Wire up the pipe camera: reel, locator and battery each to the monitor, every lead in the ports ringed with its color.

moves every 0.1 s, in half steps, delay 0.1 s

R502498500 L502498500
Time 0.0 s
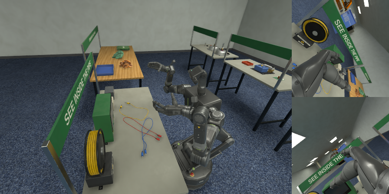C533 R521624566443492418427460555096t515488623i521606624m504606625r487607622l472604602e570711621 L527615422462492592590472534096t515512623i521394624m504394625r487393622l472396602e583690381

R504494500 L504494500
R506482500e498488496 L506482500e510482498
R508468500500500502500e498476494 L508466500500500502500e520468498
R508456502e502464494 L510454502e524454498
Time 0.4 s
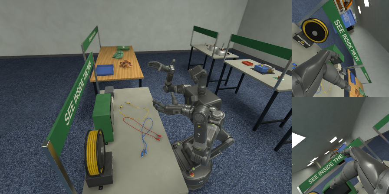C533 R521620566443492418427460555096t515488623i521606624m504606625r487607622l472604602e570708621 L527612422462492592590472534096t515512623i521394624m504394625r487393622l472396602e585686381

R506450500e502454498 L506450500e520448500
R504442500e502444502 L504442500e516440504
R502444500e504446502 L502446500e516444504
R500452500e506454500 L500454500e516452504
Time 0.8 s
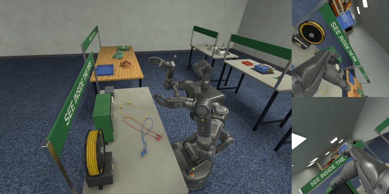C533 R522609566443492418427459555096t515488623i521606624m504606625r487607622l472604602e570697621 L528601423463492592590473534096t515512623i521394624m504394625r487393622l472396602e589674381

R500456500e508458498 L498458498e514454504
R500456498e508460498 L500456498e512454504
R500456498e506458498 L500456498e512454504
R500456498e506458498 L500456498e510454504
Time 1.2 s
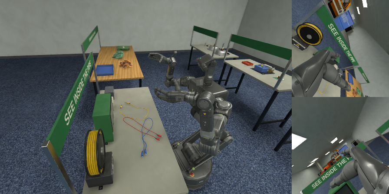C533 R522601566443492418427459555096t515488623i521606624m504606625r487607622l472604602e571690621 L528593423462492592590473534096t515512623i521394624m504394625r487393622l472396602e591667382

R500458498e506460498 L500458498e510456504
R500458498e506460498 L500460498e510456504
R498458498e506458498 L498458498e510456504
R498456498e504456498 L498456498e508454504
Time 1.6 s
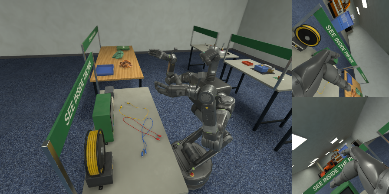C533 R522593566443492418427460555096t515488623i521606624m504606625r487607622l472604602e572681620 L528584422462492592590473534096t515512623i521394624m504394625r487393622l472396602e593658383

R498456498e504458498 L498458498e508454502
R498458500e504458498 L498460498e508456502
R498464500e504466496 L498466498e508462502
R500474498500500498500e504476490 L498476498500500498500e510470502
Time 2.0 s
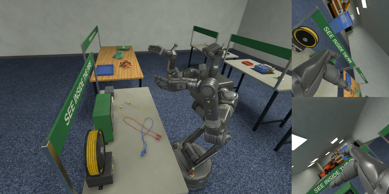C533 R521583566443492418427460555096t515488623i521606624m504606625r487607622l472604602e573671620 L527575422462492592590472534096t515512623i521394624m504394625r487393622l472396602e595646384

R500488498 Le508484500
hold
hold
hold
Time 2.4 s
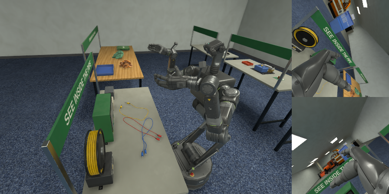C533 R521582566443492418426460555096t515488623i521606624m504606625r487607622l472604602e574670618 L527574422462492592590472534096t515512623i521394624m504394625r487393622l472396602e596645384

hold
hold
B502496499
B507489497
B513479494
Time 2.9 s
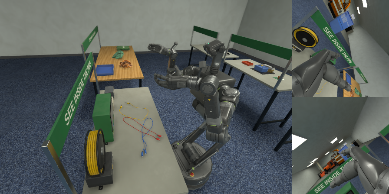C533 R521582566443492418427460555096t515488623i521606624m504606625r487607622l472604602e573670620 L526574422463492592590472534096t515512623i521394624m504394625r487393622l472396602e594644385

B519470492
B525461490
B529454488
B532448486
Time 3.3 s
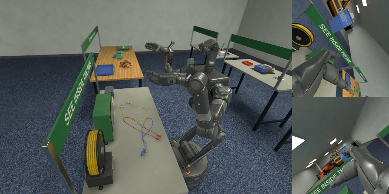C533 R512582577441492419428460557096t515488623i521606624m504606625r487607622l472604602e566670629 L515574433464492593590472532096t515512623i521394624m504394625r487393622l472396602e582644394

B534445485
B536443485
B536442485
B535443485
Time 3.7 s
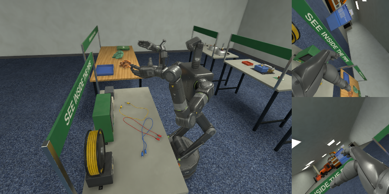C533 R492582603437492422431460560096t515488623i521606624m504606625r487607622l472604602e547670656 L488574460469492595592472528096t515512623i521394624m504394625r487393622l472396602e551644419

B533446486
B530451487
B527457489
B522465491
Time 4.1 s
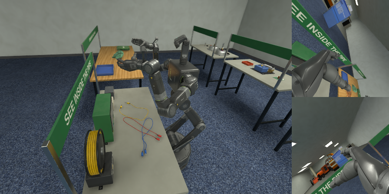C533 R476582628434492425433461563096t515488623i521606624m504606625r487607622l472604602e534669675 L466574484473492596593471524096t515512623i521394624m504394625r487393622l472396602e530644439

B517473493
L507498493 B511482495
B505492497
hold
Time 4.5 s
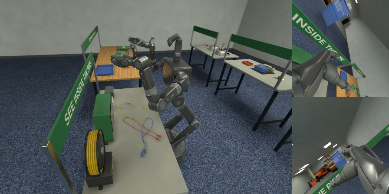C533 R470582638433492426434460564096t515488623i521606624m504606625r487607622l472604602e529669684 L456574495475492596593472522096t515512623i521394624m504394625r487393622l472396602e521645447

hold
hold
hold
hold
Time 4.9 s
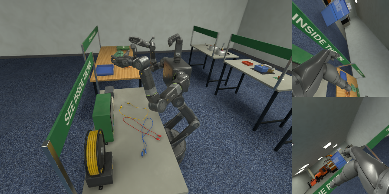C533 R471582637433492426434460564096t515488623i521606624m504606625r487607622l472604602e530670683 L458574494475492596593472522096t515512623i521394624m504394625r487393622l472396602e521644447

hold
hold
hold
hold
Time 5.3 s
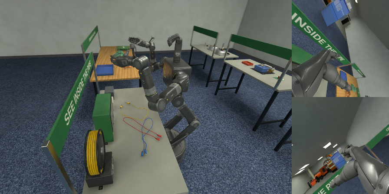C533 R470582638433492426434460564096t515488623i521606624m504606625r487607622l472604602e530670683 L457574495475492596593472522096t515512623i521394624m504394625r487393622l472396602e521644447

E505505
E525524
E552549
E570567
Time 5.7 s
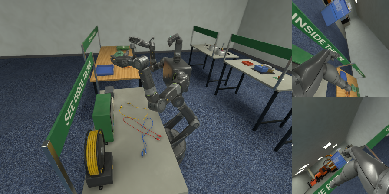C533 R470582638433492426434460564096t515488623i521606624m504606625r487607622l472604602e530670683 L457574495475492596593472522096t515512623i521394624m504394625r487393622l472396602e521644447

E567563
E545542
hold
hold
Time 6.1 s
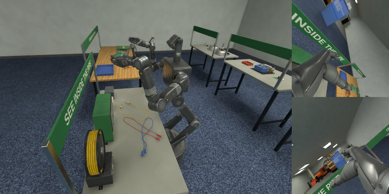C533 R470582638433492426434460564096t515488623i521606624m504606625r487607622l472604602e530670683 L457574495475492596593472522096t515512623i521394624m504394625r487393622l472396602e521644447

hold
hold
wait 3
Li499500500m500510500r500504501
Li497500500m500534493r500524499l501512505
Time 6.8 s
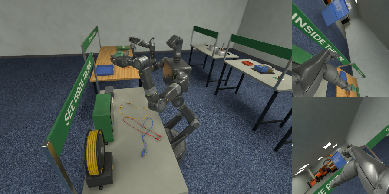C533 R470582638433492426434460564096t515488623i521606624m504606625r487607622l472604602e530670683 L457574495475492596593472522096t515512623i521394624m504396625r487394622l472396602e521644447

Li495500500m501554471r501557481l504543504
Li495500500m502547457r502558455l507562480
Lm502525463r503535451l505548456
Lm501507481r501510470l502520458
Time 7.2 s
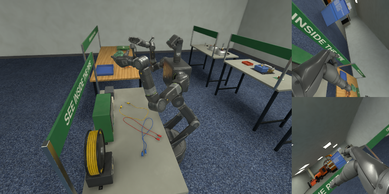C533 R470582638433492426434460564096t515488623i521606624m504606625r487607622l472604602e530670683 L457574495475492596593472522073t515512623i516395624m505453589r489457589l478454594e521644447

Lm500502493l500501479
Lm500500495r500500494l501500493
Lr501500498l501500498
Lr500500498l501500498
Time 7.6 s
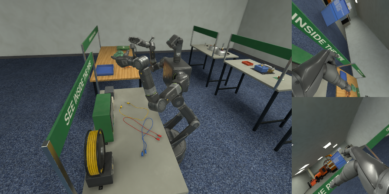C533 R470582638433492426434460564096t515488623i521606624m504606625r487607622l472604602e530670683 L457574495475492596593472522072t515512623i515395624m506456575r490461568l479462561e521644447

Lr500500498
L500502500t500497501i500509502r500499498l500499499
L501512506t500491502i500514502
L502526514t500489501i500516496
L502544525498498500500t500488500i500512492
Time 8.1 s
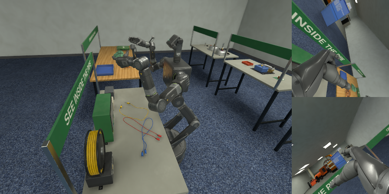C533 R470582638433492426434460564096t515488623i521606624m504606625r487607622l472604602e530670683 L457576496475492596593472522056t515504625i515410625m506456574r490460566l479461560e522647447

L503560533494498501500t500491497i501510485
L503576543490496500500t500491492i501510487
L502588549484494499500t500488484i501510491
L503592553480492499500t500490485i501508497
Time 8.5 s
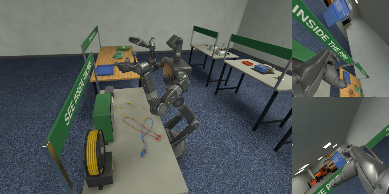C533 R470582638433492426434460564096t515488623i521606624m504606625r487607622l472604602e530670683 L457592505472499596593473527034t516489616i516424608m506456574r490460566l479461560e526657448

L503592553476490498500t501489490i501503499
L503592555474490498500t500497499i501503499
L503590555474490498500t501490498i502512496m500500497r500500498l500500498
L503592555474488498500t501497499i500501500m500501500r499500500l500500499
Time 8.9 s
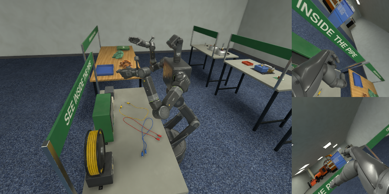C533 R470582638433492426434460564096t515488623i521606624m504606625r487607622l472604602e530670683 L458612516465516592590478538020t516480608i518432606m506456574r490460566l479461559e529663448

L501588553476488496500i499498501m500500501l500500501
L501588555475488494500t500501500i499494502r500500501l500500501
L503590555475488494500
L503590555475486494500
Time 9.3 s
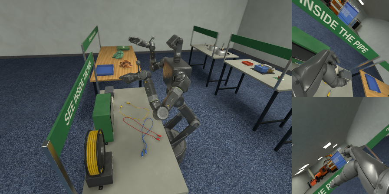C533 R470582638433492426434460564096t515488623i521606624m504606625r487607622l472604602e530670683 L458632528458533584585483549020t517477606i517429607m506456575r490460566l478461560e528669453

L503588555475486492500
L503590555475486492500
L501588553475486492500
L501590553475486490500
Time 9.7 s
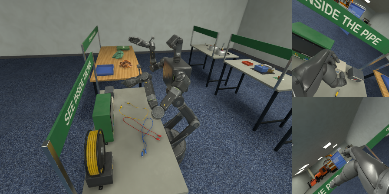C533 R470582638433492426434460564096t515488623i521606624m504606625r487607622l472604602e530669683 L458651539452550572579488560020t517477606i517429607m506456575r490460566l478461560e523674462

L501588553478486488500e474522559
L503590553478486488500e476520561
L504590551478484488500e477520565
L504590551478484488500e480520570
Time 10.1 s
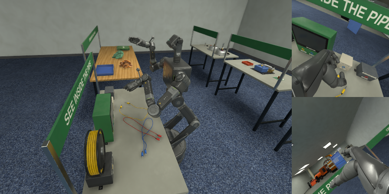C533 R470582638433492426434460564096t515488623i521606624m504606625r487607622l472604602e530669683 L458668549450563560573492568020t517477606i517429607m506456575r490460566l478461560e519678472

L502590551478484486500e484520572
L502590549478484486500e487518575
L502592549478484484500e491518578
L502592547478484484500e495518578
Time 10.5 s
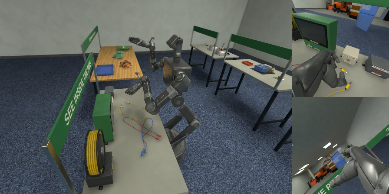C533 R470582638433492426434460564096t515488623i521606624m504606625r487607622l472604602e530669683 L459691560451577540562498578020t517477606i517429607m506456575r490460566l478461560e516683490

L503592545480484485500e499516579
L503596543482484485500e500512575
L503594541486486486500e492498561
L501586533489490490500e484486546
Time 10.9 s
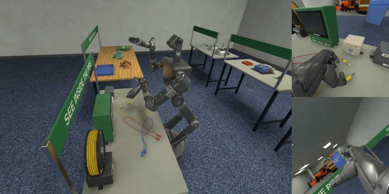C533 R470582638433492426434460564096t515488623i521606624m504606625r487607622l472604602e530669683 L459711569457587525553503585020t517477606i517429607m506456575r490460566l478461560e515685505

L501574520493494493500e490490533
L500560510497496495500e504502523
L501546506e509510518
L501530504
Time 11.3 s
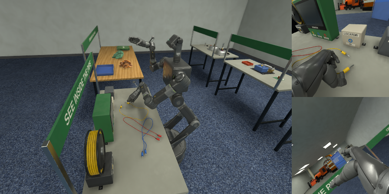C533 R470582638433492426434460564096t515488623i521606624m504606625r487607622l472604602e530669683 L459725573459589520550504586020t517477606i517429607m506456575r490460566l478461560e515685510

L502518500
hold
L500500498
hold
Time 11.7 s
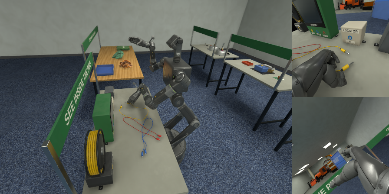C533 R470582638433492426434460564096t515488623i521606624m504606625r487607622l472604602e530669683 L460727573459589520550504586020t517477606i517429607m506456575r490460566l478461560e516686510

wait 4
L501496496
hold
hold
hold
L494506499t500497500i500503500
L488514500t500497499i500502499m500500499
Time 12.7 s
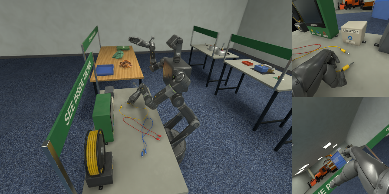C533 R470582638433492426434460564096t515488623i521606624m504606625r487607622l472604602e530669683 L460727573459589520550504586020t517477606i517429607m506456575r490460566l478461560e516686510

L484522501t501490497i502509497m500500497r500500498l501500498
L484526501t500497500i500503500m500501500r500500499l501500500
L486526500t500495499i500506499m500500499r500500499l500500499
L492522499t500504502i499498502m500500501r500500501l500500501
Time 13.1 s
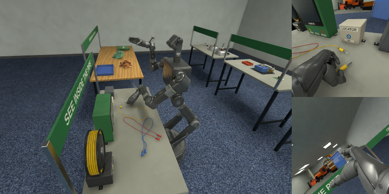C533 R470582638433492426434460564096t515488623i521606624m504606625r487607622l472604602e530669683 L456731573459589520550504586009t517470605i518436606m506457573r490460565l479461559e516686512

L496518499500500500500t501500500i500502500
L500512498t500503501i499497501
L500506498m500500501
hold
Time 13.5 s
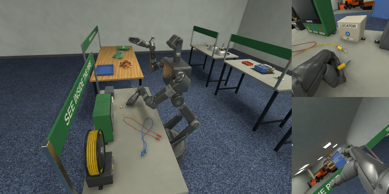C533 R471582638433492426434460564096t515488623i521606624m504606625r487607622l472604602e530669683 L455735573459589520550504586010t518471605i518435607m506457574r490460566l479461560e517687513

L500504498
Lt499503502
Lt499500502i500503500
Lt499497501i500505500
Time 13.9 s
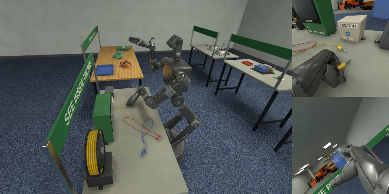C533 R471582638433492426434460564096t515488623i521606624m504606625r487607622l472604602e529669683 L455735573459589520550504586011t518471605i517433608m506457574r490460566l479461560e517687513

Lt499497501
Lt499497501i500505500
Li500505500
Lt499498501i500505500
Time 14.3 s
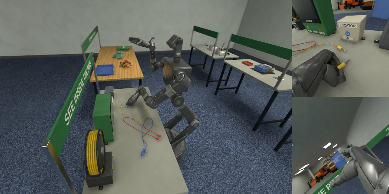C533 R471582638433492426434460564096t515488623i521606624m504606625r487607622l472604602e530669683 L455735574459589520550504586006t518468605i518438608m506457574r490460566l479461560e517687513

Lt499500500i500502499
Lt500495498i501506497m500500498r500500498l500500498
Lt500491497i502509495m500500497r500500497l501500497
Lt500491497i502509495m500500497r500500497
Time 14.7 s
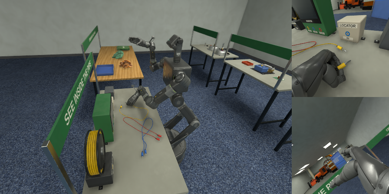C533 R471582638433492426434460564096t515488623i521606624m504606625r487607622l472604602e530669683 L455735574459589520550504586004t518468605i518441608m506457574r490460566l479461559e517687513

Li502509496m500500497r500500497l501499497
Lm500500497r500500497
Lt500492497m500500497r500500497l500500498
Lt500492497i501510495m500500497r500500497l500500498
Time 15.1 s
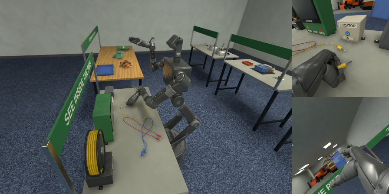C533 R471582638433492426434460564096t515488623i521606624m504606625r487607622l472604602e530669683 L455735574459589520550504586002t518466605i519442608m506457569r490460561l479460555e517687513

hold
L499502496t500492497m500500497r500499497l500499498
L499494494
L500484490e491490494
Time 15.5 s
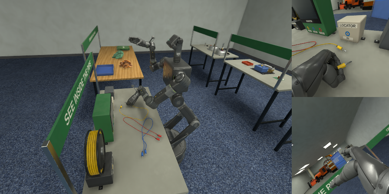C533 R471582638433492426434460564096t515488623i521606624m504606625r487607622l472604602e529669683 L455735574459589520550504586002t518466605i519442608m506457565r490460558l479460552e517687513

L501468480t500493497i501509495m500499498r499499499l500499499
L505456468500498498500t501496499i501506497
L509454445500494498500t501497499i501505498r500498499
L510454427502490498500
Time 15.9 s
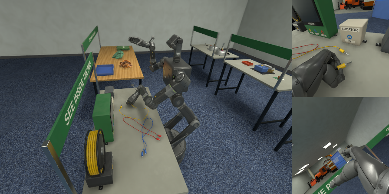C533 R470582638433492426434460564096t515488623i521606624m504606625r487607622l472604602e530669683 L456728569459589520549504587003t517466606i518442608m506456563r490458557l478459551e515685506

L513462409502486498500t500496498i501506497e504498426
L515470399504482499500t500495497i501507496e509496422
L514478395504480499500t501494497m500499500e515498421
L512484391505480497500t501493497i502509495e523500423
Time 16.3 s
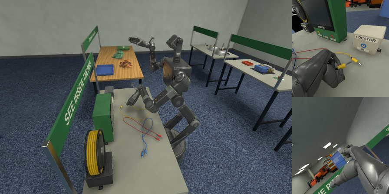C533 R470582638433492426434460564096t515488623i521606624m504606625r487607622l472604602e530669683 L459721550458589517540501592003t517466606i518442609m506456563r490457556l478458551e517685490

L512488391504480499500t501492497e529498424
L510490392504480499500t501495498i501506497m500500499e531496426
L510492392504478499500t501496498i501505497e534492429
L508496390504478499500m500501500e536492431
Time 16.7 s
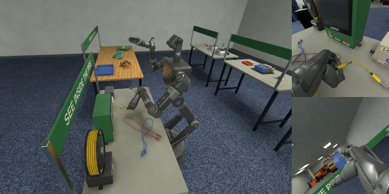C533 R470582638433492426434460564096t515488623i521606624m504606625r487607622l472604602e530669683 L461719527457589514526497596003t517466606i518442608m506455563r490457556l478458551e524684474

L506496390504480499500m500500501e540488432
L504500389504480499500e541486436
L502500391504480499500e541482438
L500504391504480499500e542480442
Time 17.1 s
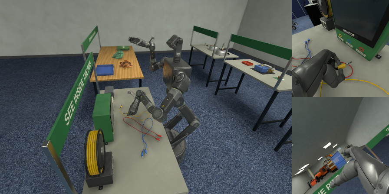C533 R470582638433492426434460564096t515488623i521606624m504606625r487607622l472604602e530669683 L462718507456589511514494599003t517466606i519441608m506455563r490457556l478458551e530682463

L498504392504480501500e539480448
L494506390504478501500e536478453
L488510391506480501500e531480461
L481512395506480501500e526480468
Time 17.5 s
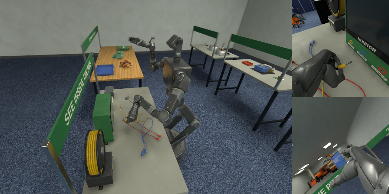C533 R470582638433492426434460564096t515488623i521606624m504606625r487607622l472604602e530670683 L461720482454589507497491600003t517466606i519441608m506455563r490457556l478458551e540677450

L475512409504484499500
L468512424502490500500
L464510447500494500500
L467510466t501495498i501507497
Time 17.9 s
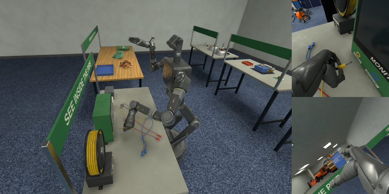C533 R470582638433492426434460564096t515488623i521606624m504606625r487607622l472604602e530670683 L455723464454589505487488598003t517466606i519441608m506455563r490457556l478458551e541674447

L472506483t501494497i501508496
L483504491t501496498i501505497
L490500496
hold
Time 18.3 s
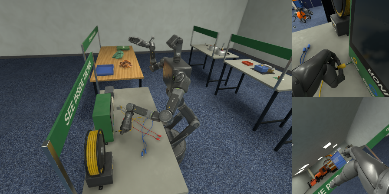C533 R470582638433492426434460564096t515488623i521606624m504606625r487607622l472604602e530670683 L450724460454589504486488598003t517466606i519441608m506455563r490457556l478458551e539675449

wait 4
L502500500
hold
hold
hold
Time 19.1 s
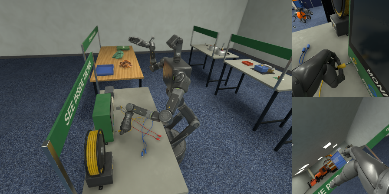C533 R470582638433492426434460564096t515488623i521606624m504606625r487607622l472604602e530670683 L450724460454589504486488598003t518466606i519441608m506455563r490457556l478458551e539675449

L498500498502502502500
L494500497500504502500
L494500497500504502500
L492498497500504502500
L493500495
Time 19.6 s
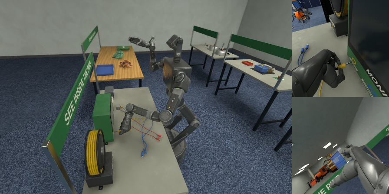C533 R470582638433492426434460564096t515488623i521606624m504606625r487607622l472604602e530670683 L449724460453588506489488599003t518466606i519441608m506455563r490457556l478458551e540675449

L492498497500502500500
L492498499
L492498499
L494500499
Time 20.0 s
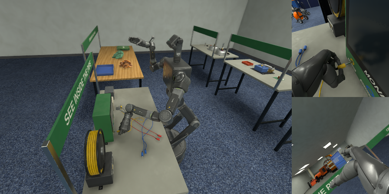C533 R470582638433492426434460564096t515488623i521606624m504606625r487607622l472604602e530670683 L448724460453588506490488599003t518466606i519441608m506455563r490457556l478458551e539674449

L496500499
hold
hold
L500498498
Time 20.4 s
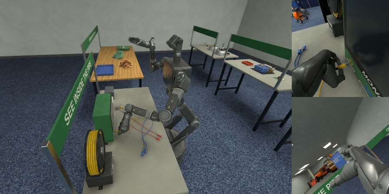C533 R470582638433492426434460564096t515488623i521606624m504606625r487607622l472604602e530670683 L447724460453588506490488599003t518466606i519441608m506455563r490457556l478458551e538675449

hold
hold
hold
L496500499499500506500t501493497i501508496m500501501r499500501l500500501
L490500498498498510500t501490495i501512494
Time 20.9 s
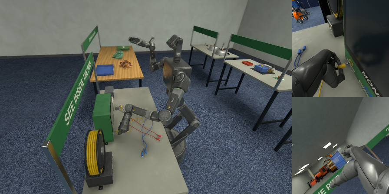C533 R470582638433492426434460564096t515488623i521606624m504606625r487607622l472604602e530670683 L447724460453588506490488599003t518466606i519441608m506455563r490457556l478458551e538674449

L488500498494498511500t502489495m500500499
L486498498488496510500r500500499l500500499
L484498497486496512500t502488494i503512493
L482496499486494512500t502485493i503515491e486502512
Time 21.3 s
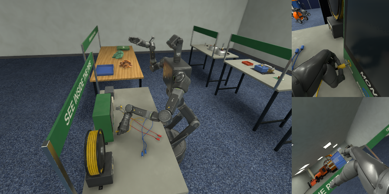C533 R471582638433492426434460564096t515488623i521606624m504606625r487607622l472604602e530670683 L445725459446584500489493599002t517466605i518442608m506455563r490457557l478458552e538676451

L480496499488494512500t503483492i503518489
L479494503488494510500t503481490i501520486
L479494503487494508500t504479488i503522484
L478496500487496504500t505477486i505523482
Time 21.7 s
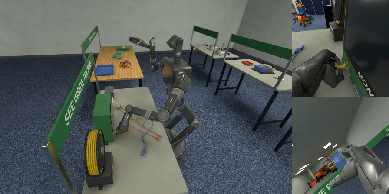C533 R471582638433492426434460564096t515488623i521606624m504606625r487607622l472604602e530670683 L442724458441580490484501599001t515465605i518442609m506455563r490457556l478458551e535677454

L474496500488498502500
L472494499490498500500
L470494499490500500500
L472496499490500498500
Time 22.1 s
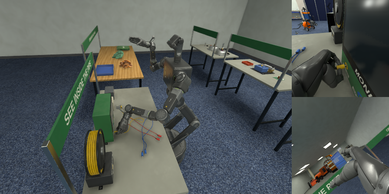C533 R471582638433492426434460564096t515488623i521606624m504606625r487607622l472604602e530670683 L440724458441578481481509598001t514464605i518442609m506455563r490457556l478458551e532678457

hold
hold
hold
hold
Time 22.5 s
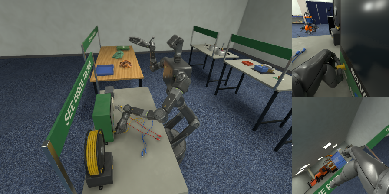C533 R471582638433492426434460564096t515488623i521606624m504606625r487607622l472604602e530670683 L439724458442578478481513597001t514464605i518441609m506455563r490457556l478458551e531678458

L482496501510502504500
L480496501519500505500
L480494501525500506500
L480496501525502506500
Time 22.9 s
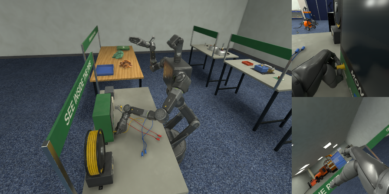C533 R471582638433492426434460564096t515488623i521606624m504606625r487607622l472604602e530670683 L439724458440579486479502598001t513464605i518442608m506455563r490457556l478458551e532678457

L478496500523502506500
L478496500521502506500
hold
L480494501506504501500
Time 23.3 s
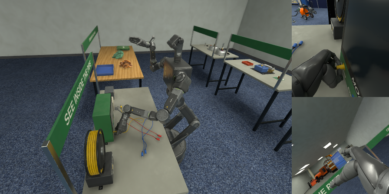C533 R471582638433492426434460564096t515488623i521606624m504606625r487607622l472604602e530670683 L439724458438578495479489597001t512465605i518442608m506455563r490457556l478458551e534678455

hold
hold
L488496502
L496498501e503494492
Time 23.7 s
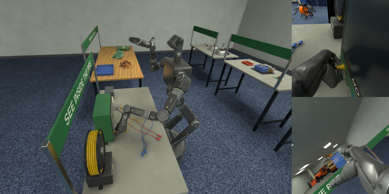C533 R471582638433492426434460564096t515488623i521606624m504606625r487607622l472604602e530670683 L439724458438579496479489597001t512464605i518442608m506455563r490457556l478458551e534678455

L502500500e506494489
L504500501
L504500501
hold
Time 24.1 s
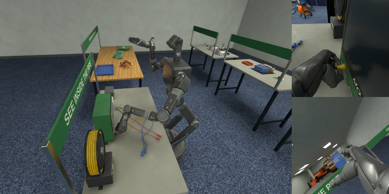C533 R470582638433492426434460564096t515488623i521606624m504606625r487607622l472604602e530670683 L440724458438578497480488597001t514465605i519442608m506455563r490457556l478458551e535677453

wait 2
L500498500t506478486i505523484r500499500
Lt505485491i503515489m500500502r500500502l501500501
L500498500t504499499i500500497m500501506r500501504l501500503
Lt502508500i498489500m500503509r500502508l501502506
L502496500t501511501i498487500m500501509r500502507
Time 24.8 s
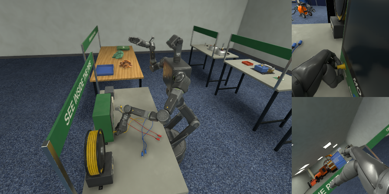C533 R470582638433492426434460564096t515488623i521606624m504606625r487607622l472604602e530670683 L440724458438578497480488597002t515465605i518441607m506456565r490458558l478459552e536677453

L506492501t501512501i498488501r500501506
L512486504t501506501i500496500m500498504r500500504l500500502
L516478513t501502500r500500502
L521468534500504500500l500500502
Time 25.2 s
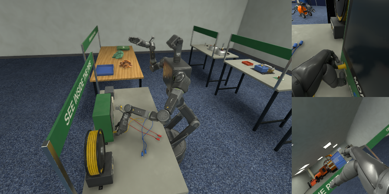C533 R470582638433492426434460564096t515488623i521606624m504606625r487607622l472604602e530670683 L441723459438578497481488597020t517477606i517428608m506457574r490460566l478460558e536677453

L522464552500510500500t500499500i500501500m500500499r500500499
L516468563498522498500
L511474567497532495500e499490492
L506482564497536495500e500488490
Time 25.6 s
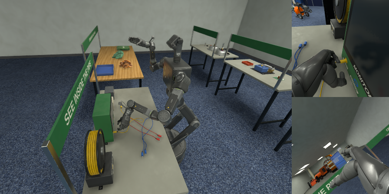C533 R470582638433492426434460564096t515488623i521606624m504606625r487607622l472604602e530670683 L445716469438579502488489599019t517477606i517429608m506456574r490460566l478460559e537677452

L502486559497536495500e499490492
L501492557497538495500
L499492557496538497500
L499494557496538497500
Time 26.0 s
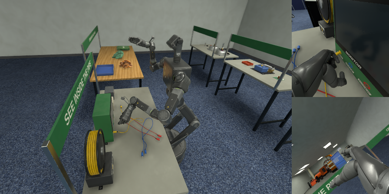C533 R470582638433492426434460564096t515488623i521606624m504606625r487607622l472604602e530670683 L446713484444581517517492598019t517477606i517429608m506456574r490460566l478460559e537675450

L499494557496538497500
L496494558496538497500
L496496558496538497500e490490500
L494498558496538497500e488490502
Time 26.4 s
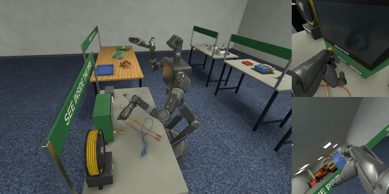C533 R470582638433492426434460564096t515488623i521606624m504606625r487607622l472604602e530670683 L445712495451583527540494592019t517477606i517429608m506456574r490460566l478460559e536674451

L495500556496536499500e487492504
L494502558496538499500e485494506
L494502558496538499500
L492502558496538499500
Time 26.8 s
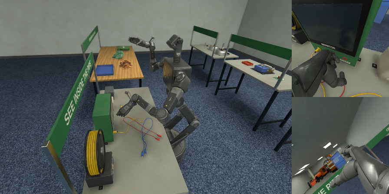C533 R470582638433492426434460564096t515488623i521606624m504606625r487607622l472604602e530670683 L445713508460584536563496578019t517477606i517429608m506456574r490460566l478460559e533673451

L493502556496536499500
L492504558496536499500
L492506558496536501500
L492508558496538501500e475490514
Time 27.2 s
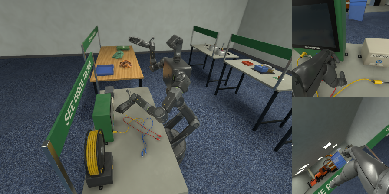C533 R470582638433492426434460564096t515488623i521606624m504606625r487607622l472604602e530669683 L443714522473586543583498556019t517477606i517429608m506456574r490460566l478460559e528672455

L493508556496538501500e473486514
L491508555496538501500
L493512556496536501500
L491516555495536503500
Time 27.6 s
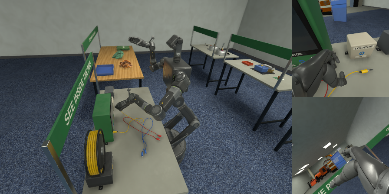C533 R470582638433492426434460564096t515488623i521606624m504606625r487607622l472604602e530669683 L442716534484587546595501531019t517477606i517429608m506456574r490460566l478460559e523670459

L491518555495536503500
L491522553495532503500
L492526549497528504500
L495530540500518502500e479500529
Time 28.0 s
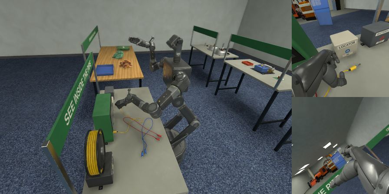C533 R470582638433492426434460564096t515488623i521606624m504606625r487607622l472604602e530669683 L440721546494589545600503507019t517477606i517429608m506456574r490460566l478460559e517670465

L497532528500510500500e486504526
L497526516500504500500
L499518504500502500500
L502508500
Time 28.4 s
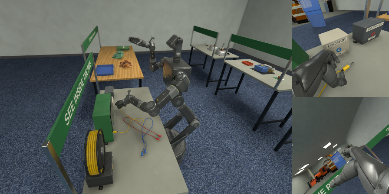C533 R470582638433492426434460564096t515488623i521606624m504606625r487607622l472604602e530669683 L439727552497589545600503500019t517477606i517429608m506456574r490460566l478460559e515671469

hold
hold
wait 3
L501496496
hold
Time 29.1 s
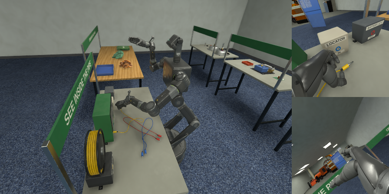C533 R470582638433492426434460564096t515488623i521606624m504606625r487607622l472604602e530669683 L440728552497589546600503500019t517477606i517429608m506456574r490460566l478460559e515671469

hold
hold
L499504504t500496500i500504500
L496512510t500498499i500503499
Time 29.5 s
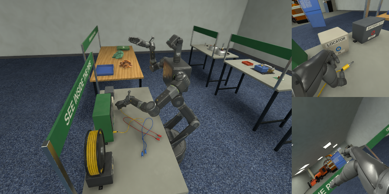C533 R470582638433492426434460564096t515488623i521606624m504606625r487607622l472604602e530669683 L439728552497589546600503500018t517476606i517430608m506456574r490460566l478460559e515671470

L494520513t500499500i500502500
L494524513i500501500
L494524511t500497499i501505499m500500498r500500498l501500498
L497522508500498502500t500501500i500501500m500500501r500501500l501501500
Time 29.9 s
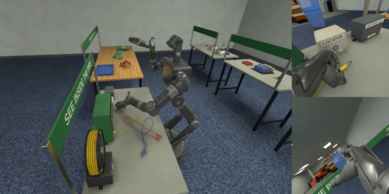C533 R470582638433492426434460564096t515488623i521606624m504606625r487607622l472604602e530669683 L438732554497589546600503500015t517474606i517433607m506456574r490460566l478460559e515673473

L499518504t500496499i500503499m500501500r500500499l500500499
L500512500t500499501i499498501m500500501r500500501l500500501
L500506498t500499500i500499501
Lt500501501
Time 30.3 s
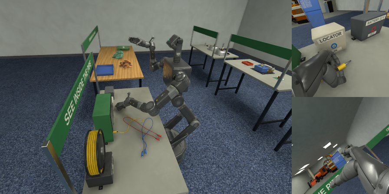C533 R470582638433492426434460564096t515488623i521606624m504606625r487607622l472604602e530669683 L438735555496589546600504500012t518472605i517434607m506457574r490460565l479461559e515675475

Lt499499501i500503500
Lt500496501i501505500
Li501505500
Li500505500
Lt499498501i500505500
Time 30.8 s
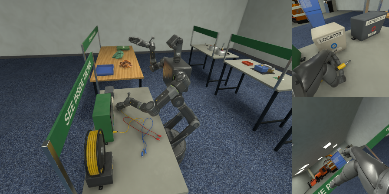C533 R470582638433492426434460564096t515488623i521606624m504606625r487607622l472604602e530669683 L438735555496589546600504500006t519468605i518439608m506456574r490460566l479461559e515675475

Lt499500501i500501500
Lt499499499i500503498m500500499r500500499
Lt499496498i501506496m500500497r500500497l500500497
Lt500493497i502508495l501500497
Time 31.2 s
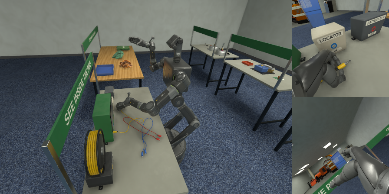C533 R470582638433492426434460564096t515488623i521606624m504606625r487607622l472604602e530669683 L438735555496589546600504500005t519468606i518440608m506456574r490460566l479461559e515675476

Lm500500497r500500497
Lt500493498i502509497m500500497r500500497l501499498
Lt500493498m500500497l500500498
Li501509496m500500497r500500497l500500498
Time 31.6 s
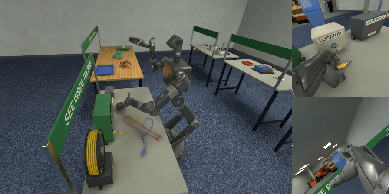C533 R470582638433492426434460564096t515488623i521606624m504606625r487607622l472604602e530669683 L438735555496589545600504500002t519466604i519441607m507456570r490460562l479460556e515676476

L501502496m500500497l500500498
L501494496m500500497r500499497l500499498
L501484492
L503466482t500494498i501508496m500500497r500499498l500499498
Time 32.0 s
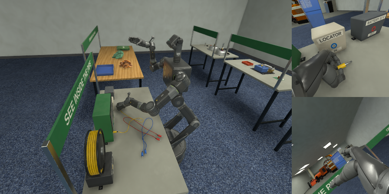C533 R470582638433492426434460564096t515488623i521606624m504606625r487607622l472604602e530669683 L438735555496589545600504500002t518466605i519442608m507456565r490460558l479460553e515675475

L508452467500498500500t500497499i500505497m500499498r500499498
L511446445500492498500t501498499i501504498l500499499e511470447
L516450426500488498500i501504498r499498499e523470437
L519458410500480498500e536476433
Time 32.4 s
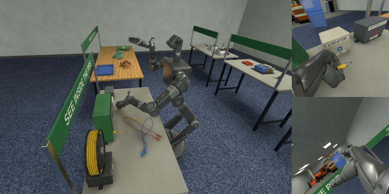C533 R470582638433492426434460564096t515488623i521606624m504606625r487607622l472604602e530669683 L439725547495589545600504504003t518466606i519441608m507455563r490459556l478459551e518670465

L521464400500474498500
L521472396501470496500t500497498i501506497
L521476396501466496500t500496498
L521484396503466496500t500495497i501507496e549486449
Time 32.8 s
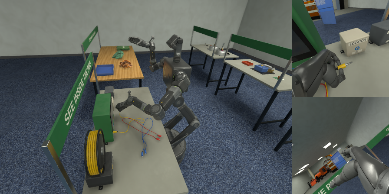C533 R470582638433492426434460564096t515488623i521606624m504606625r487607622l472604602e530670683 L442719529489589544598502520003t518466606i519442608m507455563r490457556l478458551e525668454

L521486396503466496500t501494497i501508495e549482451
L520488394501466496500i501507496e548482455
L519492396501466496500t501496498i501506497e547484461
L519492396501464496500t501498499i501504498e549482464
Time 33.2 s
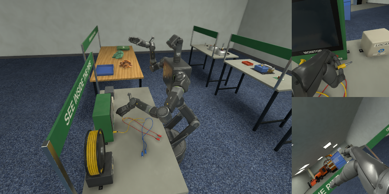C533 R470582638433492426434460564096t515488623i521606624m504606625r487607622l472604602e530670683 L447716505479589540588499547002t518466605i518442608m507455563r490457556l478458551e538664442

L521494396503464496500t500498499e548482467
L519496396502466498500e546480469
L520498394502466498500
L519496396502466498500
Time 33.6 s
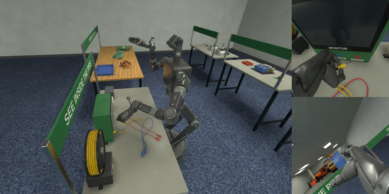C533 R470582638433492426434460564096t515488623i521606624m504606625r487607622l472604602e530670683 L451715483471589536574497567003t519466606i519441608m507455563r490457556l478458551e548660436

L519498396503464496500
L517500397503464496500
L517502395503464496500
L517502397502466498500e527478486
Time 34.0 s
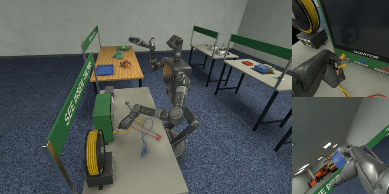C533 R470582638433492426434460564096t515488623i521606624m504606625r487607622l472604602e530669683 L454715461465589529554494584003t518466606i519441608m507455563r490457556l478458551e555656432

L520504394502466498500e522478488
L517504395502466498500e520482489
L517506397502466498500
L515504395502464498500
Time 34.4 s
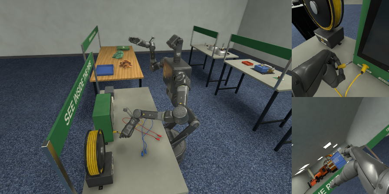C533 R471582638433492426434460564096t515488623i521606624m504606625r487607622l472604602e530670683 L458716439459589522532491594003t518466606i519441608m507455563r490457556l478458551e560653430

L515506397502464498500
L515508395502464500500
L515510395502466500500
L515512395502468500500
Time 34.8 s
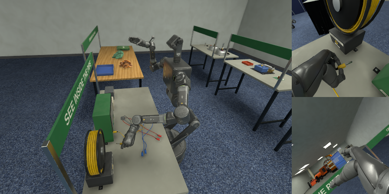C533 R470582638433492426434460564096t515488623i521606624m504606625r487607622l472604602e530669683 L461717417455588513507489599003t518466606i519441608m507455563r490457556l478458551e561652430

L513514397502470500500e485500504
L510514404502478500500
L506514418500486500500
L503516436500492500500t501497498i501506497
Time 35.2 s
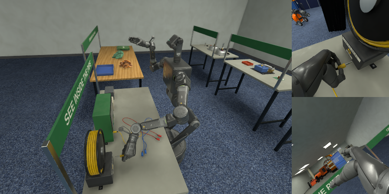C533 R471582637433492426434460564096t515488623i521606624m504606625r487607622l472604602e530669683 L463720398453588507490487599003t518466606i519441608m507455563r490457556l478458551e558653430

L500514451t501496498
L497510471498498500500t501495497i501507496
L496508485t500498499i501505498
L497504495i501504498
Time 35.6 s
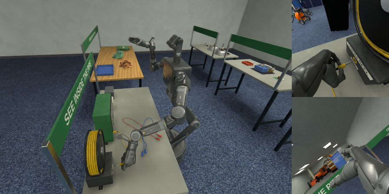C533 R470582637433492426434460564096t515488623i521606624m504606625r487607622l472604602e530670683 L464724387453588505486487598003t519466605i518442608m507455563r490457556l478458551e555655432

hold
hold
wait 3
L500500502
hold
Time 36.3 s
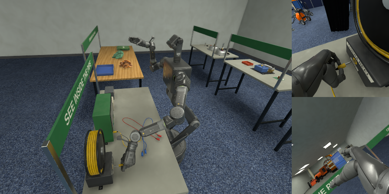C533 R470582637433492426434460564096t515488623i521606624m504606625r487607622l472604602e530670683 L463724386453588504486488598003t519466606i519441608m507455563r490457556l478458551e554656432

hold
L500498502
hold
hold
L498498498500504500500
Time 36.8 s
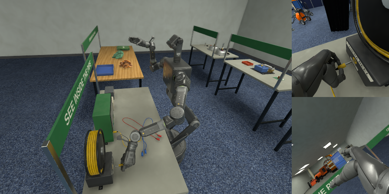C533 R470582637433492426434460564096t515488623i521606624m504606625r487607622l472604602e530670683 L463724386453588504486488598003t519466606i519441608m507455563r490457556l478458551e554656432

L495498495500508502500
L493498495500512502500
L492498497500512502500
L492498499
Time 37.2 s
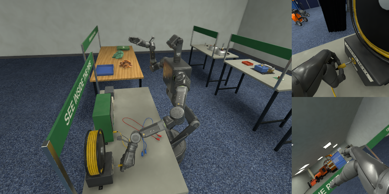C533 R470582637433492426434460564096t515488623i521606624m504606625r487607622l472604602e530670683 L462724385453588507493488599003t519466606i519441608m507455563r490457556l478458551e554656432

L492498499
L492498501
L492498501
L494498501
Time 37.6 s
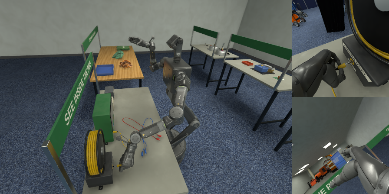C533 R470582637433492426434460564096t515488623i521606624m504606625r487607622l472604602e530670683 L461724385453588508494488599003t519466606i519441608m507455563r490457556l478458551e553656433

L494498499
hold
hold
hold
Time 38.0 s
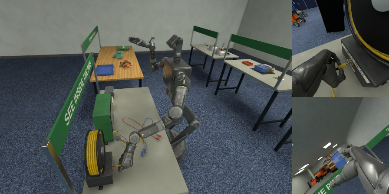C533 R470582637433492426434460564096t515488623i521606624m504606625r487607622l472604602e530670683 L460724385453588508494488599003t519466606i519441608m507455563r490457556l478458551e551656433

L496498499499500504500t500497498i501505497m500500501r500500501
L490498498498500510500t500493497i501509496l501500501
L486498500494498511500t500491496i501511494
L486498502490498511500i502511494m500500499r500500499l500500499
L483498503488496510500t501488495i503513493l500500499
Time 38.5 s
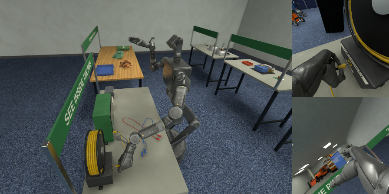C533 R471582637433492426434460564096t515488623i521606624m504606625r487607622l472604602e530670683 L458724384448585505493490599002t518466605i518442608m507455564r490457557l479458552e552658434

L481498507486496512500t502486493i503515491
L478496509486494512500t503483491i504517489
L480498509488494510500t503482489i505519487r500499500
L478494509488496508500t503480488i505521485
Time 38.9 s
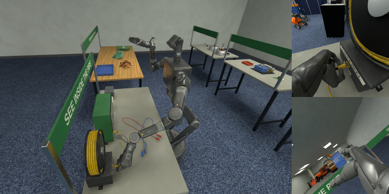C533 R471582637433492426434460564096t515488623i521606624m504606625r487607622l472604602e530670683 L456724384442581495490499599002t518465605i518442608m507455563r490458556l478458551e552660435

L474494510489498504500t504478486i506523483
L472494509489498502500
L470496511490498500500
L470496509488498500500
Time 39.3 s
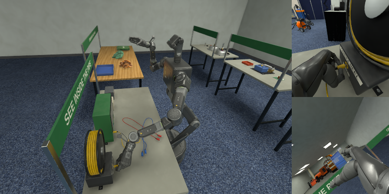C533 R471582637433492426434460564096t515488623i521606624m504606625r487607622l472604602e530670683 L454724384441579486486507599002t518465605i518441609m507455563r490457556l478458551e549662437

L472494510490500500500
L476494510494502501500
hold
hold
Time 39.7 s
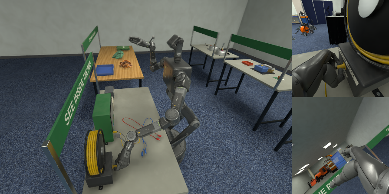C533 R471582637433492426434460564096t515488623i521606624m504606625r487607622l472604602e530670683 L453724383442579481484513598001t517465605i518441609m507455563r490457556l478458551e547664438

hold
L487496508
L495498505
L501498504
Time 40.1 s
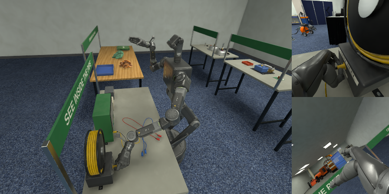C533 R471582637433492426434460564096t515488623i521606624m504606625r487607622l472604602e530670683 L453724383441578481485513598001t517465605i518441609m507455563r490457556l478458551e548663438

L504498503
L503498505
L501498504t502478486e501492496
hold
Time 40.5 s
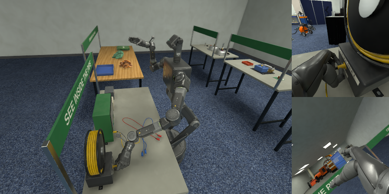C533 R470582637433492426434460564096t515488623i521606624m504606625r487607622l472604602e530670683 L453724383441578482486512598001t518465606i518442609m507455563r490457556l478458551e549663437

hold
hold
L500498502t501483490i504519488
Lt500494497i501507497
Lt500501500i500499500
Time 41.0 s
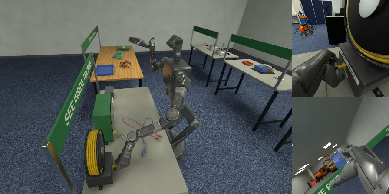C533 R470582637433492426434460564096t515488623i521606624m504606625r487607622l472604602e530670683 L453724383441578482486512598001t518465606i518441609m507455563r490457556l478458551e549662437

hold
L502498500t500502500i500498500
L504494501t500503501
L512486502t500506501i499494499m500500502r500501501l500501501
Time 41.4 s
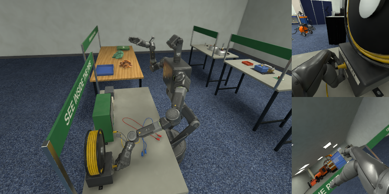C533 R470582637433492426434460564096t515488623i521606624m504606625r487607622l472604602e530670683 L453724384441579482486512598005t518467606i518439610m507455563r490457556l478458551e549662437

L520476503t499510500i499490498m500501506r500500503l500500503
L530462505t499508501r500502505l500501504
L537452508t499504499m500500506r500501503l501503504
L543448507t500501500i500499500m500500505r500503504l501502504
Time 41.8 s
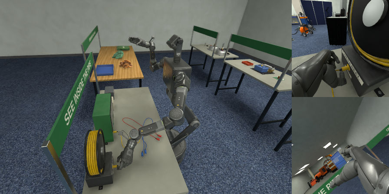C533 R470582637433492426434460564096t515488623i521606624m504606625r487607622l472604602e530670683 L459717385441578481486513598019t517477607i517429608m507456569r490459561l478460555e557657432

L543450507m500500505r500502504l501501504
L536458506
L527468507r500500502
L517478505
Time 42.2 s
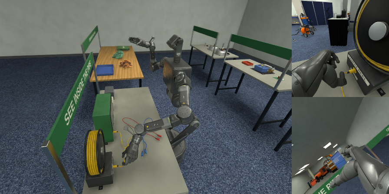C533 R471582637433492426434460564096t515488623i521606624m504606625r487607622l472604602e530670683 L467708386441578481486513598019t517477607i517429608m507456574r490461565l479461559e566650428

L510486502r500499501
L504494501
hold
hold
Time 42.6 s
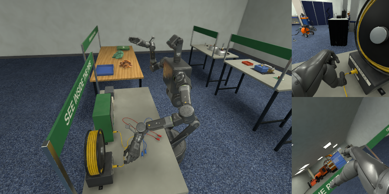C533 R471582637433492426434460564096t515488623i521606624m504606625r487607622l472604602e530670683 L468707386441578481486512598019t517477607i517429608m507456574r490460566l479461559e567649428

hold
B500502500
B500509500
B499519501
B499530501
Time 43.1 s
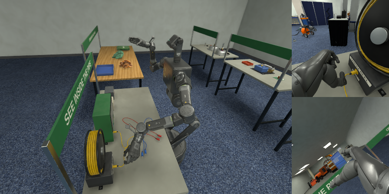C533 R471582636433492426434461564096t515488623i521606624m504606625r487607622l472604602e530670680 L469706384441578481486513598019t517477607i517429608m507456574r490460566l479461559e568649424

B498539501
B498546501
B498553502
B498558502
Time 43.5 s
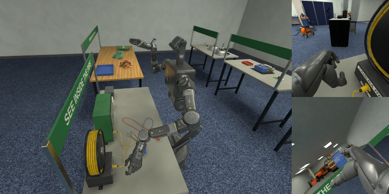C533 R475582615433492426434460564096t515488623i521606624m504606625r487607622l472604602e534669661 L474707364441578481485513598019t517477607i517429608m507456574r490460566l479461559e573649406

B498561502
B498563502
B498563502
B498562502
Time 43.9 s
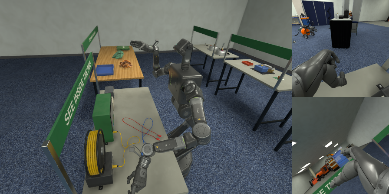C533 R480582588434492426434460563096t515488623i521606624m504606625r487607622l472604602e538670635 L480707337441578481485513598019t517477607i517429608m507456574r490460566l479461559e579649380

B498558502
B498554502
B498546502
B498539501
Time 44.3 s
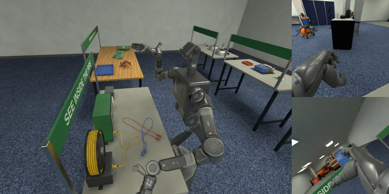C533 R484582566434492425433460563096t515488623i521606624m504606625r487607622l472604602e541670617 L486707315441578481484512598019t517477607i517429608m507456574r490460566l479461559e583649362

B498530501
B499521501
B500511501
hold
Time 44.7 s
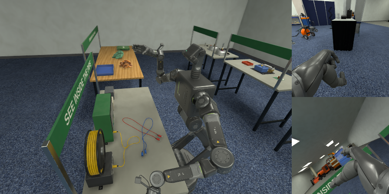C533 R486582555434492425433460563096t515488623i521606624m504606625r487607622l472604602e544670602 L489707303441578481484512598019t517477607i517429608m507456574r490460566l479461559e587649348

hold
hold
hold
hold
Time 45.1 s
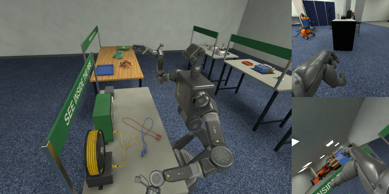C533 R486582556434492425433460563096t515488623i521606624m504606625r487607622l472604602e544670602 L489706305441578480484513598019t517477607i517429608m507456574r490460566l479461559e587649348

hold
hold
hold
hold
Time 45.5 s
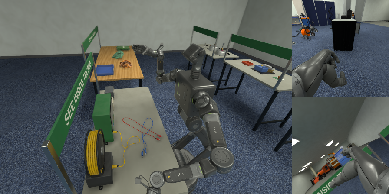C533 R486582555434492425433460563096t515488623i521606624m504606625r487607622l472604602e544670602 L489707304441578480484512598019t517477607i517429608m507456574r490460566l479461559e587649348

Rm500498500
Ri498500500m500481499r500489501l500498501
Ri496500500m500456485r500458494l502476507
Ri495500500m502446462r502437467l506446496
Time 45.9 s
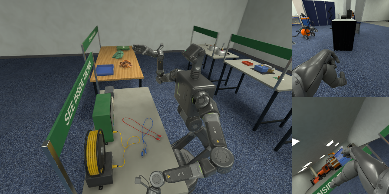C533 R486582555434492425433460563091t515488623i519606624m504582622r487588622l472597606e544670602 L489707304441578480484512598019t517477607i517429608m507456574r490460566l479461559e587649348

Rm502461457r503451448l507440468
Ri498500500m502484470r502479458l505464455
Rl501490466
Rm500499494
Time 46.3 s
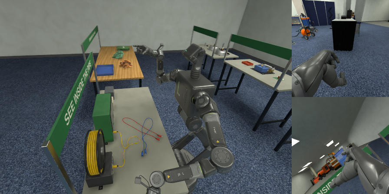C533 R486582555434492425433460563072t515488623i515605624m506544578r490539571l479538566e544670602 L489707304441578480484512598019t517477607i517429608m507456574r490460566l479461559e587649348

Rm500500496r500500498l500501495
Rr500500498l500501497 L502498509
Rr500500498l501500498 L504496521
Rr500500498l501500499 L509492538500504500500
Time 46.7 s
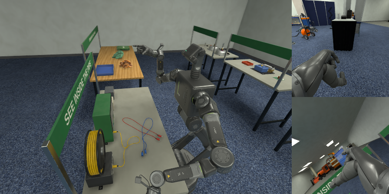C533 R486582555434492425433460563072t515488623i515606624m506544575r490539569l478539560e544670602 L489707305441578480484513598019t517477607i517429608m507456574r490460566l479461559e587649348

L516490556502508500500
L522486577504512499500
Rr500501499 L525484592506516499500
L526484599506520499500
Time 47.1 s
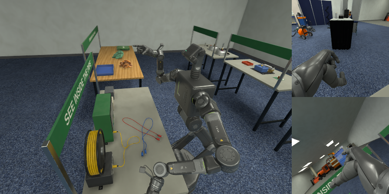C533 R486582555434492425433460563072t515488623i515606624m506544575r490540567l479539560e544670602 L493704321440579487492510599019t517477607i517429608m507456574r490460566l479461559e594643346

L528486603507522497500
L528484603507524497500
L528484601509524498500
L528484603509522498500
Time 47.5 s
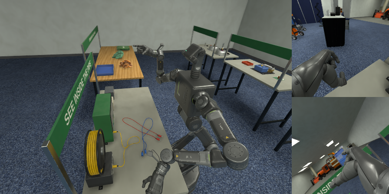C533 R486582555434492425433460563072t515488623i515606624m506544575r490540567l479539560e544670602 L499701342440580500508506600019t517477607i517429608m507456574r490460566l479461559e600637346

L528484603507522497500
L525484596507520497500
L521488581505518497500
L516490568504514499500
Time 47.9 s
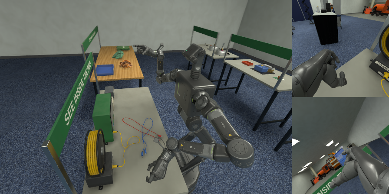C533 R486582556434492425433460563072t515488623i515606624m506544575r490540567l479539560e544670602 L505698360442581510520502598019t517477607i517429608m507456574r490460566l479461559e602634346

L512492553502508498500
L509494536
L504496523
L502498513
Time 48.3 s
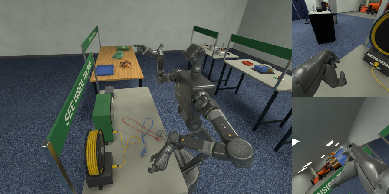C533 R486582556434492425433460563072t515488623i515606624m506544575r490540567l479539560e544670602 L508697371443581514525500597019t517477607i517429608m507456574r490460566l479461559e602634346

hold
hold
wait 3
L496500499
hold
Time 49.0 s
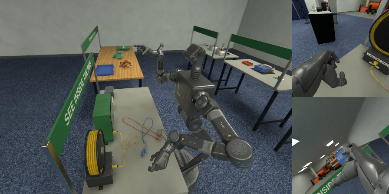C533 R486582556434492425433460563072t515488623i515606624m506544575r490540567l479539560e544670602 L508697372443581514525500597019t517477607i517429608m507456574r490460566l479461559e602635346

L496500499
hold
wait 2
R497500495498496500500
R494502487492490499500
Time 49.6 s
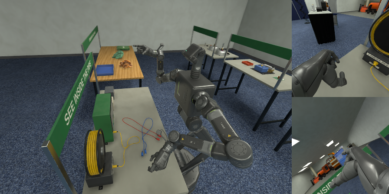C533 R486582555434492425433460563072t515488623i515606624m506544575r490540567l479539560e544670602 L507697371443581514525500597019t517477607i517429608m507456574r490460566l479461559e601635346

R490506476485480495500
R489508463477470492500e494514489
R488508453467460490500e493518484
R488508445458450486500e490524480
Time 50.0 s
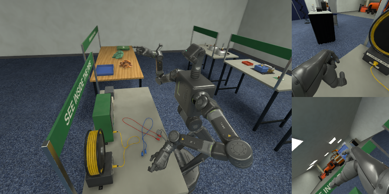C533 R485583551445486418424468557072t515488623i515606624m506544575r490540567l479539560e543671601 L507697371443581514525500597019t517477607i517429608m507456574r490460566l479461559e601635346

R489508437448438482500e485528473
R492506435441430477500e482532466
R493502438432424471500e481534460
R495498440423416463500e480534456
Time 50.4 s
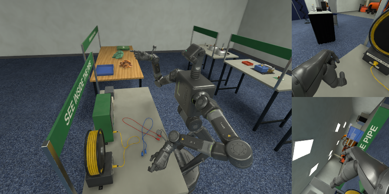C533 R485583538478460411404495526072t515488623i515606624m506544575r490540567l479539560e540677595 L507697372443581514525500597019t517477607i517429608m507456574r490460566l479461559e601635346

R490496447415410456500e479536451
R480498456410404447500e476536445
R467502461406400438500e475536438
R450512462401398431500e476534434
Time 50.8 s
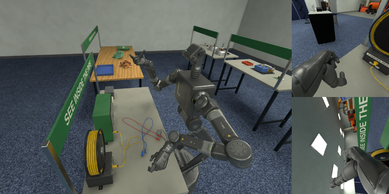C533 R483581528506411454417521448072t515488623i515606624m506544575r490540567l479539560e534686581 L507697371443581514525500597019t517477607i517429608m507456574r490460566l479461559e601635346

R433528455399394422500e477532429
R417546442400390414500e477530425
R407566422399390408500
R406588393403392400500
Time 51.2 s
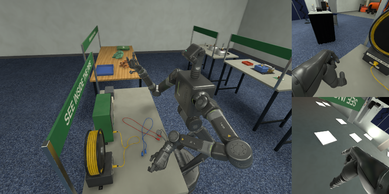C533 R469586521469405510477497403072t515488623i515606624m506544575r490540567l479539560e530691570 L507697371443581514525500597019t517477607i517429608m507456574r490460566l479461559e601635346

R414610364408396393500e477512427
R429630334412400386500e475504428 L500498502500502500500
R454644312418408381500e474498430
R485648306429420381500e473490436
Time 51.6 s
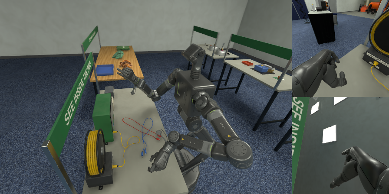C533 R448615488402478502516424437072t515488623i515606624m506544575r490540567l479539560e524694549 L507697371443581515525500597019t517477607i517429608m507456574r490460566l479461559e602635346

R517650312443434381500e474486442
R545650325455448384500e473482448
R566644345468460390500e474480452
R582638367477472396500e476480455
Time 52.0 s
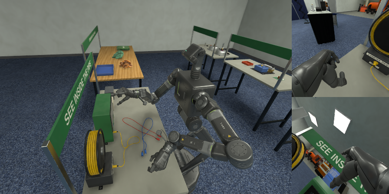C533 R452644451418541459472410467072t515488623i515606624m506544575r490540567l479539560e521692539 L507697371443581515526500597019t517477607i517429608m507456574r490460566l479461559e601635346

R591628393487482404500e478480457
R593618416498490414500e481480460
R591606438504496423500e485480463
R586592455510502435500e486480465
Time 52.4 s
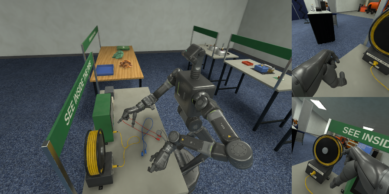C533 R472673426468576444423444469072t515488623i515606624m506544575r490540567l479539560e517689530 L507697371443581515526500597019t517477607i517429608m507456574r490460566l479461559e601635346

R578580472512504445500e487482469
R566566484514506456500e491486474
R552552493513506466500e492488478
R539538497511506476500e495490483
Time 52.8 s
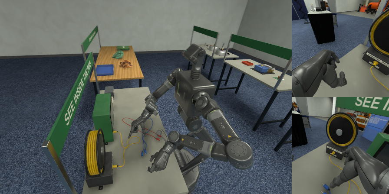C533 R491693418502587451406485468072t515488623i515606624m506544575r490540567l479539560e514685523 L507697371443581515526500597019t517477607i517429608m507456574r490460566l479461559e601635346

R526522501507504485500e496492487
R514510501506502491500
R504502503503500496500
hold
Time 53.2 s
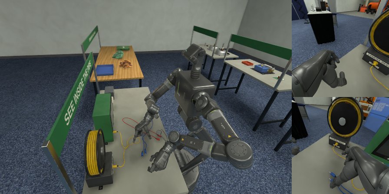C533 R497698418510589456404496471072t515488623i515606624m506544575r490540567l479539560e514684522 L507697371443581515526500597019t517477607i517429608m507456574r490460566l479461559e601635346

hold
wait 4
R499498504
hold
hold
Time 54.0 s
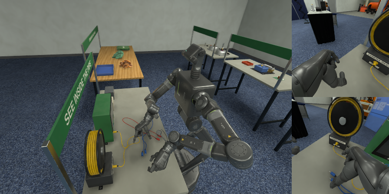C533 R497698418510589456405496470072t515488623i515606624m506544575r490540567l479539560e514684522 L507697371443581515526500597019t517477607i517429608m507456574r490460566l479461559e601635346

hold
R500504502t500504501i500496501
R500510502t500510502i500491502
R500520502t500511501i500488501
R500530502t500511499i500488498
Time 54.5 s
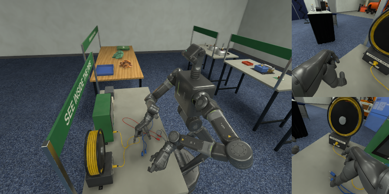C533 R497699418510589456405496470061t515495625i515598625m506544575r490540567l479539560e515685523 L507697371443581515526500597019t517477607i517429608m507456574r490460566l479461559e601635346

R500538502t500507498i500496500
R500542502t500503499i500497498
R502546502t500503500i500497500
R500546502t500506502i500493500m500500498r500500498l500500499e511512508
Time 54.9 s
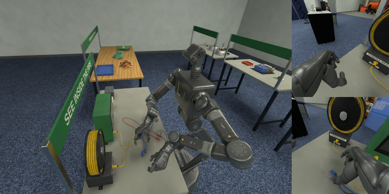C533 R496707418510589456405496470048t515504623i515589624m506544575r490540567l479539560e517689524 L507697371443581515526500597019t517477607i517429608m507456574r490460566l479461559e601635346

R500546502t500501499i500500499m500499500r500500499l500500499e511510508
R500544502t498499499l500500501e513512507
R500540502m500500501l500500501e513512505
R502536502e511510504
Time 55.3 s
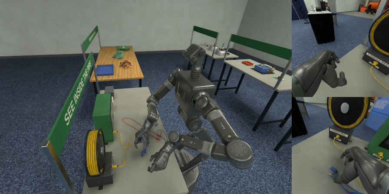C533 R496717418510589456405496470045t514506623i515588623m506543574r490540566l479539560e520691526 L507697371443581515526500597019t517477607i517429608m507456574r490460566l479461559e601635346

R500526502e508508501
R500520502e506506501
R500514502
R500508502t501500499
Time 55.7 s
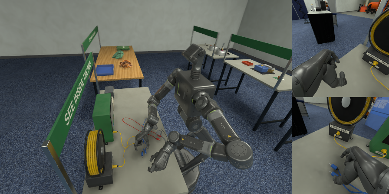C533 R497723418510589456405496470046t513505623i515588623m506543575r490540566l479539560e521692526 L507697371443581515526500597019t517477607i517429608m507456574r490460566l479461559e601635346

hold
hold
hold
R494500501497500504500
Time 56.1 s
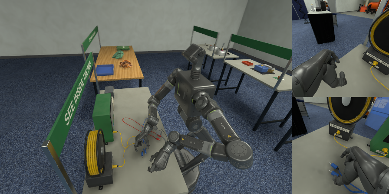C533 R497724418510589456405496470046t514505622i515588623m506543575r490540566l479539560e521692526 L507697371443581515526500597019t517477607i517429608m507456574r490460566l479461559e601635346

R486500499496500509500
R478504498495500515500
R474502495495498517500
R474504497495498515500
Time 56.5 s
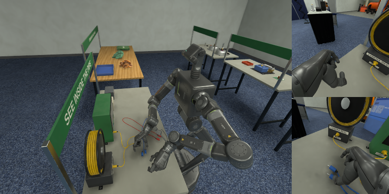C533 R492724417502588453406486470046t515505622i515588623m506543575r490540566l479539560e522693527 L507697371443581515526500597019t517477607i517429608m507456574r490460566l479461559e601635346

R478502498495500513500
R488510500497500507500
R496516499
R500518502
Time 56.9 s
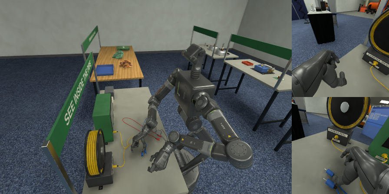C533 R489726417497587451407480470046t515505622i515588623m506544575r490540566l479539560e522693527 L507697371443581515526500597019t517477607i517429608m507456574r490460566l479461559e601635346

R502514502
R507510503
R516504503t501499500
R526504505t498498500e507506503
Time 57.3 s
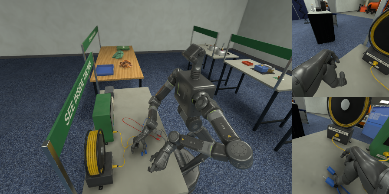C533 R491729417497587451407480470044t515507622i515588623m506544575r490540566l479539560e524695527 L507697371443581515526500597019t517477607i517429608m507456574r490460566l479461559e601635346

R533502506e511508504
R535502507e513510505
R534502504t497496500e516512503
R522498504e508506501
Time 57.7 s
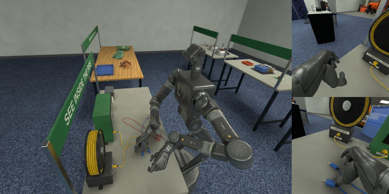C533 R497728418497587451407480470044t514507622i515588623m506544575r490540566l479539560e526696529 L507697371443581515526500597019t517477607i517429608m507456574r490460566l479461559e601635346

R511492504t500498499i499497496
R501492504501500496500t501504492i500492487
R495494503502500490500t503512485i501489486
R491496502504500489500t502512487i502490490 L500498502
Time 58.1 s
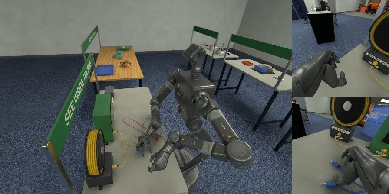C533 R498728418500588452406483470034t515512614i516579611m506544575r490540566l479539560e526696529 L507697371443581515526500597019t517477607i517429608m507456574r490460566l479461559e601635346

R492498500504500489500t501510492i501492496
R494498501504500489500t500507497i500497499
R495496503502500488500t500504499i500497500
R495496503502500490500
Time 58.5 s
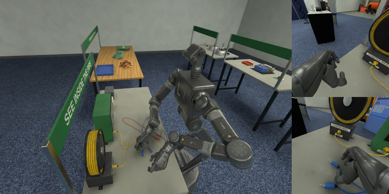C533 R497727418507589454405492470020t516523606i517572607m506544575r490540566l479539560e524694527 L507697371443581515526500597019t517477607i517429608m507456574r490460566l479461559e601635346

R495498503501500492500t500497500
Rt500503499i501494498m500500498r500500499l500500498
Rt500499500i500499500m500500499r500500501l500500499
Rt501505499i501496499m500500498r500500499l500500499
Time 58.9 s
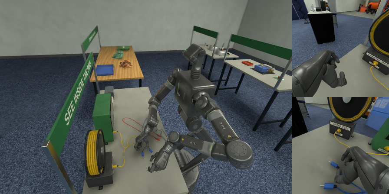C533 R497727418510589455405496469017t516524606i517567607m506543573r490540565l478539559e523694527 L507697371443581515526500597019t517477607i517429608m507456574r490460566l479461559e601635346

Rt500500501i499503501m500500501r500500501l500500501
hold
hold
R500506498t500501500i500499500
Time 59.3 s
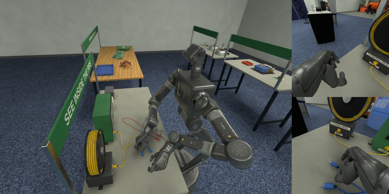C533 R497727418510589455405496469018t516524607i517570608m506543574r490540566l478539560e523694527 L507697371443581515526500597019t517477607i517429608m507456574r490460566l479461559e601635346

R500512492502498500500t501503499i501496499m500500499r500500499l501500499
R501520486t501502500i500498500m500500501r500501500l501500500
R499524484500496500500t500502500i500499500m500500501
R500526488t500505499i500496499m500500498r500500498l500500499
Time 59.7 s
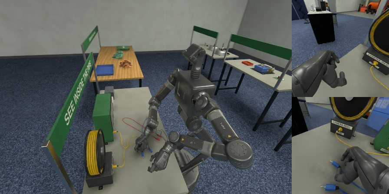C533 R497731416511589456405496468014t517526606i517568607m506543574r490540566l479539559e524694525 L507697371443581515526500597019t517477607i517429608m507456574r490460566l479461559e601635346

R499520494500498500500t500499500i500499500m500501500r500499500l500500501
R500516498t501502499i501496499m500500499r500500499l500500499
R500512500t501499501i500501501m500500501r500500501l500500501
Rt500499501m500500501
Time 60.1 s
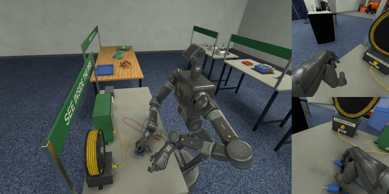C533 R497735414512589456406496467010t518529605i518565607m506543573r490540565l479539559e525695523 L507697371443581515526500597019t517477607i517429608m507456574r490460566l479461559e601635346

hold
Rt499501502i500497500
Rt499503502i500495500
Rt499503501i500495500
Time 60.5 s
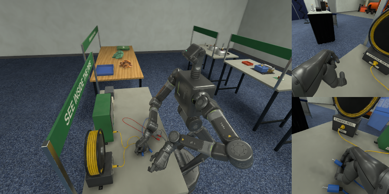C533 R497735414512589456406496467009t518530606i518564608m506544574r490540566l478539560e525694523 L507697371443581515526500597019t517477607i517429608m507456574r490460566l479461559e601635346

R498506502t499503501i500495500
Ri501495500
Rt499502501i501495500
Rt499499500i500498498l500500499
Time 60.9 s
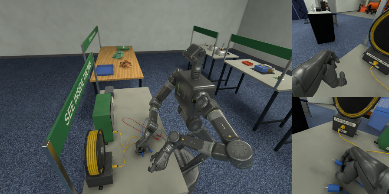C533 R497735414512589456406496467004t518532606i518559609m506544574r490540566l478539560e525694523 L508697371443581515526500597019t517477607i517429608m507456574r490460566l479461559e602635346

Rt500503498i501496496m500500497r500500498l500500498
Rt500507497i501493495r500500497l501500497
Rm500500497r500500497l501501497
Rt499507498i501491497m500500497r500500497
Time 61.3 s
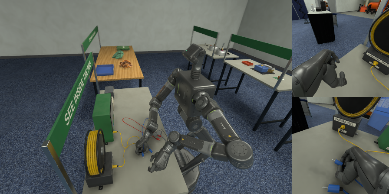C533 R497735414512589456406496467002t519534604i518559607m506544571r490540563l479539557e525695523 L507697371443581515526500597019t517477607i517429608m507456574r490460566l479461559e602635346

Rm500500497r500500497l501501498
Rm500500497r500500497l500500498
Ri502491496m500500497r500500497l500500498
hold
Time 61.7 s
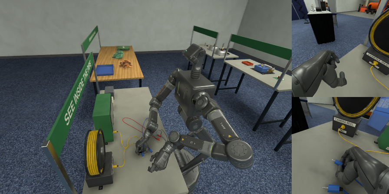C533 R497735414511589456406496467002t519534605i518558608m506544567r490540560l479540554e525695523 L507697371443581515526500597019t517477607i517429608m507456574r490460566l479461559e601635346

Rt500507497m500500497r500501497l500501498
R497496504e492494500
R497486507
R491468517500502500500t500505498i501492496m500501498r499501499l500501498
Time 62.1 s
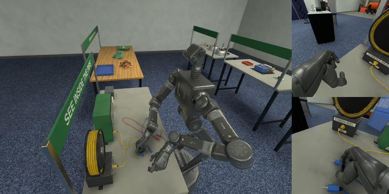C533 R497734415511589456406496467002t518534605i519558608m506544564r490541557l478541552e524694524 L507697371443581515526500597019t517477607i517429608m507456574r490460566l479461559e601635346

R489458528500508498500t500502499i500495497
R482456541501516496500i500496498r500502499
R479462549501524494500
R476472552501532492500i501495497r500501500
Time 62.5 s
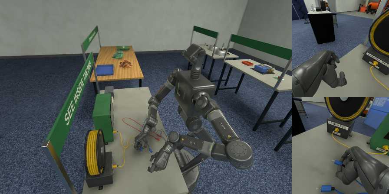C533 R493726422509589456403498477003t518534606i518559608m506545563r490543556l478542551e523694528 L507697371443581515526500597019t517477607i517429608m507456574r490460566l479461559e601635346

R476478552500536490500l500500501e504504513
R474482550500536492500t500503499i501494497
R472484552501536492500i501495498
R476490551500536492500
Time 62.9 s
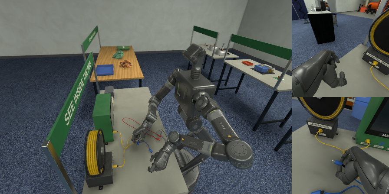C533 R489722431504589454400504499003t518534606i518559608m506545563r490543556l478542551e524695531 L507697371443581515526500597019t517477607i517429608m507456574r490460566l479461559e601635346

R474490552500536492500t501502499
R472492550500536492500t501503498i501495497
R472492550498536491500e503502505
R472496550498536491500i500496498e503502507
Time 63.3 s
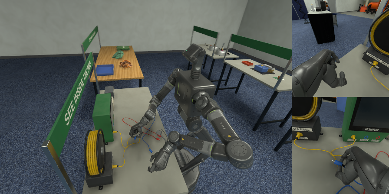C533 R482721443496588453405511528003t518534606i519559608m506545563r490543556l478542551e526697533 L507697371443581515526500597019t517477607i517429608m507456574r490460566l479461559e602635346

R470496551498536491500t500502499m500500501e503504505
R470496549498536491500e506504501
R470496549495536493500e506504501
R468498549495536493500e504504501
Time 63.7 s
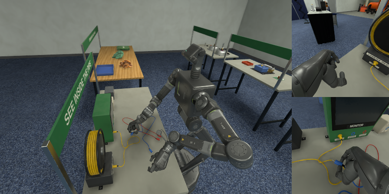C533 R476720453489588453416517552003t518534606i518559608m506545564r490543556l478542551e527697534 L507697371443581515526500597019t517477607i517429608m507456574r490460566l479461559e602635346

R468500549495536493500e504504501
R467500547495536493500e502502498
R467500547495536495500e503500496
R465502546493536495500e501500496
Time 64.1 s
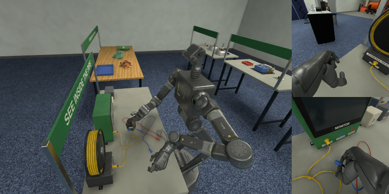C533 R469720463481587454433523570003t518534606i518559608m506545564r490543556l478542551e528698535 L507697371443581515526500597019t517477607i517429608m507456574r490460566l479461559e602635346

R463502546493536495500e499498494
R461502544493536495500e498498491
R462502542493536497500e496496489
R460504539493538497500e492496488
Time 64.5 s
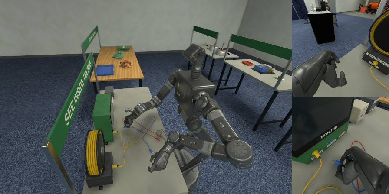C533 R460721472473585455455530584003t518534606i518559608m506545564r490543556l478542551e528698534 L507697371443581515526500597019t517477607i517429608m507456574r490460566l479461559e602635346

R457504537493536497500
R453506534493532497500
R450506529494526499500
R453506522496518499500
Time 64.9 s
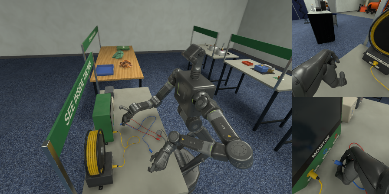C533 R451723478465584458476535590003t518534606i518559608m506545564r490543556l478542551e525696531 L507697371443581515526500597019t517477607i517429608m507456574r490460566l479461559e602635346

R457506514498512500500
R468504506
R479502502
R492500500
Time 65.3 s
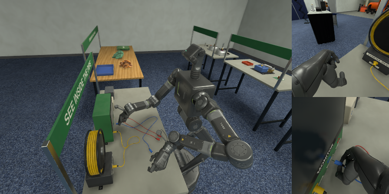C533 R444724480463583459481536591003t518534606i518559608m506545564r490543556l478542551e522694529 L507697371443581515526500597019t517477607i517429608m507456574r490460566l479461559e602635346

hold
hold
hold
R498498502499498504500
R496500501499496506500
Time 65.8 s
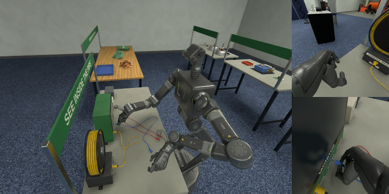C533 R443724480462583459480536591003t518534606i518559608m506545564r490543556l478542551e522693529 L507697371443581515526500597019t517477607i517429608m507456574r490460566l479461559e602635346

R494500501499494508500
R494500501499492508500
R494498499
R494498501
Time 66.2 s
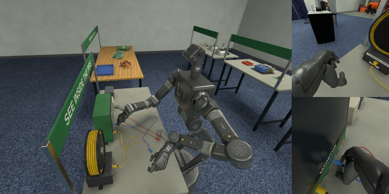C533 R442724479460581457474535590003t518534606i518559608m506545564r490543556l478542551e523694530 L507697371443581515526500597019t517477607i517429608m507456574r490460566l479461559e602635346

R492498500
R490498500t501503498
R490498498t502504498i501495498m500500499
R488498498t502505497i501494497
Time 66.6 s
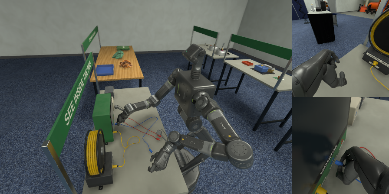C533 R441724479460581457474535590003t517534605i518559608m506545564r490543556l478542551e522694530 L508697371443581515526500597019t517477607i517429608m507456574r490460566l479461559e602635346

Rt502506498i501493497
Rt502506497i501492496r500500499l501500499
Rt503507497i502491496
hold
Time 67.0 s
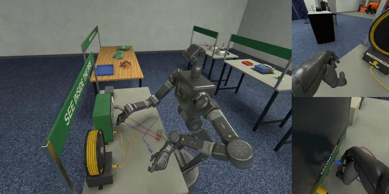C533 R441724479460581457474535590002t517535605i518559608m506545563r490543556l478542551e522693530 L508697371443581515526500597019t517477607i517429608m507456574r490460566l479461559e602635346

hold
R496496499
R504496501
R506498501
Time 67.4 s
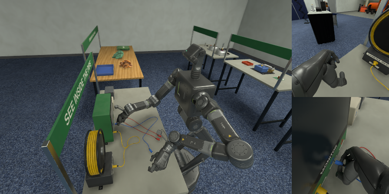C533 R441724479460581457474535590002t518535605i519559608m506545563r490543556l478542550e522694530 L508697371443581515526500597019t517477607i517429608m507456574r490460566l479461559e602635346

R507500503
R507500503t501504498i500494497
Rt501502499i500496498
Rl500500501
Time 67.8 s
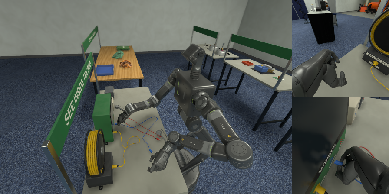C533 R442724479460581457474535590002t519534605i518559608m506545563r490543556l478542550e523695531 L507697371443581515526500597019t517477607i517429608m507456574r490460566l479461559e602635346

Rt500502499
Rr500500501
R498496502500498500500
R498494500
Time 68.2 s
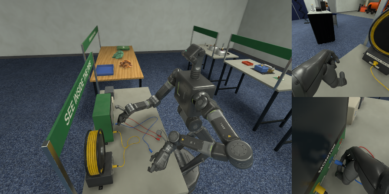C533 R442724479460581457474535590003t519534605i518559608m506545563r490543557l478542551e523695531 L507697371443581515526500597019t517477607i517429608m507456574r490460566l479461559e602635346

R498494500500496500500
R498496500e493494505
R494496501
R491498502
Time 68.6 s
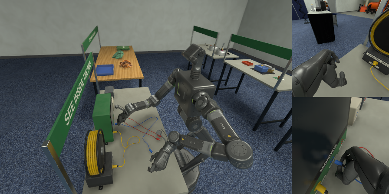C533 R442723479461581456472535589003t519534605i518559608m506545563r490543557l478542551e523694531 L507697371443581515526500597019t517477607i517429608m507456574r490460566l479461559e602635346

R492500500
R492498500m500500501
R490498500t501503499i501494497
R488498500t501504498i501493497m500501500r500500499
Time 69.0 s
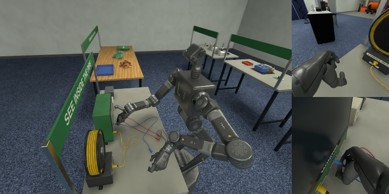C533 R441723479461581456472535589003t518534605i518559608m506545564r490543557l478542551e522693531 L508697371443581515526500597019t517477607i517429608m507456574r490460566l479461559e602635346

Rt502505498m500500499
R490496500t502506497i501492496
Rt503507497i502491495
hold
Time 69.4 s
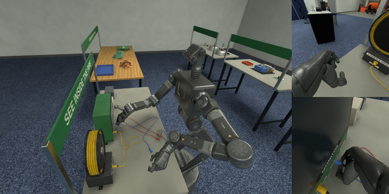C533 R441723479461581456472535589002t518535605i518559608m506545563r490543556l478542551e521693531 L508697371443581515526500597019t517477607i517429608m507456574r490460566l479461559e602635346

R492496500i502491496
R498496502
R504498503
R507498503
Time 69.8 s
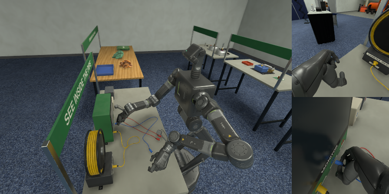C533 R441723479461581456472535589002t519534605i519559608m506545563r490543556l478542551e522693531 L507697371443581515526500597019t517477607i517429608m507456574r490460566l479461559e602635346

R509500504
Rt500504499i500494497l500500499
Rt500502500i500496498
hold
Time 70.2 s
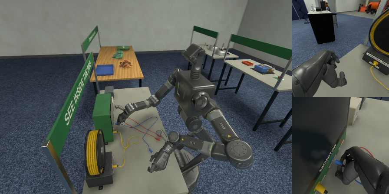C533 R442723479461581456472535589003t519534606i518558608m506545563r490543556l478542551e523694531 L507697371443581515526500597019t517477607i517429608m507456574r490460566l479461559e602635346

Rm500500501l501500501
Rt500503498
R500502502500498502500
R497506504500496502500
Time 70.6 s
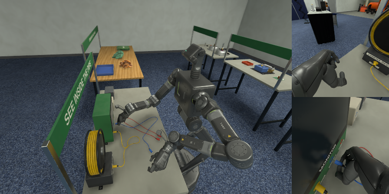C533 R442723479461581456472535589003t519533606i518559608m506545563r490543556l478542551e523694531 L507697371443581515526500597019t517477607i517429608m507456574r490460566l479461559e602635346

R495506503500494502500
R495504503500494502500
R494502501
R492500500
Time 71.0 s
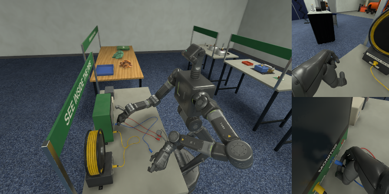C533 R442725480461580454468535588003t519534606i518559608m506545563r490543556l478542551e523694533 L507697371443581515526500597019t517477607i517429608m507456574r490460566l479461559e602635346

R492498499
R494498499
R492498500
Rt501504498i501495498
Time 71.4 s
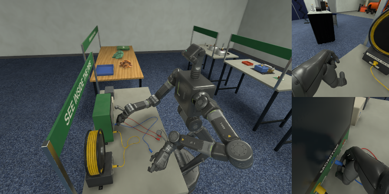C533 R440725479461580455468535588003t519534606i518559608m506545563r490543556l478542551e522694532 L507697371443581515526500597019t517477607i517429608m507456574r490460566l479461559e602635346

R494498501t501505497i501494497
Rt501506497i501493497m500500499
Rt501507497i501492496
Rt502507497i502491496l500500499
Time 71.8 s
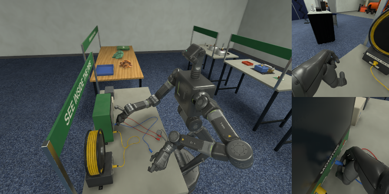C533 R440725479461580455468535588002t518534605i518559608m506545563r490543556l478542551e522694532 L507697371443581515526500597019t517477607i517429608m507456574r490460566l479461559e602635346

hold
R502498500
R508498501
R512498502
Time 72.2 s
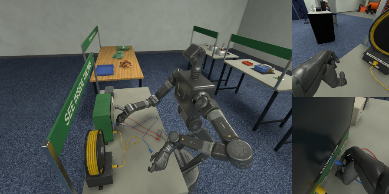C533 R441725479461580454468535588002t520534605i519558608m506545563r490543556l478542551e523694532 L507697371443581515526500597019t517477607i517429608m507456574r490460566l479461559e602635346

R514498503t500505498i500494497
Rt500502499i500496498
Rl500500501
Ri501496498m500500501
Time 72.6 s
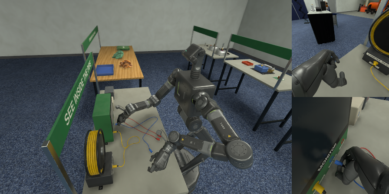C533 R442724479461580454468535588003t520534606i518559609m506545563r490543556l478542551e524695533 L507697371443581515526500597019t517477607i517429608m507456574r490460566l479461559e602635346

hold
hold
R506498503
R509498504
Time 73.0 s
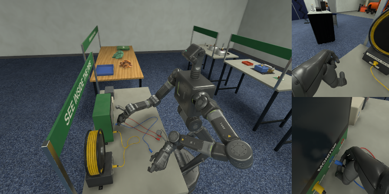C533 R442725479461580454468535588003t520534606i518559609m506545563r490543556l478542551e524695533 L507697371443581515526500597019t517477607i517429608m507456574r490460566l479461559e602635346

R513500505
R515498505
R517498505
R517498505
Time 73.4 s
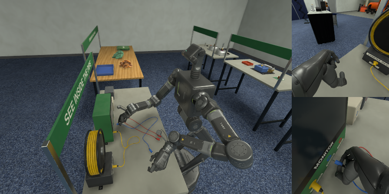C533 R445724480461580454468535588003t520534606i518559609m506545563r490543556l478542551e525696534 L507697371443581515526500597019t517477607i517429608m507456574r490460566l479461559e602635346

R523500508e509506516
R527500517
R541502542508504501500
R555506567516508503500
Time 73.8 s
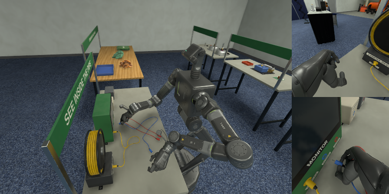C533 R450724483461580455468534588003t520534606i518559609m506545563r490543556l478542551e528698537 L507697371443581515526500597019t517477607i517429608m507456574r490460566l479461559e602635346

R562508581520508502500r500500501l501500500
R558508584522510502500t500504498i501495497
R551508587524510500500t500505497i501494496r499500500e530506558
R546510590524510500500t500506497i501493496m500500499e527502560
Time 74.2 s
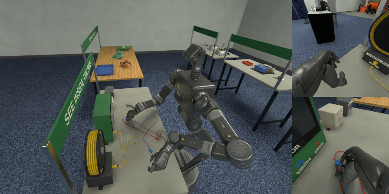C533 R464727502457586472474518595003t519534606i519558608m506545563r490543557l478542551e537702551 L507697371443581515526500597019t517477607i517429608m507456574r490460566l479461559e602635346

R542510593522512500500t500507497i501492496r500501499e527498560
R534512590522512500500
R511514581518508499500t500506497i501493496
R486518565513506498500t500503499i501496498l500500499
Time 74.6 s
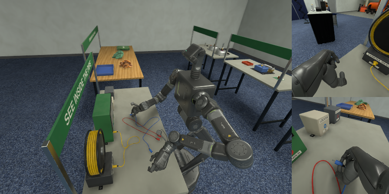C533 R470729521455589489481503598002t519534605i518558608m506545563r490543556l478542551e543701562 L507697371443581515526500597019t517477607i517429608m507456574r490460566l479461559e602635346

R455516534506504499500t500502499
R434516504m500500501e463490481
R428512491l500500501
R437510490t500504498i501495497
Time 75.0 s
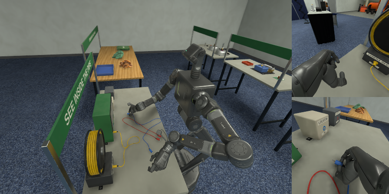C533 R459733524455589492483500599003t519534606i518559608m506545563r490543556l478542551e537699560 L507697371443581515526500597019t517477607i517429608m507456574r490460566l479461559e602635346

R452508493t500505498i501494497
R464506495t500506497i501493496m500500499l501500500
R478504498t501505498i501494497
R486502499t500502499i500496499
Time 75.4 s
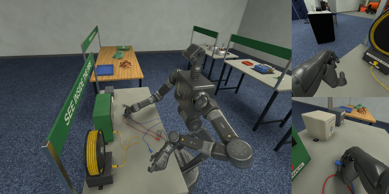C533 R451734523455589492483500599003t519534606i518558608m506545563r490543556l478542551e533698556 L507697371443581515526500597019t517477607i517429608m507456574r490460566l479461559e602635346

R494500501
Ri501496498m500500501
Rr500499501
R500500502
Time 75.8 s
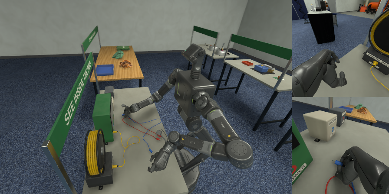C533 R450734523455589492483500599003t519534606i518559609m506545563r490543556l478542551e532698556 L507697371443581515526500597019t517477607i517429608m507456574r490460566l479461559e602635346

Ri500497498
Rt500501500i500499500r500501499
Rt500499500i500501500
Rt500498500i500501500
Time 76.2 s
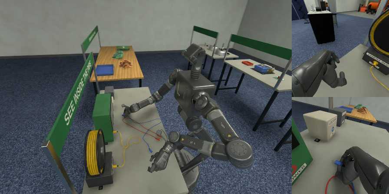C533 R450735523455589492483500599004t519533606i518560609m506545563r490543556l478542551e532698556 L507697371443581515526500597019t517477607i517429608m507456574r490460566l479461559e602635346

Rt500498500i500502499
R500494502t500497500i500502500
R502488502500498500500t499494501i499506500m500499501r500499501l500499501
R504480503502492500500t499491500i499510499m500499505r499500503l500498504
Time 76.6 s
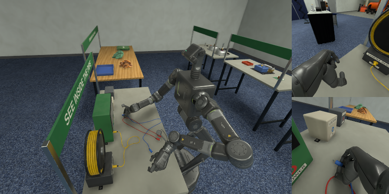C533 R450734523455589492483500598008t519530606i518562609m506545564r490543556l478542551e532698556 L507697371443581515526500597019t517477607i517429608m507456574r490460566l479461559e602635346

R509478504504484501500t499494500i499508499m500499507r500499504l500499503
R514478503504478501500t499497500m500499507r500496505l501499505e507492540
R518482503504474501500t499500500i500501500m500500505r500498505
R516486503502476500500m500500503r500499505l501499504
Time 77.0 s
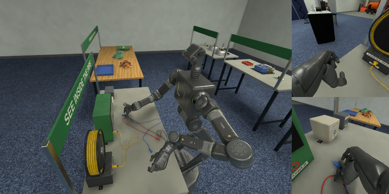C533 R452730523456589489471498596019t517523606i517571608m506543571r490540561l479540556e533697561 L507697371443581515526500597019t517477607i517429608m507456574r490460566l479461559e602635346

R512490502502482500500l500500502
R508492501502490500500m500500501r500500502l500500502
R506494501502494500500
hold
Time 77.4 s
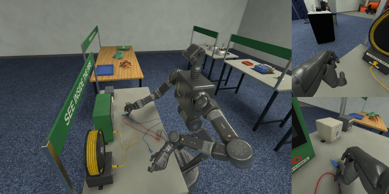C533 R455727523457589485460496592019t517523606i517571608m506543574r490540566l479539560e535696567 L507697371443581515526500597019t517477607i517429608m507456574r490460566l479461559e602635346

hold
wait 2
R493502503498504500500t500503500i500497500
R489506502498508500500t500501500i500498500
R484510501500512500500t500504499i500496498m500500499r500500499l500500499
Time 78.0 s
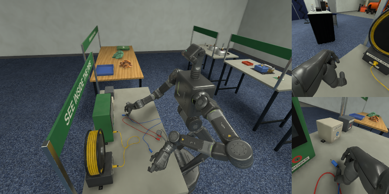C533 R454728523457589485460496592018t517524606i517570608m506543574r490540566l479539560e535696567 L507697371443581515526500597019t517477607i517429608m507456574r490460566l479461559e602635346

R481514503500516500500t500501500i500499500m500500501r500500501l500499500
R481518503500516500500t500502499i500497499m500500499r500500499l500500499
R486522501500516500500t500500501i500499501m500500501r500500501l501500500
R492522500500512500500t500501500i500498500r499500500
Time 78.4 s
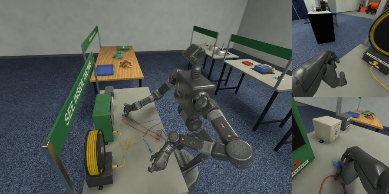C533 R451731523456589490471496596013t517527606i517567607m506543573r490540565l478539559e533697560 L507697371443581515526500597019t517477607i517429608m507456574r490460566l479461559e602635346

R495518503500510502500t501505499i501495499m500500498r500500498l500500498
R497516504t500501500i500500501m500501500r500500501l500500501
R500512502500504500500t500499501i500502501m500500501r500500501l500500501
R500508502
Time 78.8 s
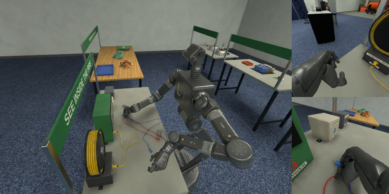C533 R450735523454589493477496597010t517529606i518565608m506544573r490540566l479539559e533698557 L507697371443581515526500597019t517477607i517429608m507456574r490460566l479461559e602635346

Rt500498501
Rt500497501
Rt500501501i500497500
Rt500504501i500495500
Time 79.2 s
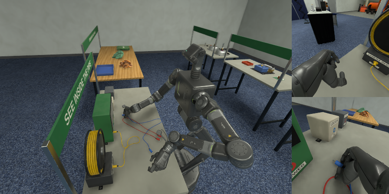C533 R450735523455589493478496597011t518529606i518566608m506543574r490540566l479539560e533698557 L507697371443581515526500597019t517477607i517429608m507456574r490460566l479461559e602635346

Rt500504500i501495500
Ri501495500
Ri501495500
Rt499503500i500495500
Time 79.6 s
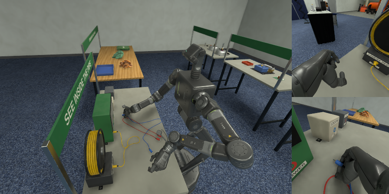C533 R450735523455589493478497597006t518531606i518561608m506543574r490540566l479539560e533698557 L508697371443581515526500597019t517477607i517429608m507456574r490460566l479461559e602635346

Rt499500500i500498499
Rt500505498i501494497m500500498r500500498l500500498
Rt501509496i502491495m500500497r500500497l501500497
Rt501510496i502490495m500500497r500500497
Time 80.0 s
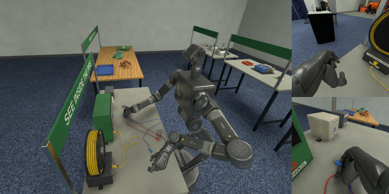C533 R450735523455589493478496597003t518533606i519558608m506543573r490540564l479539558e533698557 L507697371443581515526500597019t517477607i517429608m507456574r490460566l479461559e602635346

Rm500500497r500500497l501501497
Rt500509497m500500497r500500497
Ri501490495m500500497r500500497l500500498
Rm500500497r500500497l500500498
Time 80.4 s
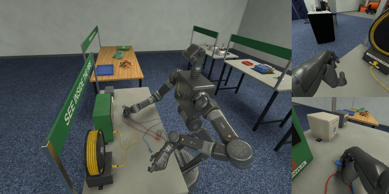C533 R450735523455589493478496597002t518534605i519558608m506543569r490540561l479540555e533698557 L507697371443581515526500597019t517477607i517429608m507456574r490460566l479461559e602635346

hold
R500502502t500509496m500500497r500501497l500501498
R499496504
R499486506
R497472514t501507497i501490495m500501498r500501499l500501499e493490515
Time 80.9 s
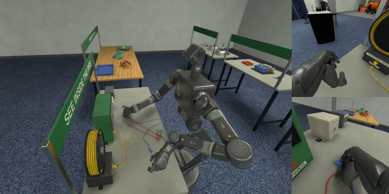C533 R450735523455589493478496597002t517534606i519558609m506543565r490541557l478541552e533698557 L507697371443581515526500597019t517477607i517429608m507456574r490460566l479461559e602635346

R496460524498500500500t501504498i500493496e491486525
R490458543494502499500t501503499i501494497r500501499l500501499
R485460560490502498500i501494497r499502499
R479468578490502498500
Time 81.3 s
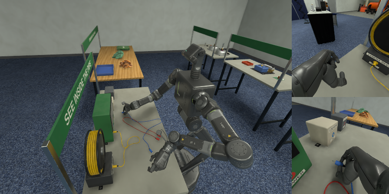C533 R448727530455589491479499598003t517534606i519558609m506544563r490542556l478542551e532695564 L507697371443581515526500597019t517477607i517429608m507456574r490460566l479461559e602635346

R474478585490502498500r500501500
R467486587488504498500e501474549
R462494584488504498500
R458498573490504498500
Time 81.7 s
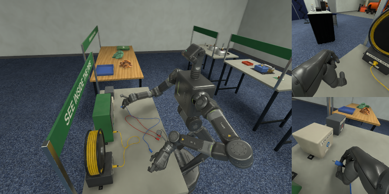C533 R443723544456589486480506598003t517533606i518558609m506544563r490543556l478542551e532692572 L507697371443581515526500597019t517477607i517429608m507456574r490460566l479461559e602635346

R457502557492502499500
R459502535494502499500t500506497i501493496
R464504520t500505498i501494497m500501500
R474504507
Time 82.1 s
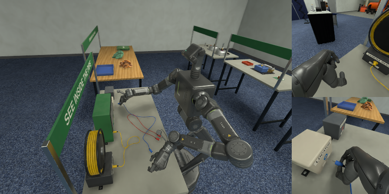C533 R434724556457588481482512598003t517533606i518558609m506544563r490543556l478542551e530688575 L507697371443581515526500597019t517477607i517429608m507456574r490460566l479461559e602635346

R484502501500500500500
R492500499
hold
hold
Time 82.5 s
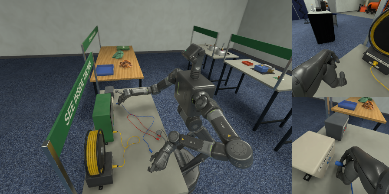C533 R430724557457588481482513598003t517533606i518558609m506545563r490543556l478542551e527687573 L507697371443581515526500597019t517477607i517429608m507456574r490460566l479461559e602635346

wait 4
R502500500
hold
hold
hold
R496498501500498500500
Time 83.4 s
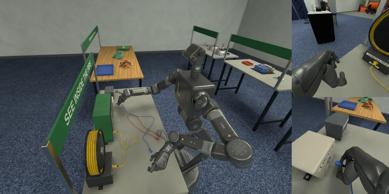C533 R431725557457588481482513598003t517533606i518558609m506545563r490543556l478542551e528687573 L507697371443581515526500597019t517477607i517429608m507456574r490460566l479461559e602635346

R494498501500496502500
R492498500500496502500
R492500500500496502500
R490498498
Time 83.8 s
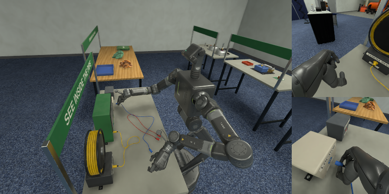C533 R429724556457588480480512597003t517533606i518558609m506545563r490543556l478542551e527687573 L507697371443581515526500597019t517477607i517429608m507456574r490460566l479461559e602635346

R490500498500498500500t502505497
R492500499
R494500501
R494498501
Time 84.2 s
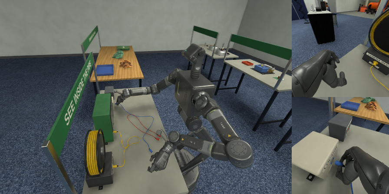C533 R427725556457588479479512597003t518534606i518558609m506545563r490543556l478542551e526687572 L507697371443581515526500597019t517477607i517429608m507456574r490460566l479461559e602635346

R494498501
hold
Rt501506497
Ri501493497
Rt502507496i502492496
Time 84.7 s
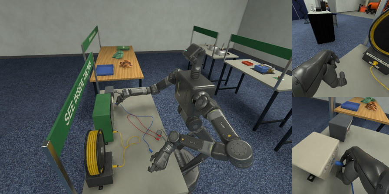C533 R427724556457588479479512597003t517534606i518558609m506545563r490543556l478542551e526686572 L507697371443581515526500597019t517477607i517429608m507456574r490460566l479461559e602635346

Rt502510495i502489494
R496498499503502507500t503517490i504482489m500499501r500500501l501499501
R493498497506504513500t504523486i505477484
R489498494507506520500m500500499
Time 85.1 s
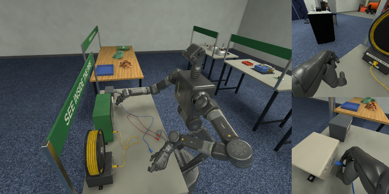C533 R427724556455587480479511597002t517534605i518558609m506545564r490543556l478542551e526687572 L507697371443581515526500597019t517477607i517429608m507456574r490460566l479461559e602635346

R487496493508506524500t504523485r500500499l500501499e505508495
R483496491512506523500i505477483
R481496490517506519500
R478494490519506516500
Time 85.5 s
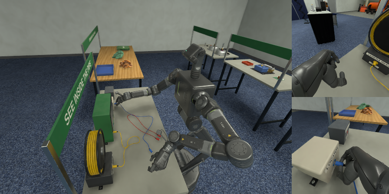C533 R425725556443581488483502598001t515535605i518558609m506545563r490543556l478542551e527689570 L507697372443581515526500597019t517477607i517429608m507456574r490460566l479461559e602635346

R474492489521504510500
R474492489513502506500
R476492489506500503500
R481494490
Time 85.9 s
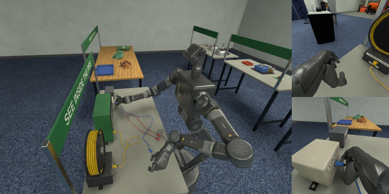C533 R423724556437578501487488598001t513536605i518558609m506545563r490543556l478542551e526690566 L508697372443581515526500597019t517477607i517429608m507456574r490460566l479461559e602635346

hold
hold
R491496494
R496498497
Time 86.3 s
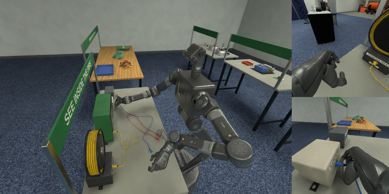C533 R423724556437578502488487598001t513536605i518558609m506545563r490543556l478542551e525690566 L508697372443581515526500597019t517477607i517429608m507456574r490460566l479461559e602635346

R502500500
R504500501
R504500501
hold
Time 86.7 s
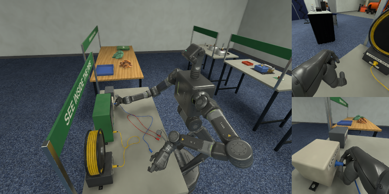C533 R423725556437578501487488598001t515535606i519558609m506545563r490543556l478542551e527690567 L507697371443581515525500597019t517477607i517429608m507456574r490460566l479461559e602635346

Rt505521487i505478484
Rt504521486i505477483
Rt503518489i504481487
R500498500t501506497i501493497
Rt500499500i501500500
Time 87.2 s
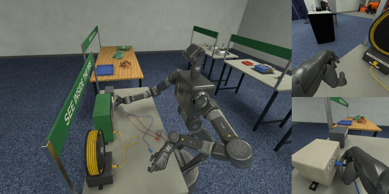C533 R423725556437578501487488598001t516535606i518558609m506545563r490543556l478542551e527690567 L507697371443581515526500597019t517477607i517429608m507456574r490460566l479461559e602635346

Ri500501500
Rt500498500i500502500
R500498502t500497500i500502499
R504494501t500494500i499506499m500499502r500499501l500499501
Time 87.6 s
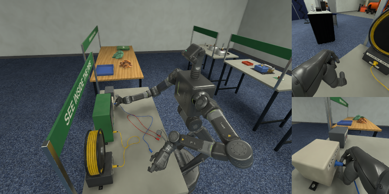C533 R424724556437578501487488598005t515533606i518561610m506545563r490543556l478542551e527690567 L507697371443581515526500597019t517477607i517429608m507456574r490460566l479461559e602635346

R514484499t501490500i499511498m500499506r500498504l500500503
R525476495t501492501i499509499m500498507l500499504
R538466481500498500500t501496500i499504499m500499507r500499507l501498506e516500521
R549462464500494500500m500500505
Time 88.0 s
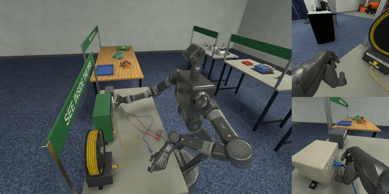C533 R427721555437578501487488598019t516523607i517571608m506543569r490541560l478541554e529690570 L507697371443581515526500597019t517477607i517429608m507456574r490460566l479461559e602635346

R559464448498486498500m500501504r500500504l500500502
R563468434498476498500r500500502l500500502
R560474430501468496500
R553480433501464496500e522498526
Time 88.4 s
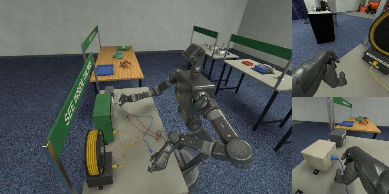C533 R440714543438578493474488596019t517523606i517571607m506544574r490540565l478540559e535692574 L507697371443581515526500597019t517477607i517429608m507456574r490460566l479461559e602635346

R546486437499462496500e517494528
R544488437499462496500l500499500e516494525
R545490435501462496500e515494519
R542490437501462496500e511494516
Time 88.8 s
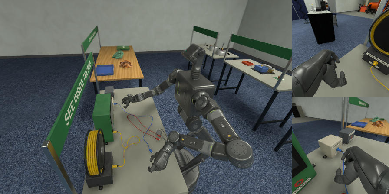C533 R450711529444580477450489586019t517523606i517571607m506544574r490540566l478539559e538691579 L507697371443581515526500597019t517477607i517429608m507456574r490460566l479461559e602635346

R541492434501462496500e508494514
R540494436501462496500e504494511
R541494434501460496500e500494510
R541496434501460496500e499496506
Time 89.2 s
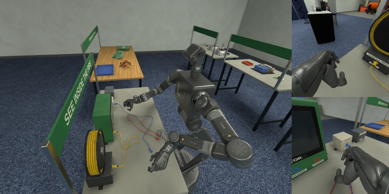C533 R458709516453581466431490571019t517523606i517571607m506544574r490540566l478539559e539690580 L507697371443581515526500597019t517477607i517429608m507456574r490460566l479461559e602635346

R539496434501462496500e496498501
R539496434501462496500e492496499
R537498434501462496500e491496496
R537498432502462498500e487498492
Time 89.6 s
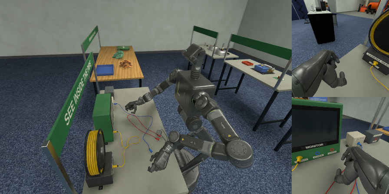C533 R468708500468583454412491546019t517523606i517571607m506544574r490540566l478539559e538689581 L507697371443581515526500597019t517477607i517429608m507456574r490460566l479461559e602635346

R539500432503462496500e486500489
R539502434503462496500e482500486
R537500434502462498500e481498484
R537502432502462498500
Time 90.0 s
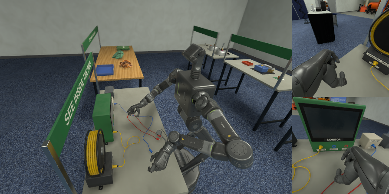C533 R477709486483585450402492521019t517523606i517571607m506544574r490540566l478539559e534689578 L507697371443581515526500597019t517477607i517429608m507456574r490460566l479461559e602635346

R535502431503462496500
R535506431503462496500
R535506433502462498500
R535506433502462498500e471496470
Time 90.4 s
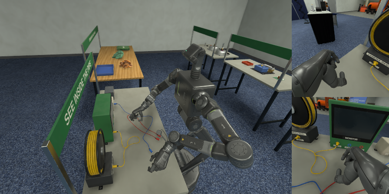C533 R485710471498586449400494493019t517523606i517571607m506544574r490540566l478539559e530690572 L507697371443581515526500597019t517477607i517429608m507456574r490460566l479461559e602635346

R537506432502462498500e468494465
R535508433504462499500e469494462
R535510431504462501500e469496458
R535512431502462500500e468494455
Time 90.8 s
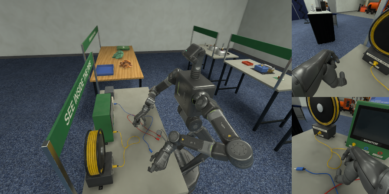C533 R493711456512587453406495466019t517523606i517571607m506544574r490540566l478539559e523689563 L507697371443581515526500597019t517477607i517429608m507456574r490460566l479461559e602635346

R535514433502462498500
R533516433502462498500
R536520429504462501500
R538526426504464501500
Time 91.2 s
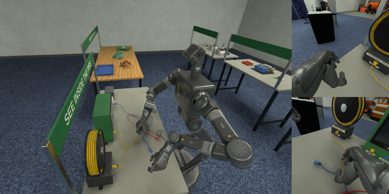C533 R501715442525588460419496442019t517523606i517571607m506544574r490540566l478539559e517687553 L507697371443581515526500597019t517477607i517429608m507456574r490460566l479461559e602635346

R536532429502472500500
R529536440500482500500
R522538457500490502500
R515536472500494502500
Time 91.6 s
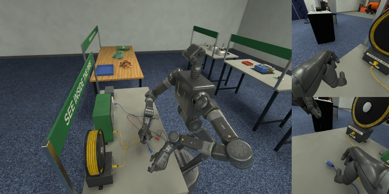C533 R508722428531589466431497428019t517523606i517571607m506544574r490540566l478539559e516688541 L507697371443581515526500597019t517477607i517429608m507456574r490460566l479461559e602635346

R508528487
R503518496
R500508502500500500500
hold
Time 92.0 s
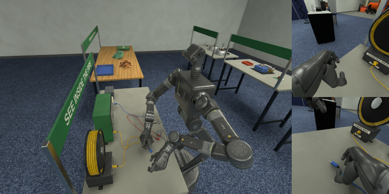C533 R510727425531589467432496427019t517523606i517571607m506544574r490540566l478539559e517690539 L507697371443581515526500597019t517477607i517429608m507456574r490460566l479461559e602635346

R500498502
hold
Rt500503500i500497500
R502500498t500501500i500499500
R505504493t501504499i501496499m500500498r500500499l501501499
R506510489t500503500i500498500m500500501r500500501l501500500
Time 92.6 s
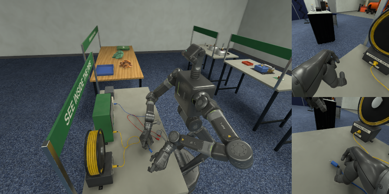C533 R510728425531589467432496426017t517525606i517569607m506544574r490540566l478539559e518690538 L507697371443581515526500597019t517477607i517429608m507456574r490460566l479461559e602635346

R507514487t500502499i500497499m499500500r499500500
R507518487t500499501i500499501m500500501r500500501l500500501
R506520489t501500500i500498500e502502488
R505520495t501504499i501495499m500500498r500500498l500501498e501500492
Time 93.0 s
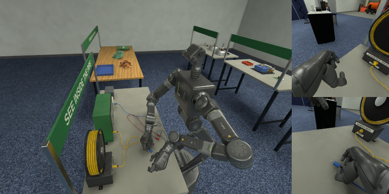C533 R512731422531589467432496426013t517526606i517566607m506544574r490540566l479539560e519691535 L507697371443581515526500597019t517477607i517429608m507456574r490460566l479461559e602635346

R502516498t500501500i500501500m500500501r499500500l501500500e505502495
R500514500m500500501l500500501e507504495
R500512500r500500501e505504497
R500508502500498500500e502502498
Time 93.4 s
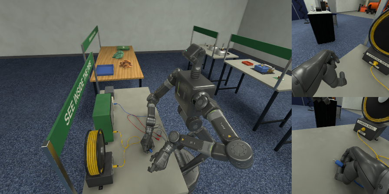C533 R512735421531589467432496426012t518528606i518566607m506544574r490540566l479539560e520692535 L507697371443581515526500597019t517477607i517429608m507456574r490460566l479461559e601635346

Re502502498
R500506502500500500500t499504501i500495500
hold
Ri500495500
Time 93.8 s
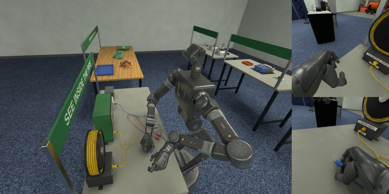C533 R512735421531589467433496426011t518529605i517566608m506544574r490540566l478539560e520692535 L507697371443581515526500597019t517477607i517429608m507456574r490460566l479461559e602635346

Ri500495500
Ri501495500
Ri500499500
Rt499501500i500498498m500500499r500500499l500500499
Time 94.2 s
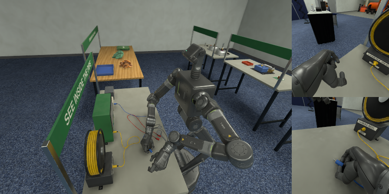C533 R512735421531589467433496426005t518532605i518560608m506544574r490540566l478539560e520692535 L507697371443581515526500597019t517477607i517429608m507456574r490460566l479461559e602635346

Rt500504499i501495497m500500497r500500497l501500497
Rt500507498i502492496
Rt500506498m500500497r500500497l501500497
Rt499508498i501491497m500500497r500500497
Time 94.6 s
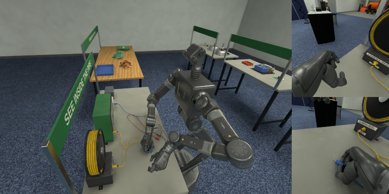C533 R512735421531589467433496426002t519534604i519559607m506544572r490540563l479539557e520692535 L507697371443581515526500597019t517477607i517429608m507456574r490460566l479461559e602635346

Rt500507498i501491496m500500497l500500498
Rt500507498m500500497r500500497l500500498
Rm500500497l500501498
Rm500500497r500501497l500501498
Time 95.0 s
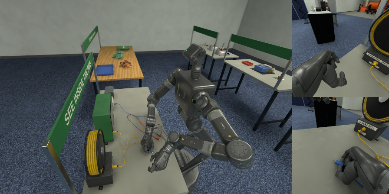C533 R512735421531589467433496426002t519534605i519558608m506544567r490540560l479540554e520692535 L507697371443581515526500597019t517477607i517429608m507456574r490460566l479461559e602635346

R497500504
R497492504m500500497r500501498l500501498
R494478509500502500500
R488460520500506498500t500504498i501494497m500501498r500501498
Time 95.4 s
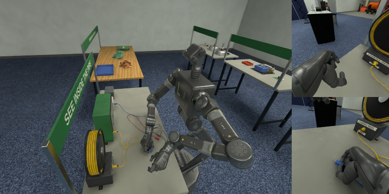C533 R512733422531589467432496426002t518534605i519558608m506544564r490541557l478541552e520692535 L507697371443581515526500597019t517477607i517429608m507456574r490460566l479461559e602635346

R478456532502514498500t500502499i500496498l500501499
R470458539503522496500r499502499
R470468541503530494500
R470476541503536494500i501495498
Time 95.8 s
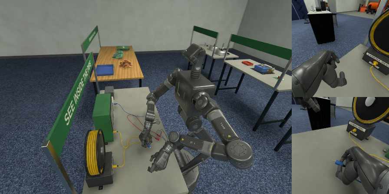C533 R506725429528589464422499437003t518534606i518559608m506545563r490543556l478542551e519691541 L507697371443581515526500597019t517477607i517429608m507456574r490460566l479461559e601635346

R472482540503538494500e513510517
R472486540503538494500
R472488540503536494500
R470490539503536494500
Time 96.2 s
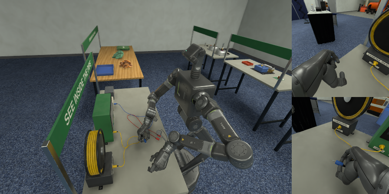C533 R500722437521589459408504461003t518534606i518559608m506545563r490543556l478542551e523694544 L507697371443581515526500597019t517477607i517429608m507456574r490460566l479461559e602635346

R470492539503538493500m500500501r500500501
R470492539501538492500t501502499l501499501
R471492537501538494500t501503498
R468494539501538494500t501503499e508506501
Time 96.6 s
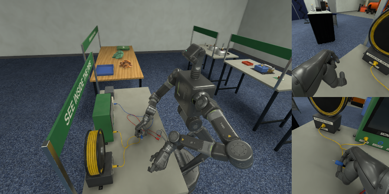C533 R494721444514588455401509487003t518534606i518559608m506545564r490543557l478541552e526696545 L507697371443581515526500597019t517477607i517429608m507456574r490460566l479461559e602635346

R469494537501538494500e504504499
R468496539501538492500
R469498537500536492500
R469498537499536494500
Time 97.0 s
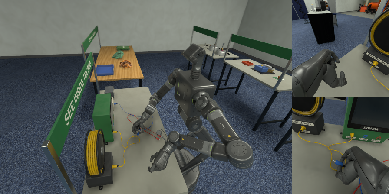C533 R488720451507588453402514511003t518534606i518559608m506545564r490543557l478541552e527697545 L507697371443581515526500597019t517477607i517429608m507456574r490460566l479461559e602635346

R467498536499538494500
R467498536497538493500
R467500535497538493500
R465500534497538493500
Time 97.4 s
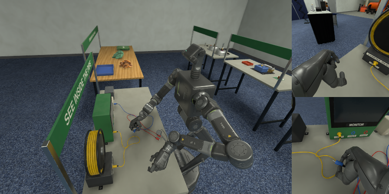C533 R480720459497587451410520539003t518534606i518559608m506545564r490543557l478541552e529698544 L507697371443581515526500597019t517477607i517429608m507456574r490460566l479461559e602635346

R465498534497538495500e498500489
R465500534497538495500
R465500534497538495500
R463502534495538495500
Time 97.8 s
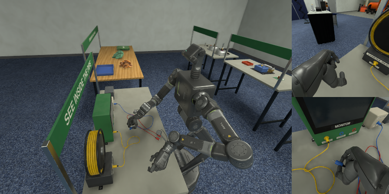C533 R472720466488586451425524562003t518534606i518559608m506545564r490543557l478541552e529699541 L507697371443581515526500597019t517477607i517429608m507456574r490460566l479461559e602635346

R464502532495538495500
R464502530495538495500
R462502529495536495500
R460502529494538497500
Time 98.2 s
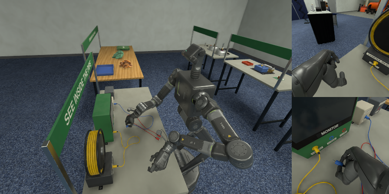C533 R464721472478585453445529578003t518534606i518559608m506545564r490543557l478541552e529699537 L507697371443581515526500597019t517477607i517429608m507456574r490460566l479461559e602635346

R458504529494538497500e487492481
R458504527494538499500
R455504524494536499500
R453506522494532499500
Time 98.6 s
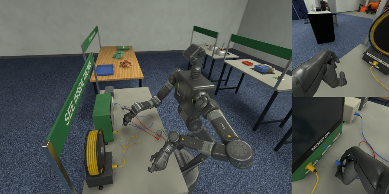C533 R455722477467584457469534589003t518534606i518559608m506545564r490543557l478541552e527697533 L507697371443581515526500597019t517477607i517429608m507456574r490460566l479461559e602635346

R452506517496524499500
R453506512496516499500
R460504507498510500500
R475504501
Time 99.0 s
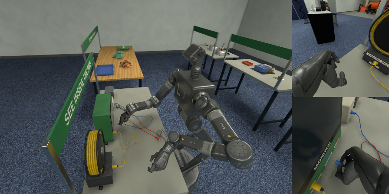C533 R446723480462583459480536591003t518534606i518559608m506545564r490543557l478541552e524695530 L507697371443581515526500597019t517477607i517429608m507456574r490460566l479461559e602635346

R486500501
hold
hold
hold
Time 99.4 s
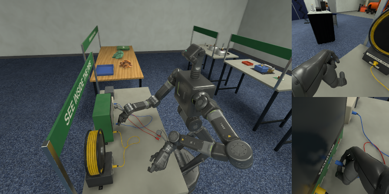C533 R443724480462583460481536591003t518534606i518559608m506545564r490543557l478541552e522693528 L507697371443581515526500597019t517477607i517429608m507456574r490460566l479461559e602635346

R500502502500496500500
R498506500500494500500
R496506499500492500500
R494504501500494500500
R494502501500496500500
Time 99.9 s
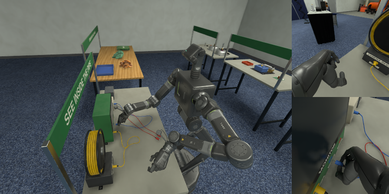C533 R443725479463583458478536591003t518534606i518559608m506545564r490543557l478541552e522693528 L507697371443581515526500597019t517477607i517429608m507456574r490460566l479461559e602635346

R492500500
R492498500
R492498500
R494498501
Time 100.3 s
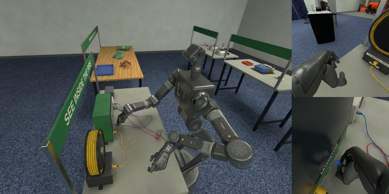C533 R441725479464583458476536590003t518534606i518559608m506545564r490543557l478541552e521693528 L507697371443581515526500597019t517477607i517429608m507456574r490460566l479461559e602635346

R494496501t501504498
Rt502505497m500500499r500500499l500500499
Rt502506497i501494497
Rt502506497i501493497
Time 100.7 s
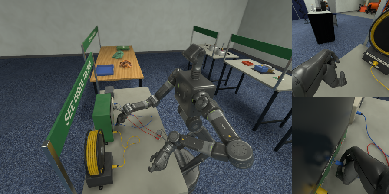C533 R441725479464583458476536590003t518534605i518559608m506545564r490543557l478541552e521692528 L507697371443581515526500597019t517477607i517429608m507456574r490460566l479461559e602635346

Rt502507497i502492496
Rt502508497i502491496
R502500502
R508498501
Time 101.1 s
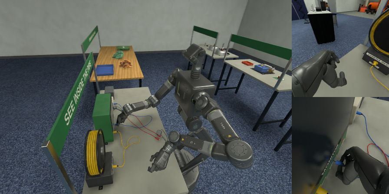C533 R441725479464583458477536590002t518534605i519559608m506545563r490543556l478541551e521692528 L507697371443581515526500597019t517477607i517429608m507456574r490460566l479461559e602635346

R512500502l500501500
R513500505t501505498i500494497e504504511
Rt501503499i500496498
hold
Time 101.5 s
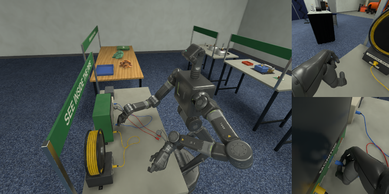C533 R443725479464583458476536590002t519534606i518559608m506545563r490543556l478542551e522693530 L507697371443581515526500597019t517477607i517429608m507456574r490460566l479461559e602635346

Ri501496498
Rt500503498m500500501l501499501
hold
R500496500500498500500
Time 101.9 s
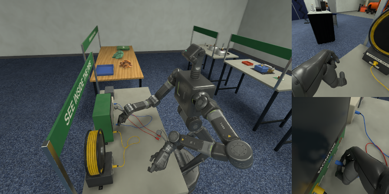C533 R443725479464583458476536590003t519534606i518559609m506545563r490543556l478542551e522693530 L507697371443581515526500597019t517477607i517429608m507456574r490460566l479461559e602635346

R498494500
R498494502500498500500
R496496501498498500500
R494498501
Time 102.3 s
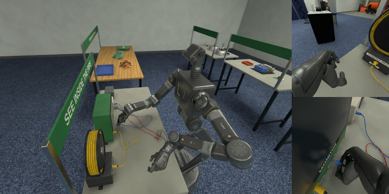C533 R443725479465583457475536590003t519534605i518559609m506545564r490543556l478541551e522693530 L507697371443581515526500597019t517477607i517429608m507456574r490460566l479461559e602635346

R492498500
R494498501
R494498501
R494498501
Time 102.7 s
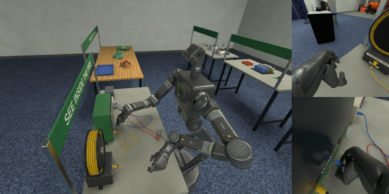C533 R441725479465583457475536590003t519534605i518559609m506545564r490543556l478541551e521692529 L507697371443581515526500597019t517477607i517429608m507456574r490460566l479461559e602635346

R494498501
hold
hold
R498496502502500502500t501505498i501493496
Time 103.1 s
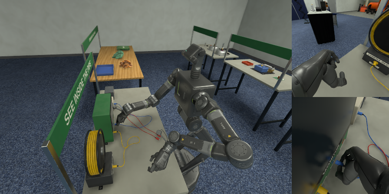C533 R440725479465583457475536590003t519534605i518559609m506545564r490543556l478541551e520692529 L507697371443581515526500597019t517477607i517429608m507456574r490460566l479461559e602635346

R498492502504502503500t501511495i502488493m500500501r500500501
R496494499503504507500t503517490i504482488
R494496499504506511500t503521488i505480486m500500499
R492496499505508517500t503521488i505478485r500500499
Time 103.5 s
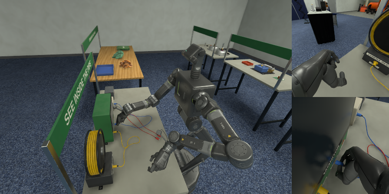C533 R440724479461583459476534591001t519535604i518559608m506545564r490543557l478541552e521692528 L507697371443581515526500597019t517477607i517429608m507456574r490460566l479461559e602635346

R488494498508512524500t503521487i505477484l500501499
R482494497512512525500t503521487
R478494496514510521500
R474492495517508515500
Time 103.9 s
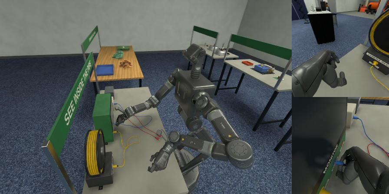C533 R438724479447579468479524595001t517536605i518559609m506545563r490543556l478542551e522693526 L508697371443581515526500597019t517477607i517429608m507456574r490460566l479461559e602635346

R472490497521506510500
R474490497515504507500
hold
hold
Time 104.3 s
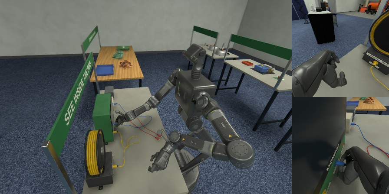C533 R437724479442579480482512598001t515536605i518559609m506545563r490543556l478542551e521691522 L508697371443581515526500597019t517477607i517429608m507456574r490460566l479461559e602635346

R476492496494500501500
R477492494487500502500
R477492494482500501500
R475490493478500498500
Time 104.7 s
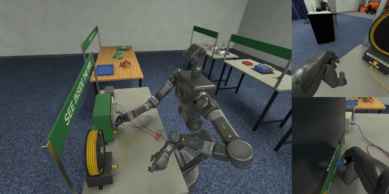C533 R437724479442578477483517597001t514536604i518559609m506545563r490543556l478542551e521691523 L508697371443581515526500597019t517477607i517429608m507456574r490460566l479461559e601635346

R474490495472498497500e493496513
R476490496470498496500e495500517
R478488496480498500500
hold
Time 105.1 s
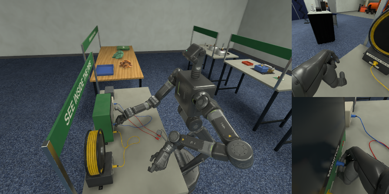C533 R436724478445575463485534593001t515536605i518559608m506545563r490543556l478542551e522693525 L508697371443581515526500597019t517477607i517429608m507456574r490460566l479461559e601635346

hold
hold
R488492498
R496496499
R502498500498498502500
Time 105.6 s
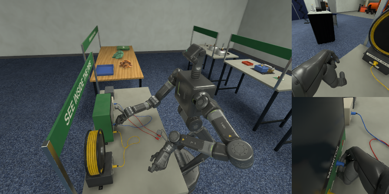C533 R436724478444574462485535592001t515536605i518559609m506545563r490543556l478542551e522693526 L508697371443581515526500597019t517477607i517429608m507456574r490460566l479461559e601635346

R504498501
R504498501
Rt503521486i505477483
hold
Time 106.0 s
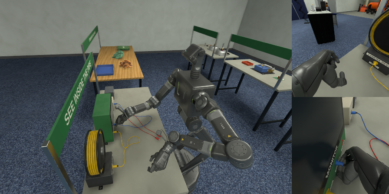C533 R437724478444573462484536592001t518536605i518559609m506545563r490543556l478542551e523694527 L507697371443581515526500597019t517477607i517429608m507456574r490460566l479461559e602635346

hold
R500498500t501511494i502487493
Rt501500500i500499500
R500498500t500499500i500501500
Rt500498500i500501500
R502496500t500498500i500501499
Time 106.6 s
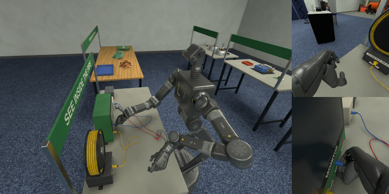C533 R437724478444573461484536592004t517534606i518561609m506545563r490543556l478542551e523694527 L507697371443581515526500597019t517477607i517429608m507456574r490460566l479461559e602635346

R506492501t500497501i500502499
R516486503t500492501i499508499m500499504r500499502l501498502
R526478503t500487500i499514498m500499507r500498506l500499503
R544470502502494500500t498484503i498517499m500499507l501498506
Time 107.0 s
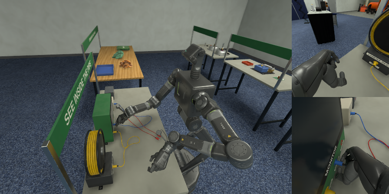C533 R440722478444573461484536592016t517525606i517570608m506544567r490541559l478541553e524695527 L507697371443581515526500597019t517477607i517429608m507456574r490460566l479461559e602635346

R555466498502484498500t497484510i498516509m500500506l500499504
R557472499504474499500t499485515i499510515m500500504r500500502e518514536
R551478497506466499500t500492511m500500503r500500502l500500502e512510543
R545484496506462499500i500503506r500500502e510508545
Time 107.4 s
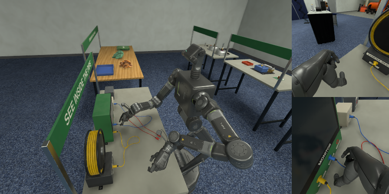C533 R450716477450574456472534590043t515507619i515587620m506543573r490541563l478540557e528698532 L507697371443581515526500597019t517477607i517429608m507456574r490460566l479461559e602635346

R542486496506462499500t500500501r500500502e509506540
R538488495506462499500t500499501r500500502l501500501e507502540
R536490494506462501500t500498501
R535492496506462501500t500498500l500500501
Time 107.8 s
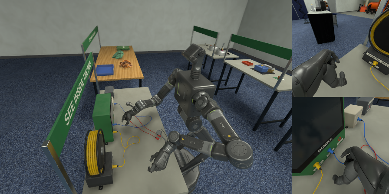C533 R460713476465577447445529578046t515506623i515589624m506543574r490541566l479540559e530699543 L507697371443581515526500597019t517477607i517429608m507456574r490460566l479461559e602635346

R535492496506462501500
R536492494506462501500
R536494494506462501500
R536494494506462503500
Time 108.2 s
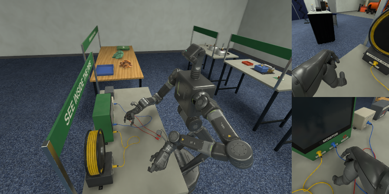C533 R468712474479579443426525562047t515505622i515589624m506543574r490541566l478540559e531699551 L507697371443581515526500597019t517477607i517429608m507456574r490460566l479461559e602635346

R536494494506462503500t499500500e498490542
R536494494504462503500
R536494494504462503500
R536496494504462503500
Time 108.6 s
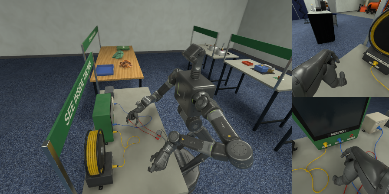C533 R476711473493581442411522540046t514505622i515589624m506543574r490541566l478540559e531696558 L507697371443581515526500597019t517477607i517429608m507456574r490460566l479461559e602635346

R536496494506462503500
R536496494505460505500
R536496492503462505500
R536498492501462504500
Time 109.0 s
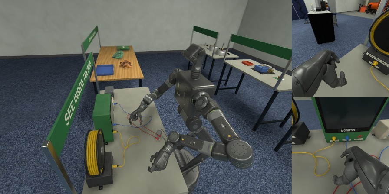C533 R483711471505583444403518518046t514505622i515589624m506543574r490541566l478540559e531695563 L507697371443581515526500597019t517477607i517429608m507456574r490460566l479461559e602635346

R536498492501462504500e493482529
R536498492503462505500
R534500492503462507500
R534500492501462506500
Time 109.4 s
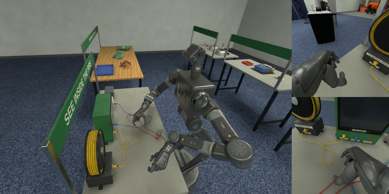C533 R492710469517584449401514491046t514505622i515589624m506543574r490541566l478540559e530691569 L507697371443581515526500597019t517477607i517429608m507456574r490460566l479461559e602635346

R536500492501462506500
R536500492501462506500
R536502492501462506500
R536502492499462504500
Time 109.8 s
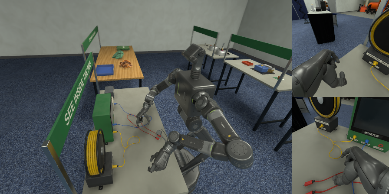C533 R500711468526586455407510465046t514505622i515589624m506543574r490541566l478540559e529689572 L507697371443581515526500597019t517477607i517429608m507456574r490460566l479461559e602635346

R536504492499462504500
R534504492499462506500
R534504492499462506500
R536506492499462506500
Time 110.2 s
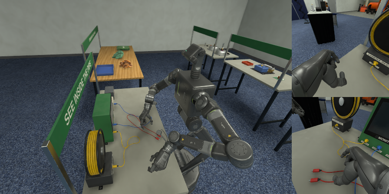C533 R508712466534587465422505438046t514505622i515589624m506543574r490541566l478540559e526685575 L507697371443581515526500597019t517477607i517429608m507456574r490460566l479461559e602635346

R536506492497462506500
R534508492497462506500
R534510492497462506500
R536510491497462506500e481488492
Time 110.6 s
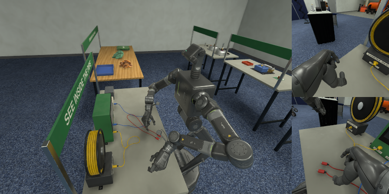C533 R516714464539588473442501419046t514505622i515589624m506543574r490541566l478540559e524683574 L507697371443581515526500597019t517477607i517429608m507456574r490460566l479461559e602635346

R536512491497464506500
R536518491497466504500
R536522491496472501500
R532528492498478502500
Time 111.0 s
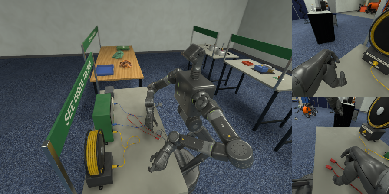C533 R524718462542589481463498407046t514505622i515589624m506543574r490541566l478540559e521683572 L507697371443581515526500597019t517477607i517429608m507456574r490460566l479461559e602635346

R525532495498486502500
R514526499498492502500
R506518501
R500508502500500500500
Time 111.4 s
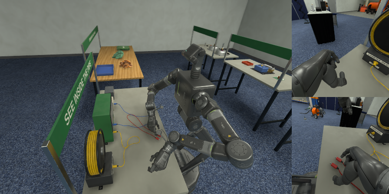C533 R528723461542589483470496405046t514505622i515589624m506543574r490541566l478540559e522684571 L507697371443581515526500597019t517477607i517429608m507456574r490460566l479461559e602635346

hold
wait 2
R500498500
hold
R504498503507500497500
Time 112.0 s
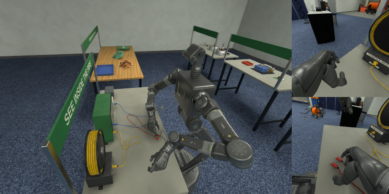C533 R528724461542589483469496405046t514505622i515589624m506543574r490541566l478540559e522685571 L507697371443581515526500597019t517477607i517429608m507456574r490460566l479461559e602635346

R507500505513500496500
R511500506520500493500
R513502507524498492500
R511502506524498492500
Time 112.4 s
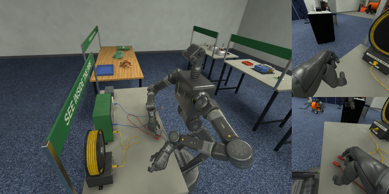C533 R530724462546589495470510405046t514505622i515589624m506543574r490541566l478540559e519684567 L507697371443581515526500597019t517477607i517429608m507456574r490460566l479461559e602635346

R511502506520500493500
R505508505513500496500
R502516502
R500518502
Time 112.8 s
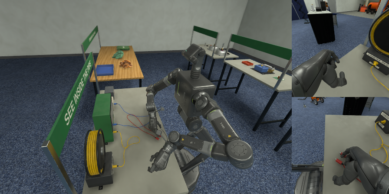C533 R532725463548587504471520406046t514505622i515589624m506543574r490541566l478540559e518684563 L507697371443581515526500597019t517477607i517429608m507456574r490460566l479461559e602635346

R500516502
R498510500
R495506495
R492500488
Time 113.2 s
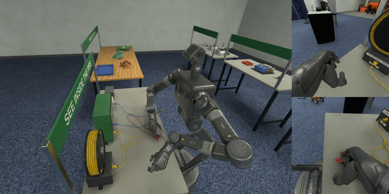C533 R531728463549587504471520406046t514505622i515588624m506543574r490541566l478540559e518685563 L507697371443581515526500597019t517477607i517429608m507456574r490460566l479461559e602635346

R488500486
R488500486
R488498488
R493494493
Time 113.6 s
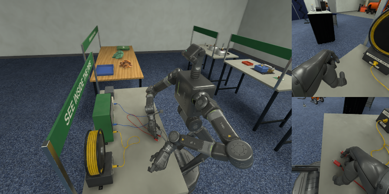C533 R529728459548587504471520406046t514505622i515588624m506543574r490541566l478540559e517685559 L507697371443581515526500597019t517477607i517429608m507456574r490460566l479461559e602635346

R496488497t501501498i500498495
R497490504491500502500t501506492i500492487
R499496506485500503500t501512485i501489485
R500500510481500505500t501512487i501489490
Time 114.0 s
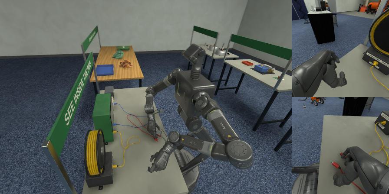C533 R529727459547588499471515406034t516512614i515579611m506543574r490541566l478540559e518685561 L507697371443581515526500597019t517477607i517429608m507456574r490460566l479461559e602635346

R500498510480500507500t501511492i501491496
R500498510482500507500t501505498i501497500
R500500508485500505500t500503500i500497500
R501500506485500503500t500501500
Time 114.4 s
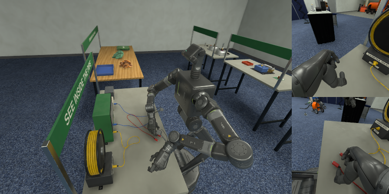C533 R529727460543589488470502405021t517522607i517572608m506543574r490541566l478540559e522686568 L507697371443581515526500597019t517477607i517429608m507456574r490460566l479461559e602635346

R499500506489500502500t500499500i500499500
R499500504494500501500t501502499i501496499m500500499r500500499
Rt500501500i500500499m499500500r500499500
Rt500501500i500501500
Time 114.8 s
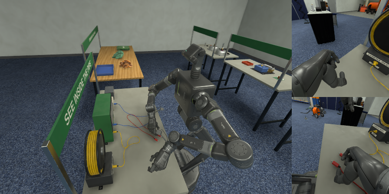C533 R529727461543589483470496405018t517523606i517569607m506543574r490540565l478540559e524686570 L507697371443581515526500597019t517477607i517429608m507456574r490460566l479461559e602635346

Rm500500501r500500501
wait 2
R502504498t500503500i500498500
R507512493t500503499i500497499m500500499r500500499
R512520490t500502500i500498500m500501500r500500499
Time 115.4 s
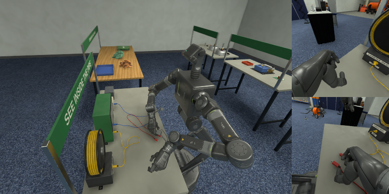C533 R529728460543589483470496405017t517525606i517570608m506543574r490540566l478540559e524687569 L507697371443581515526500597019t517477607i517429608m507456574r490460566l479461559e602635346

R512526490i500499500
R509524494t501504499i501496499m500500498r500500498l501500499
R507522495t500501500i500500501m500499500r500500501l501499500
R502518498t500502499i500497499m500500499r499500500
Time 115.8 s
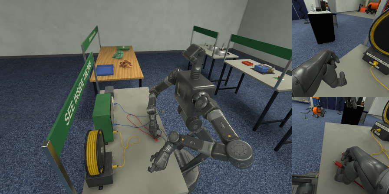C533 R531733458543589483470496405012t517528606i518566607m506544573r490540565l479540559e526689567 L507697371443581515526500597019t517477607i517429608m507456574r490460566l479461559e602635346

R500512500t500499501i500500501m500500501r500500501
R498508502t500501500i500497499
R500506502t500499501i500501500
Rt499501501i500498500
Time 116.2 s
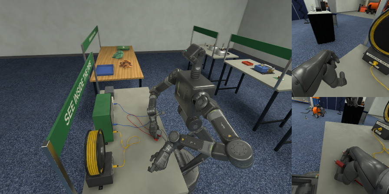C533 R532735458543589483470496405012t518528605i517566607m506543574r490540566l479539559e526690567 L507697371443581515526500597019t517477607i517429608m507456574r490460566l479461559e602635346

Rt499504502i500496501
hold
Ri501495500
Rt499502501i501495500
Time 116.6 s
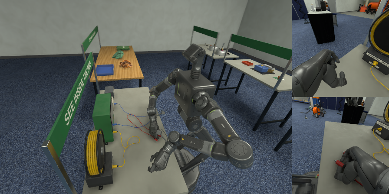C533 R532735458543589483470496405007t519531606i518563608m506543574r490540566l479539559e526690567 L507697371443581515526500597019t517477607i517429608m507456574r490460566l479461559e602635346

Rt499502501i501495500
Rt499499500i500499499
Rt499503498i500496497m500500498r500500498l500501499
Rt499507497i501493495m500500497r500500497l500500497
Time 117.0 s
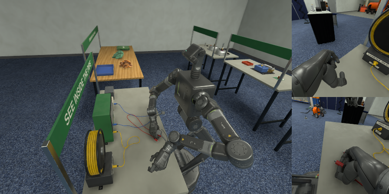C533 R532735458543589483470496405005t519532605i518559608m506543574r490540566l479539559e526690567 L507697371443581515526500597019t517477607i517429608m507456574r490460566l479461559e602635346

Rt500508498i502491496m500500497r500500497l501500497
Rt500507498m500500497r500500497l501501497
Rt500507498m500500497r500500497l501501498
Ri501491496m500500497r500500497l500500498
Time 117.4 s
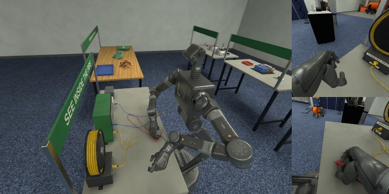C533 R532735458543589483470496405002t519534605i519558607m506544570r490540562l479540556e526690567 L507697371443581515526500597019t517477607i517429608m507456574r490460566l479461559e602635346

Rm500500497r500500497l500500498
hold
R497502504m500500497r500501498l500501498
R497496504
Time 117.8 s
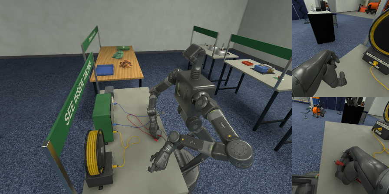C533 R532735458543589483470496405002t519534605i519558608m506544566r490540558l479540553e526690567 L507697371443581515526500597019t517477607i517429608m507456574r490460566l479461559e602635346

R495484505
R486468512500504500500t499506498i501492496m500501498r499501499l500501499
R476454518500510500500t500503499i501495497
R467454526502518498500t500502499m500501499r500501499l500501499
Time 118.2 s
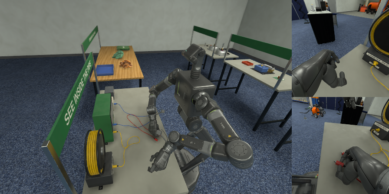C533 R530731459542589483468496405002t518534606i518558608m506544563r490541557l478541552e526689568 L507697371443581515526500597019t517477607i517429608m507456574r490460566l479461559e602635346

R460462531504526499500r500502499
R457472533505534497500
R460480529505538497500
R462484528505538497500
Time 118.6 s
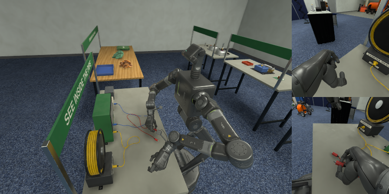C533 R521723465539589476447500415003t518534606i519559608m506545563r490543556l478542551e528686576 L507697371443581515526500597019t517477607i517429608m507456574r490460566l479461559e602635346

R462486528505538497500
R462488528505538497500
R462492528505538497500
R462492528503538496500e514500513
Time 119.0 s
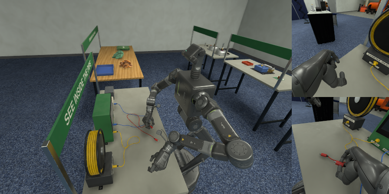C533 R514721470534589470428504430003t518534606i519559608m506545563r490543556l478542551e531686579 L507697371443581515526500597019t517477607i517429608m507456574r490460566l479461559e602635346

R462492528503538494500
R460492527503538494500
R463496526503538494500
R463496526503538494500
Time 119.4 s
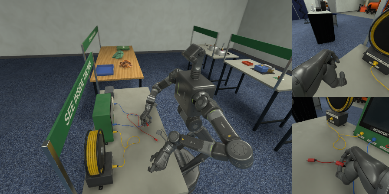C533 R506720475528589463412508453003t518534606i519559608m506545563r490543556l478542551e534687581 L507697371443581515526500597019t517477607i517429608m507456574r490460566l479461559e602635346

R461496525503538494500
R461496525501538494500
R461498525501538494500
R461498525501538494500
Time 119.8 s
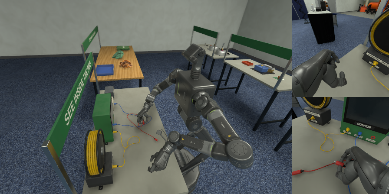C533 R496719480520588457403513482003t518534606i519559608m506545563r490543556l478542551e536689580 L507697371443581515526500597019t517477607i517429608m507456574r490460566l479461559e602635346

R461498523501538496500
R461500523501538496500
R461500523501538494500
R461500523499538494500i500495498m500500501
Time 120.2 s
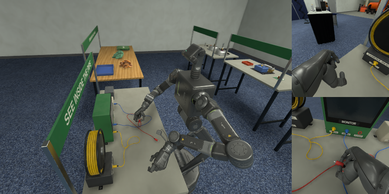C533 R488719485511588453402517510003t518534606i519559608m506545563r490543556l478542551e537692577 L507697371443581515526500597019t517477607i517429608m507456574r490460566l479461559e602635346

R461500523499538494500e495506485
R459500523499538494500
R459500523499538496500
R459502523499538496500
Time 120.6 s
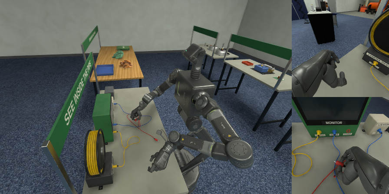C533 R479719489501587451409522536003t518534606i518559609m506545564r490543556l478542551e536694572 L507697371443581515526500597019t517477607i517429608m507456574r490460566l479461559e602635346

R459502523497538495500
R457500521497538495500
R457500521497538495500
R458502519497538495500
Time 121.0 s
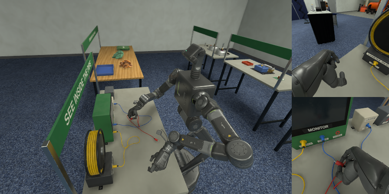C533 R471720493491586450423526559003t518534606i518559609m506545564r490543556l478542551e535696567 L507697371443581515526500597019t517477607i517429608m507456574r490460566l479461559e602635346

R458504519497538495500
R460504519496538497500e485504471
R458502519496538497500
R458504517494538497500
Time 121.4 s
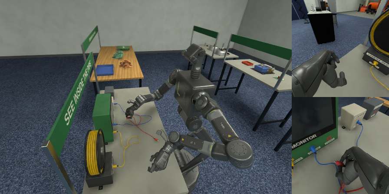C533 R461720497479585452443529577003t518534606i518559609m506545564r490543556l478542551e532697560 L507697371443581515526500597019t517477607i517429608m507456574r490460566l479461559e602635346

R456504516494538497500
R454504516494538497500
R453504514494538499500
R451508513496534499500
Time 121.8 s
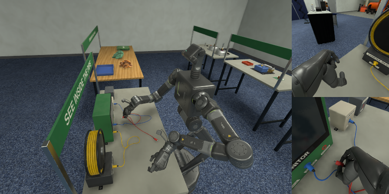C533 R452722500469584455466534588003t518534606i518559609m506545564r490543556l478542551e529697552 L507697371443581515526500597019t517477607i517429608m507456574r490460566l479461559e602635346

R447506510496528499500
R448506508498520500500e470482474
R455506504498514500500
R467504502
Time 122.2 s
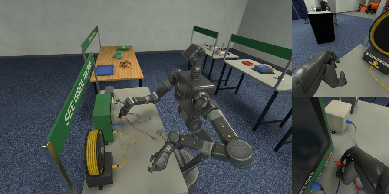C533 R442723501463583459480535591003t518534606i518559609m506545564r490543556l478542551e525695546 L507697371443581515526500597019t517477607i517429608m507456574r490460566l479461559e602635346

R480502500
hold
hold
hold
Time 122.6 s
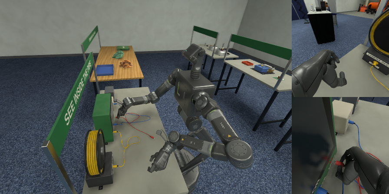C533 R438724501462583460481536591003t518534606i518559609m506545564r490543556l478542551e522693544 L507697371443581515526500597019t517477607i517429608m507456574r490460566l479461559e602635346

hold
R498502502
R494504499
R492502499500498500500
R492500499
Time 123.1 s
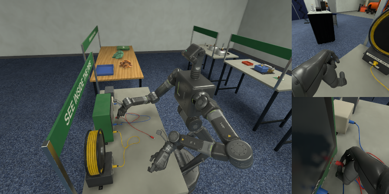C533 R438725501462583460481536591003t518534606i518559609m506545564r490543556l478542551e522693544 L507697371443581515526500597019t517477607i517429608m507456574r490460566l479461559e602635346

R494500501500498500500
R494500501
R492498500
R492496500500502500500
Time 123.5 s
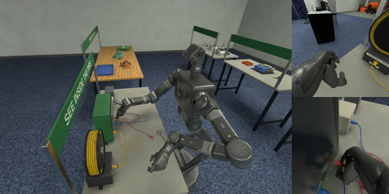C533 R436725501463583459480536591003t518534606i518559609m506545564r490543556l478542551e521692543 L507697371443581515526500597019t517477607i517429608m507456574r490460566l479461559e602635346

R494498501500504500500
R494498501t501503498i501495497
Ri501494496m500500499
Rt502505498i502493496
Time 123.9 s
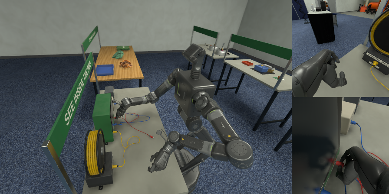C533 R435725501462583460482536592003t517534605i518559608m506545564r490543556l478542551e520692542 L507697371443581515526500597019t517477607i517429608m507456574r490460566l479461559e602635346

Rt502505498i502492496
Rt502506497
R496498499500502502500t502510495i502488493
R494496499499502504500t503517491i503482488m500500501r500500501l500500501
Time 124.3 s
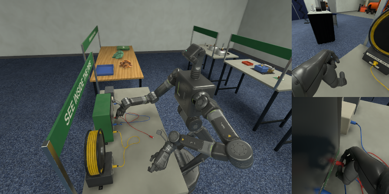C533 R435725501461583460482535592002t518535605i520559608m506545563r490543556l478542551e520692542 L507697371443581515526500597019t517477607i517429608m507456574r490460566l479461559e602635346

R494494497500502508500t504520488i504478484
R494492497502504511500r500500499
R494494499504506513500t504522487i505477484m500500499r500500499l501500499
R490496498506510521500
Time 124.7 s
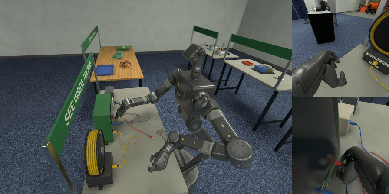C533 R435724500455581463483533593001t518535605i518558608m506545564r490543556l478542552e521693542 L507697371443581515526500597019t517477607i517429608m507456574r490460566l479461559e602635346

R486496497509512528500
R484494497514510523500
R480492496518506514500
R476492496521504510500
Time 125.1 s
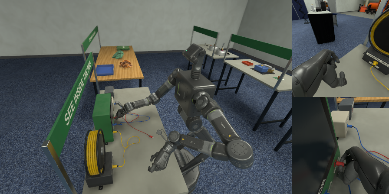C533 R433724501442578474486522597001t516535605i518558608m506545563r490543556l478542551e522694539 L508697371443581515526500597019t517477607i517429608m507456574r490460566l479461559e602635346

R474492495519504508500
R474492495513502505500
R476492496506500503500
hold
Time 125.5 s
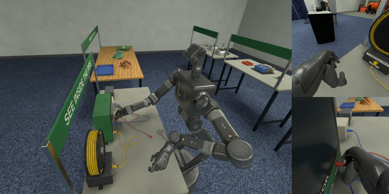C533 R432724501440578483487512598001t515535605i518559609m506545563r490543556l478542551e521693536 L508697371443581515526500597019t517477607i517429608m507456574r490460566l479461559e602635346

hold
R490494500e493494505
R496496501
R502498502
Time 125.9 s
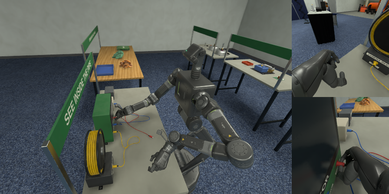C533 R432724501440578483487512598001t515535605i518558609m506545563r490543556l478542551e521693537 L508697371443581515526500597019t517477607i517429608m507456574r490460566l479461559e602635346

R504498503
R504498501
Rt504522486
hold
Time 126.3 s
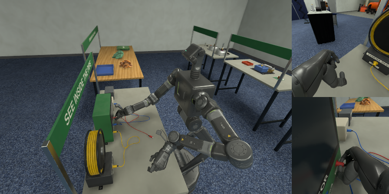C533 R432724501439578483487512598001t517535606i518558609m506545563r490543556l478542551e521693538 L507697371443581515526500597019t517477607i517429608m507456574r490460566l479461559e602635346

hold
R500498502t502512494i503487493
Rt501500500i500499500
R498498502t500499500i499501500
Rt499498500i498501499
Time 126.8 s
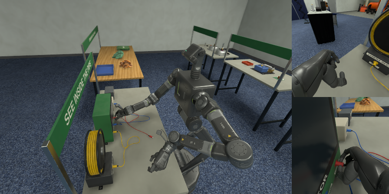C533 R433724501439578483487512598003t517534606i519560610m506545563r490543556l478542551e521693538 L507697371443581515526500597019t517477607i517429608m507456574r490460566l479461559e602635346

R500496502t500497500i499501499
R506492501t500497500i499502499
R516486501t500492502i499509499m500499504r500499502l500499503
R527478499t500491501i499512498m500498507r500498506
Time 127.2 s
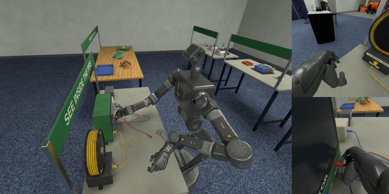C533 R434723500439578483487512598010t516529606i518564608m506544564r490543557l478542552e522693538 L507697371443581515526500597019t517477607i517429608m507456574r490460566l479461559e602635346

R542470494500492500500i499508499m500498507r500499505l501498506
R553468488500484498500t500498499i499502500m500500506l500499503
R554474486502474498500i500499500m500501504r500500502l500500503
R546480484502468498500i500499500m500501503r500500502l500500502e514506543
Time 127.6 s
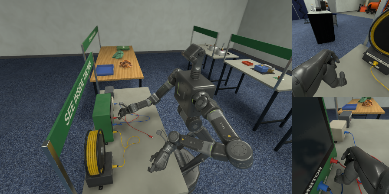C533 R443717498442578477476511597019t516523606i517571608m506543572r490541562l478540557e526696543 L507697371443581515526500597019t517477607i517429608m507456574r490460566l479461559e602635346

R539488485502462498500r500500502
R535490486503462496500m500500501r500500502l500500501
R533492486505462497500l500500501
R531490485504462499500r500500502
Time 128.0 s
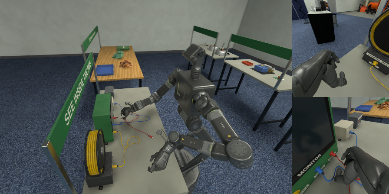C533 R452715494451580464452509587019t516524606i517571608m506543574r490541564l478540559e528697553 L507697371443581515526500597019t517477607i517429608m507456574r490460566l479461559e602635346

R531492485502462498500r500499501
R531494485502462498500r500499501l501499501e506490544
R531494485502460498500
R529494485504460501500
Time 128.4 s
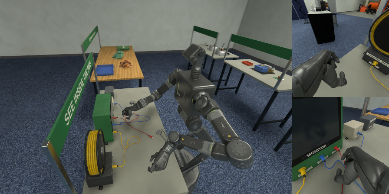C533 R459713490463581454430508571019t516524606i517571608m506543574r490540566l479539560e530695561 L507697371443581515526500597019t517477607i517429608m507456574r490460566l479461559e602635346

R530496483504462501500
R530498483502464498500
R530498483502462498500
R530498483504460501500
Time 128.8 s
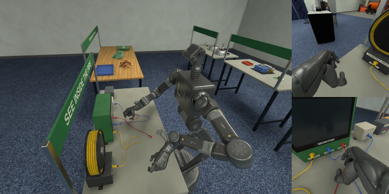C533 R466713486477582448413506549019t516524606i517571608m506543574r490540566l479539560e531693568 L507697371443581515526500597019t517477607i517429608m507456574r490460566l479461559e602635346

R529498485504462501500e495478536
R529498485502462500500
R530498483502462500500
R530498481502462500500
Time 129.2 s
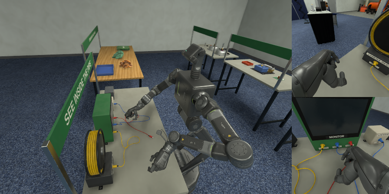C533 R472713483489583446404505527019t516524606i517571608m506543574r490540566l479539560e531689573 L507697371443581515526500597019t517477607i517429608m507456574r490460566l479461559e602635346

R530498483504462503500
R530500483504462503500
R530502483502462502500
R528500483502462500500
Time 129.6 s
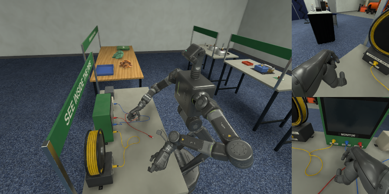C533 R479713478504585447400503496019t516524606i517571608m506543574r490540566l479539560e529685579 L507697371443581515526500597019t517477607i517429608m507456574r490460566l479461559e602635346

R528502481502462500500
R528502481502462502500
R528504481502462502500e480476508
R528502481502462502500
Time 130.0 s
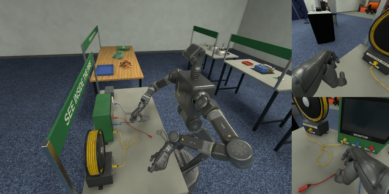C533 R486714474517586451405502469019t516524606i517571608m506543574r490540566l479539560e526681580 L507697371443581515526500597019t517477607i517429608m507456574r490460566l479461559e602635346

R528504481502462502500
R528506481502462502500
R528506481501462504500
R528504481501462504500
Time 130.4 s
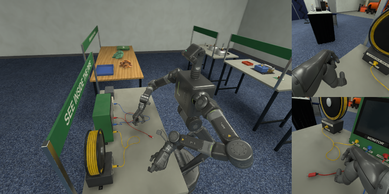C533 R493715470528587459417500444019t516524606i517571608m506543574r490540566l479539560e522677580 L507697371443581515526500597019t517477607i517429608m507456574r490460566l479461559e602635346

R528506481500462502500
R528508481500462502500
R528510481499462504500
R528510479499462504500
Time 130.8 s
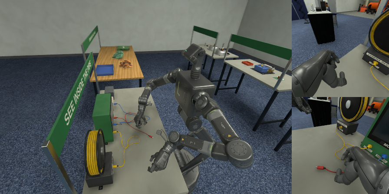C533 R499717466536588468435498424019t516524606i517571608m506543574r490540566l479539560e517674577 L507697371443581515526500597019t517477607i517429608m507456574r490460566l479461559e602635346

R528512479501462504500
R528514479499462504500
R528518481500466502500
R528522481500470502500
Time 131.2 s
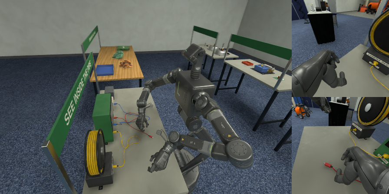C533 R504720462540588477455497411019t516524606i517571608m506543574r490540566l479539560e514674572 L507697371443581515526500597019t517477607i517429608m507456574r490460566l479461559e602635346

R523528484500478502500
R519530487500486502500
R511526494500492502500e498506487
R506518499
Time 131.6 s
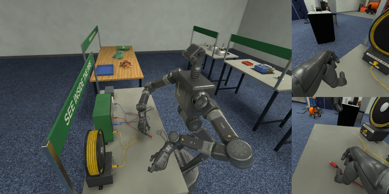C533 R509725458542589483469496405019t516524606i517571608m506543574r490540566l479539560e512676567 L507697371443581515526500597019t517477607i517429608m507456574r490460566l479461559e602635346

hold
hold
R500500502
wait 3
R502500498t501503500i500498500
R507504495i500497499l500500499
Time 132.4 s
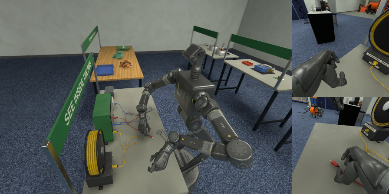C533 R510727458542589483469496405018t516524606i517571608m506543574r490540566l479539560e512677566 L507697371443581515526500597019t517477607i517429608m507456574r490460566l479461559e602635346

R514510492t500501500i500498500l500500499
R516514491500498500500i500499500
R514518490t500504499i501496499m500500498r500500498l500500499
R509520494t500501500i500500501m500500501r499500500l500500501
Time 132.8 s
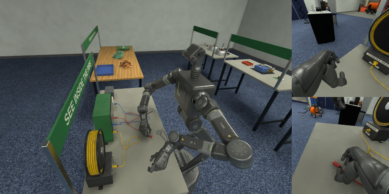C533 R512729457542589483470496405015t517525606i517568607m506543574r490540566l479539559e513678565 L507697371443581515526500597019t517477607i517429608m507456574r490460566l479461559e602635346

R507522495t500503499i500497499m500500499r500500499l500501500
R504520499t500500501i499500501m500500501r500500501l500500501
R502516500t500501500i500497499l501500500
R500510502t500499501i500501501l500500501
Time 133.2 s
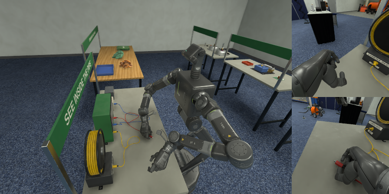C533 R514734455542589483470496405011t517528606i517566607m506543574r490540565l479539559e514681563 L507697371443581515526500597019t517477607i517429608m507456574r490460566l479461559e602635346

R500506502
hold
Rt499502501i500497500
Rt500504501i501495500
Ri501495500
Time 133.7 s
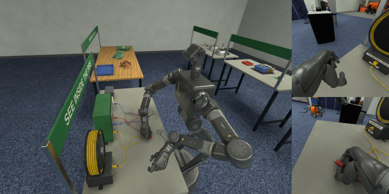C533 R514735455542589483470496405010t518529606i517565608m506543574r490540566l478539560e514681562 L507697371443581515526500597019t517477607i517429608m507456574r490460566l479461559e602635346

Ri500495500
Rt499502501i500495500
Ri501495500
Rt499499500i501498499l501500499
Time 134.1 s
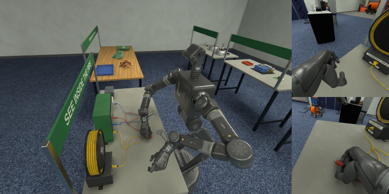C533 R514735455542589483470496405004t519532606i518560608m506543574r490540566l478539560e514681562 L507697371443581515526500597019t517477607i517429608m507456574r490460566l479461559e602635346

Rt499503498i501496497m500500498r500500498l501500498
Rt500507497i501493495m500500497r500500497l501500497
Rm500500497r500500497
Rt500508498i501491496m500500497r500500497l500500497
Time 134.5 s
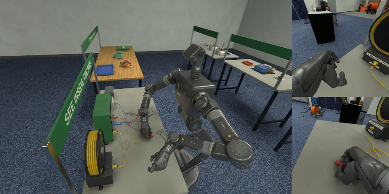C533 R514735455542589483470496405002t519534605i519558607m506543572r490540564l479539558e514681562 L507697371443581515526500597019t517477607i517429608m507456574r490460566l479461559e602635346

Rm500500497r500500497
Rm500500497r500500497l500500498
Rt500507497m500500497r500500497l501501498
hold
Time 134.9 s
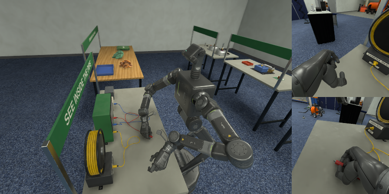C533 R514735455542589483470496405002t519534605i518558608m507544567r490540560l479540554e514681563 L507697371443581515526500597019t517477607i517429608m507456574r490460566l479461559e602635346

Rm500500497r500501498l500501498
R499494504
R499484506
R495466515t500506498i501492496m500501498r500501498l500501498
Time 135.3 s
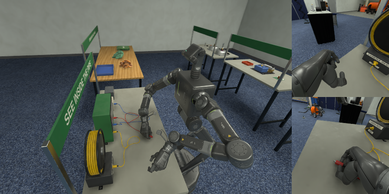C533 R514734456542589483470496405002t518534605i518558608m507544565r490541558l479541552e514680563 L507697371443581515526500597019t517477607i517429608m507456574r490460566l479461559e602635346

R491452529500504500500t500503499i501495497
R482446552500510500500t500502499i501495498r499501499
R479450571500516498500r499502500
R474456585500524498500
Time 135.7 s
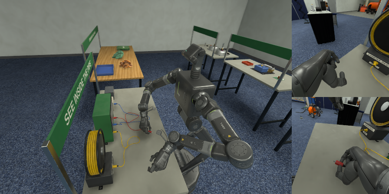C533 R510724465541589481464496407003t518534606i518559609m507545563r490542556l478542551e515675573 L507697371443581515526500597019t517477607i517429608m507456574r490460566l479461559e602635346

R471464590500530498500t500504498i501493496
R471472588502534498500t501505498
R472480584502536498500t501505497i502492495r500500499e543458575
R473482580500538498500t501502499i501495497
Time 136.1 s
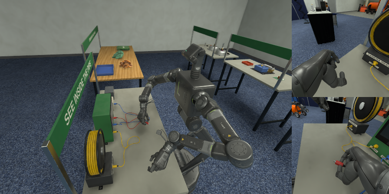C533 R504718483536589472443498418002t518534606i518558608m507545563r490543556l478542551e523667591 L507697371443581515526500597019t517477607i517429608m507456574r490460566l479461559e602635346

R471486580500538498500i501495498
R471488580502538498500l500500501
R471490580502538498500r500500501
R471492580501538496500
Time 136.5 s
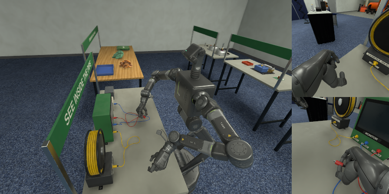C533 R498715499528589464422499437003t519534606i518559609m507545563r490543556l478542551e534658603 L507697371443581515526500597019t517477607i517429608m507456574r490460566l479461559e602635346

R471494578501538496500
R469494578502538498500
R469494578502538498500
R469496580500540498500
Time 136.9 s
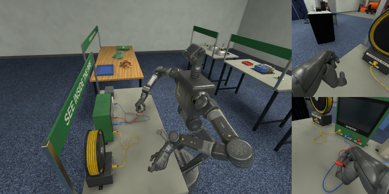C533 R492714513520589459409501458003t519534606i518559609m507545563r490543557l478542552e541652609 L507697371443581515526500597019t517477607i517429608m507456574r490460566l479461559e602635346

R469498580500540498500
R467498577500538498500
R465498577501538496500
R465500577501538496500
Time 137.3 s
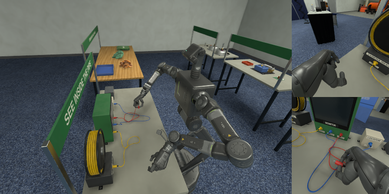C533 R484714531508589455401503488003t519534606i518559609m507545563r490543557l478542552e549642614 L507697371443581515526500597019t517477607i517429608m507456574r490460566l479461559e602635346

R465500577500538498500
R465500577500540498500
R466500575500540498500
R463502577500540498500
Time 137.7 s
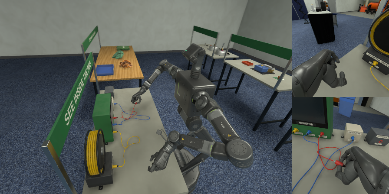C533 R477714547497589454401505516003t519534606i518559609m507545563r490543557l478542552e552636616 L507697372443581515526500597019t517477607i517429608m507456574r490460566l479461559e602635346

R461502576498538498500
R462502574498538498500
R462504572501538496500
R460504572500540498500
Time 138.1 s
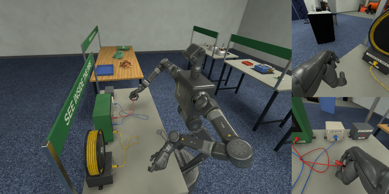C533 R470715561487589455408507539003t519534606i518559609m507545563r490543557l478542552e553634616 L507697372443581515526500597019t517477607i517429608m507456574r490460566l479461559e602635346

R458504572498538498500
R458504572498538498500
R456504571500538498500
R455506569500540498500
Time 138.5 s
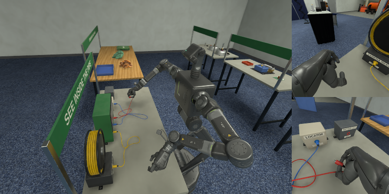C533 R460716578476589460425509566003t519534606i518559609m507545563r490543557l478542552e552637616 L507697372443581515526500597019t517477607i517429608m507456574r490460566l479461559e602635346

R453508566498540498500
R453508566498540500500
R451508566498538500500e474532487
R447508563500538500500i501494497e467536482
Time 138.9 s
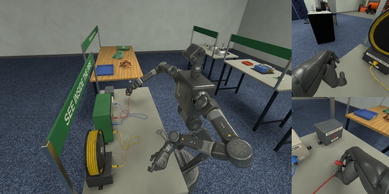C533 R450718593466588467446511584003t519534606i518559609m507545563r490543557l478542552e548643614 L507697372443581515526500597019t517477607i517429608m507456574r490460566l479461559e602635346

R442508560500538500500
R434512561498538498500t500504498i501494496r500500499
R425516561498534498500t500505498i501493496
R423514551500526500500t500506497i501492495l500500499
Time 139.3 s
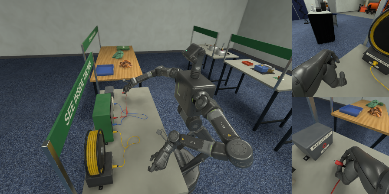C533 R436721606460588475470513595003t519534606i518558608m507545563r490543556l478542551e538654607 L507697372443581515526500597019t517477607i517429608m507456574r490460566l479461559e602635346

R428514537502518500500t501507497i502491495
R437512521502510500500t501508497
R450508509502506502500
R467504502
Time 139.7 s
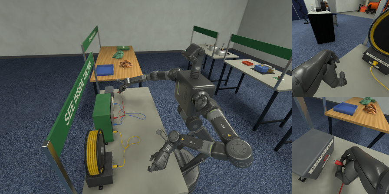C533 R423724611458588479479513597002t519534606i519558608m507545563r490543556l478542551e526661596 L507697372443581515526500597019t517477607i517429608m507456574r490460566l479461559e602635346

R480502498t500506497i501492496
R490498498t500503498i500495497
Rt500502499i500496498
Rl501500501
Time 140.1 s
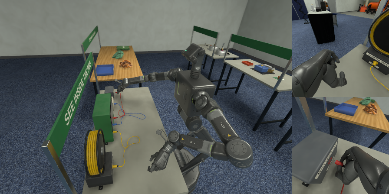C533 R420724611457588480479512597003t519534606i518558608m507545563r490543556l478542551e523661593 L507697372443581515526500597019t517477607i517429608m507456574r490460566l479461559e602635346

hold
hold
R498500498500494500500
R494500497500490500500
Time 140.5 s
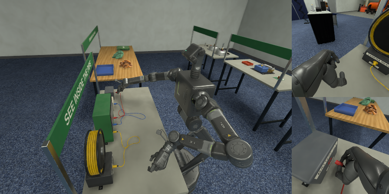C533 R420724611457588480479512597003t519534606i518559608m507545563r490543556l478542551e523661593 L507697372443581515526500597019t517477607i517429608m507456574r490460566l479461559e602635346

R493500497500486498500
R491498496500486500500
R491498496500490500500
R490498498
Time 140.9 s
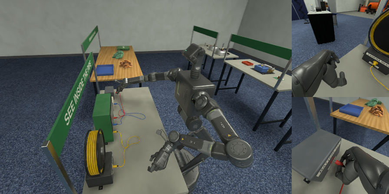C533 R418725610460588476469512594003t519534606i518559608m507545563r490543556l478542551e522661593 L507697372443581515526500597019t517477607i517429608m507456574r490460566l479461559e602635346

R493498497500500500500
R493498495500502500500
R494498497500504500500
R494498497t500503498i501495497
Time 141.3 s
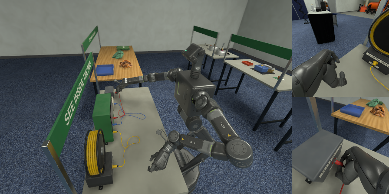C533 R417725610460589476470512595003t519534606i518559608m507545563r490543556l478542551e520662591 L507697372443581515526500597019t517477607i517429608m507456574r490460566l479461559e602635346

R495498495t500504498i501494497
Rt501505498i502493496
Rt501506498i502492496
Rt501507497
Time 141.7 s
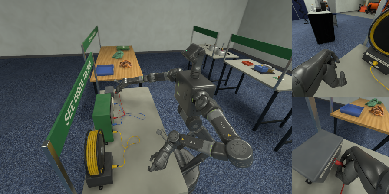C533 R417725610460588476471512595003t518534606i519558608m507545563r490543556l478542551e520662591 L507697372443581515526500597019t517477607i517429608m507456574r490460566l479461559e602635346

Ri501490495
R502496498500498500500
R508498500l500500499
R512498502500496500500t501508496i502491495
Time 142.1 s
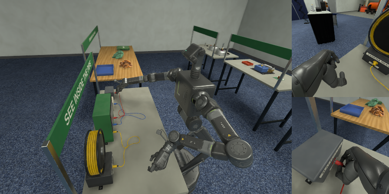C533 R417724609460588476470512595002t519534606i518558608m507545563r490543556l478542551e521661592 L507697372443581515526500597019t517477607i517429608m507456574r490460566l479461559e602635346

R513500505t500505498i501494497
Rt501502499i501496498
R504498501l501500501
Rt500502499
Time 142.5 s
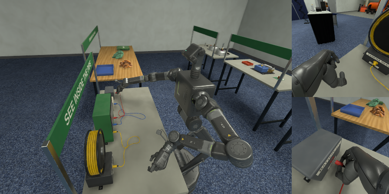C533 R419725610460588475469512594003t519534606i518558609m507545563r490543556l478542551e523661593 L507697372443581515526500597019t517477607i517429608m507456574r490460566l479461559e602635346

hold
hold
hold
R500502500
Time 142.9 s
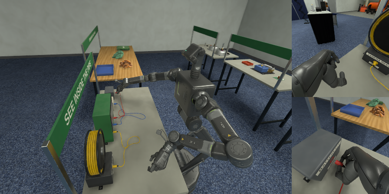C533 R419725610460588475469512594003t519533606i519558609m507545563r490543556l478542551e523661593 L507697372443581515526500597019t517477607i517429608m507456574r490460566l479461559e602635346

R498504500
R496504499500498500500
R496502501
R494500499
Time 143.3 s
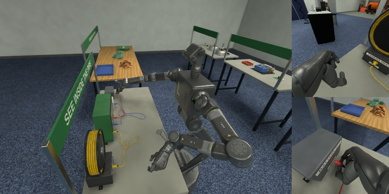C533 R418726610461588475468512594003t519533606i519558609m507545563r490543556l478542551e522662593 L507697372443581515526500597019t517477607i517429608m507456574r490460566l479461559e602635346

R492498499
R493498497
R493496497500502500500
R494498497500504500500
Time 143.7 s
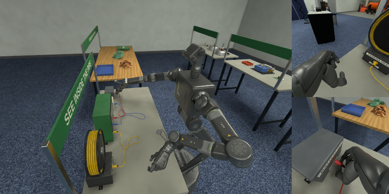C533 R417726610461588475468513594003t519533606i519558609m507545563r490543556l478542551e521662591 L507697372443581515526500597019t517477607i517429608m507456574r490460566l479461559e602635346

R494498497
Rt501504498i501495497
Ri501494496
Rt501506497i501493496
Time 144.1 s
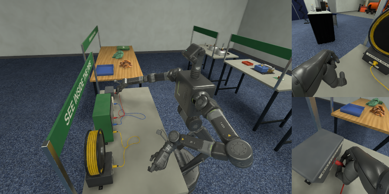C533 R416726610460588476470513595003t519534606i519558608m507545563r490543556l478542551e520662590 L507697372443581515526500597019t517477607i517429608m507456574r490460566l479461559e602635346

Ri501492496
Rt501508497
R497496495t501510495i502489494
R497494495501500504500t502518490i504483488m500500501r500500501
R495490495500502508500t503522487i505479485
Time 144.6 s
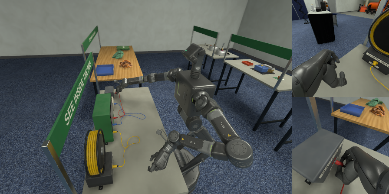C533 R416725610459588476470512595002t519535605i518558608m507545563r490543556l478542551e520662590 L507697372443581515526500597019t517477607i517429608m507456574r490460566l479461559e602635346

R495492495502502511500m500501500r500500499
R495492493504502513500t503522487i505477484e510498512
R491492492504504521500m500500499
R488492490505504527500
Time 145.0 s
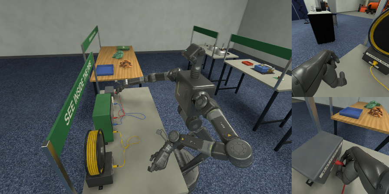C533 R416725610451585480472507596001t518535605i518558609m507545563r490543556l478542551e523663593 L507697372443581515526500597019t517477607i517429608m507456574r490460566l479461559e602635346

R486492487510504524500
R483488485515504515500
R479488482519504510500
R477488480521504508500
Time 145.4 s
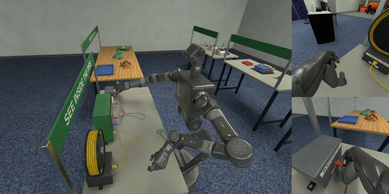C533 R414725610441580490476494597001t517536606i518559609m507545563r490543556l478542551e524666592 L507696372443581515526501597019t517477607i517429608m507456574r490460566l479461559e602635346

R479490480i506476481l500500499
hold
hold
R492492490
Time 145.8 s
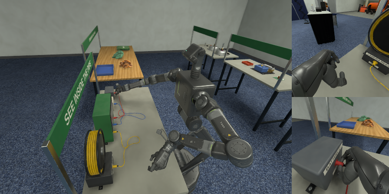C533 R414725610440580496478488597001t517536605i518559609m507545563r490543556l478542551e523667590 L507696372443581515526501597019t517477607i517429608m507456574r490460566l479461559e602635346

R499496496
R502498498
R506500499
R504498499502498500500
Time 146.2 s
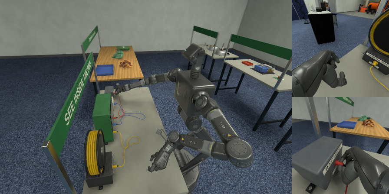C533 R414725610439579495477488597001t518535606i518558609m507545563r490543556l478542550e524667591 L507697371443581515525500597019t517477607i517429608m507456574r490460566l479461559e602635346

R502498498t502521486i506476482
Rt501520487i505478484r500501500
Ri505478483
Rt501517490i504481487
R502498498t500506497i501493496r500499500
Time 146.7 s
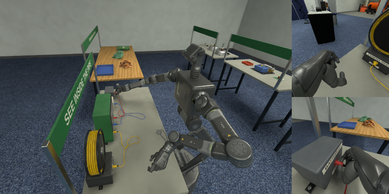C533 R414725610440580496476487596001t519535606i518558609m507545563r490543556l478542550e524667591 L507697371443581515526500597019t517477607i517429608m507456574r490460566l479461559e602635346

R500498498t500499500i499500500
Rt500499500i500501500
R500498500t500498500i500501499
R502496500t500497500i500502499
R506492501t500494501i500506499m500500502r500500501l500499501
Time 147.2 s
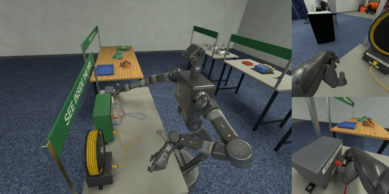C533 R414725610439579496476487596005t519533606i518561609m507545563r490542556l478542550e524667591 L507697372443581515526500597019t517477607i517429608m507456574r490460566l479461559e602635346

R514482501t499489500i499511499m500499506r500499504l500499503
R522472502t498492500i499509499m500498507l501498506
R535460498i499504499m500499507r500499506
R547448490t499499500i499502499m500500505l500500502
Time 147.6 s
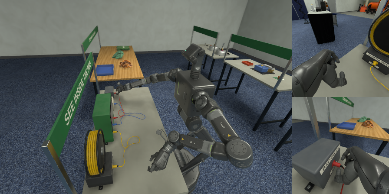C533 R419720610439579496476487596019t517523606i517571608m507543570r490541561l479539556e529664597 L507697372443581515526500597019t517477607i517429608m507456574r490460566l479461559e602635346

R559438477t498494501i499506500m500501504r499500504l500500502e549454554
R565436465t497488507i498512507r500500502e547446552
R562442461t498486513i498515515r500500502
R554452463498500500500t500485515i500516515r500500502l500500502
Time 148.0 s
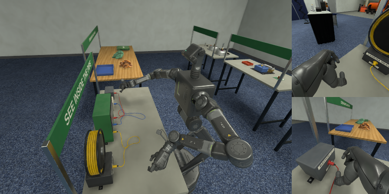C533 R430709605439579496477487596033t515514611i515581613m507544574r490541564l478539558e537657605 L507697372443581515526500597019t517477607i517429608m507456574r490460566l479461559e602635346

R542460471t503489510
R532470480t502493505
R521478488i500501501r500499500l501500501
R512486492
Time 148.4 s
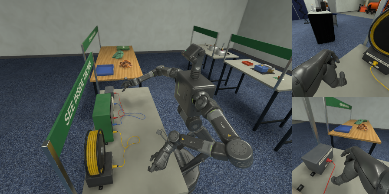C533 R439701600439579496477487596054t517500625i515594625m507544574r490541566l478539559e543649611 L507697372443581515526500597019t517477607i517429608m507456574r490460566l479461559e602635346

R505492497t499499500
hold
Rt499500500
R500500498
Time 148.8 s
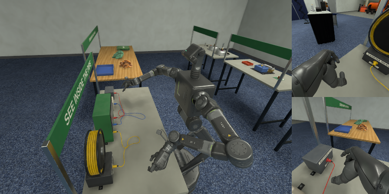C533 R439700599439579495477488596055t515499625i515595625m507544574r490540566l479539560e543648611 L507697372443581515526500597019t517477607i517429608m507456574r490460566l479461559e602635346

hold
hold
hold
hold
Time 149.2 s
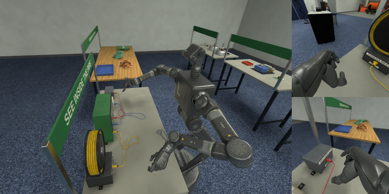C533 R439700599439579495477488596055t515500625i515595625m507544574r490540566l479539560e543648611 L507697372443581515526500597019t517477607i517429608m507456574r490460566l479461559e602635346

hold
hold
hold
hold
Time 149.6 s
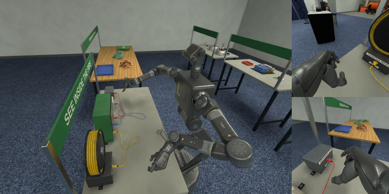C533 R439700599439579495477488596055t515500625i515595625m507544574r490540566l479539560e543648611 L507697372443581515526500597019t517477607i517429608m507456574r490460566l479461559e602635346

done
